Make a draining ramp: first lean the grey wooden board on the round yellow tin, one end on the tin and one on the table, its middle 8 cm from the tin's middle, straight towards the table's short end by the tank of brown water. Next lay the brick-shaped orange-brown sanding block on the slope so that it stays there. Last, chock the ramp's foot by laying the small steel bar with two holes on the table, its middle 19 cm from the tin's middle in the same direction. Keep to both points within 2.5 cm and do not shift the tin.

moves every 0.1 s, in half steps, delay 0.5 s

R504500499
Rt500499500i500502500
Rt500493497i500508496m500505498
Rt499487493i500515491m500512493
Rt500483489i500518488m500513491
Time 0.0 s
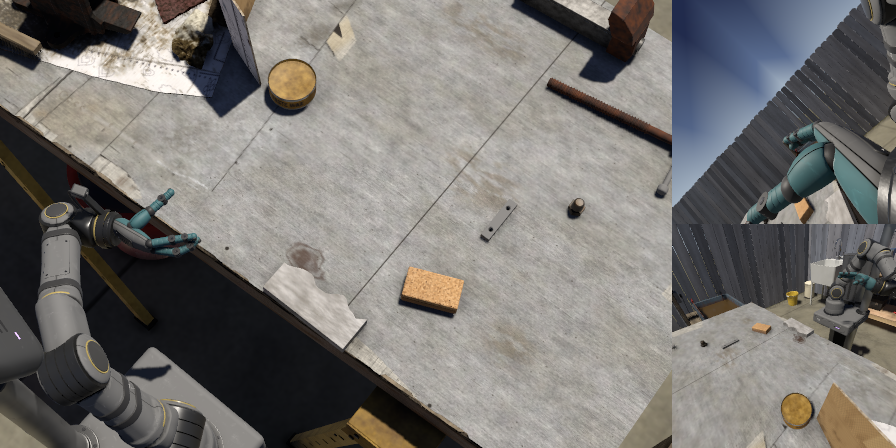C566 R443878420587486548547489412080t513489603i518589604m503590605e411863350

Rt499486489i500516489m500513491
Ri500511490m500511491
Rt499496496i500508492
Rt501498498
Rt501500499i500498500m500500501
R513506506498496502500t501505505i500492506m500493506
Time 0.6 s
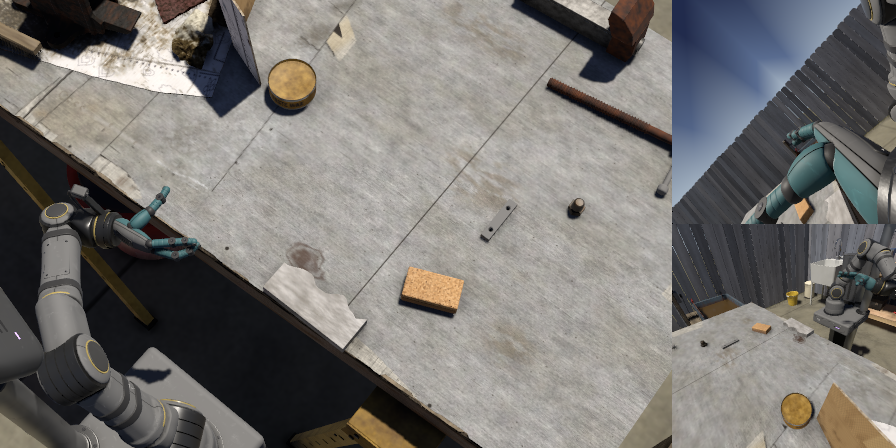C566 R443878420586486548547489412080t512473593i518605596m503603597e411863350

R529516513497490505500t501510508i500491506m500489508e501498494
R554530527496482509500i500495504m500494504e511494492
R576544539494472513500t500502501i500495503m500496503e525488493
R596554548491466516500t500498499i500496503m500498502e542480498
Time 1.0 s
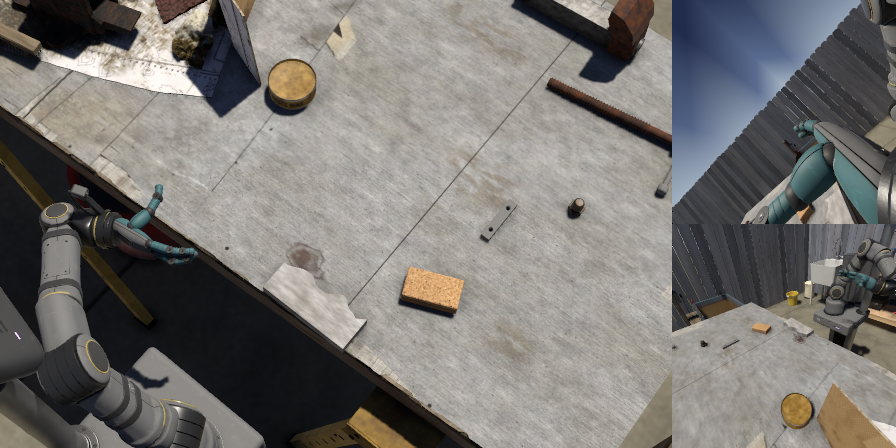C566 R443878420586486548547489412080t512469589i518612589m503610591e411863350

R610564555487462519500t500499499e557476500
R616570558485458519500t500502501e564478505
R619572560485456519500i500501500m500499500
R619572560483454517500t500506503i500496502m500497501
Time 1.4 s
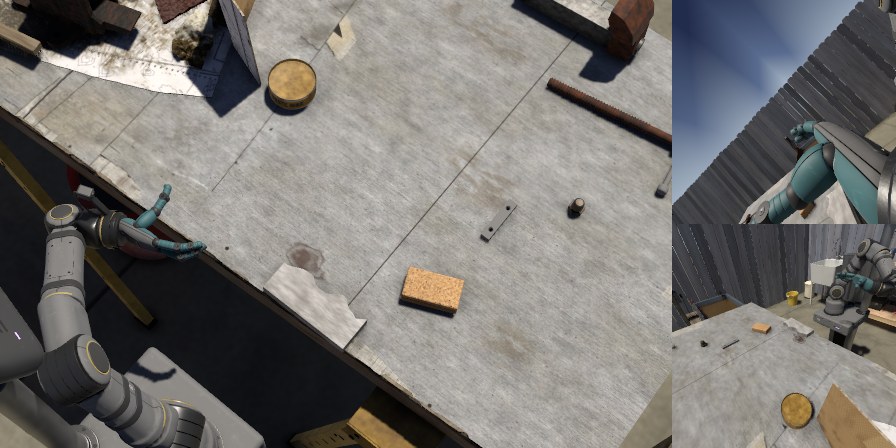C566 R448881423584489554553489416080t513477596i518603595m503602598e412862350

R618572558483454517500t500501501i500499501m501500500
R615572550480454516500m500501500
R609570543479454516500
R601566532478452514500
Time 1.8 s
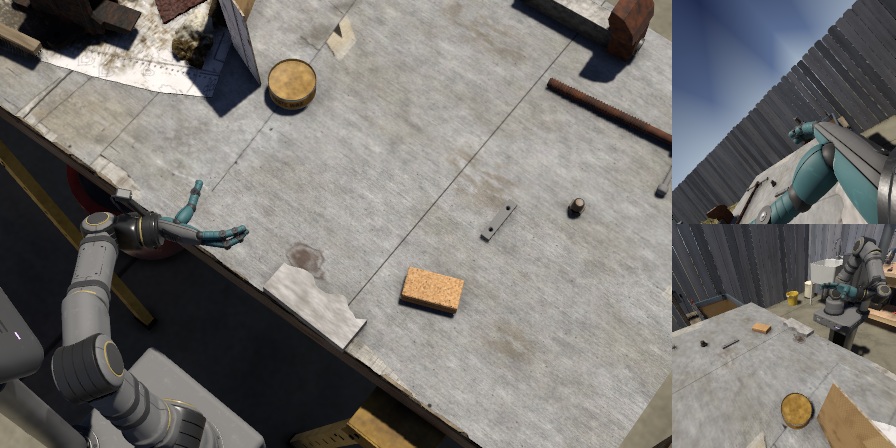C566 R464892433572500570569490429080t513478596i518599598m503600600e420859351

R594564524478452512500
R585560511475452511500
R578558502475454511500
R570556491473454509500
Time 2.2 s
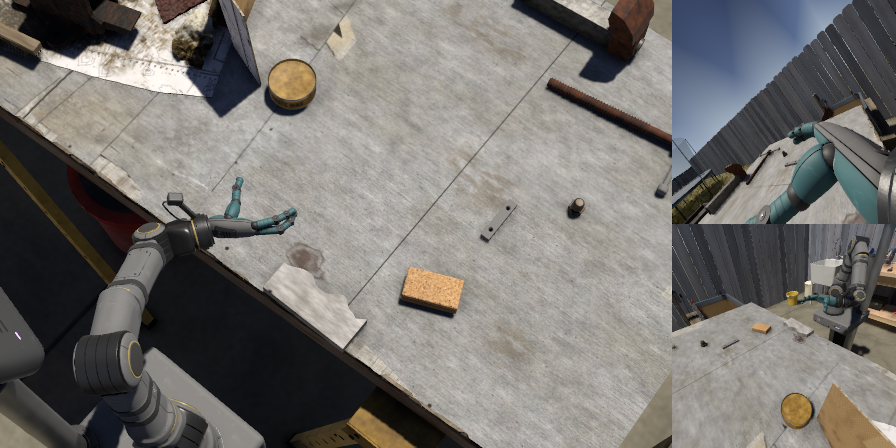C566 R481903442552512584585490449080t513480598i517599599m504599600e426858353

R562554483473454507500
R554550472474454505500
R546546463474454503500
R536542453474452503500
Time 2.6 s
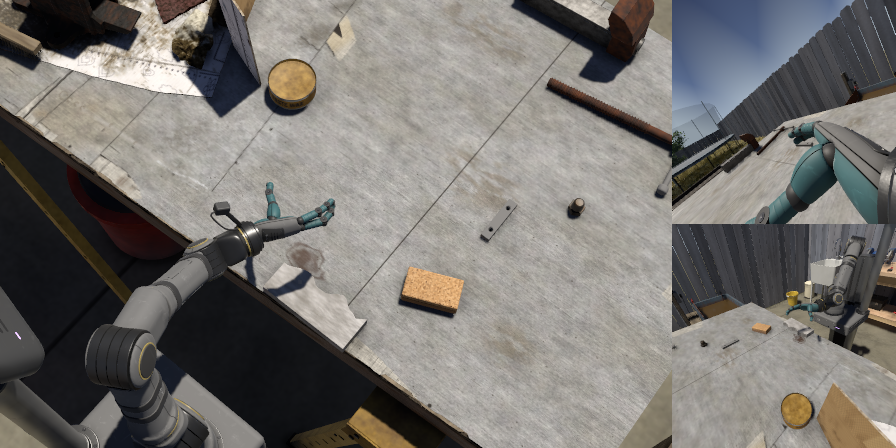C566 R495913447528525593596491473080t513479598i517599599m503600600e431858355

R527538444474452501500
R518534434475452498500
R511532427475454496500
R502530420475454494500
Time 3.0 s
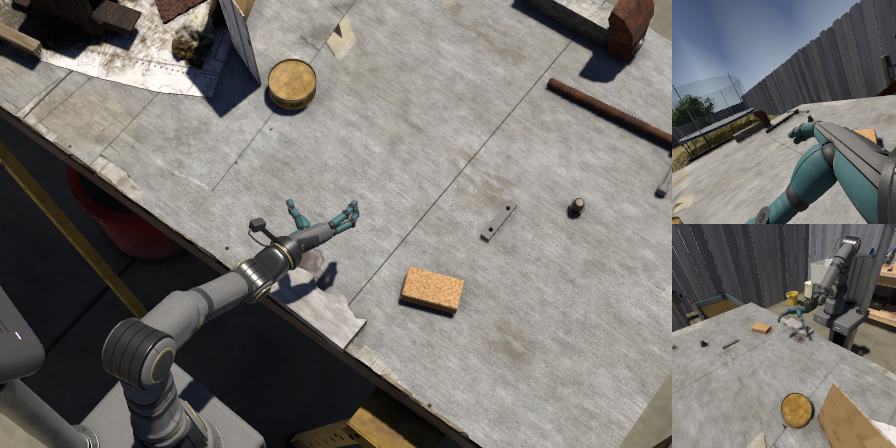C566 R503921445504538593600492499080t513479598i517599599m503600600e439858355

R497528413475452494500
R492526410476452492500
R491524406476452492500
R490524410478454490500e510502508
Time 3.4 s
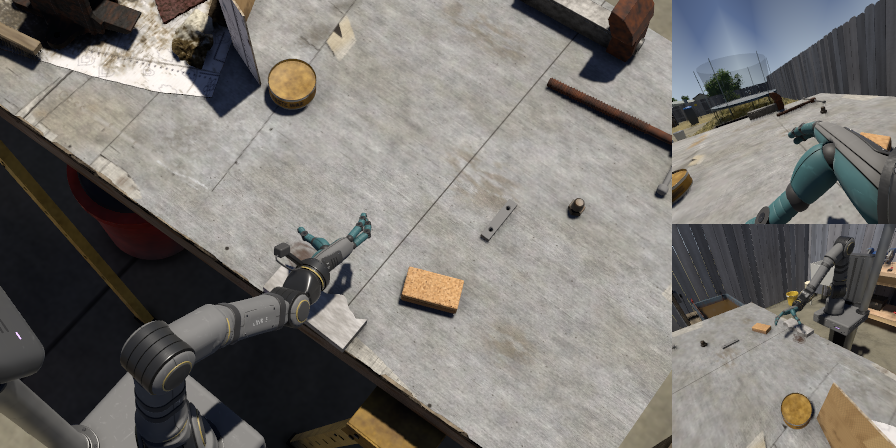C566 R507928436482549585597493525080t513479598i517599599m503600600e445857352

R489522417480458489500
R490518433484464491500
R492512447488470492500
R496508466493480495500
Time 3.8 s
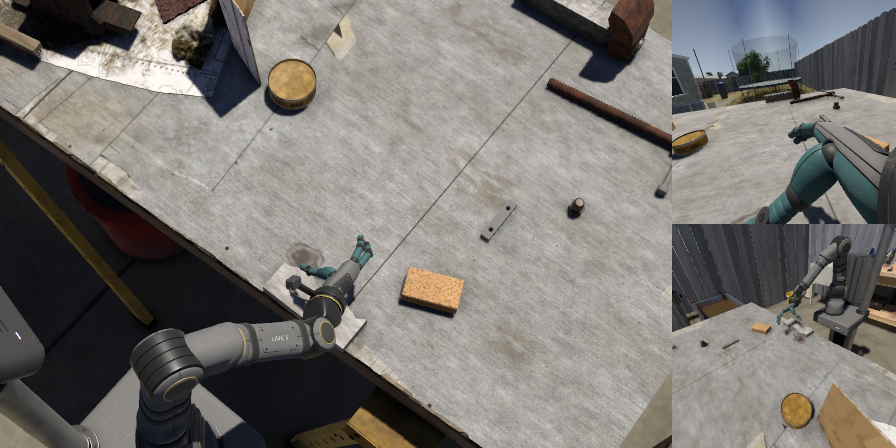C566 R506933420463562569585494552080t513479598i517599599m503600600e447857350

R498504480495488497500
hold
hold
hold
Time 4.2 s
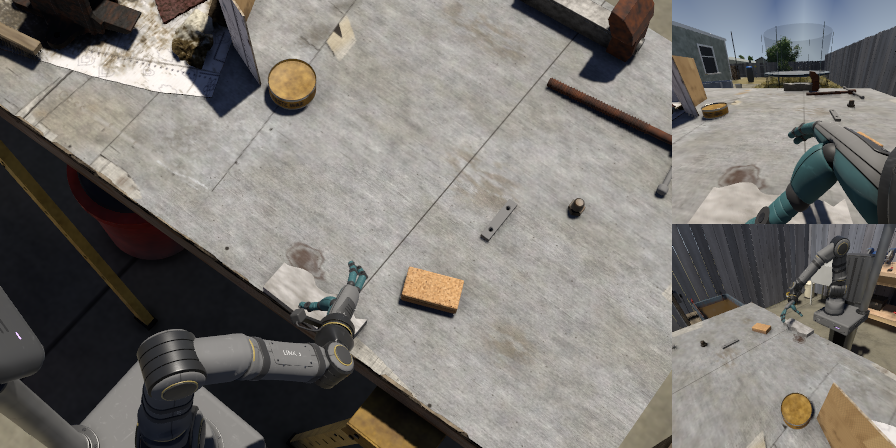C566 R504936409454569556574495567080t513479598i517599599m503600600e449857352

hold
hold
hold
R503500504
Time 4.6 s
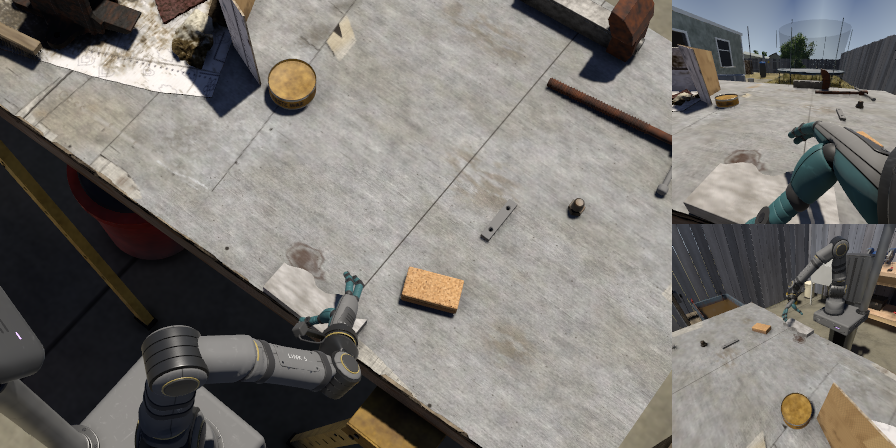C566 R503937405452572551569496572080t513479598i517599599m503600600e449858352

hold
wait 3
R493516505
R486536511500502500500
R479558518
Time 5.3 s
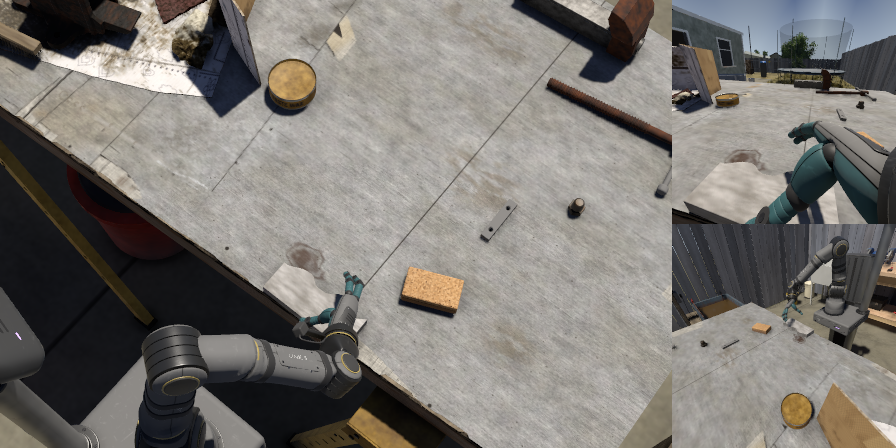C566 R504937405452572550569496572080t513479598i517599599m503600600e449858353

R475572521t500502501i500496502m500497502
R479570518t500504502m500498500
R486560513t500512505i500491504m500495501
R491538508t500503502i500499501m500498502
R496520503t500507502i500495501m500497501
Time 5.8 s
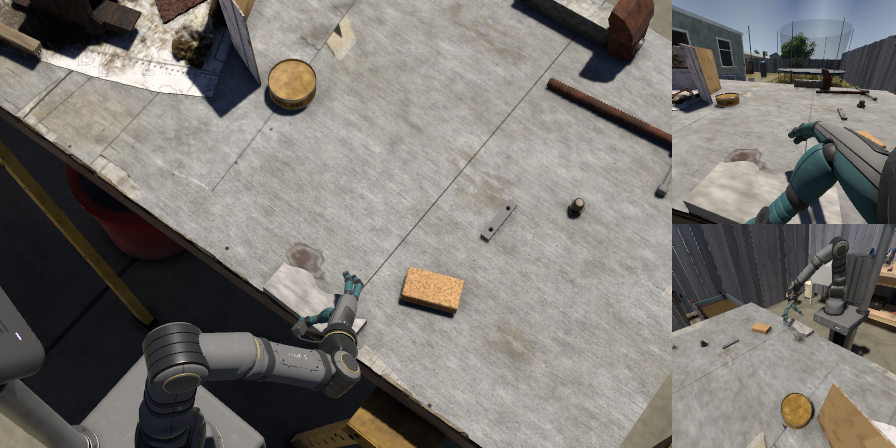C566 R502940406452572551569496572080t513479598i517599599m503600600e450859356

Rt500495498i500503499m500500501
Rt500499499i500498501m500499500
Rt500508502i500492503m500495501
Rt500503502i500497502m500496503
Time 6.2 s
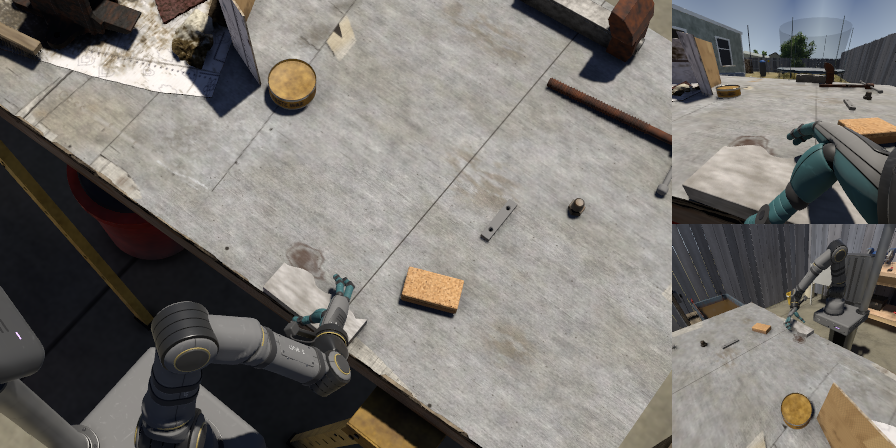C566 R499950409452572551570496572080t513486601i517592602m503596601e453863365

Rt500505503i500495502m500492503
Rt500494498i500492501m500491502
Rt500499499i500496501m500498500
Rt500513502i500497501m500500501
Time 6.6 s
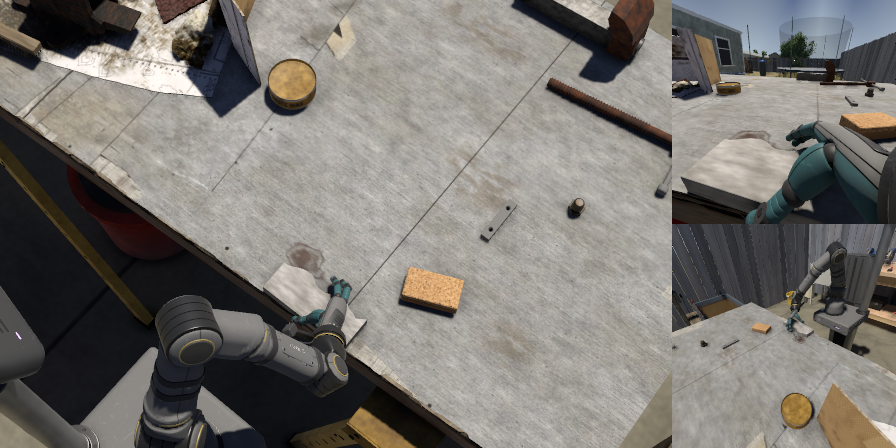C566 R499952409452572551570496572080t513486601i517592602m503595602e453863366

Rt501527504i500489503m500497501
Rt501536504i500479503m500489501
Rt501531503i499476503m500489500
hold
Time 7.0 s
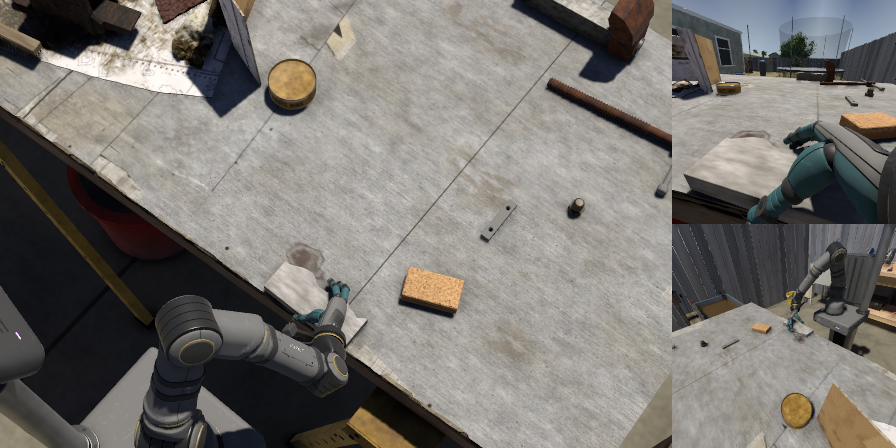C566 R499952409452572551570496572080t513487602i517583605m503585605e453863366

hold
R500494502
R500486502t500532502
R500476502
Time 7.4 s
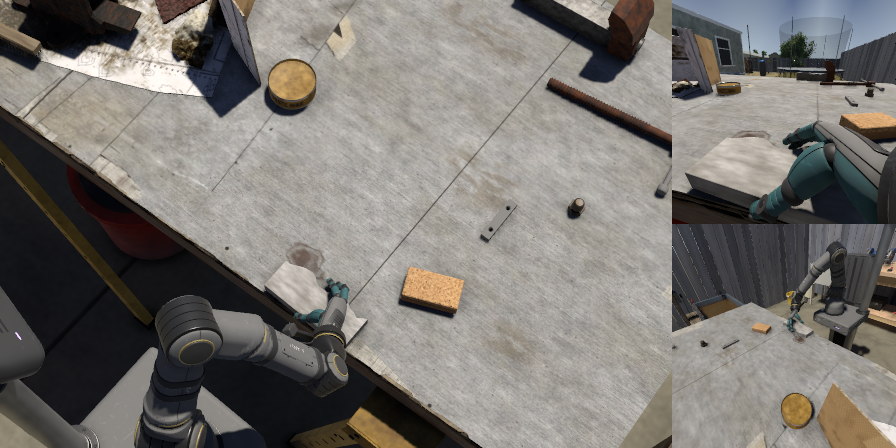C566 R499952409452572551570496572078t513494604i518585605m503585606e453863366

R502466500
R503446504
R502432514500502502500
R503430548503504504500e475482452
R503442585505504505500t503530502i499476503m501489501e481496495
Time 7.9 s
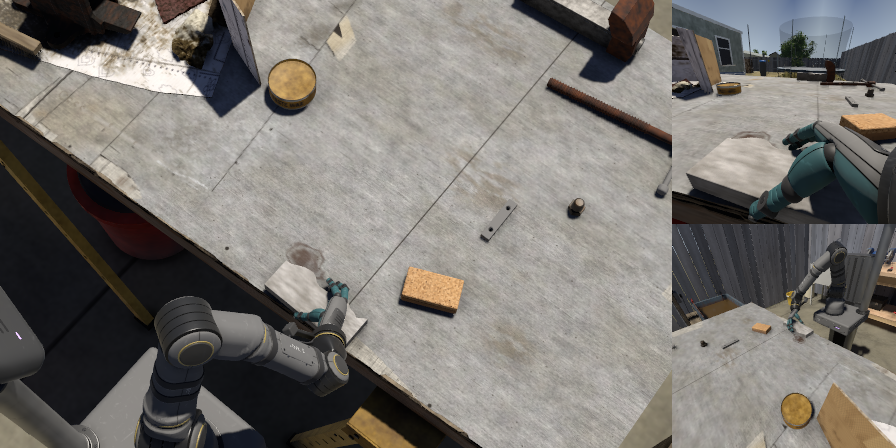C566 R499950410452572551570496572078t512494604i518585605m503585606e452862364

R505462619507506507500
R506478635508506509500
R506488643508508509500t501528500i499493499m502475499
R504494646508508509500i499499499m503472499
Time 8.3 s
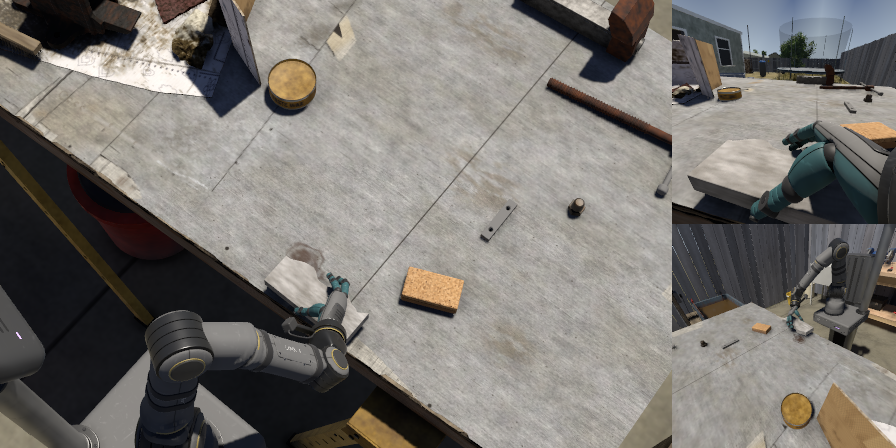C566 R499942411452572551570496571078t511494604i518585606m503586605e448858354

R504496646510508508500
R504498646510508508500
R504498646510508508500t499518501i499505500m503483501e500554579
R506498645510510508500t498509501i499511499m503486501e502558577
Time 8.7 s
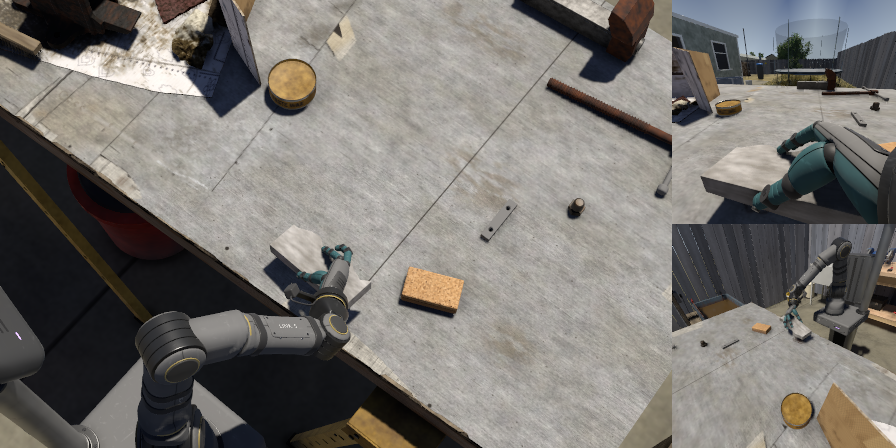C566 R500936428451568554572497569065t513501606i518566609m501591605e447861363

R506500645509510506500t498504501i499514499m503488501e505564572
R506500645509510506500t499513501i499502500m503477500e510568567
R506502645509508506500t500526501i499487501m502476500
R504502646510508508500t500528501i500484501
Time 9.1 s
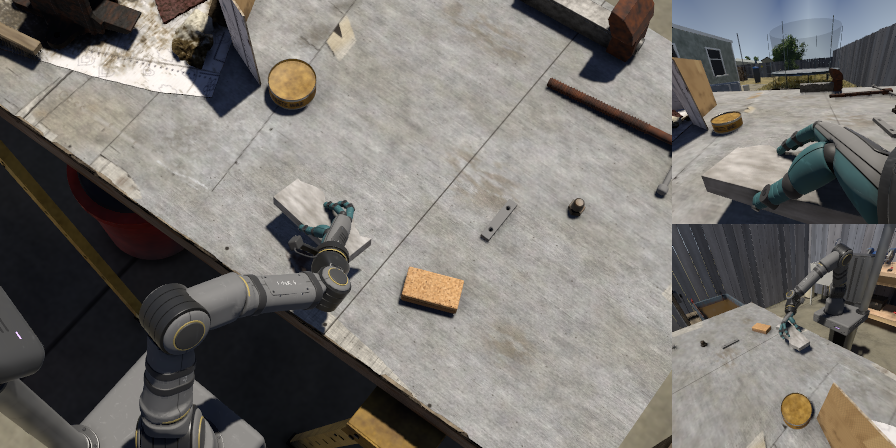C566 R500935452450564559575497566065t513501606i518566608m501590605e447868376

R504502646510508508500i500490500
R506504643510510508500t501528500i499496499m501475499
R508508633509510506500i499500499
R506516615509508506500
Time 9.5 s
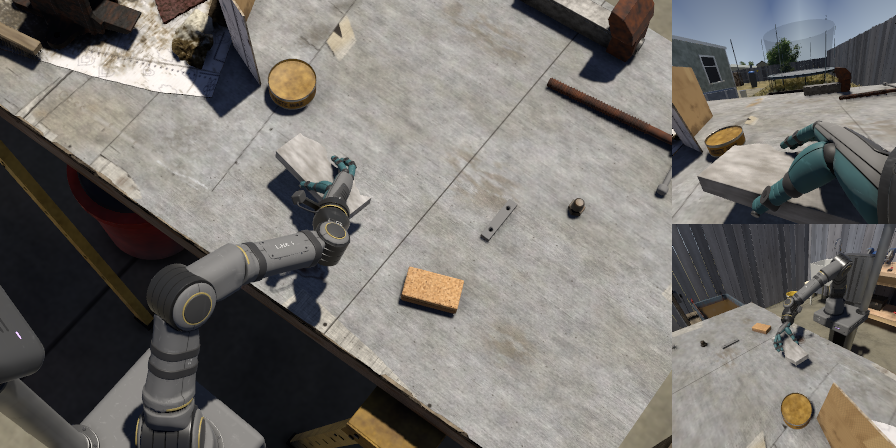C566 R501935475451559564578498563072t512498606i517576607m504589605e448878387

R503526583t501524500i499501500
R501532551507504503500t501526500i499499500m502473499
R502526524
hold
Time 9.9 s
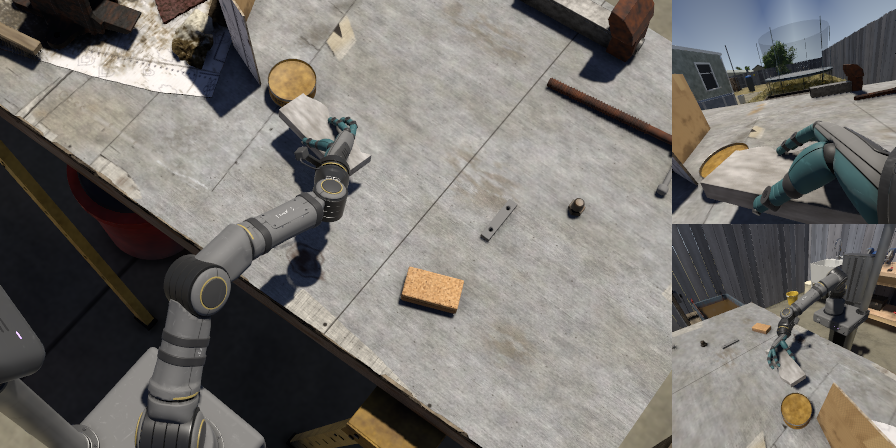C566 R502935501451554569581498559066t512500606i518567608m503590605e454893395

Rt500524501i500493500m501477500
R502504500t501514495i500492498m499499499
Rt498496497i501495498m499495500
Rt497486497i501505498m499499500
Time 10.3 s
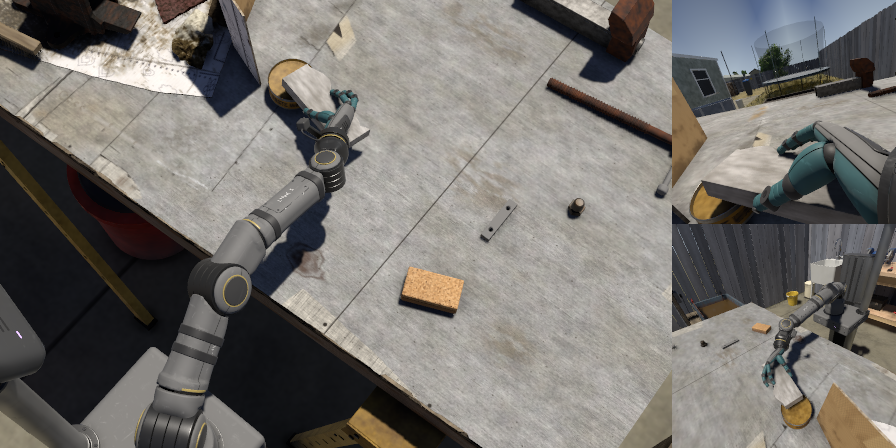C566 R502939512452550571582498557065t512501606i517567607m503589605e460906399

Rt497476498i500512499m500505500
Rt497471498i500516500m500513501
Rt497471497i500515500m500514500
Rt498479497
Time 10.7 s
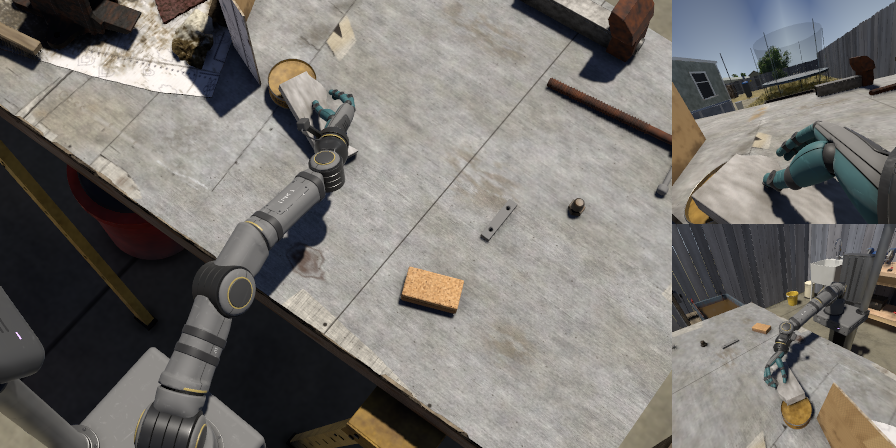C566 R502940512452550572582498557023t515527604i517559606m504566605e460907399

Rt498488497
Rt499496499
Rt500507503
R502496498t501512504
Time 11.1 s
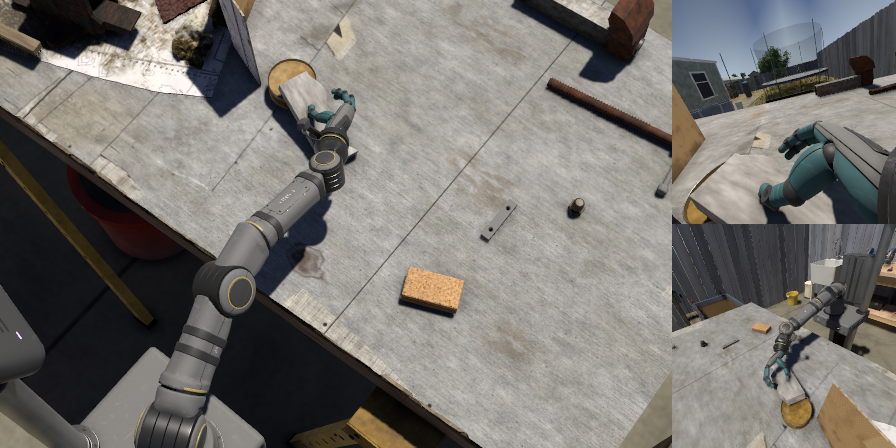C566 R502940512452550572582498557060t514501603i518574606m504573606e460907399

Rt501512503
Rt500511502
Rt500508501
R500494498500502500500
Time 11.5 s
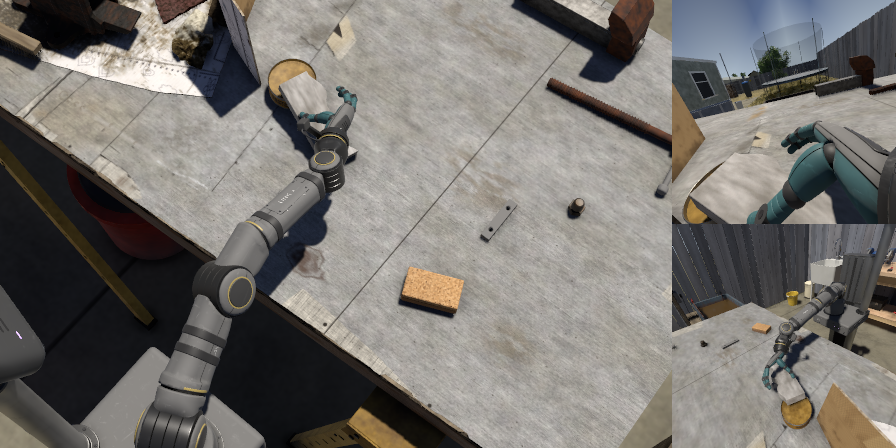C566 R502940512452550572582498557080t511486601i518580605m504580605e460907399

R497486492500506500500
R491482485500514500500t499496500i500505500m500505500
R486486476498520500500t499487499i500510499m500511500
R483494471498524500500t500482495i500514495m500515497
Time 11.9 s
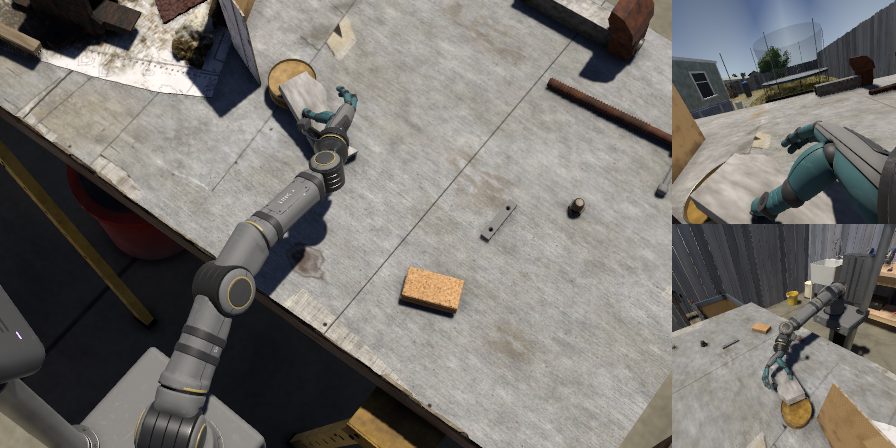C566 R502939512452550572582498557069t513498604i518580605m504580605e460907399

R485498472498522498500t500486494i500511495m500512496
R488500478498516498500t500499500i500500501m500500501
Rt500498499i500501499m500501499
R499500492498504500500t499495497i500505497m500505497
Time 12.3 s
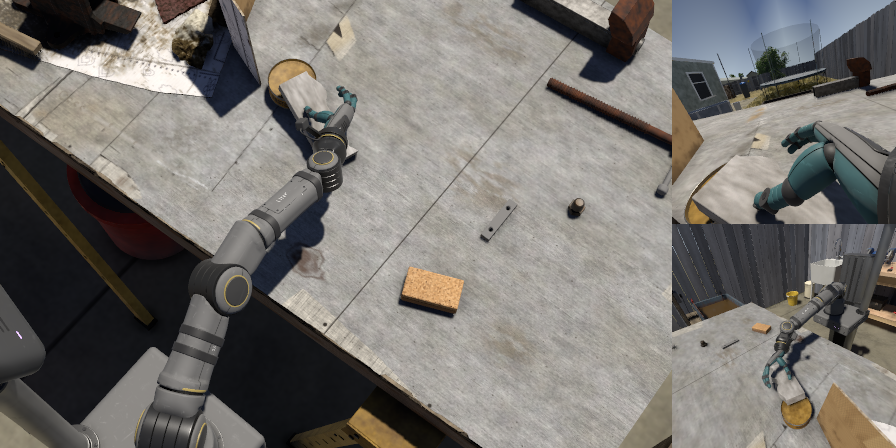C566 R502938511455550574585498553072t513499605i518584605m504583605e456901398

Rt500493496
hold
hold
hold
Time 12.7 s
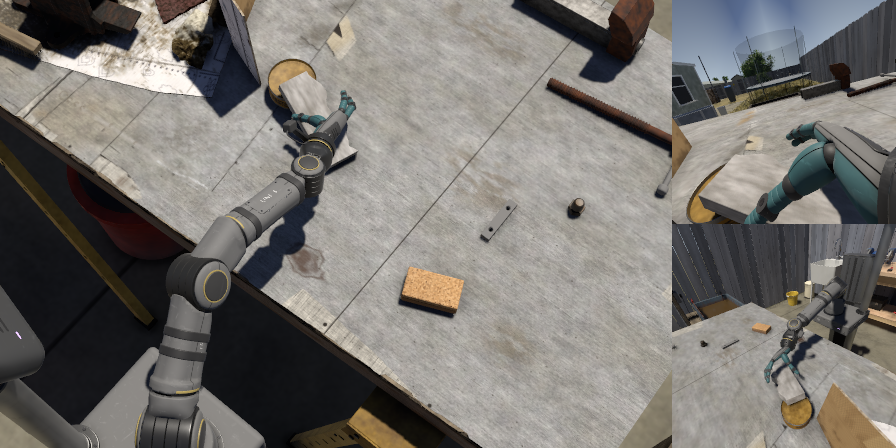C566 R499937507464551578590498543080t513486602i518593602m503594604e449895397

hold
hold
hold
R501498496
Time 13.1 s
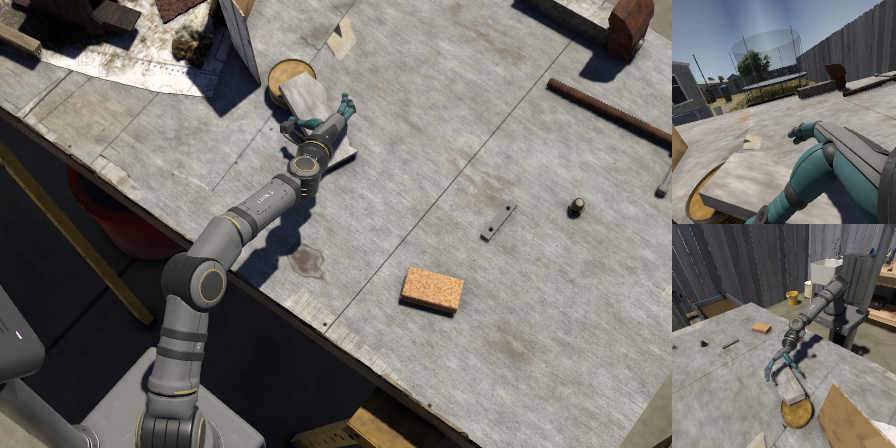C566 R499938507464551578591498543080t513479598i518599598m503600600e449894397

hold
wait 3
R502516502
R502532502t500503501i500496502m500496502
R503544504t500504502m500498501
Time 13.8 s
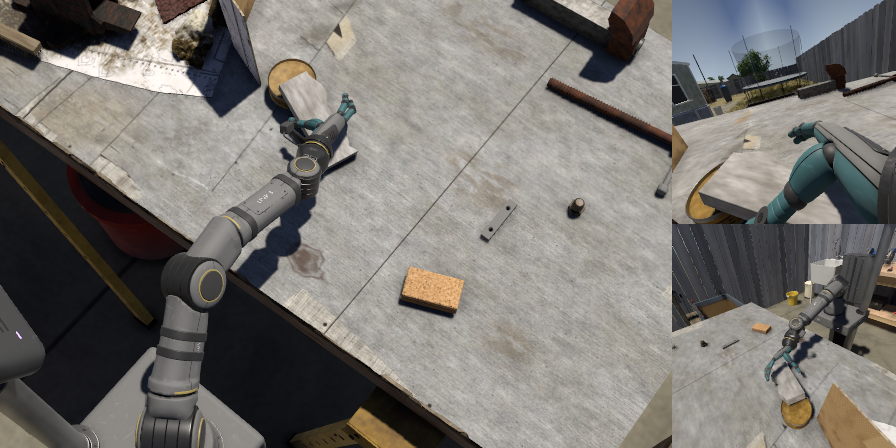C566 R499938506464551578590498543080t513479598i518599598m503600600e449894397

R503544504t500511504i499492503m500496501
R501530504t500502501i500499500m500499500
Rt500506502i500495502m500496501
R500506500t501514503i500490503m500494501
Rt500496498i500502499m500500501
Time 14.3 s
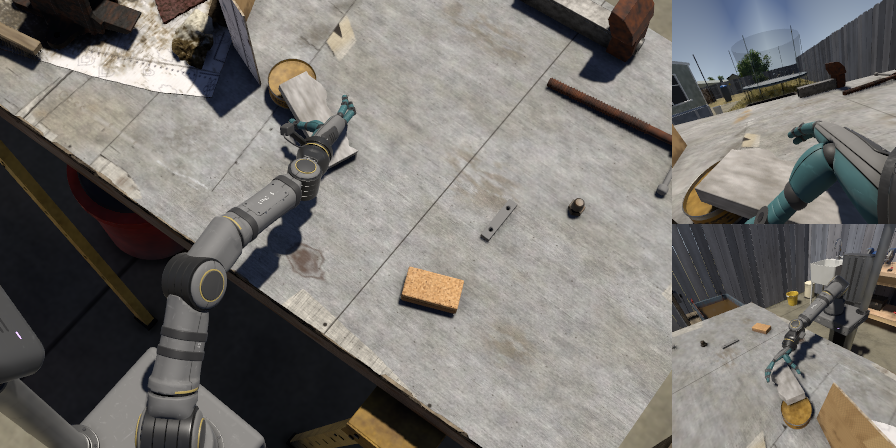C566 R499941507464551578591499542080t513481599i518597600m503597601e449896398

Rt500494498i500500501m500496503
Rt500490497i500501501m500492503
Ri500505498m500489503
Rt500498499m500491501
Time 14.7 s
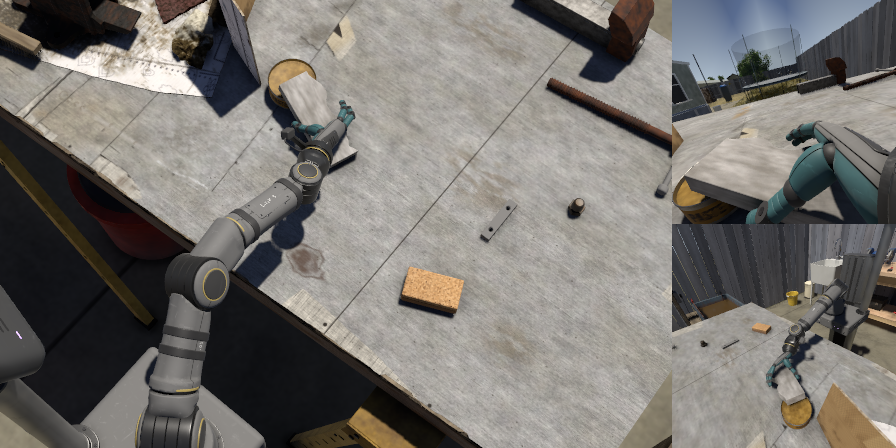C566 R499945507464551578590498543080t513491602i518589602m503593602e450898399

Rt500509503i500495502m500497501
Rt500520505i500485505m500496501
Rt500528504i499480505m500493500
Rt500522503i499485503m500491500
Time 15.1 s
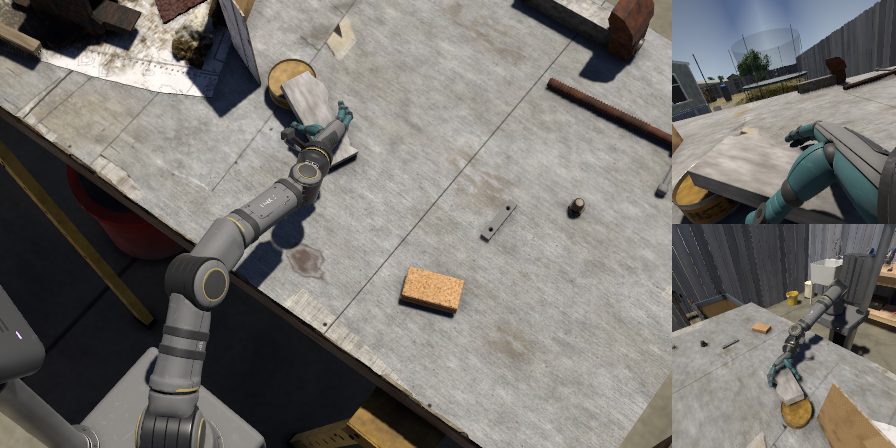C566 R499946507464551578591498542080t513483600i518592603m504586605e450898399

Rt500524503i499485503m500485499
hold
Rt501525503
hold
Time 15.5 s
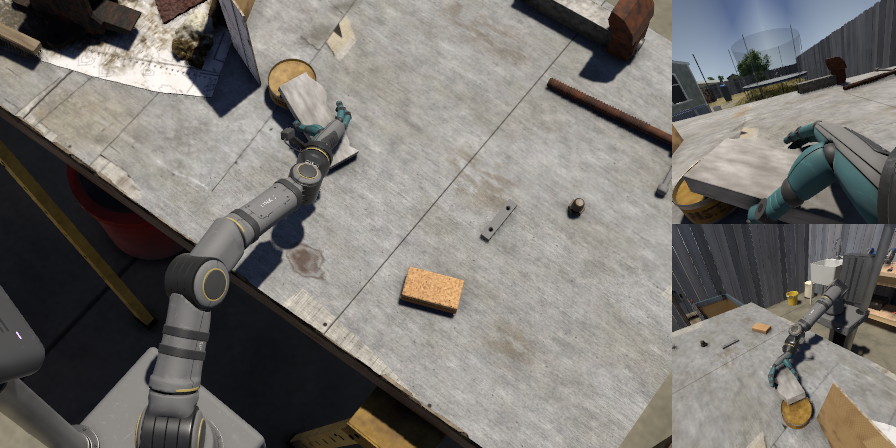C566 R499945507464551578590498543079t513493603i518585605m503584606e449898399

hold
R502494500
R502488502500498500500
R505486507500496500500
R508488511500492500500
R510492512502490502500
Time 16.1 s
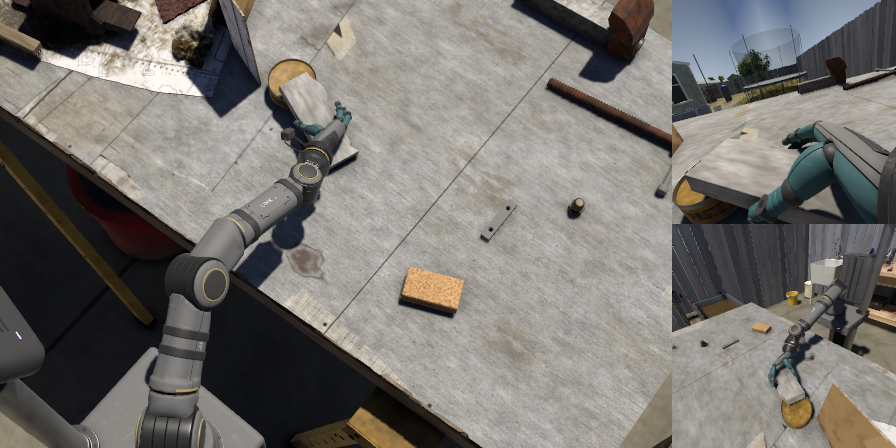C566 R499945507464551578590498543079t513492604i518585605m503583606e450898399

R510494512502490502500t499524503i499484503
R508494513502488502500
R508496513502488502500
R508496513502488502500
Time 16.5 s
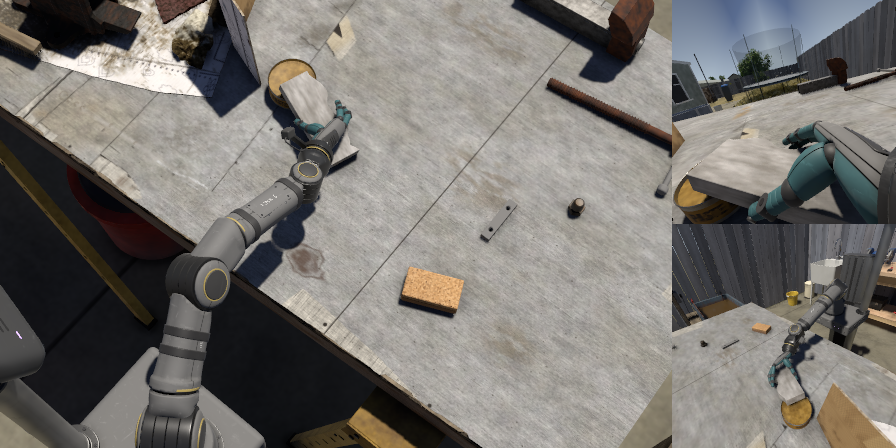C566 R500944508463551577590498544079t513492604i518585605m502584606e451899399

R508500513502490502500
R508504509
R505510503500496500500
R502510502
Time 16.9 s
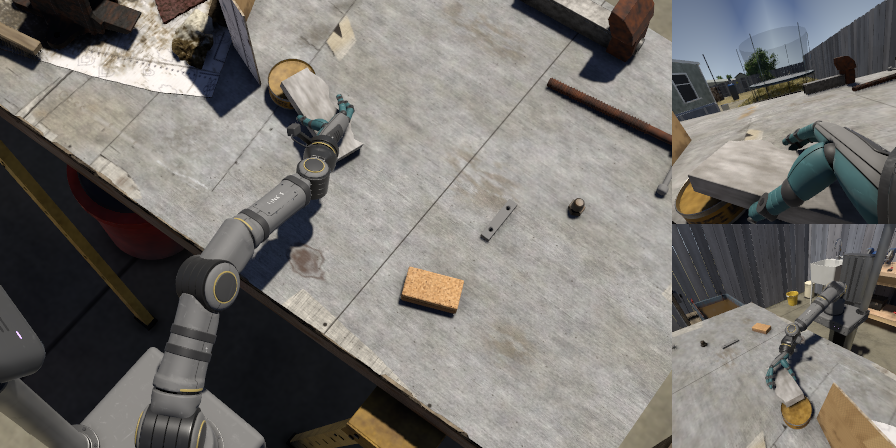C566 R501943510458550576587499549079t512493604i518584606m502584606e455903399

hold
hold
hold
Ri498486502m502485499
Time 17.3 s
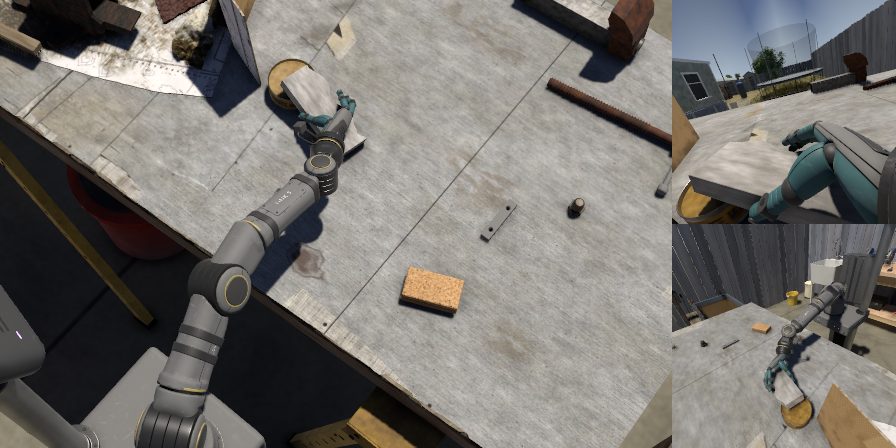C566 R502944512454549574585499553079t512493604i518584606m502584606e459907399

hold
R502500500500500500500
hold
hold
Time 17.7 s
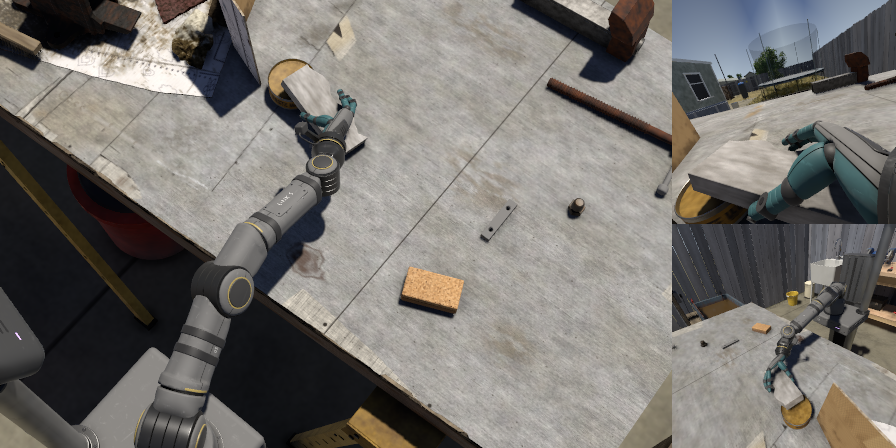C566 R502944512454549574584498554079t514492604i518584606m504584605e459908399

hold
R502498500
hold
hold
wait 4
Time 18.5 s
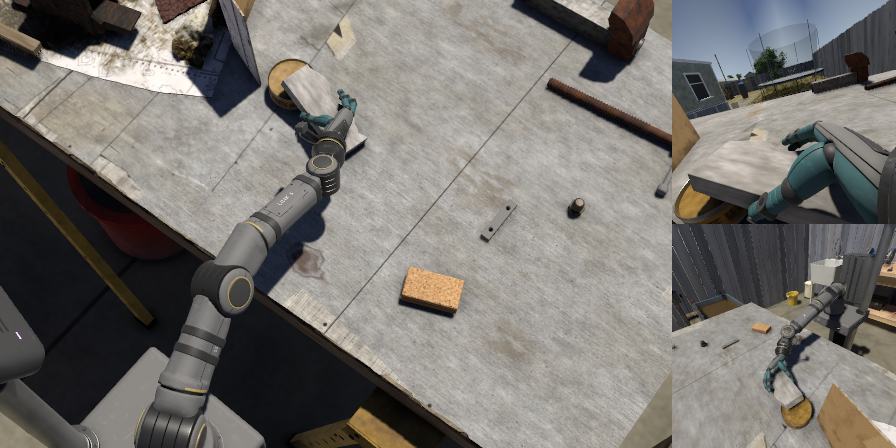C566 R502944512454549574584498554079t513492604i518584606m504584605e459908399

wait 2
Rt499512502i499492501m501491500
Rt500501500i500499500m500499500
Rt500499500i500501500m500501500
Rt500499500i500502500m500502500
Rt500499500i500501500m500502500
Rt500499500i500501499m500502500
Rt500494497i500508496m500508498
Rt501488493i499517490m500513494
Rt500486490i499520486m500514492
Rt501492495i500512492
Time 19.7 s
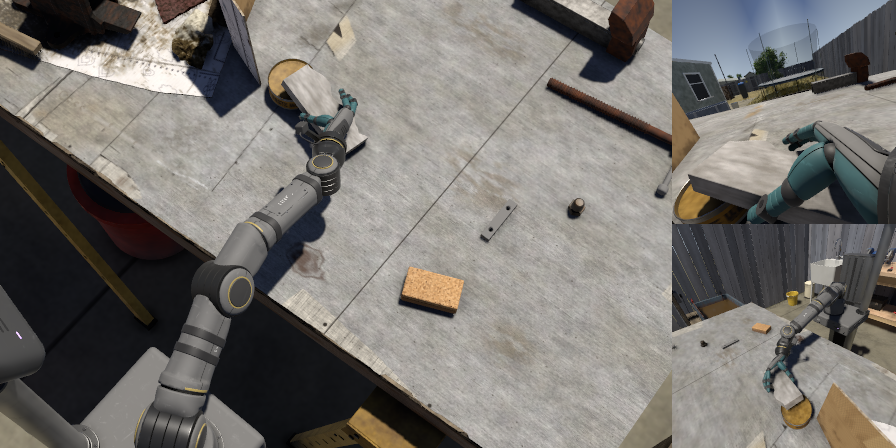C566 R502944512454549574584498554080t513488603i519587605m504587605e460908399

Rt501498499i500502497
Rt498501500
Rt499502500
hold
hold
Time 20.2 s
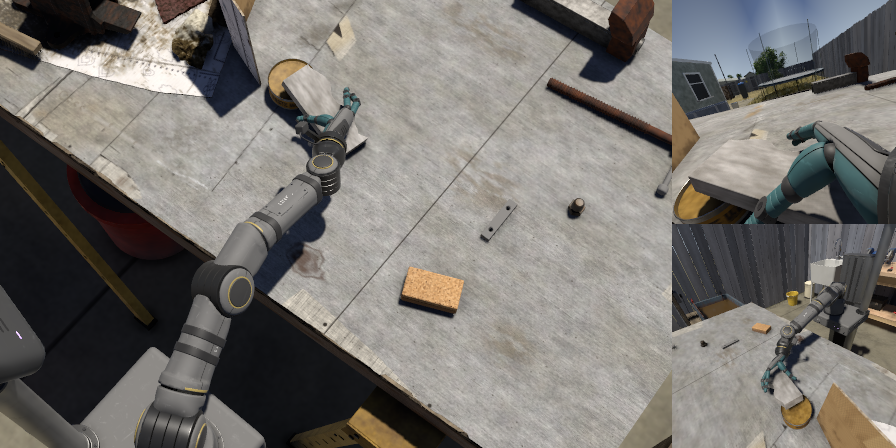C566 R502944512454550574584498554080t513474595i518604595m504601598e460908399

hold
R512508486500506500500
R522516474500512500500
R533520459498520502500
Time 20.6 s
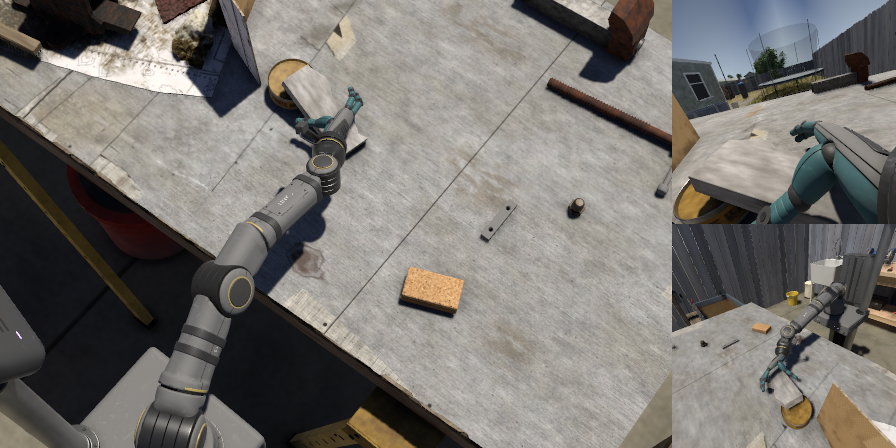C566 R502944512454549574584498554080t513476595i518603596m504603597e460908399

R538520452498524502500
R542518450498526502500
R542516452498526500500
R542514462498520500500
R538512475498516500500
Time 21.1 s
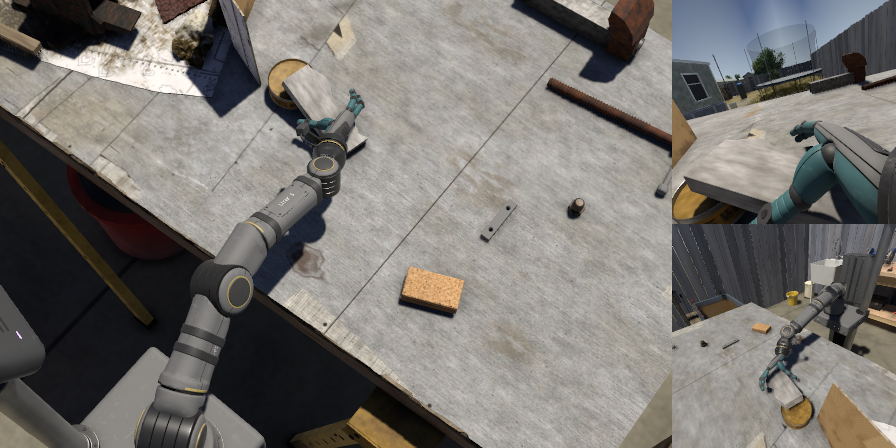C566 R504945510457549575586498551080t513477595i518603596m504603597e458905399

R535506492
R529504503
R526500510
R524500510
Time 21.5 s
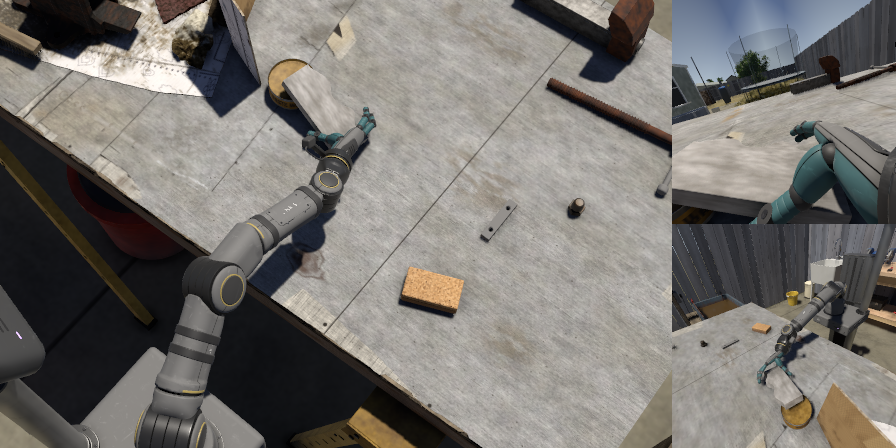C566 R511948503467550580592500539080t512477596i518603596m504603597e456900398

R522498510t501499500
R520498509
R516498507
hold
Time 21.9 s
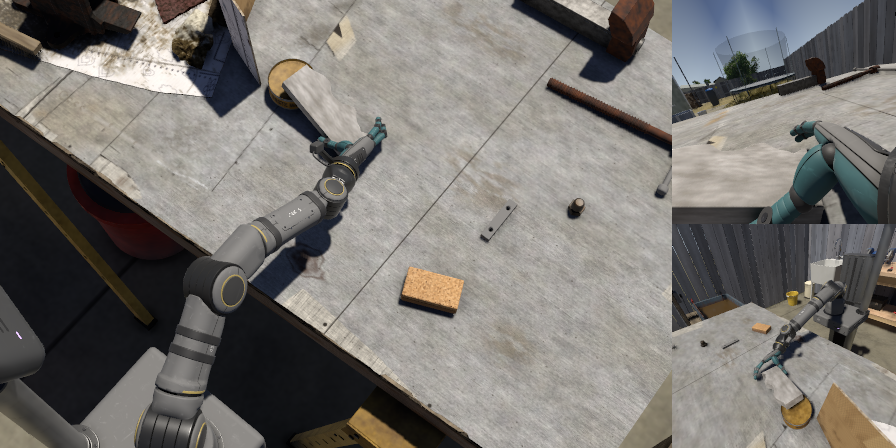C566 R516950502471550581594500534080t512477596i518603596m504603597e459901398

hold
hold
hold
Rt500501500
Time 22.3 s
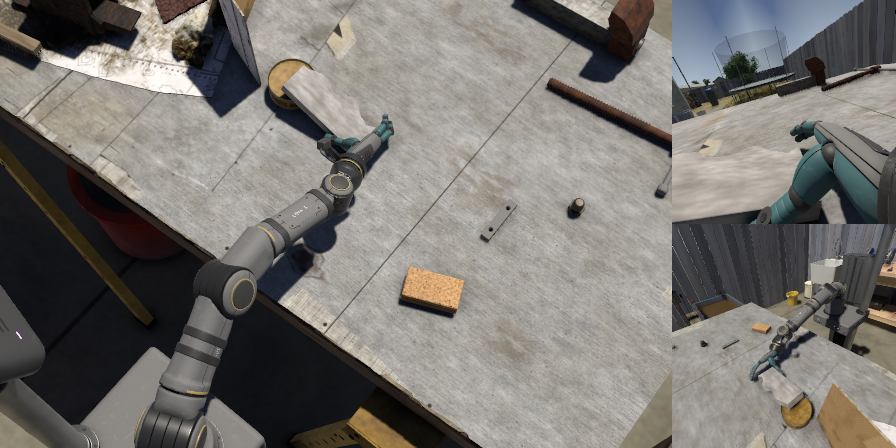C566 R520950504471550581594500534080t513476596i518603596m504603597e462905397

hold
hold
R498500500
hold
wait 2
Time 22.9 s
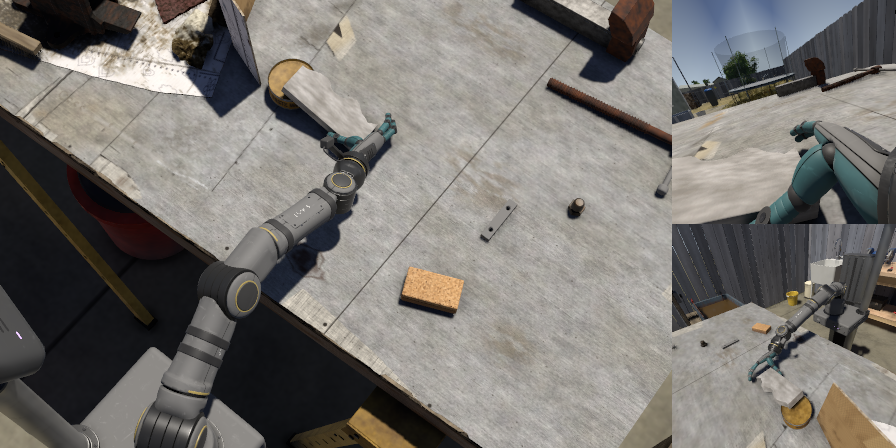C566 R520949504471550582594500534080t513477596i518603596m504603597e463905397

hold
R491498483
R482498467
R469498451e449442497
R462496446
R462496458
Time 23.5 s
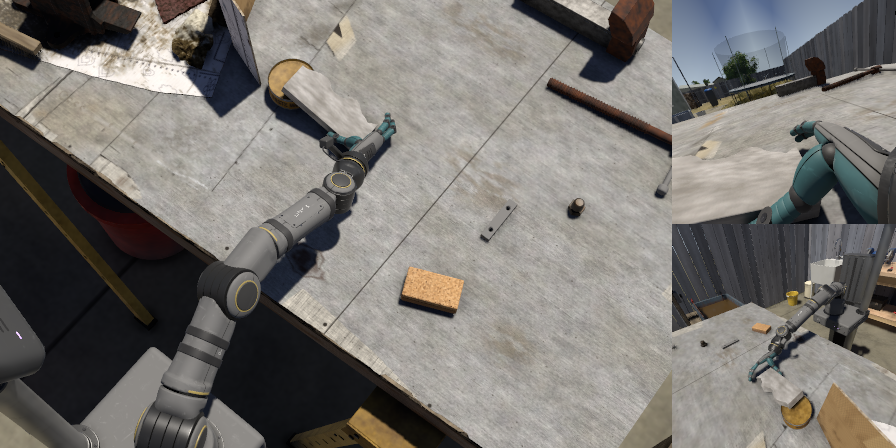C566 R520950504471550582594500534080t513477596i518603596m504603597e462905397

R467498473
R474500490
R482500499
hold
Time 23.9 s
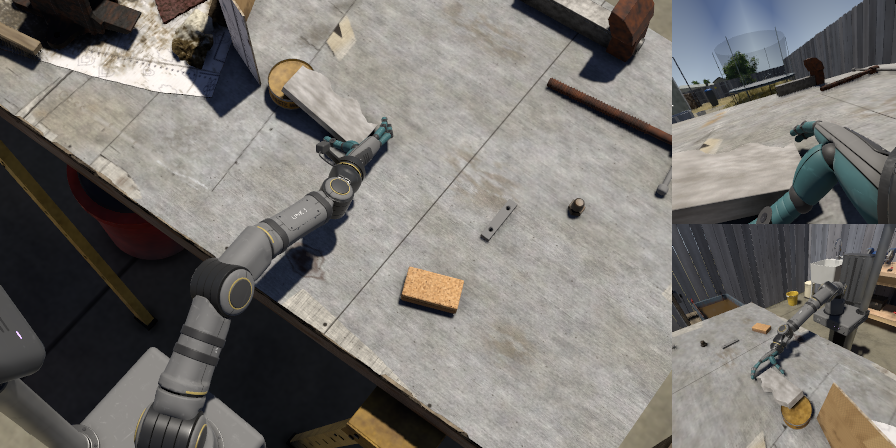C566 R517950499471550581594500534080t513477596i518603596m504603597e456898397

R494498501
Rm500499501
hold
hold
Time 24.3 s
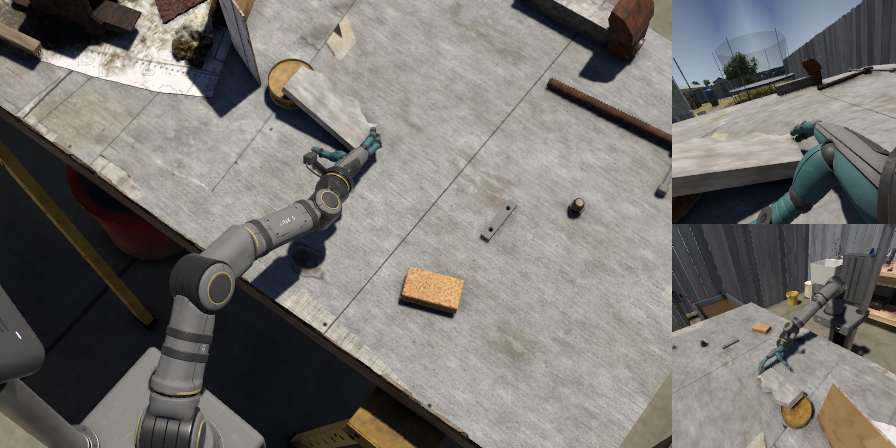C566 R511950495471550582594500534080t513477596i518603596m504603597e451894397

Rt500499500
R502498498m500498501
R510496490
R519488480m500498500
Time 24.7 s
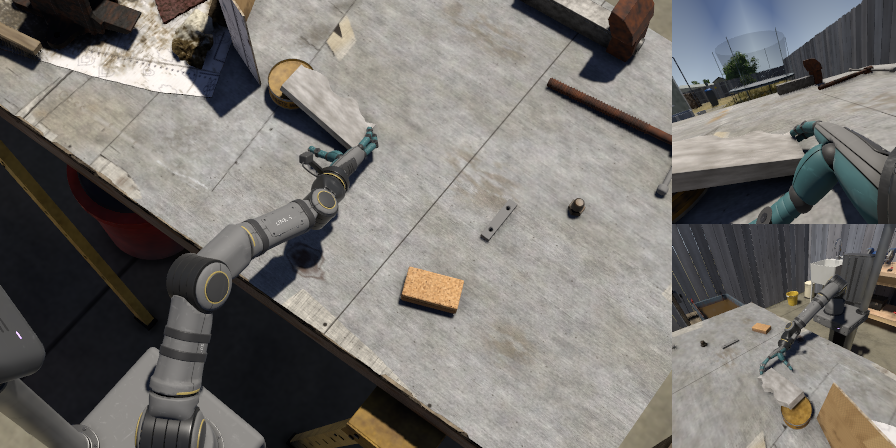C566 R510949496471550581594500534080t513477596i518603596m503604597e451894397

R520472476
R521456472500498500500t500503502i500497502m500497502
R528448452498490498500t500509505i500492506m500492506e515458473
R542450427493482497500t500512507i500488508m500489507e527456467
R558458402491474496500i500488506m500493504e536460463
R569468386491470494500m500494502
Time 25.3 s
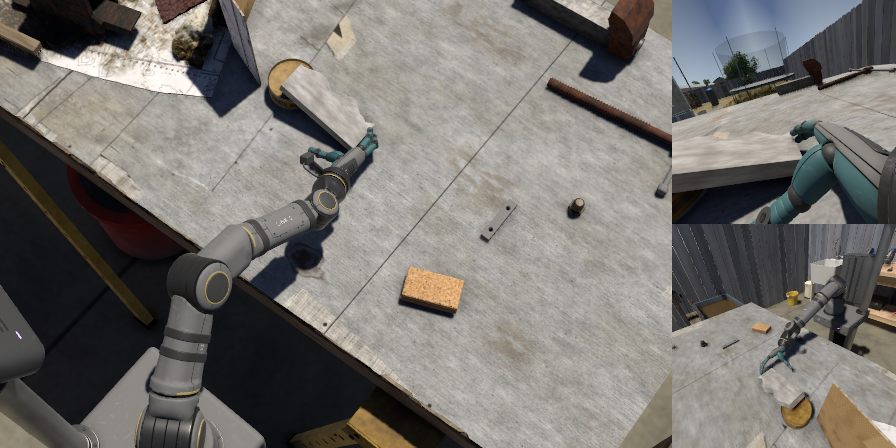C566 R512949494471550581594500534080t513476596i518603596m503601598e452892396

R573476375491466494500t500505502i500497501m500499500
R574482371491464494500t500512503i500495502m500497500
R574484371490464492500t500502501i500501500m500501500
R574486371490464492500t500511503i500494502m500495502
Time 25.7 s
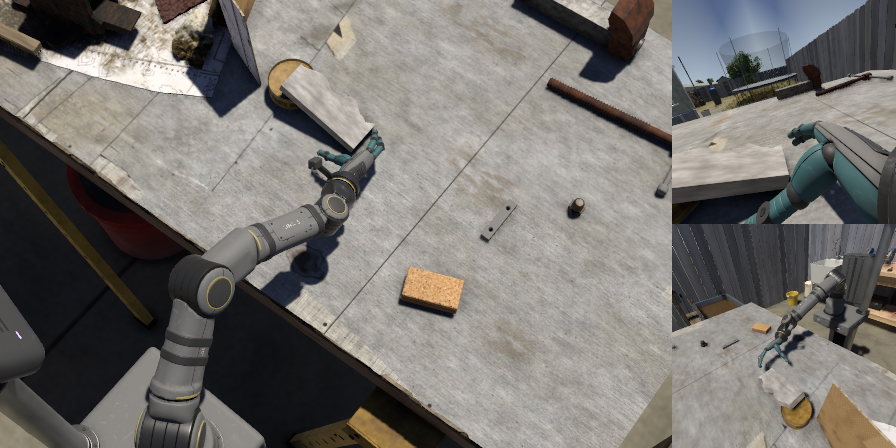C566 R516941486467552579592499539080t513485601i518594602m503593604e455886391

R574488371490466492500t500495499i500502500m500499501
R574492371492466491500
R574494371492466491500
R574494371494464491500
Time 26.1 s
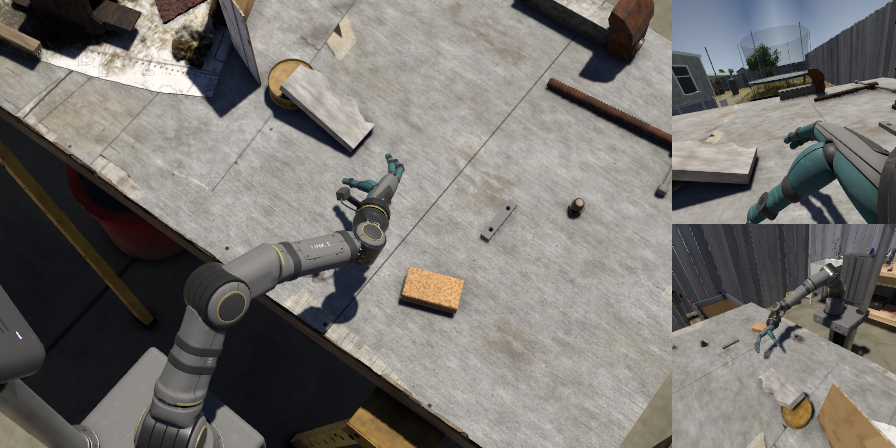C566 R527937467456557569584498555080t513494605i518587605m503589604e464883385

R572496371494464491500
R571496373494466489500
R566498382494468491500
R560500394496472491500
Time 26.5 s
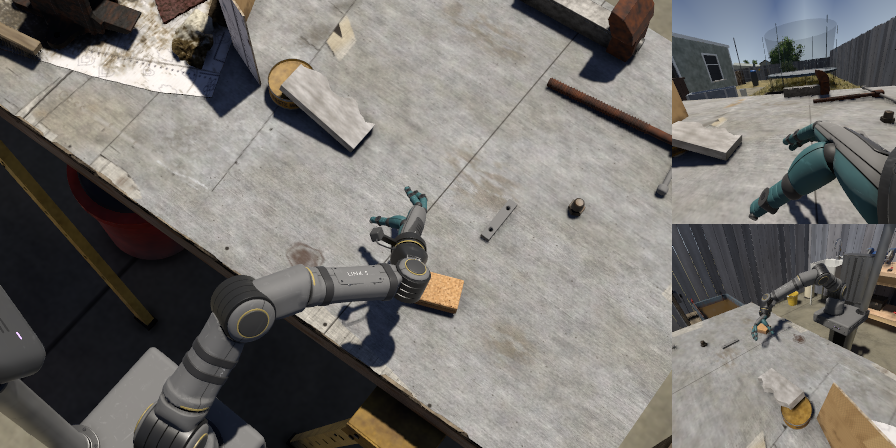C566 R538936447447563558572497569080t513492604i518586605m503588605e476886380

R547500414497478492500
R533500435499482494500
R519500460
hold
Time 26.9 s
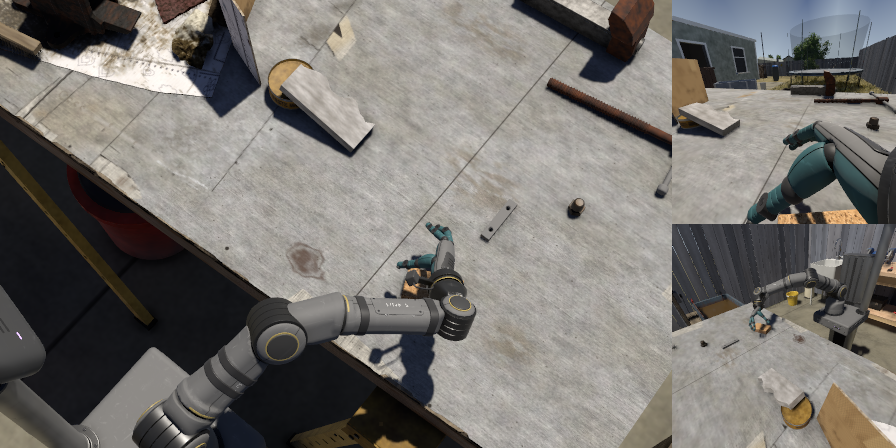C566 R550935426442568545557496582080t513490603i518586605m503588605e489894371

hold
hold
hold
hold
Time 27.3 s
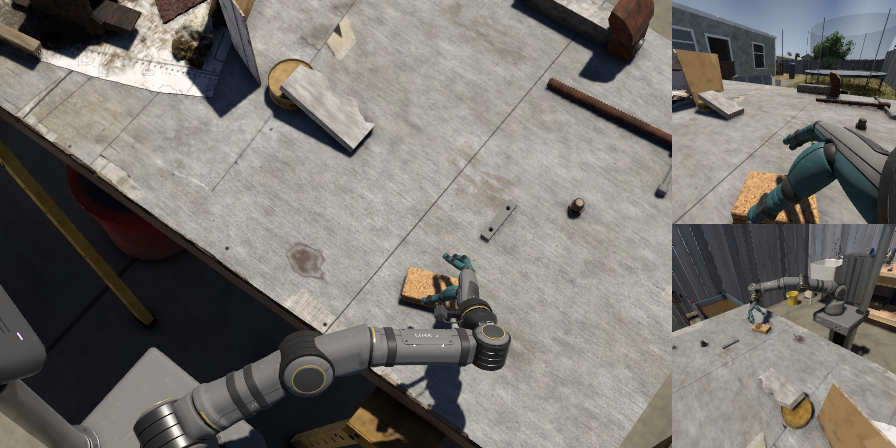C566 R557935413440571536547495588080t513490603i518586605m503588605e498903361

R508508509
R511520518
R504540524
R492554526
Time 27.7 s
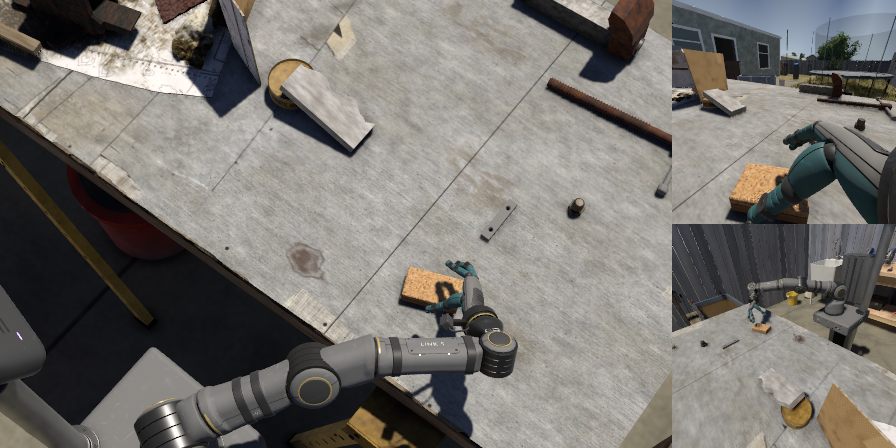C566 R558935411439571535545495589080t513490603i518586605m503588605e499904360

R482562522
R480562516t500501500i500498500m500498500
R483554509498500500500t500503501m500496500
R489544506t500506502i500501500m500499500
R494528503t500511502i500499500m500499500
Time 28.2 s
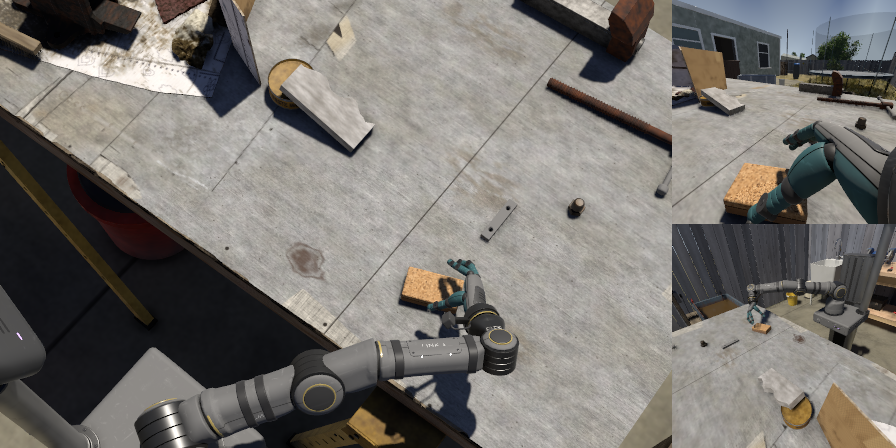C566 R559940414439571535545495589080t513490603i518586605m503588605e500909359

Rt500503501i500504499
Rt500506501i500499500m500497500
Rt500514501i500494501m500494500
Rt501528500i500484502m500490500
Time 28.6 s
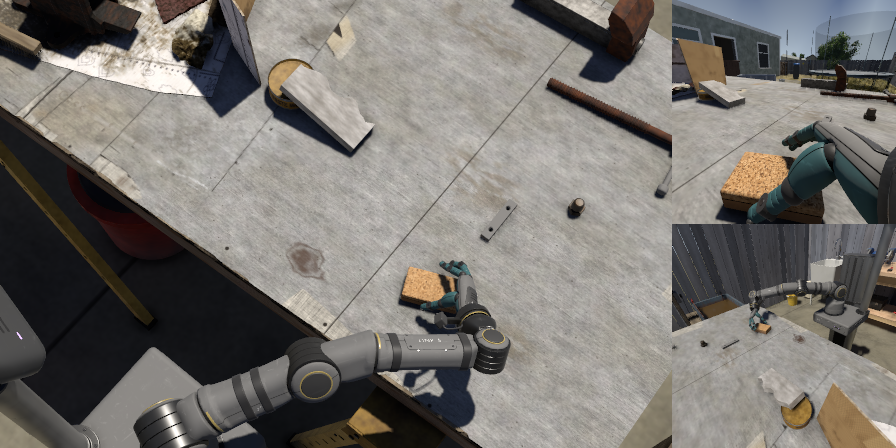C566 R556949416439571535545495589079t513492604i517582606m503586605e498908364

Rt501530497i500481501m500489500
Rt501528496i499480501m500491500
Rt501528495i499480500m500492499
Rt502529495m500492499
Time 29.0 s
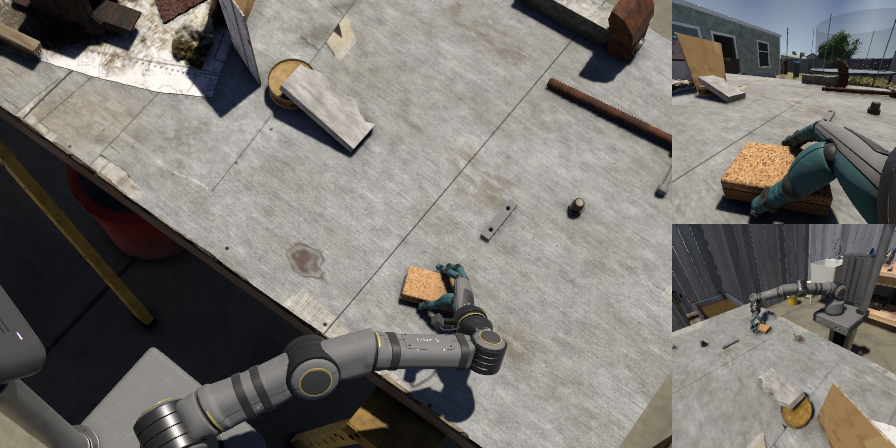C566 R556951416439571535545495589071t513500606i517582606m503584605e498909365

Ri500483500
hold
hold
hold
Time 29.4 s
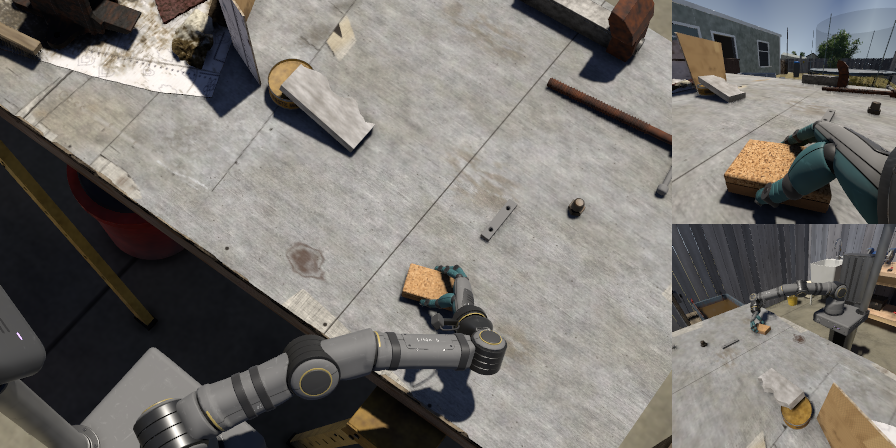C566 R556951416439571535545496589058t513505606i517576607m503577605e498909365

Re503494493
Re503488485
Re506484477
Re508486474
Re507486470
R500492500
R498472502
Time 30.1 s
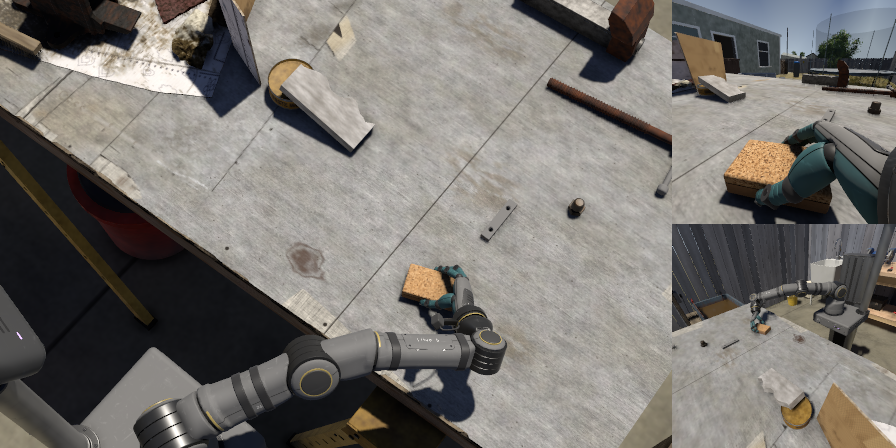C566 R556951416439571535545495589058t513505606i518576607m503577605e498908364

R496448509500504502500
R486426525501514504500e472428503
R473418543503526508500
R461432564504538509500
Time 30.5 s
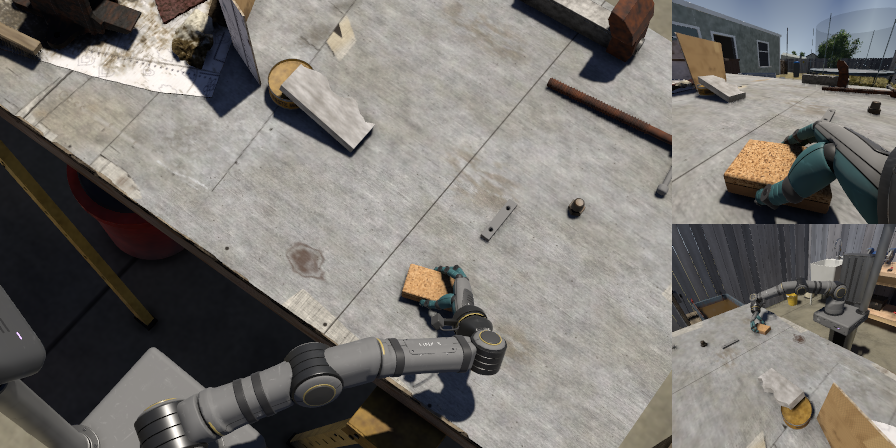C566 R556951416439571535545495589058t513505606i518576607m503577605e500906360

R451454576504544511500
R446470583506548513500
R444478585506550513500
R444480585508552513500
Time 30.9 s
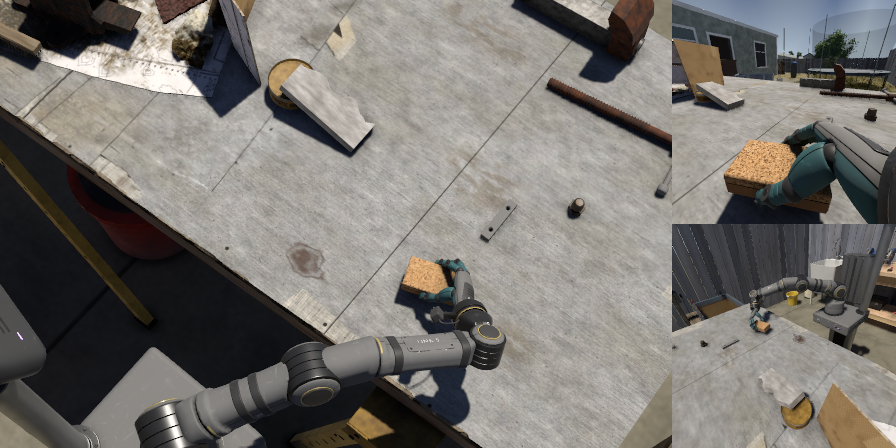C566 R554942419440570539551496586058t513505606i518576607m503577605e496897360

R444482585508552513500
R444482585508552511500e435446502
R442484586510550510500
R442482586510552508500
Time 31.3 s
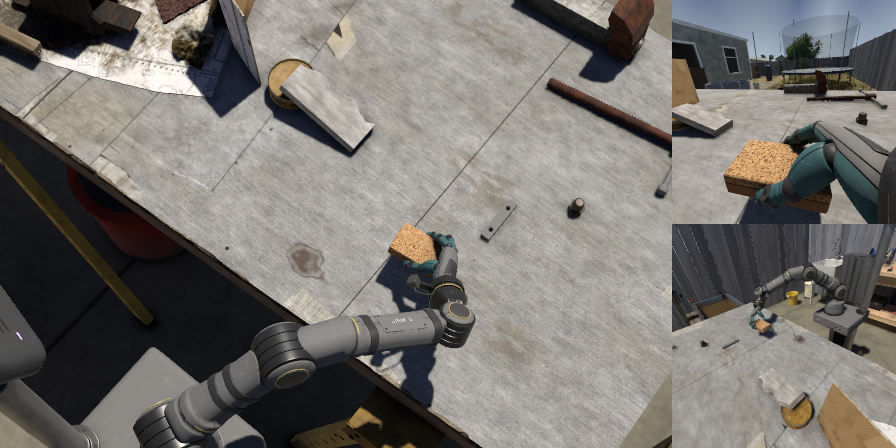C566 R547935433447564555571497571058t513505606i518576607m503577605e485881363

R441484590512550508500
R437484599510548508500
R430486610510542510500
R427488623508530509500
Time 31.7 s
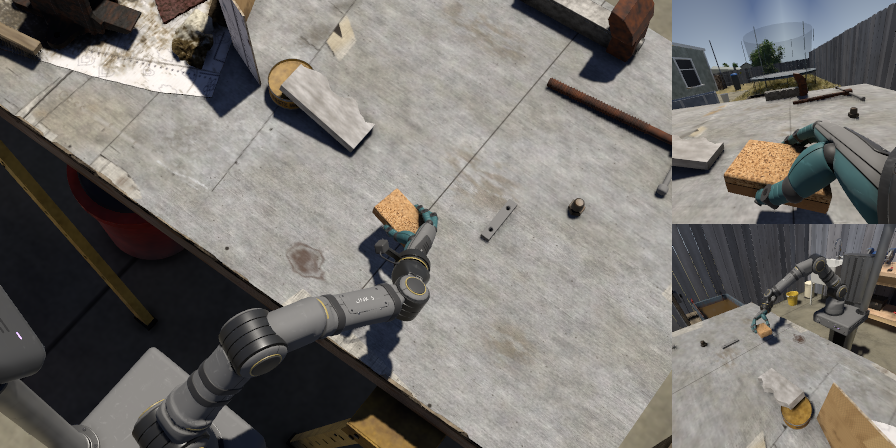C566 R538932447461558572588499548058t513505606i518576607m503577605e474872364

R426490631505516507500
R429492637501500506500
R432496638499486506500
R437500633497474505500
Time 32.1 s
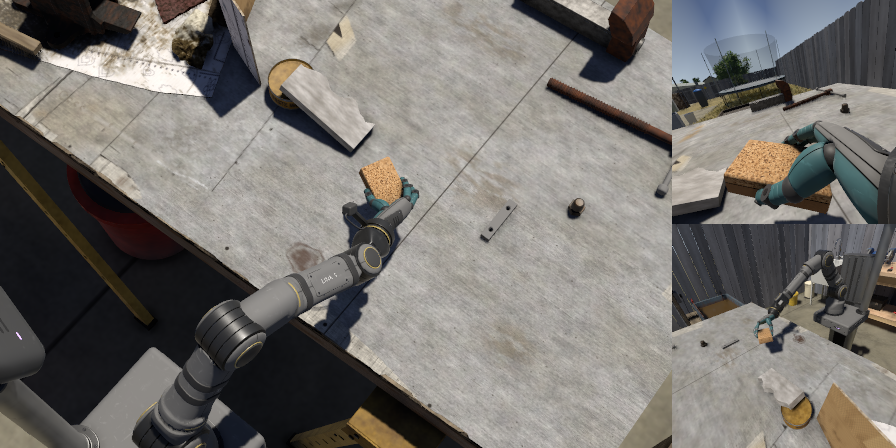C566 R529929463479551583597501523058t513505606i518576607m503577605e466869368

R445498626496468503500
R454494618498466502500
R465490608500468502500
R480502581500476502500
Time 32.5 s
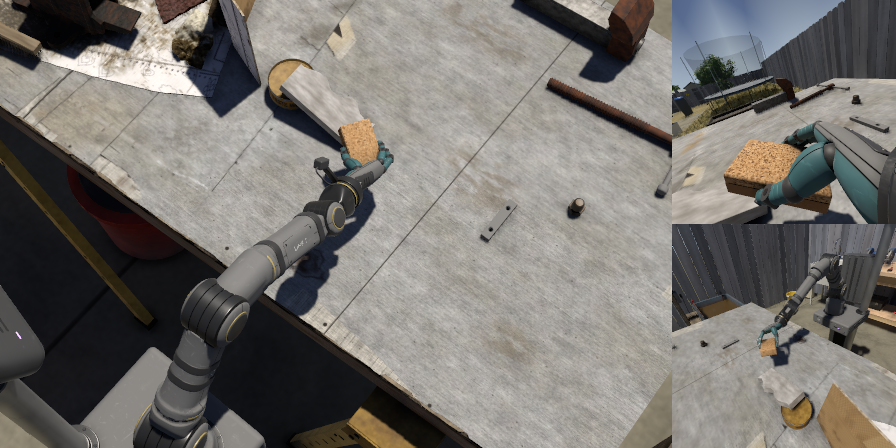C566 R516928487479550584598505521058t513505606i518576607m503577605e462874378

R495520552500484502500
R503524526
hold
hold
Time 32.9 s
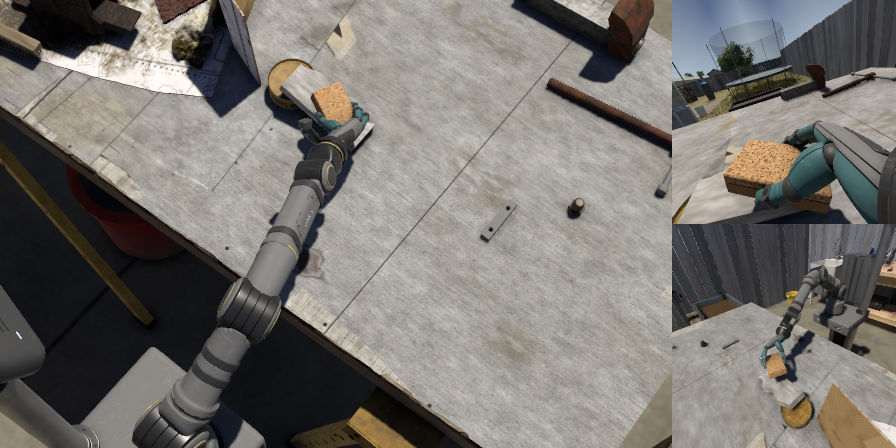C566 R506929505465552578593507537058t513505606i518576607m503577605e476891383

hold
R502498500
hold
hold
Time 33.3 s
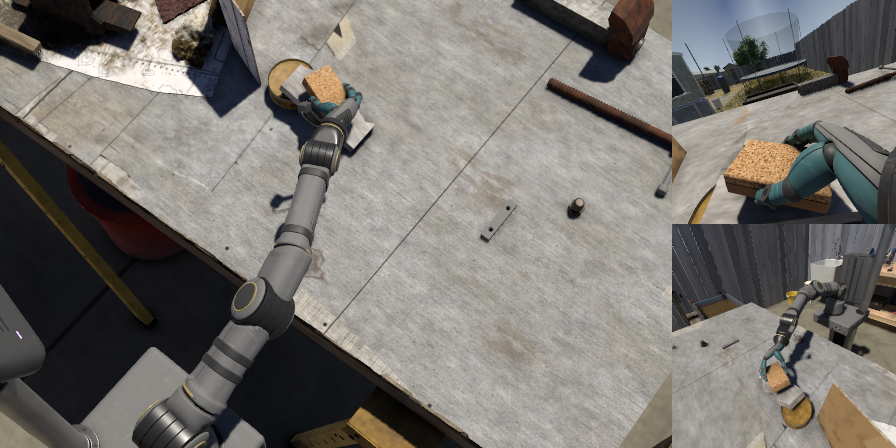C566 R505932511459552575590508544058t513505606i518576607m503577605e477904388

R498512500500504502500
R496524501500506502500
R492532501498506502500
R494532501498506500500
R494528501
R496522503
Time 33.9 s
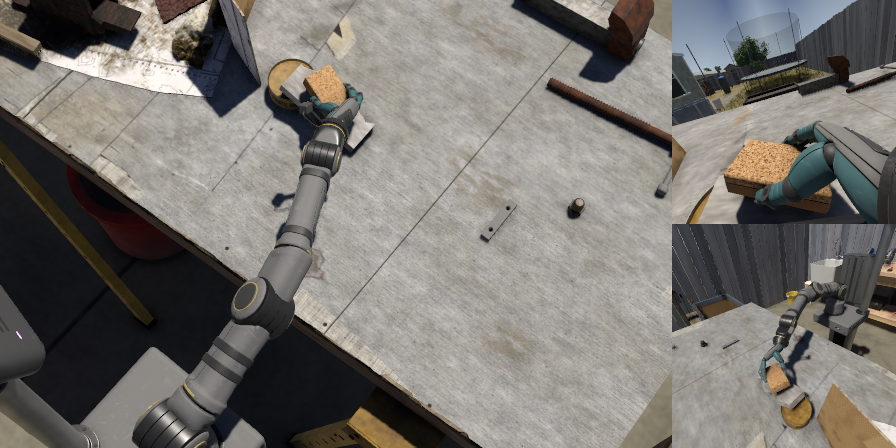C566 R505932511459552575590508544058t513505606i518576607m503577605e477904389

hold
R498508500t500530496i498484500m501493500
hold
hold
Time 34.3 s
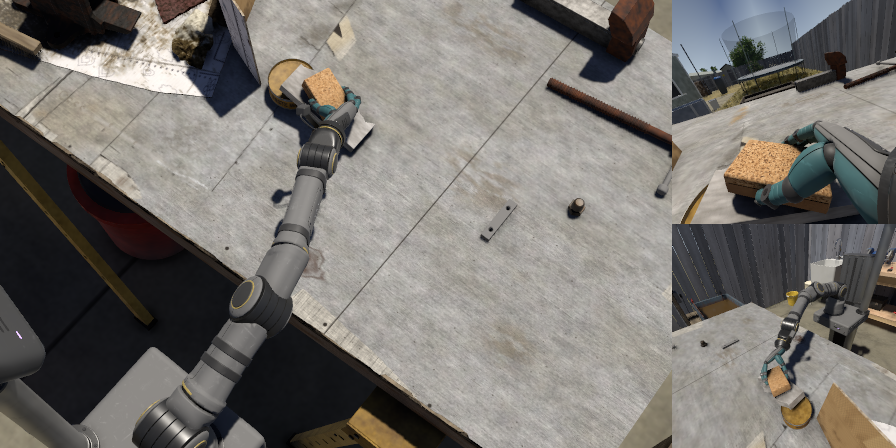C566 R504937512461552576591509540058t513505606i518576607m503577605e476904390

hold
R500500500500500500500
hold
hold
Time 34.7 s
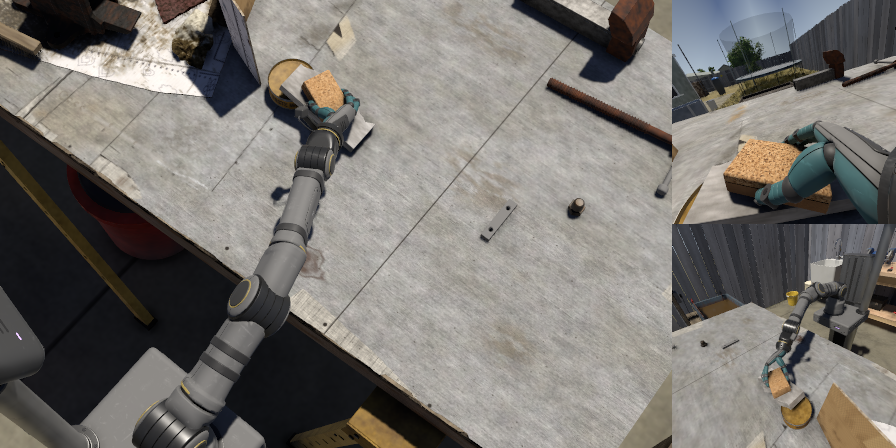C566 R504938512462552577591509540058t514506606i518576607m504577605e476904390

hold
R500500500
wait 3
Rt500525497i500486500m500494500
Rt500520498i500490500m500496500
Rt500516499i500493501m500497500
Rt499512500i499495501m500498500
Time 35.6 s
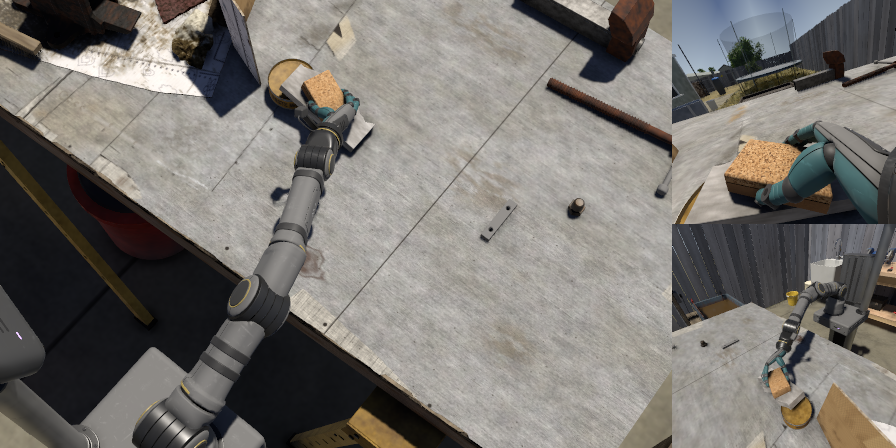C566 R504938512462552577591509540059t513506606i517577606m504578605e476904390

Rt499507500i499497501m500499500
Rt499505500i500498500
Rt499508500i500496500
Rt500511500i500494501m500498500
Rt500510500
Rt500511499i500493500m500496500
hold
Rt500508500i500495500m500497500
Rt500502501i500500501m500499500
Rt500499501i500502501m500501500
Rt500499500i500502500m500502500
Ri500501500m500502500
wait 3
Rt500498501i500501500m500503500
Rt500491499i500507498m500508500
Rt500491499i500509498m500507500
R502498498t500493499i500505499
Rt500496499i500501500
Rt500497499i500498501
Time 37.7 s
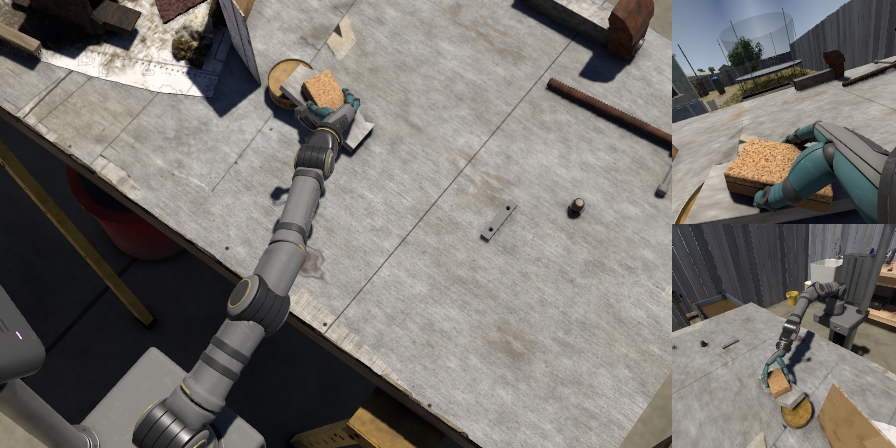C566 R504938512462552577591509540065t513503605i518581606m504580605e476904390

hold
hold
hold
hold
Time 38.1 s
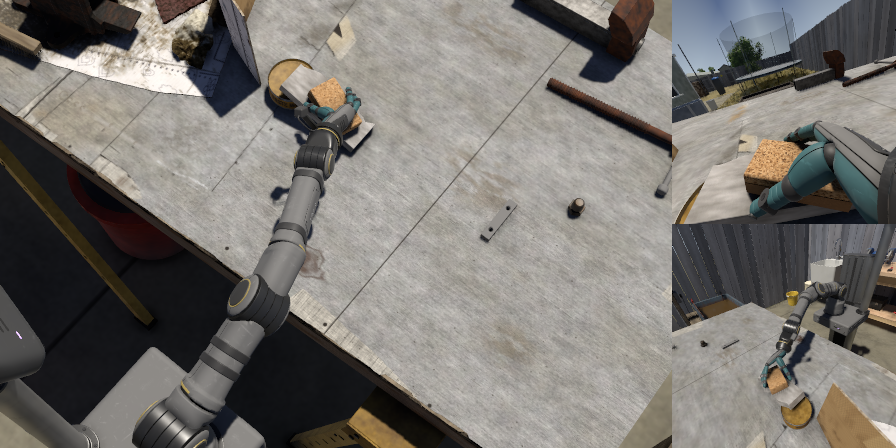C566 R504938512462552577591509540080t513493604i518589604m504588605e476904390

hold
hold
hold
hold
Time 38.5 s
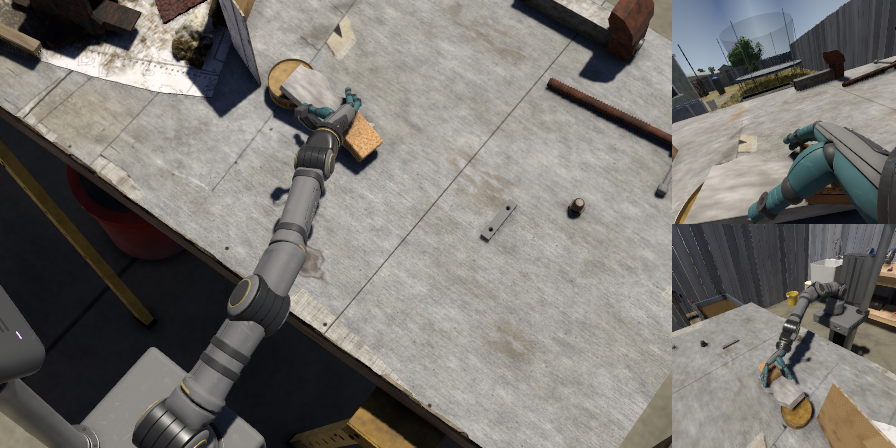C566 R504938512462552577591509540080t513491604i518587605m504588605e476904390

hold
R501506484
R502512467502500498500
R505514448
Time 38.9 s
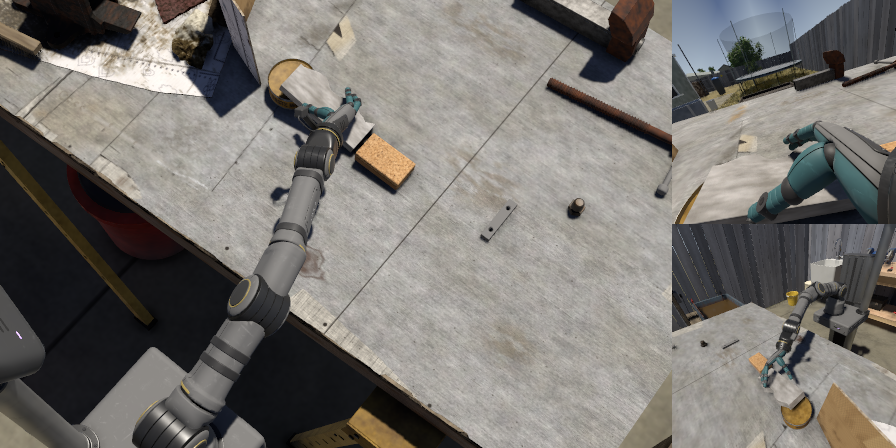C566 R504938512462552577591509540080t513491604i518587605m504588605e476904390

R505514440501500496500
R506514444
R506514454
R503514473500500498500
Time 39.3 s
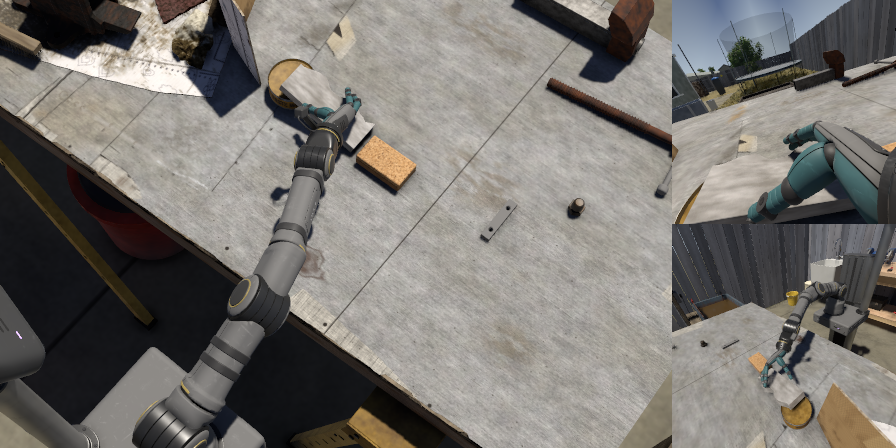C566 R504939511462552577591508540080t513491604i518587605m504588605e476901388

R501514486
Rm499500500
R500508498
hold
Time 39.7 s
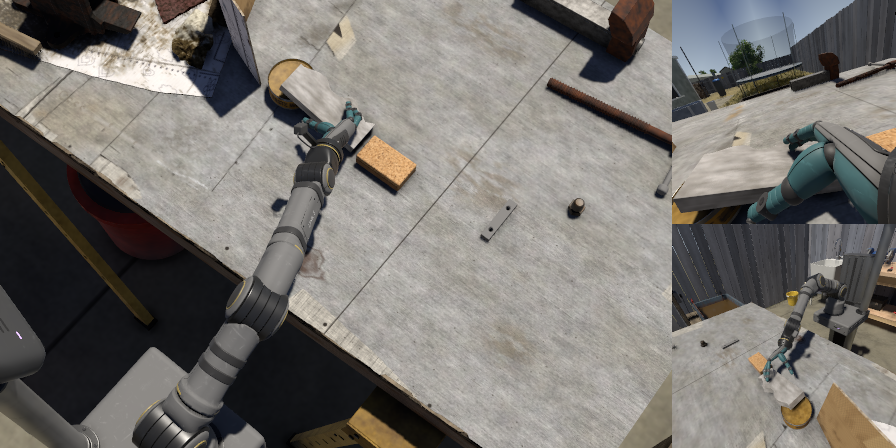C566 R504941503463552577591506540080t513491604i518587605m504588605e475891384

Rm497499500
hold
Rm496499500
Rm496498500
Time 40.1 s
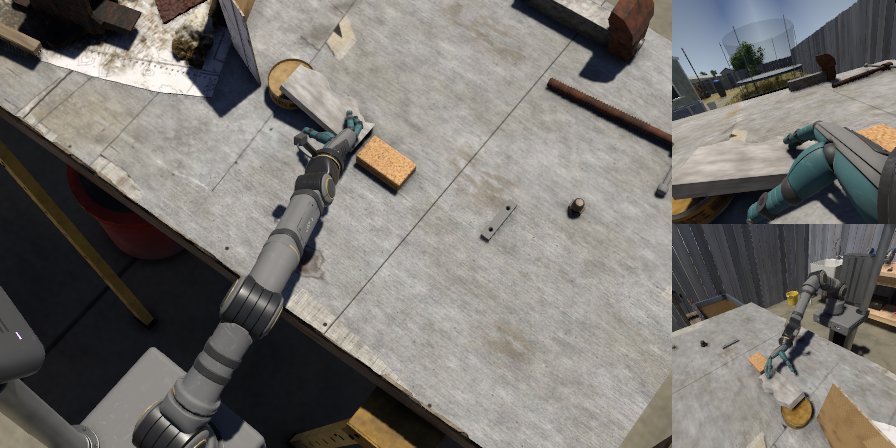C566 R505942501463552577591505540080t513491604i518587605m506589605e473890384

Rm495498501
R502506498
R504506497m495498501
Rm495498500
hold
R502508498m495498500
hold
Rm495499501
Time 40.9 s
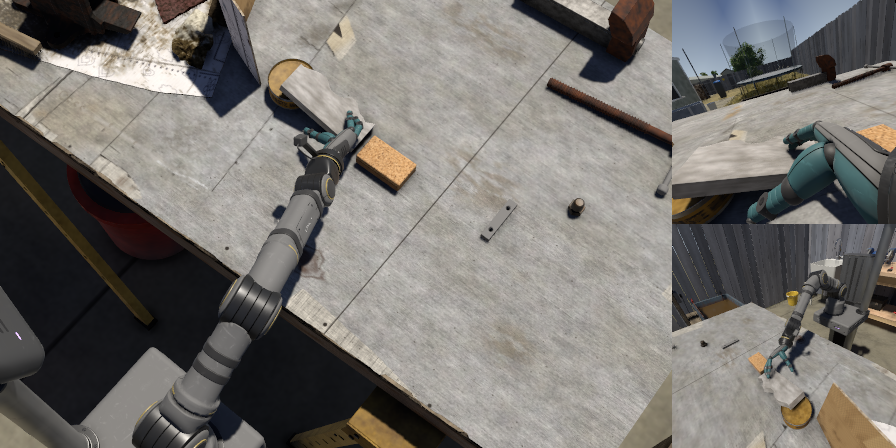C566 R505942500463552577591504540080t513491604i518587605m505588605e473890384

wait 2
R502494498m495499500
R505482495t500499500i500501500m495500500
R513468492m495500500
R520460486498496500500
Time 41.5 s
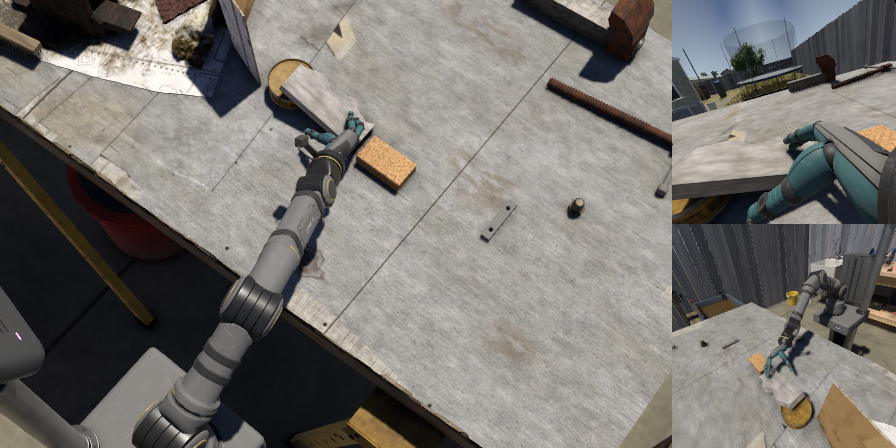C566 R505942500464552577591504540080t513491604i518587605m504587605e474890384

R538464475495490497500m503501500
R562470460492482491500m504501500
R586478448490478488500m504501500
R602480437491474483500
R610486431491472483500
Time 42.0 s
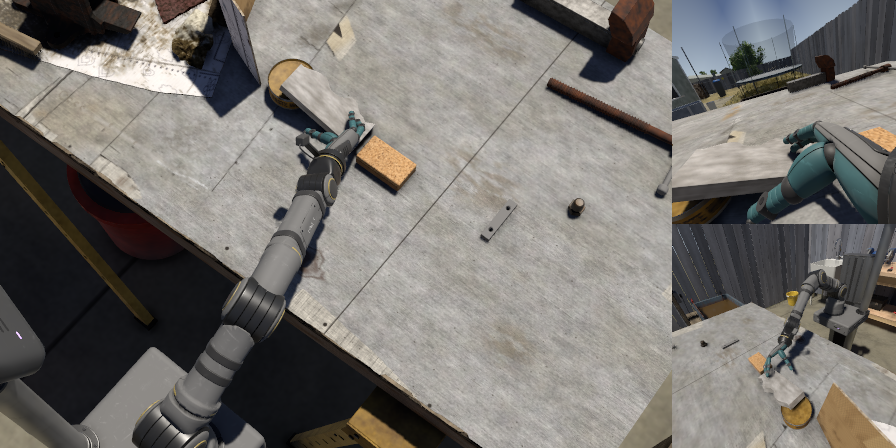C566 R507939499463553577591505541080t513490604i518587605m499588605e477889381

R610490431493470483500
R600496437493472485500
R587498444493476485500
R567502455496480489500
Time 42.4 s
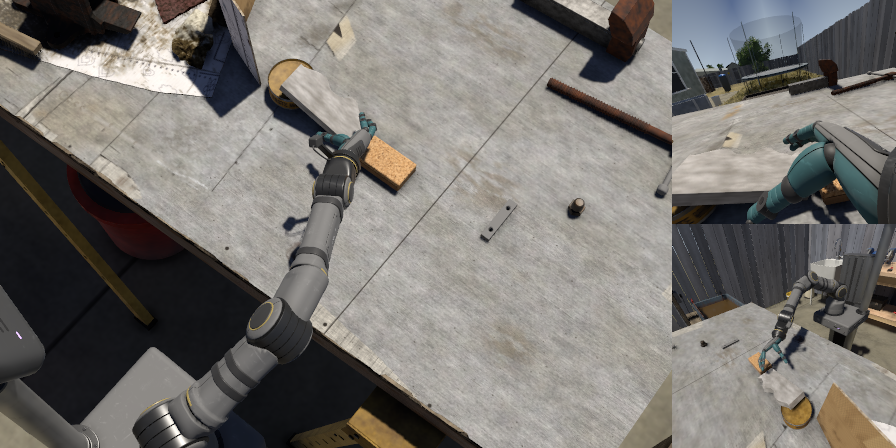C566 R515936494460558571588503548080t513490604i518587605m503588606e491898371

R549500467496486491500
R529502481
hold
R506500497500498498500
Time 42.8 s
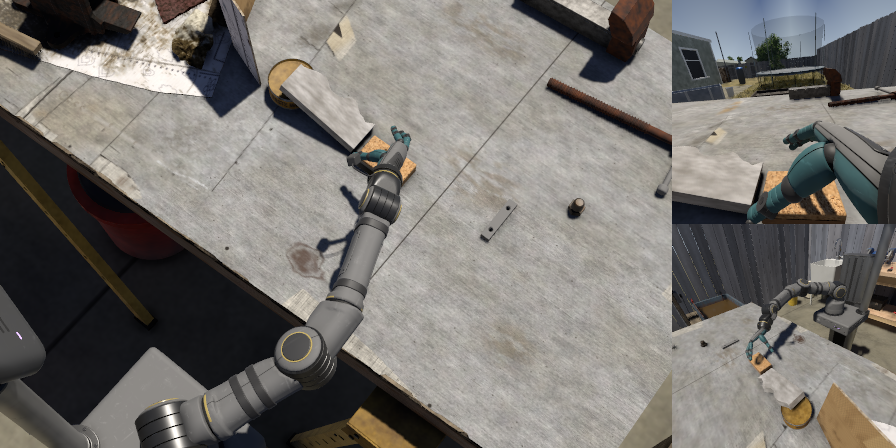C566 R532934483455565561580498560080t513490604i518587605m503589606e497909368

hold
hold
R500498500
R498500500
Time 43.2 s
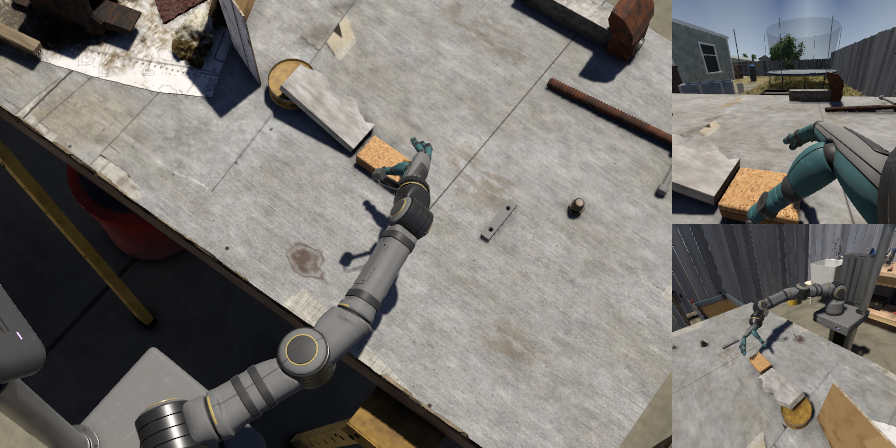C566 R540935478454568557575495566080t513490604i518587605m503589606e496912370

R493510507
R488522514
R480540524
R473552529
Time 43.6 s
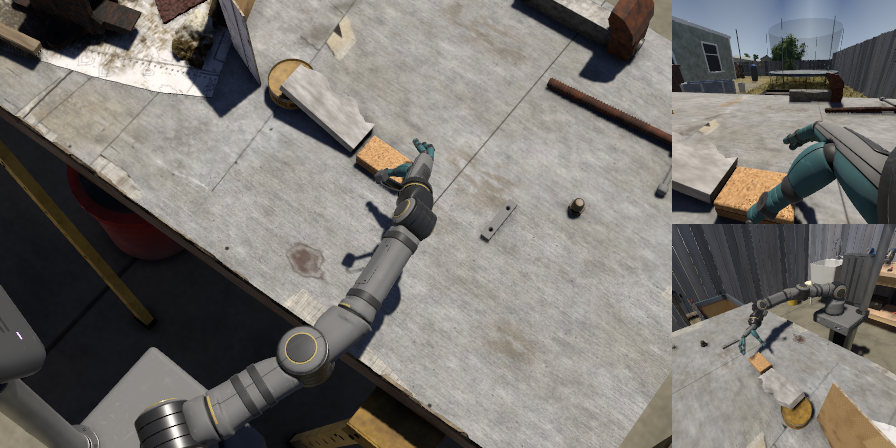C566 R540935478454569556574495567080t513490604i518587605m503589606e496912370

R473560529
R478560524t500502501i500498501m500498500
R485552517m500499500
R490542510t500513503i500491502m500495500
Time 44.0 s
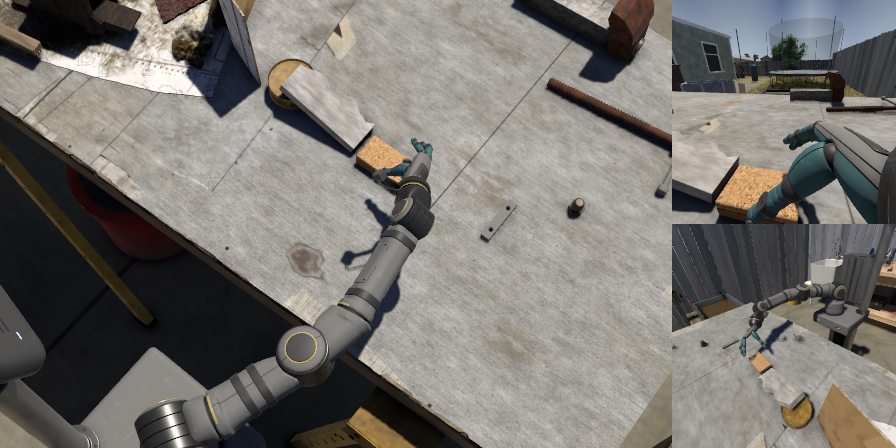C566 R538939480454569556574495567080t513490604i518587605m503589606e496913371

R494528503t500502501i500499500m500500499
Rt500512502i500493501m500495500
R500504500t500496499i500504499m500499500
Rt500498499i500501499m500497500
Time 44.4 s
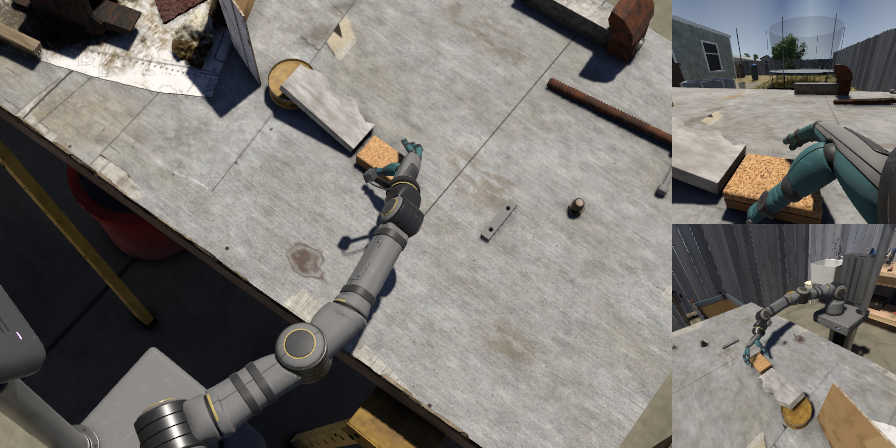C566 R535947484454569556574495567080t513492604i518585605m503587605e495917373

Rt500502499i500496499m500493500
Rt500509499i500490499m500488500
Rt500509499i500490499m500489500
Rt500504500i500496500m500501500
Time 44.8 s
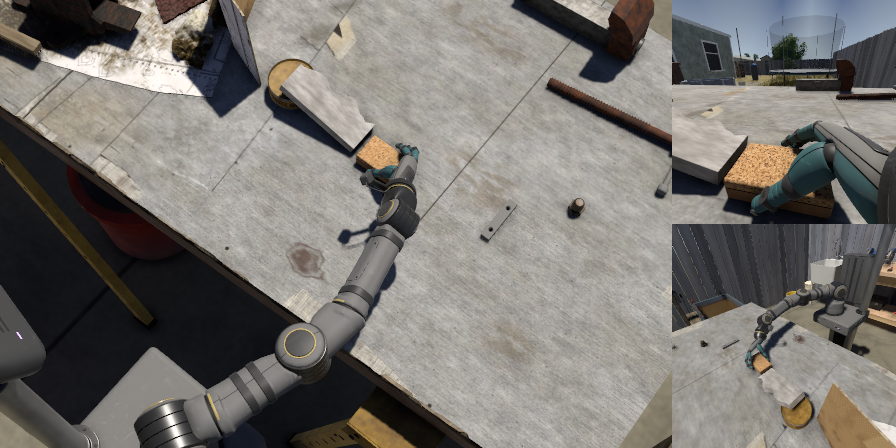C566 R534951484454569556574495567069t513500606i518580606m503584605e495919373

Rt500506501m500499500
Rt501520500i500490500m500494499
Rt502531496i499480498m500488498
Rt502533495i499478498m500488499
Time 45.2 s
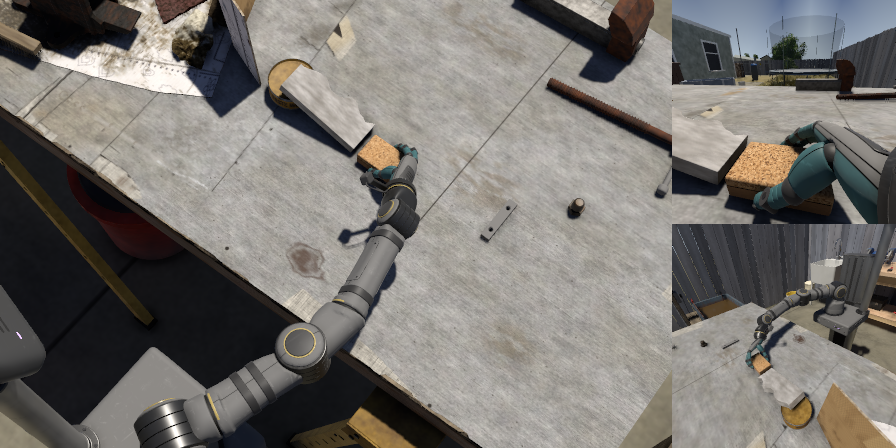C566 R534951484454569556574495567060t513502604i518573605m503575605e495919373

Rt502533494i500477497m500487498
Rt501533494i500477497
hold
hold
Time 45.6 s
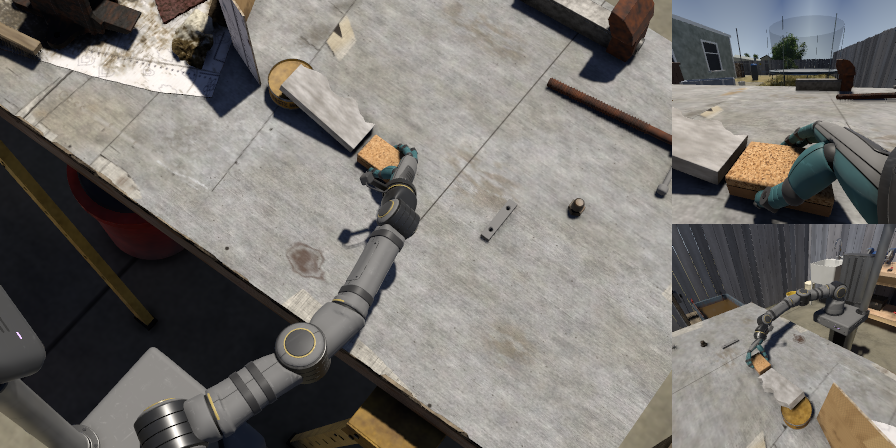C566 R534951484454569556574495567057t513504605i518574605m503575605e495919373

R502478498
R502454498e500484498
R494424503500504502500e500468498
R484406513501510506500
R460412536502522512500
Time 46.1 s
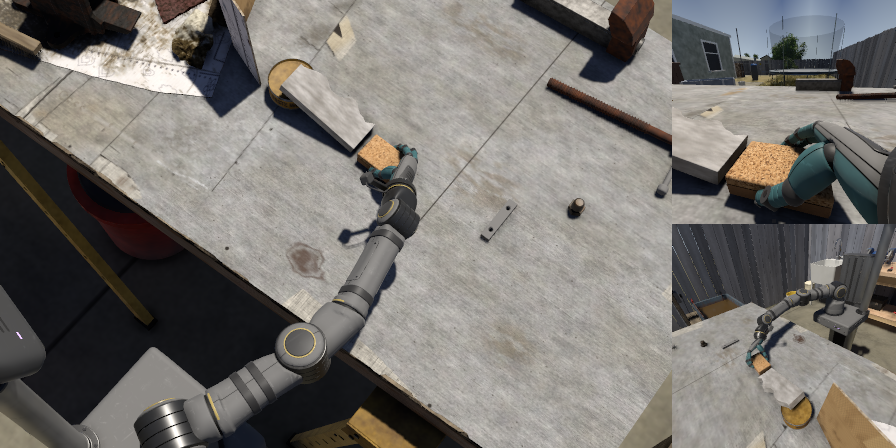C566 R534951484454569556574495567057t513504605i518573605m503575605e495919373

R439428556505532517500
R421450569506540519500
R414464574508544521500
R412476577508544521500
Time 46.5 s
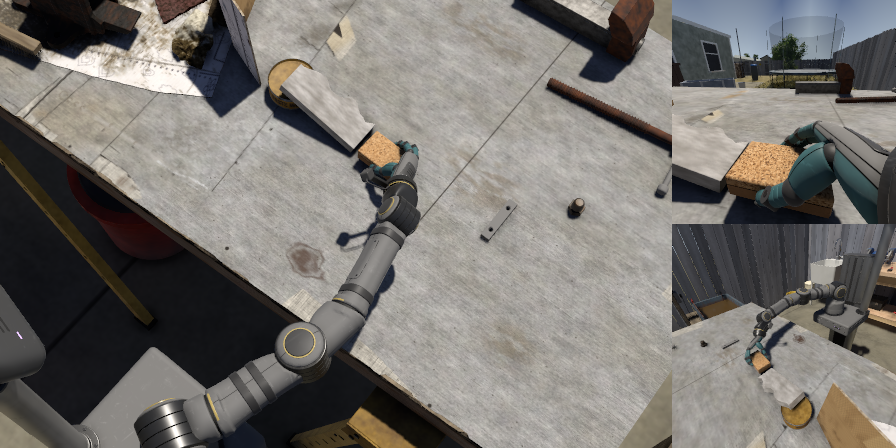C566 R533941485454568557576496565057t513504605i518573605m503575605e494915373

R414484574510544521500
R421492571512542520500
R430496561511540516500e423488559
R446506548510530512500e439502548
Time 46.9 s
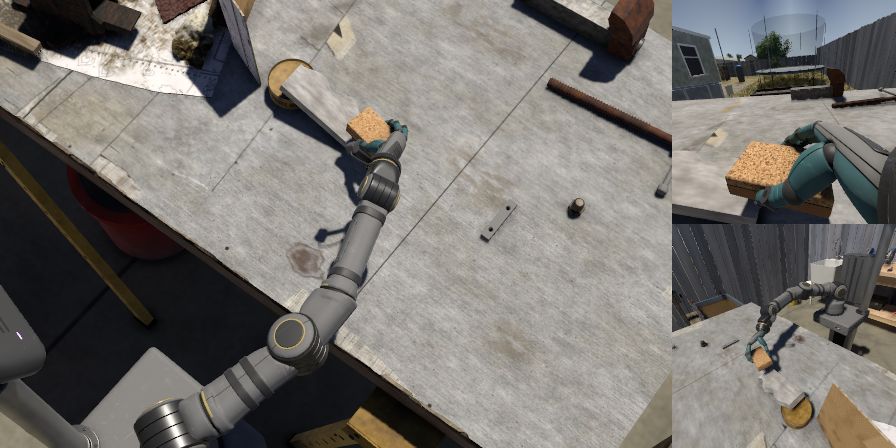C566 R524932493459564565585501552057t513504605i518573605m503575605e490904377

R461514533508522509500
R479516518
hold
hold
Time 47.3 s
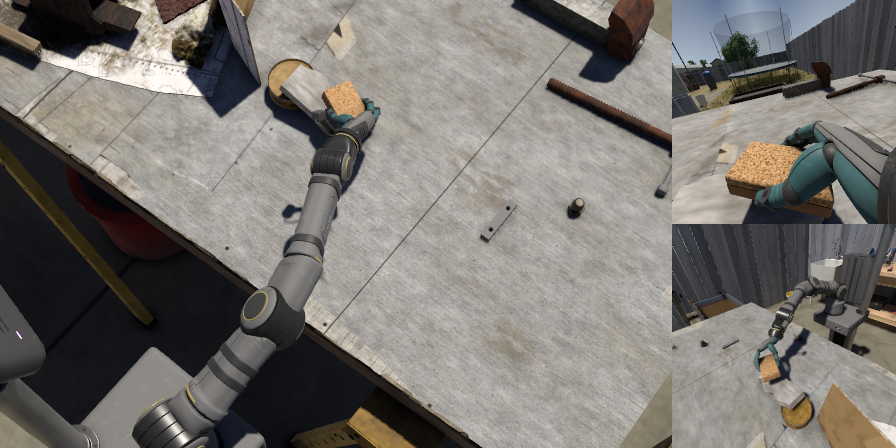C566 R511931506469556577594509532057t513504605i518573605m503575605e477898386

hold
hold
hold
hold
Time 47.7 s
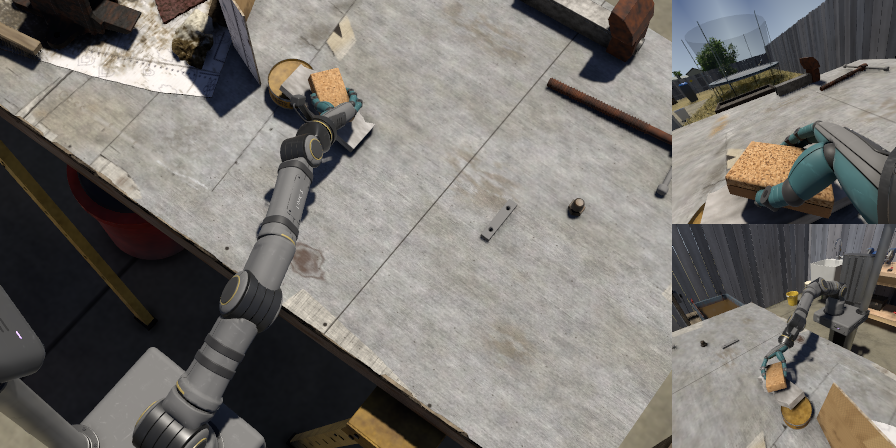C566 R505932511475552582597513521057t513504605i518573605m503575605e472899390

hold
R504498497
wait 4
R498508502
R497518509
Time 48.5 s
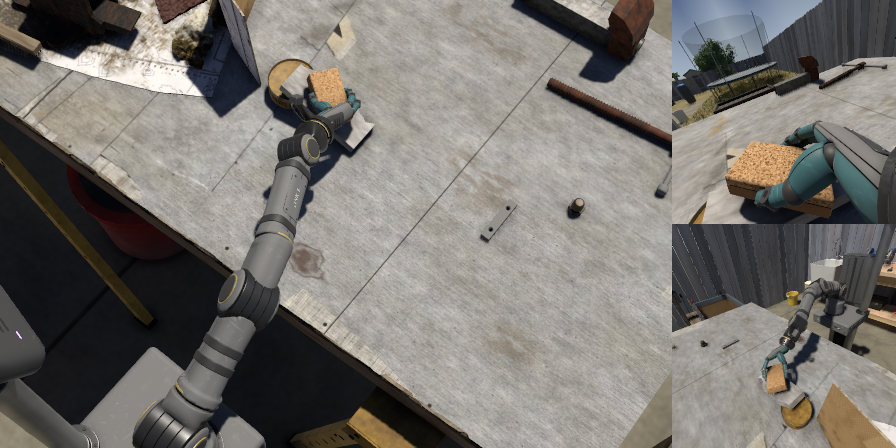C566 R505933512476551582597513520057t513504605i518573605m503575605e472899391

R496524511
R498524511
R497520507
R498514502
hold
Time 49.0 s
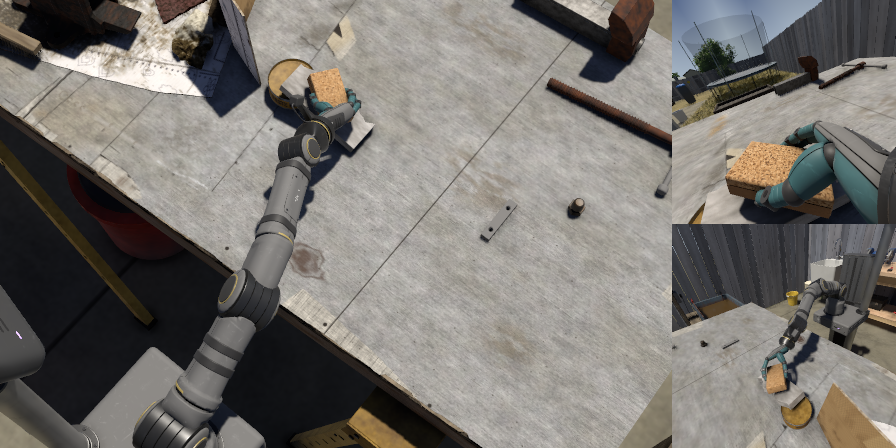C566 R505934512476551582597513520057t513504605i518573605m503575605e472900391

hold
hold
R500502500
hold
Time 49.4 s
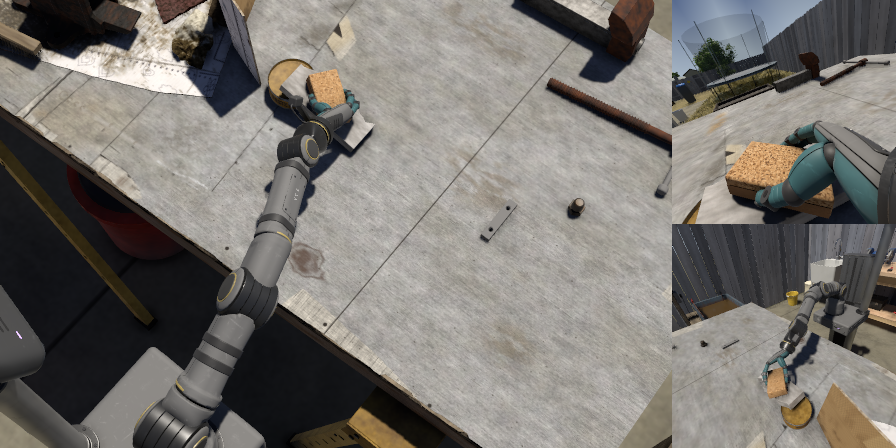C566 R505937513476551582597513520057t513504605i518573605m503575605e471903393

hold
Rt500517499i500489500m501494500
Rt500499500i500499500m500499500
Ri500501500m500501500
Rt500499500i500502500m499502500
Rt499499500i500502500m500502500
Rt500498500i500502500m500503500
Ri500502500
Rt499500500i500503500
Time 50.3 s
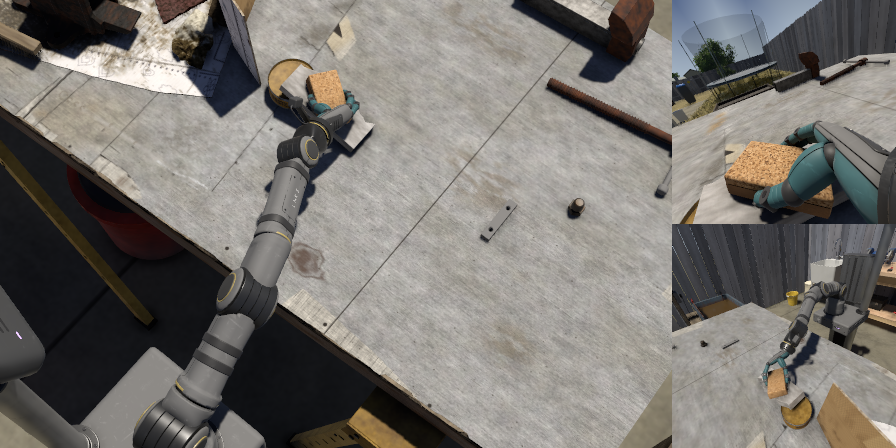C566 R505938513476551582597513520061t514502605i518575605m503576605e471903393

Rt499500500
hold
hold
Rt500498500i500502500m500502500
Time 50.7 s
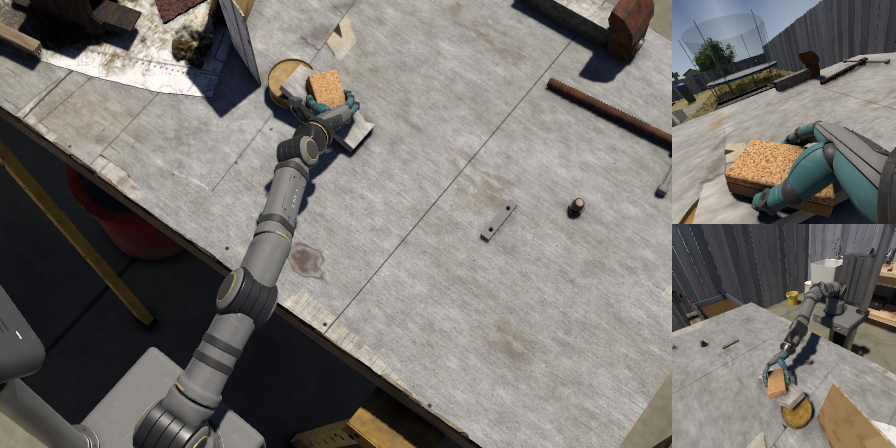C566 R504938513476551582597513520065t514500605i518577605m503578605e471903393

hold
hold
hold
hold
hold
Rt500496500i500504500m500504500
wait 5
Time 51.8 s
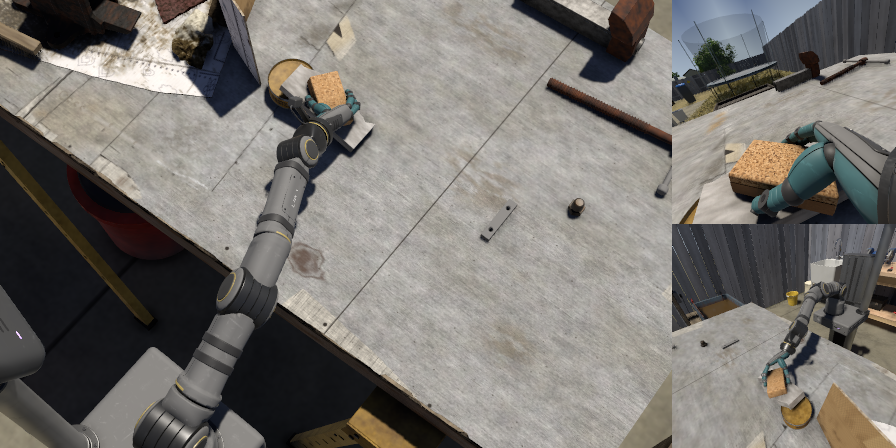C566 R505938513476551582597513520073t513497605i518582605m503582605e471903393

hold
hold
Rt500496499i500504499m500505500
hold
Rt500496499
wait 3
R502494498t500497498i500504498m500504498
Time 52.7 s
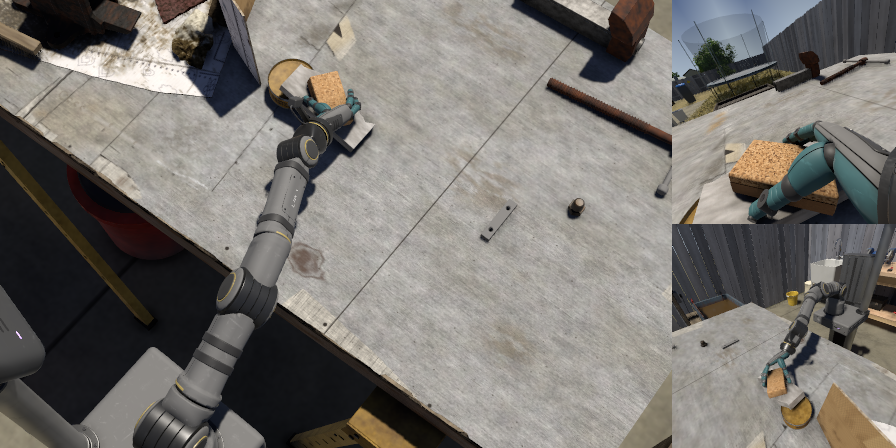C566 R505938513476551582597513520080t513491604i518588605m503588605e471903393

R504482497
R507470495t500498499m500503499
R511460492t500499500
R516450485500500498500
R524436473497500494500t499500500
R530432464497500492500
R533438459496500491500
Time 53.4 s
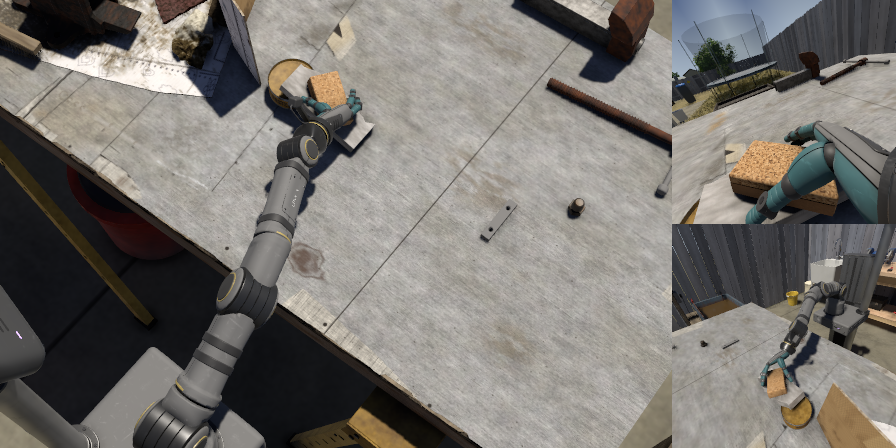C566 R505937513476551582597513520080t513486601i518592603m503593603e471902392

R526456465497498492500
R516474477
hold
R503496495500500498500
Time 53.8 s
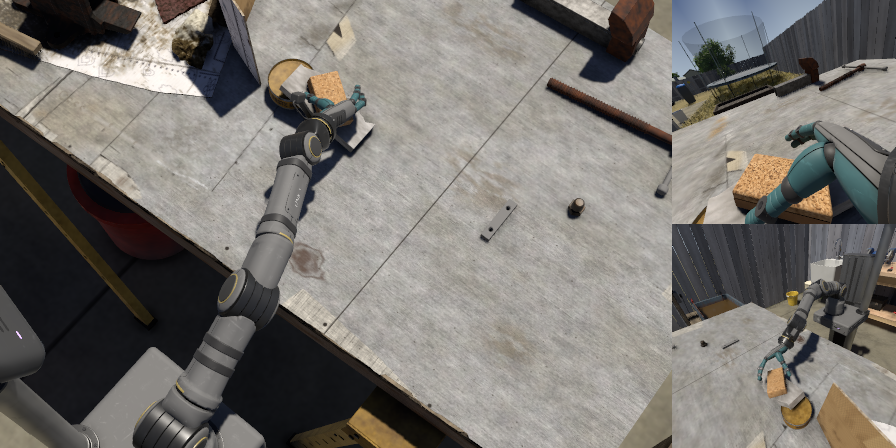C566 R507929511477552582597512520080t513486602i518592602m503593603e472897389

hold
hold
hold
hold
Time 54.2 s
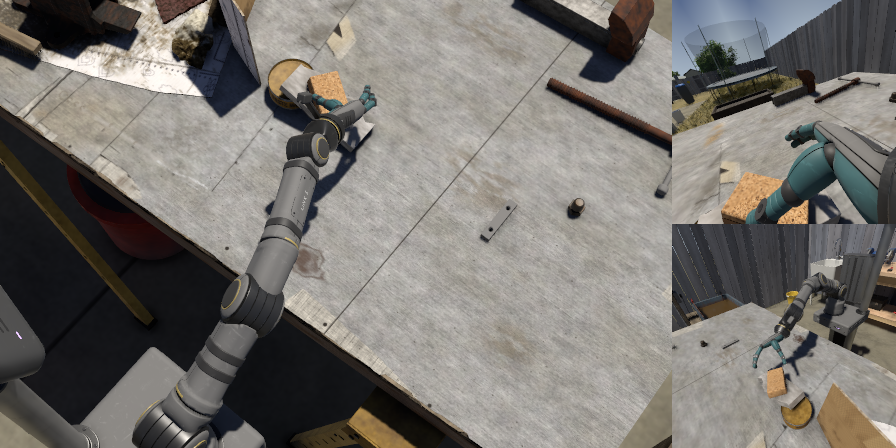C566 R511922506478554581597508521080t512486602i518593602m503593603e474892386

Ri499499500m501499500
Rt501501500i498499500m500486501
Rt500502501i496498501m500460491
Rt500502501i496498501m501449471
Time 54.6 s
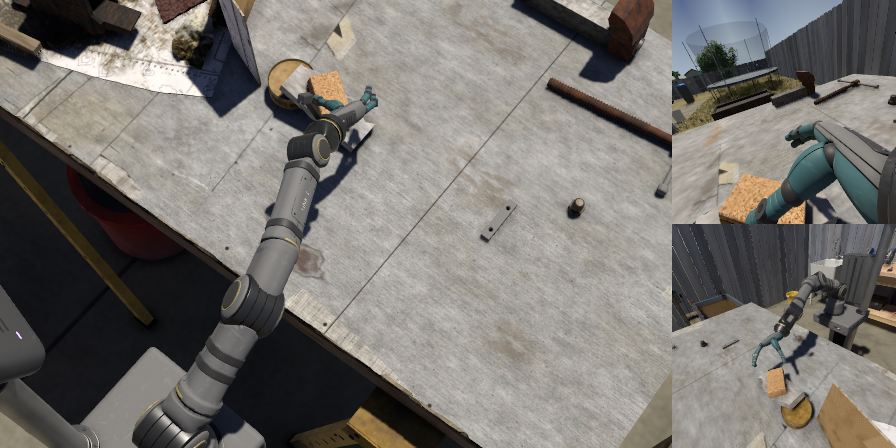C566 R511922506479555581598508521080t512486602i518593602m503593603e474892386

Rt500502501m502463463
Ri498498501m502484470
Rm501496486
Rm500499494
hold
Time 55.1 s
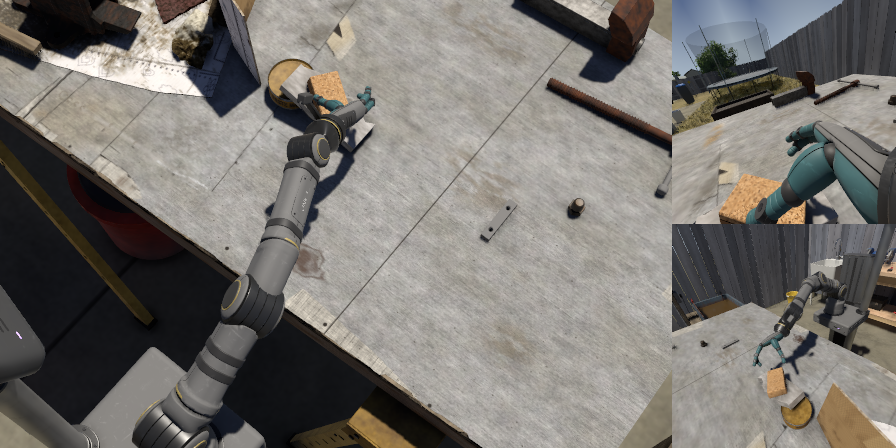C566 R511922506479555581598508521067t512488603i514590603m504545585e474892386

R509494492500502500500t500510501i500495501
R521486480500506500500t500512501i500489501
R544482460500510500500t500512501i500489501
R566484439500516498500t500512500i500488500e517464460
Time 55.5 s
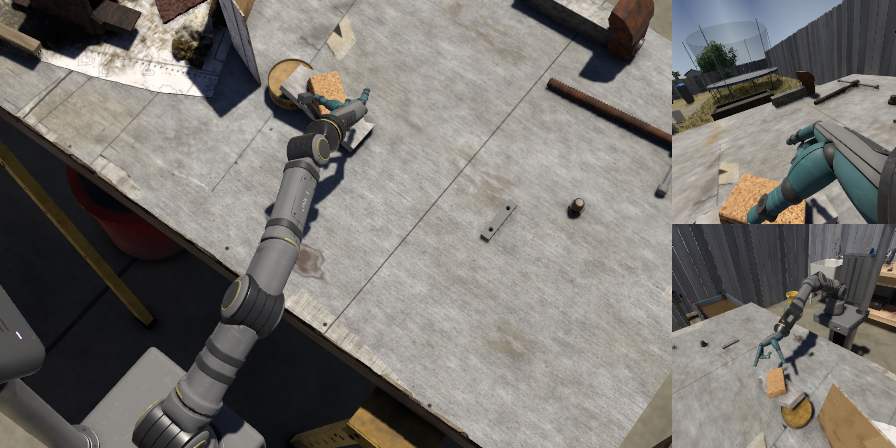C566 R511922506479555581598508521061t513489603i513589604m505537564e474892386

R587490421500520498500t500512500i500487500
R601494409500524498500t500512500i500488500
R608500401499526496500m500499499
R610506399499526496500t500499500i500499500m500499500
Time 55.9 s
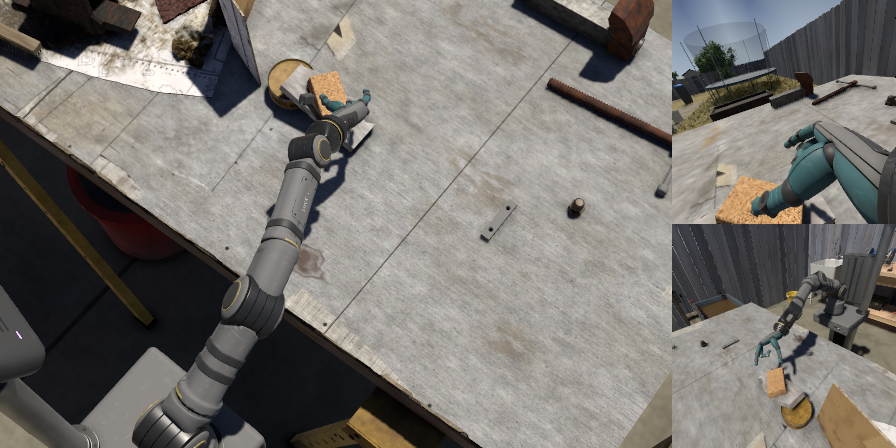C566 R514920503481555581598507518045t513500604i513579605m505537562e475890384

R610514399499526496500t500501500i500499500
R610522399500526498500t501507499i501490499m500500499e512484465
R610530399498526498500t501519496i502479495m500500498e513490473
R610536399497526496500t500503500i500498500m500501500e515498479
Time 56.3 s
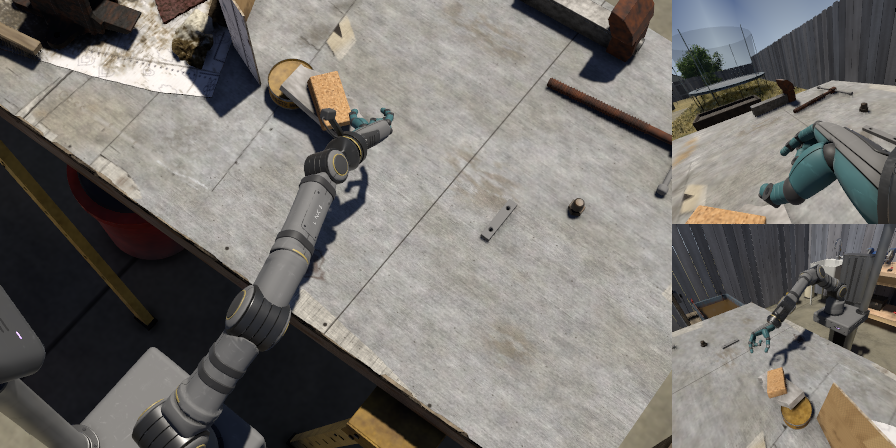C566 R529919490491555583600506506025t513514605i513565605m505537562e477884376

R606542402497526496500t499494501i499509501m500500501e514502487
R605548404499526496500e515510493
R603552406500526498500
R603556406499526496500
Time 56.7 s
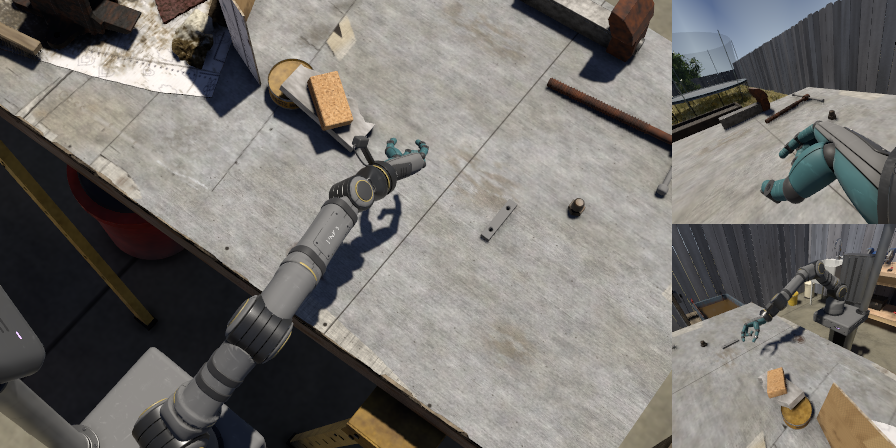C566 R547922475504555583600504492012t513521604i514555604m505536561e479880371

R598556411497524496500
R591556417497522496500
R577548431498520498500
R561536446500516498500e530532488
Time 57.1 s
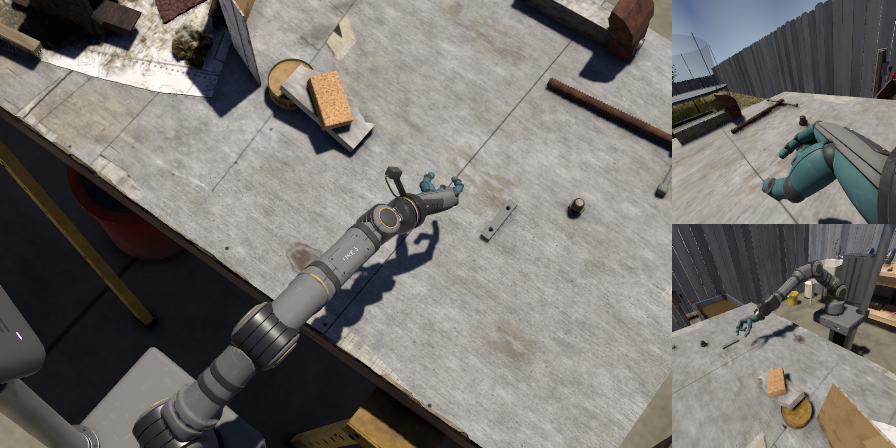C566 R564930459516555582598503479021t512516605i513563605m505536562e481881369

R540524464e526524485
R522514478
R510504490
hold
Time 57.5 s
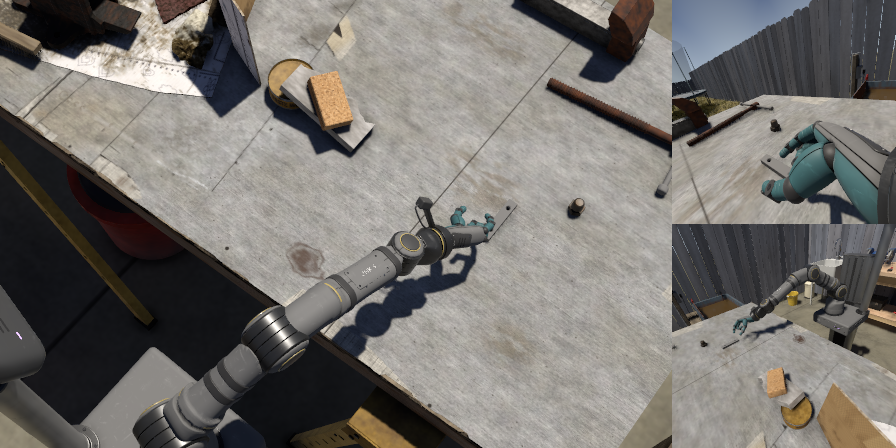C566 R579938446527556578594501467022t512515605i513563605m505536562e485886369

hold
hold
hold
hold
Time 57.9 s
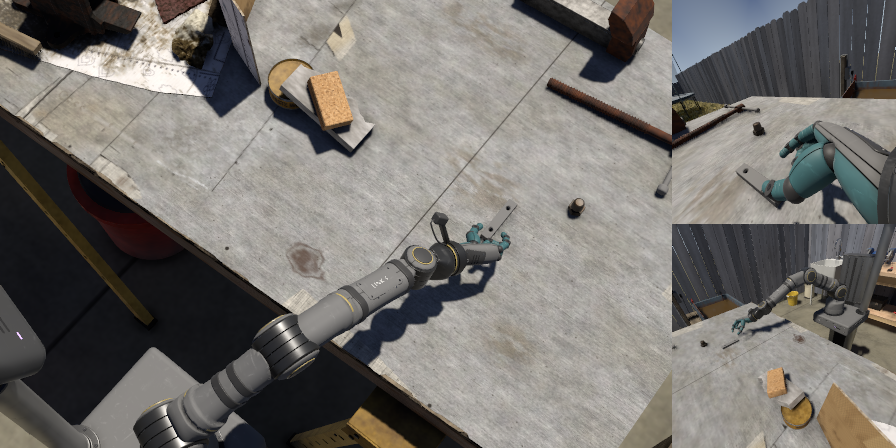C566 R584941441531556577593500463022t512515605i513563605m505536562e488889367

R498500500
hold
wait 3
R507510517
R514524534
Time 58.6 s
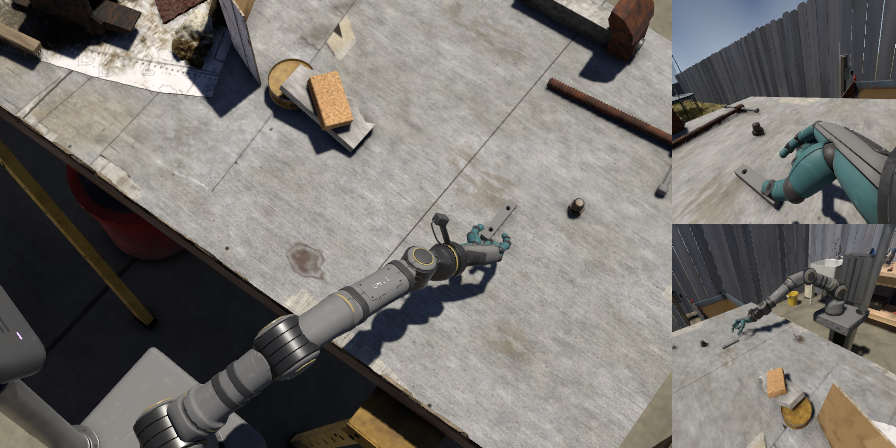C566 R584942441531556577593500463022t512515605i513563605m505536562e489889367

R524542555502502500500
R528552564t501504500i500498500
R524554555t501505499i500497500
R517548540t502518496i502484497m500500498
R510532521t500501500i500498500m500500501
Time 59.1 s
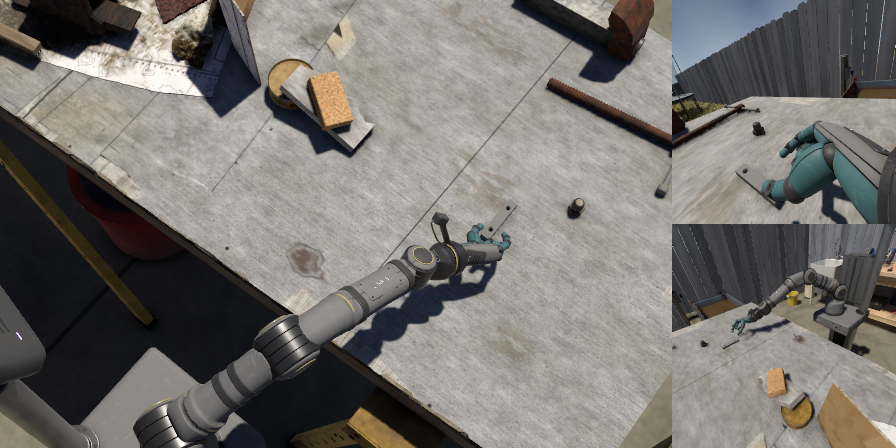C566 R585943443531556577593500463022t512515605i513563605m505536562e489892369

Rt501511498i501490498m500500499
Rt499493502i498506502m500500501
Rt500502500i500498500
Rt501518494i502482494m500500499
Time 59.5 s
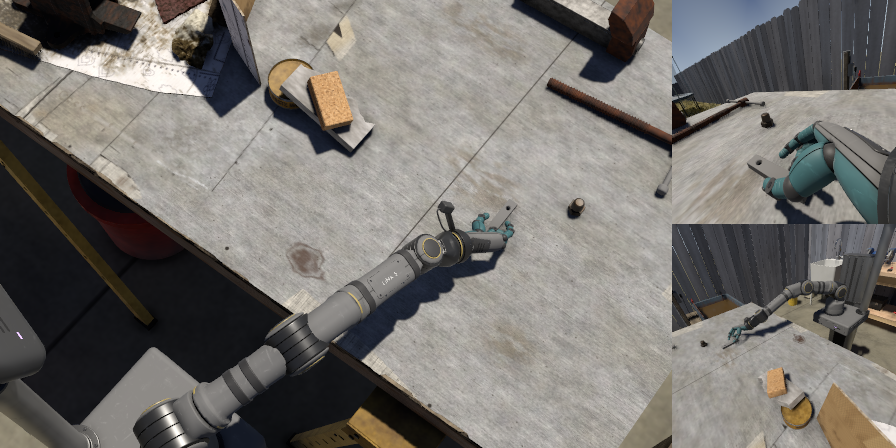C566 R589952453532555577592500462007t514525603i514555604m505536561e492907374

Rt504535483i506466482m500500497
Rt505537480i507464479
Rt504537479m500500497
Rm500500497
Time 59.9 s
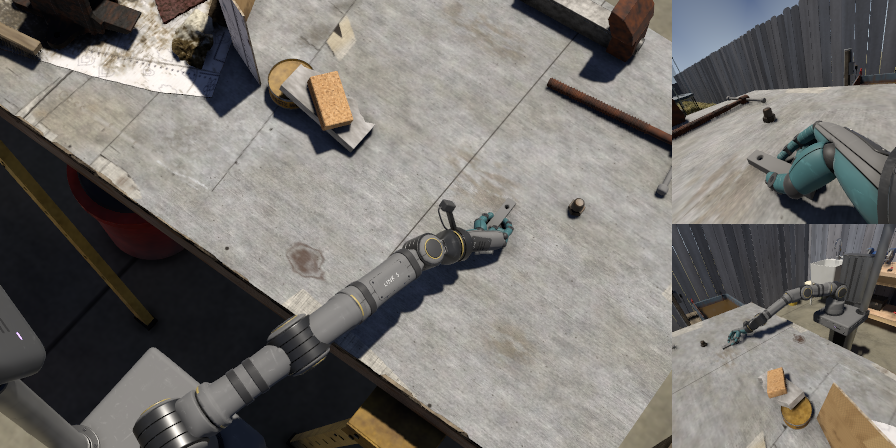C566 R589953453532555577592500462011t513523604i513557605m505536561e493911375

hold
Rt504535480i507467481m500500497
Rt503533482i506469483
Rt503530485i506471485m500500498
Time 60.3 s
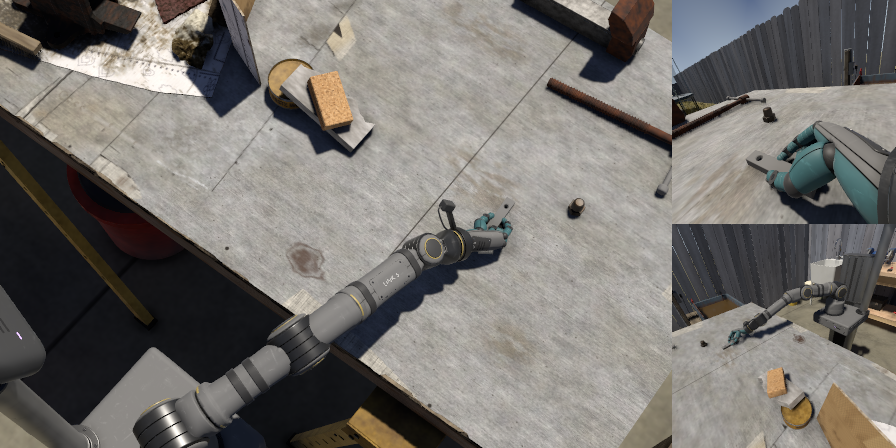C566 R589953453532555577592500462005t514527604i513553604m505536558e493911375

Rt502529486i505472486m500501498
R500498500t503527488i505474488
R496480503t502526488m500501499
R489462508i504475488
R465446523500504498500t503525489i505475489
R436446540500506500500t503524490
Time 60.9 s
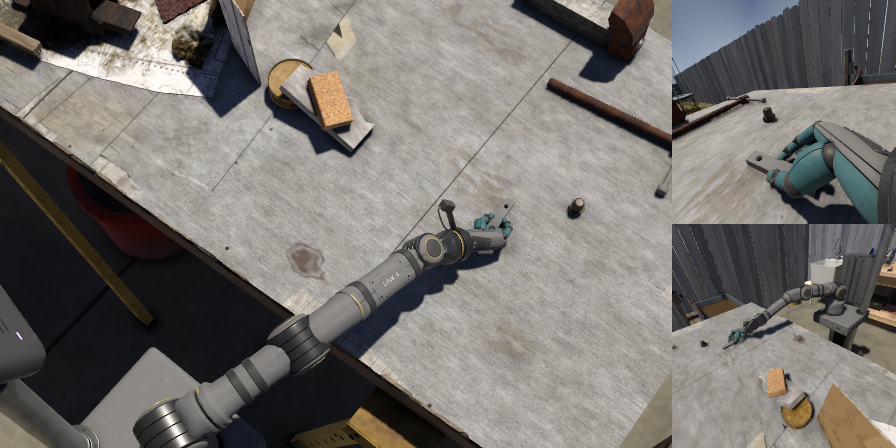C566 R589953453532555577592500462005t514527604i513553604m505537554e493911375

R409456559500510500500t504525489i504474488
R391472571500510500500e450448536
R382484576500512500500t505524490i505475489
R376490579500512500500
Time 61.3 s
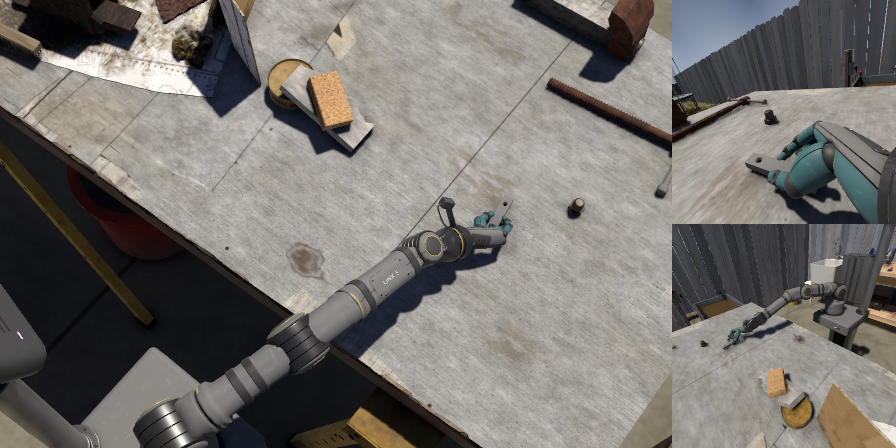C566 R588949454532555577592500461006t512527603i514554605m505538553e492908375

R376494579500512500500
R375494582500510500500
R376496581500510500500
R376498579500510500500
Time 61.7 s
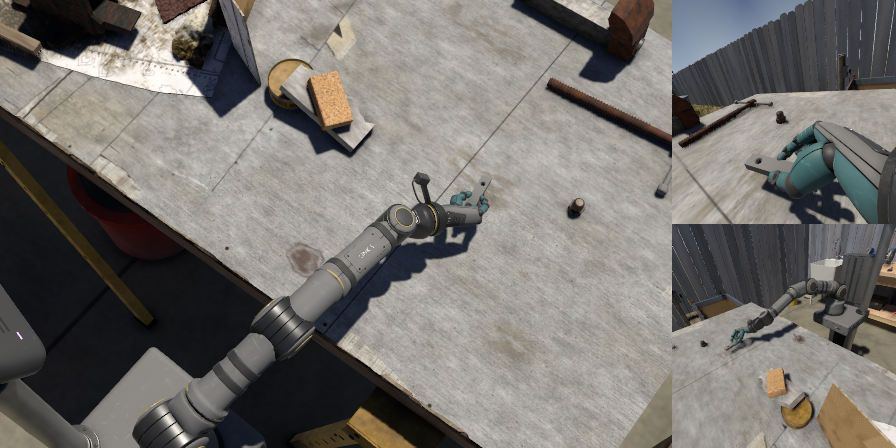C566 R572944465536555575590500456006t511527603i513554605m505538553e484899380

R385504574500510500500
R398512565500510500500
R427524548
R454530529
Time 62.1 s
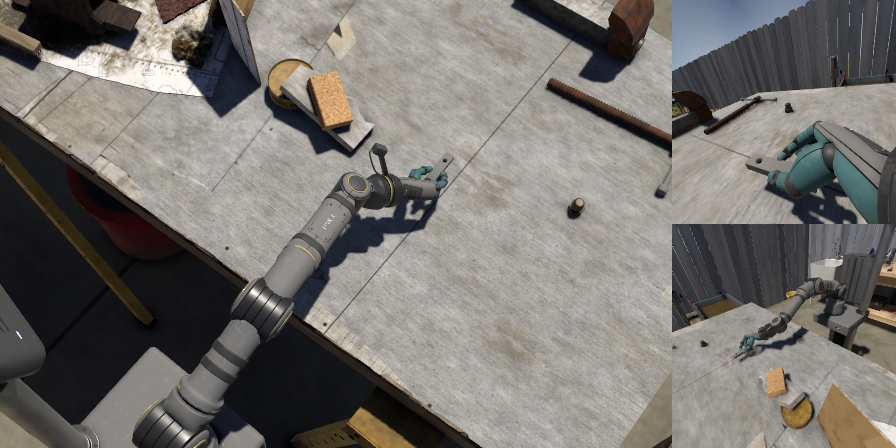C566 R553943478541555573587500451006t512527603i513554605m505538553e475898388

R478524512500502500500
R491514504
hold
hold
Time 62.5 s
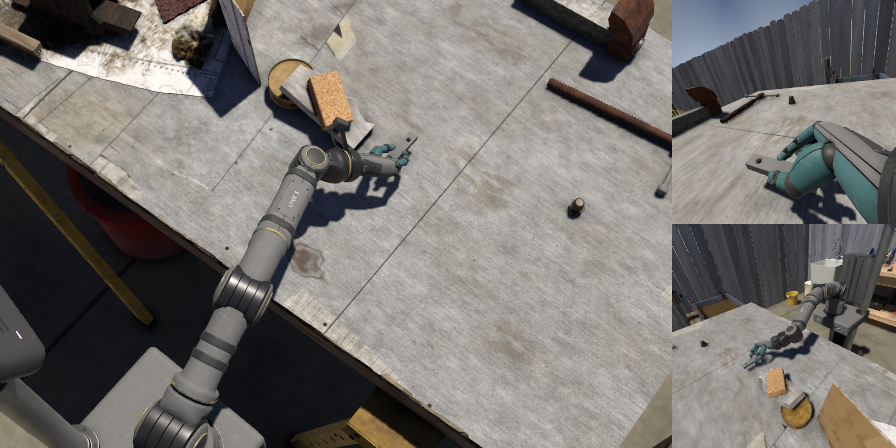C566 R535945489545555570584500446006t512527603i513554605m505538553e467906396

hold
hold
hold
hold
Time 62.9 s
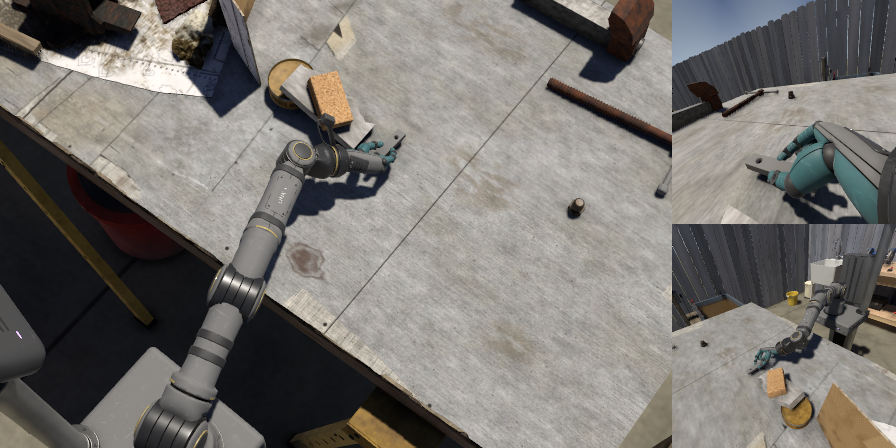C566 R533948490545555570584500445006t512527603i513554605m505538553e465910397

R504496497
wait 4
R501512496t506524490
R501524496
R501530496
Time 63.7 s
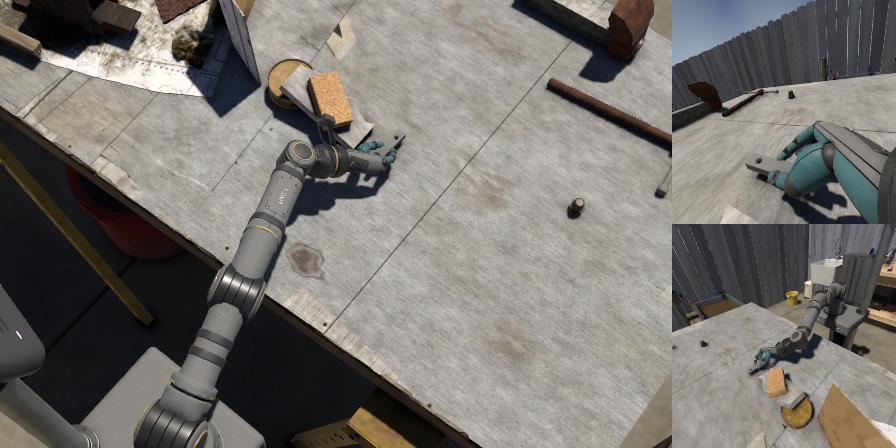C566 R534948490545555570584500446006t512527603i513554605m505538553e465910397

R502526498
R500516498
hold
Rt502523490i505476489
hold
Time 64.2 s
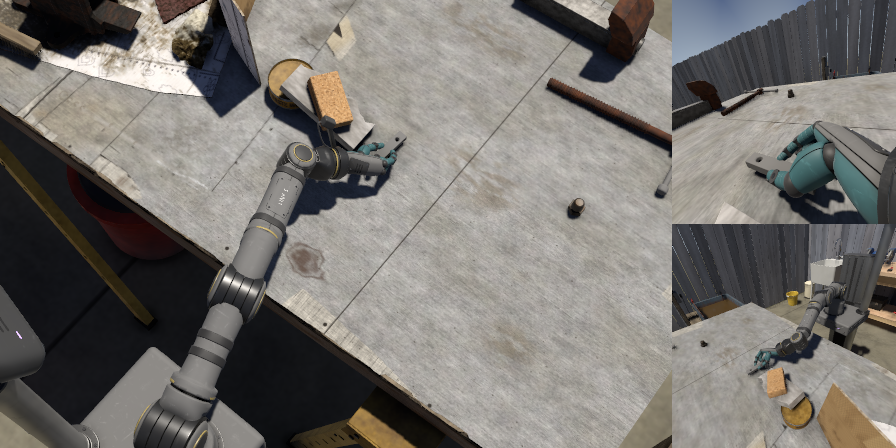C566 R534951490545555570584500446006t514527604i513554605m505538553e465911397

hold
R502502498t502525489i505474488
R502504498
hold
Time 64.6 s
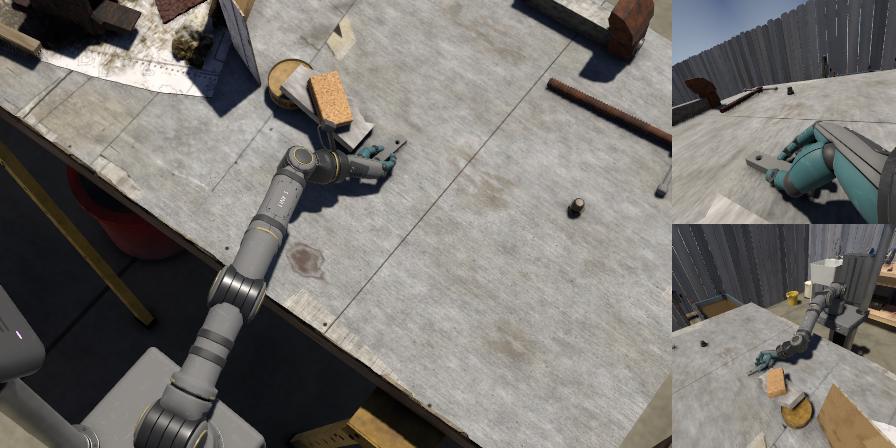C566 R534953490545555570584500446006t515527604i513554605m505538553e465912398

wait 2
R502498500
hold
Rt501525489
hold
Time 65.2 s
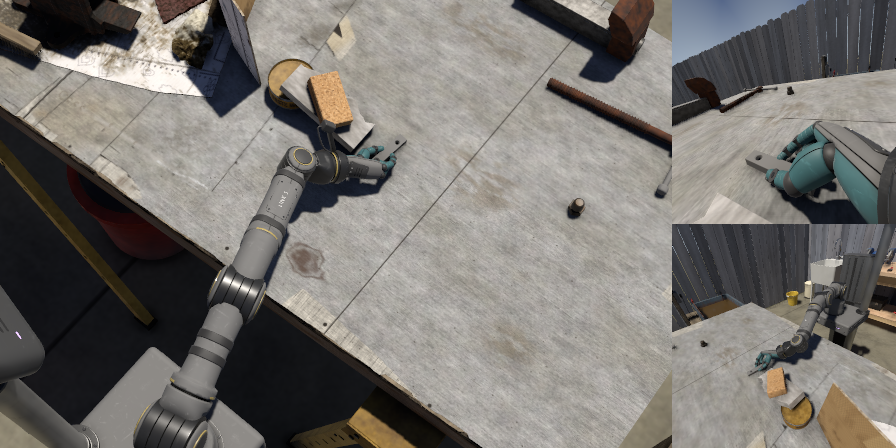C566 R534953490545555570584500446006t515527604i513554605m505538553e465912398

hold
hold
hold
hold
Rt501518493i503481492
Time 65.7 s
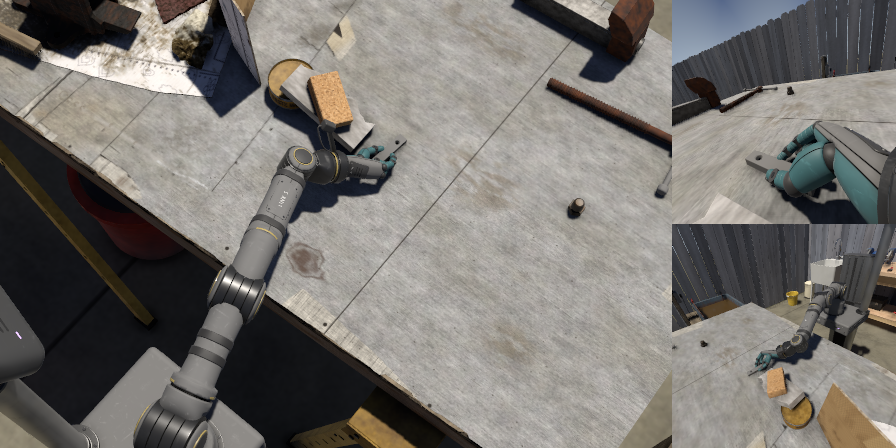C566 R534953490545555570584500445006t514527604i513554605m505538553e465912398

Rt500505498i501494498
Rt500499500i500501500
Rt500499500i500501500
Rt500499500i500502500
Rt500498500i500502500
Rt500494500i500505500m500500502
Rt500494500m500500505
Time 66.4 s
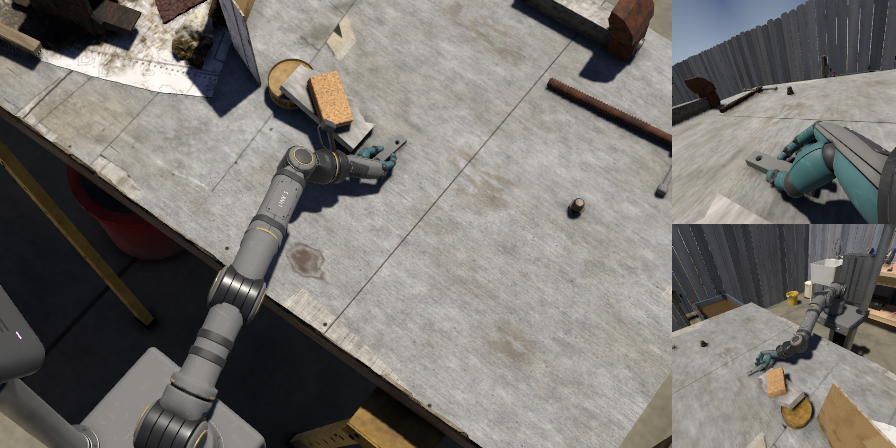C566 R534953490545555570584500445008t514526604i513555605m505538553e465912398

Rt499496500i500502500
Rt499498501m500500505
R502494498m500500504
R502478498500498500500m500499504
R505462495500494500500t500504500i500498501m500499503
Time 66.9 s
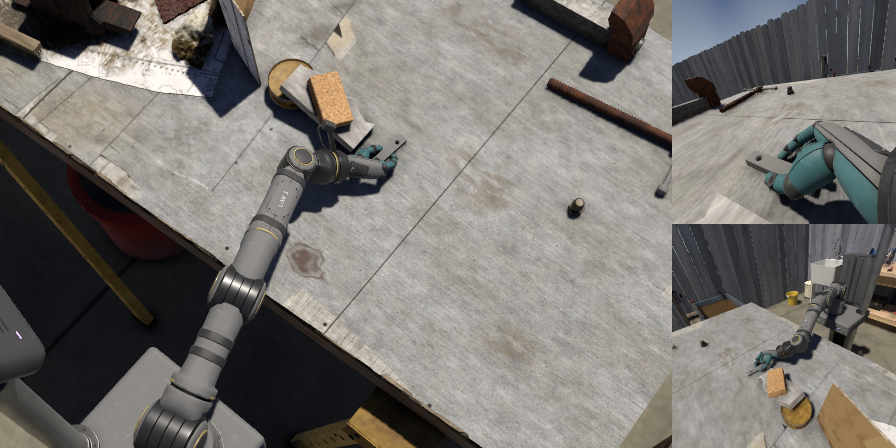C566 R534953490545555570584500445015t514521604i513559605m505537554e465912398

R516462489498484500500t500506500i500497501
R529470481498472502500t500506500i500496500
R536482475498464502500t500502500i500496500
R539492471496460503500t500511497i501488497m500500499
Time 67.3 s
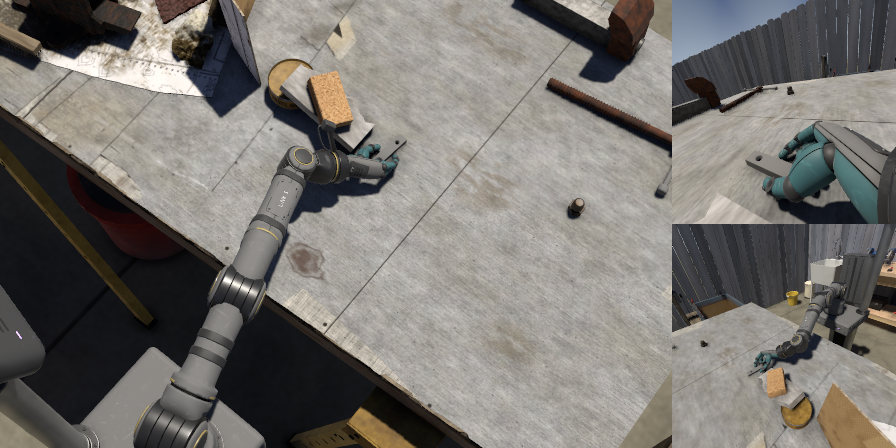C566 R534953490545555570584500446018t513518605i513561605m505537560e465912397

R537504471496460503500t500501500i500497500m500501500
R534516476496464503500t500508498i501493498
R523530482t501515494i502486494m500500498
R510536490t499497501i499503501m500500501
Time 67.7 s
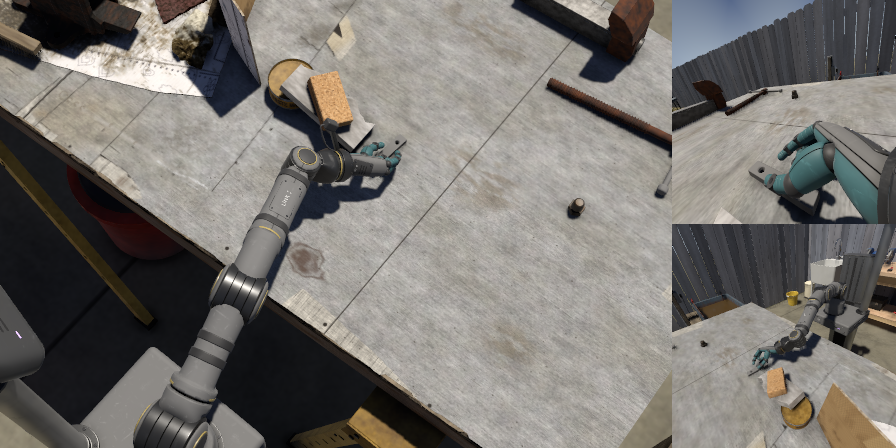C566 R536948489539556574589500454011t513523605i513557605m505536562e469901393

R502530498500494500500
hold
Rt500496501
Ri500501500
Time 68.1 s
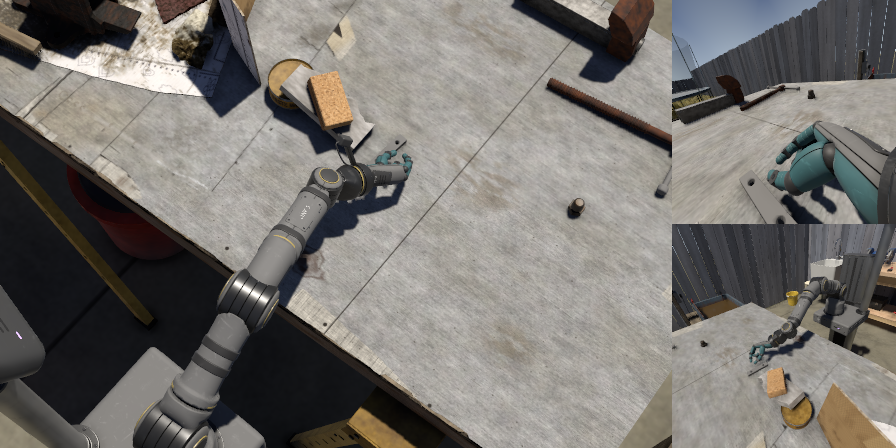C566 R541948485522557579596500473000t513530603i514549604m505537562e473895388

hold
hold
R500498510
R498498521500502500500
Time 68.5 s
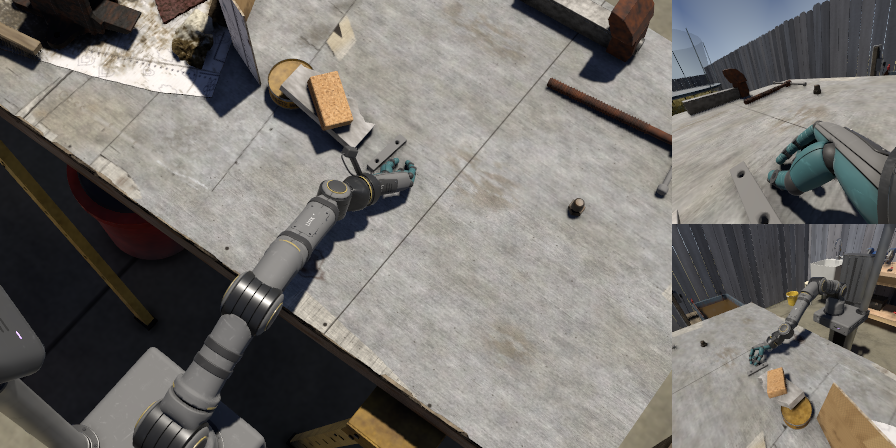C566 R542953484519557580597500477006t512526605i513553605m505537563e473896388

R490500526
R484500523
R479500520
R475498521
R475500521t501499500
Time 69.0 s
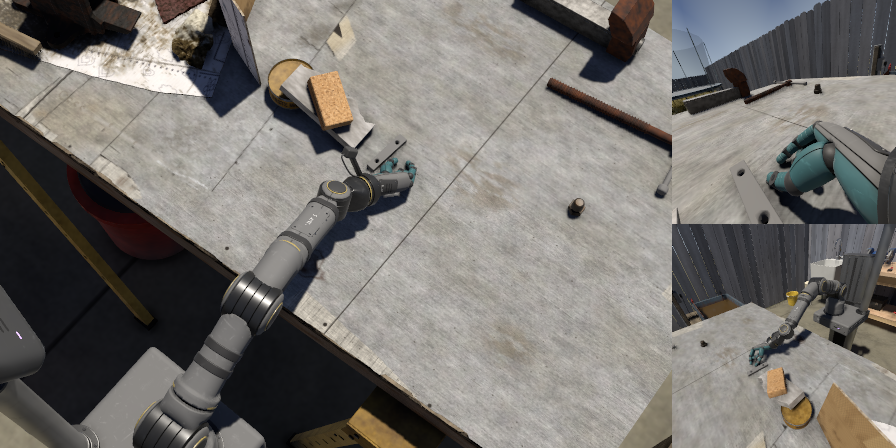C566 R542953485519557580597500477007t512526605i513553605m505537563e473898389

R477498518
R484498511
Rt500498500
hold
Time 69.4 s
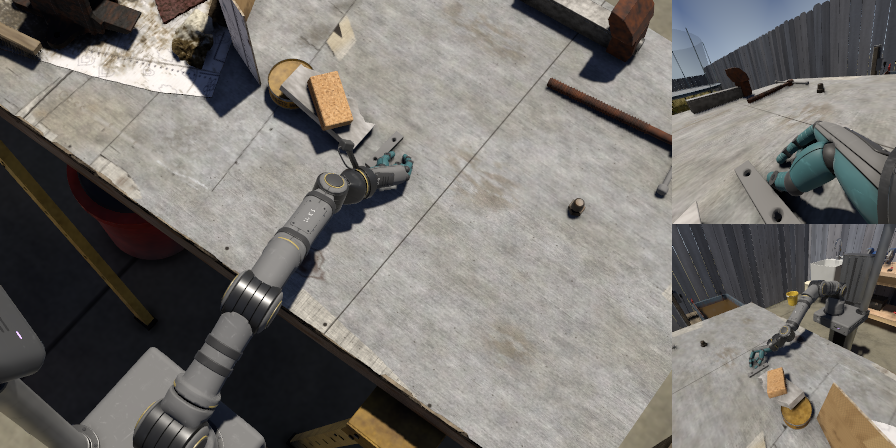C566 R539953489520557579597500476007t512526605i513553605m505537563e472900391

R500500500
hold
hold
R499500494
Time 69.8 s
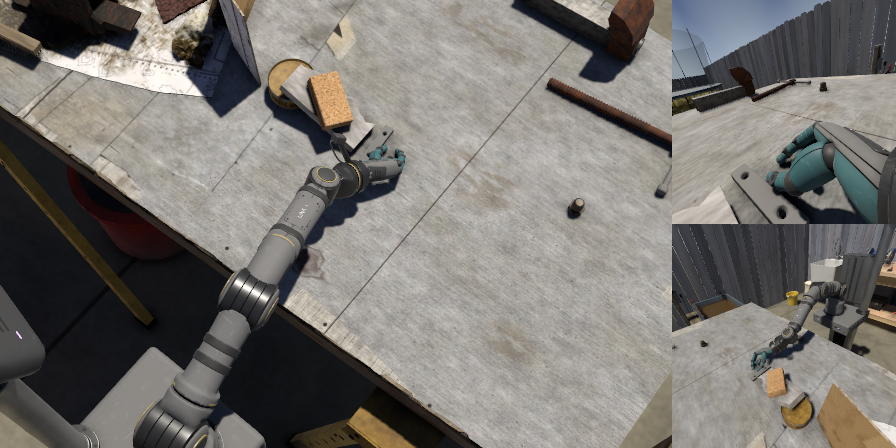C566 R536953492520557579597500476007t513526604i513553605m505537563e471901392

R498500490
R493498493
R488498502
R483498509t500501500
R484498513
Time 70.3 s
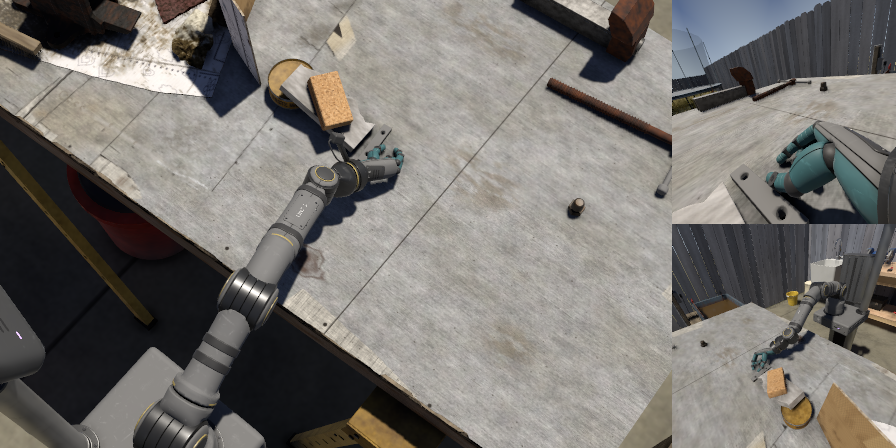C566 R536953492520557579597500476008t513525604i513553605m505537563e471901392

R487498508
hold
hold
hold
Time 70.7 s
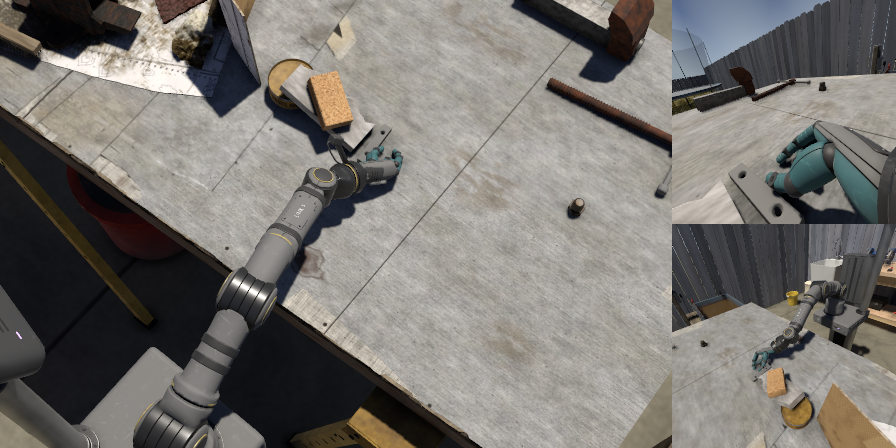C566 R535953491520557580597500476008t513524604i513553605m505537563e470900392

hold
Rt499498500
hold
R500500500
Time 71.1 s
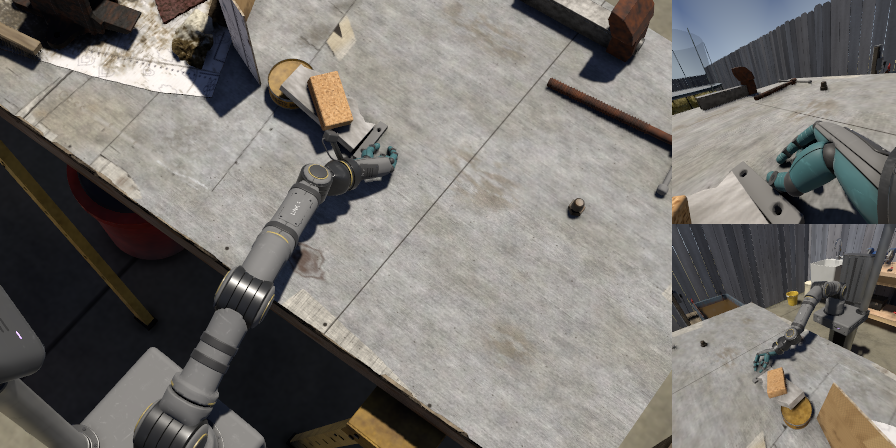C566 R533953493520557579597500476007t513526604i513553605m505537563e470901392

Rt500499501
Rt500499501
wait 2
R508486490
R516472479t500497500i500502500
R520454454t501491500i500508500
R518444432t501487499i500513500e508416452
R511444415t500486499i500515500e527410426
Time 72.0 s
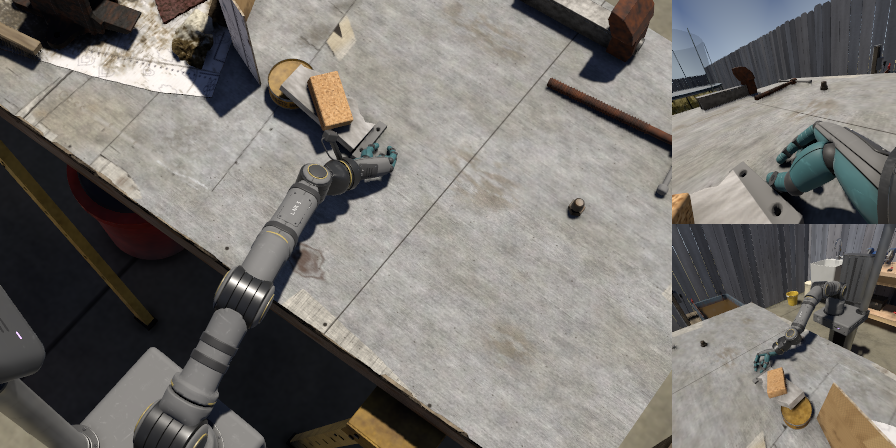C566 R532953493520557579597500476007t512525605i513553605m505537563e470901393

R506444408e550420404
R500442409t500495500e554432395
R497438415e542440397
R497444425e525448412
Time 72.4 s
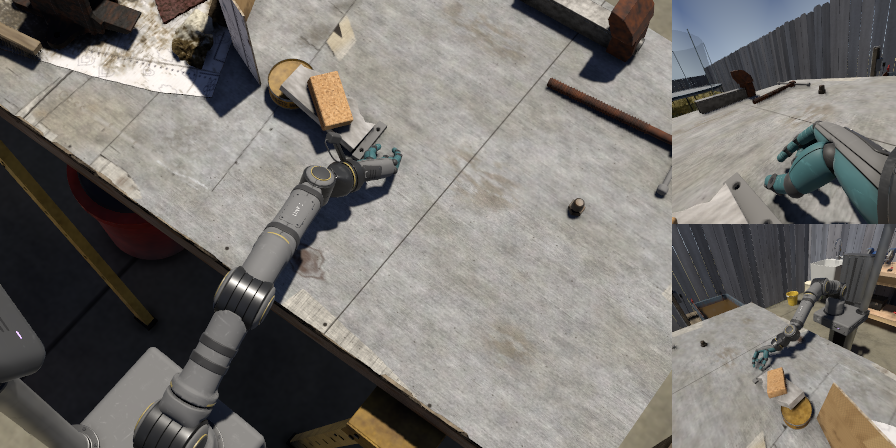C566 R535947487520557580597500476019t513517605i513561605m505537563e470893389

R497456440e512460433
R498470458e504472455
hold
hold
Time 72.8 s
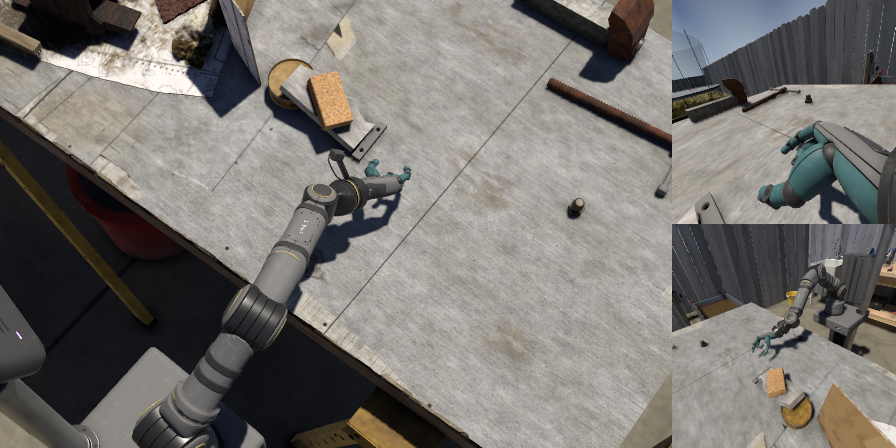C566 R535939473520557580597500476033t513508604i513571605m505537563e477881374

R501498496
hold
hold
hold
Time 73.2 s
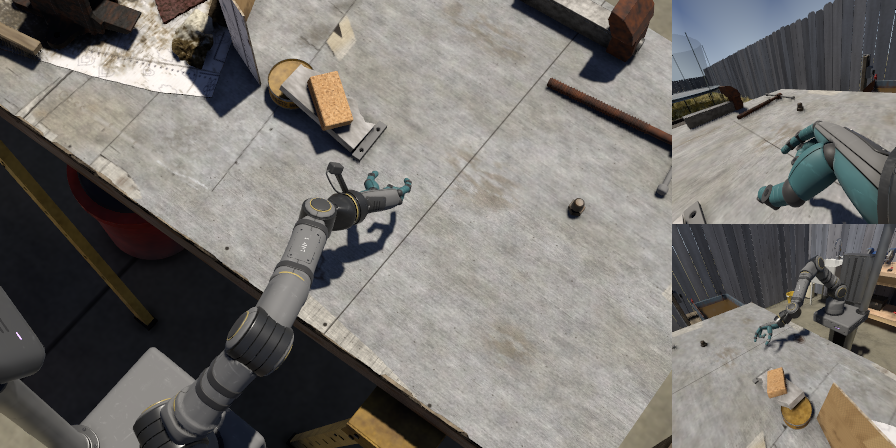C566 R535933465520557580597500476033t513508604i513571605m505537563e479876365

hold
hold
hold
hold
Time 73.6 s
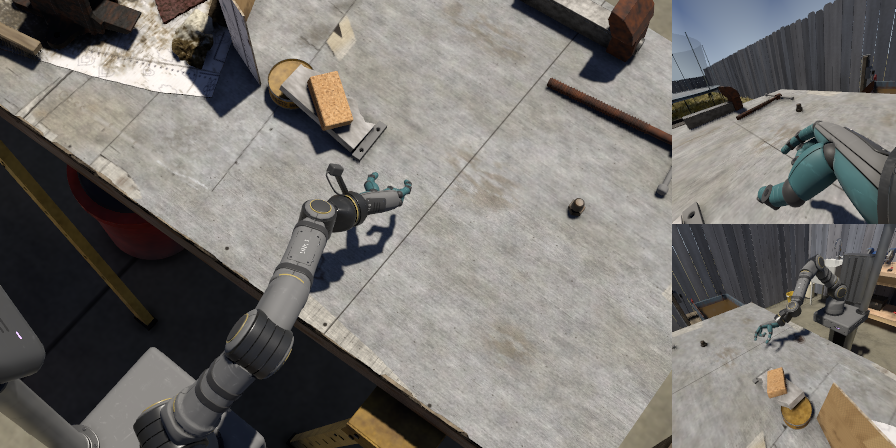C566 R535933465520557580597500476033t513508604i513571605m505537563e479876365

hold
hold
hold
hold
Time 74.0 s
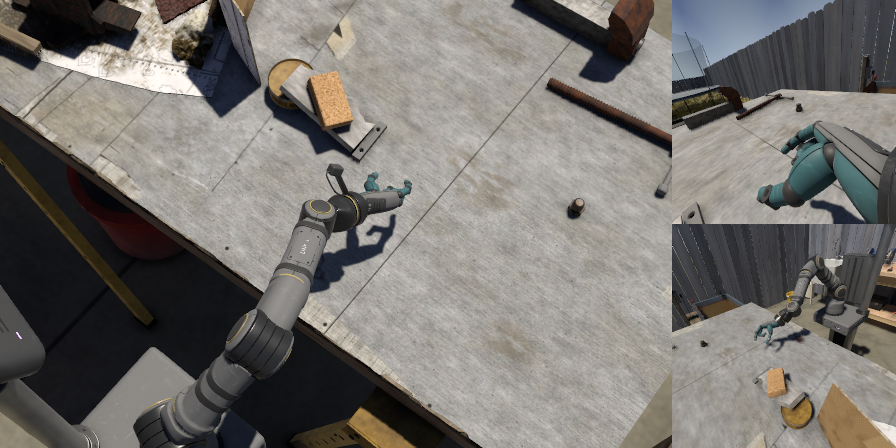C566 R535933465520557579597500476033t513508604i513571605m505537563e479876365

done
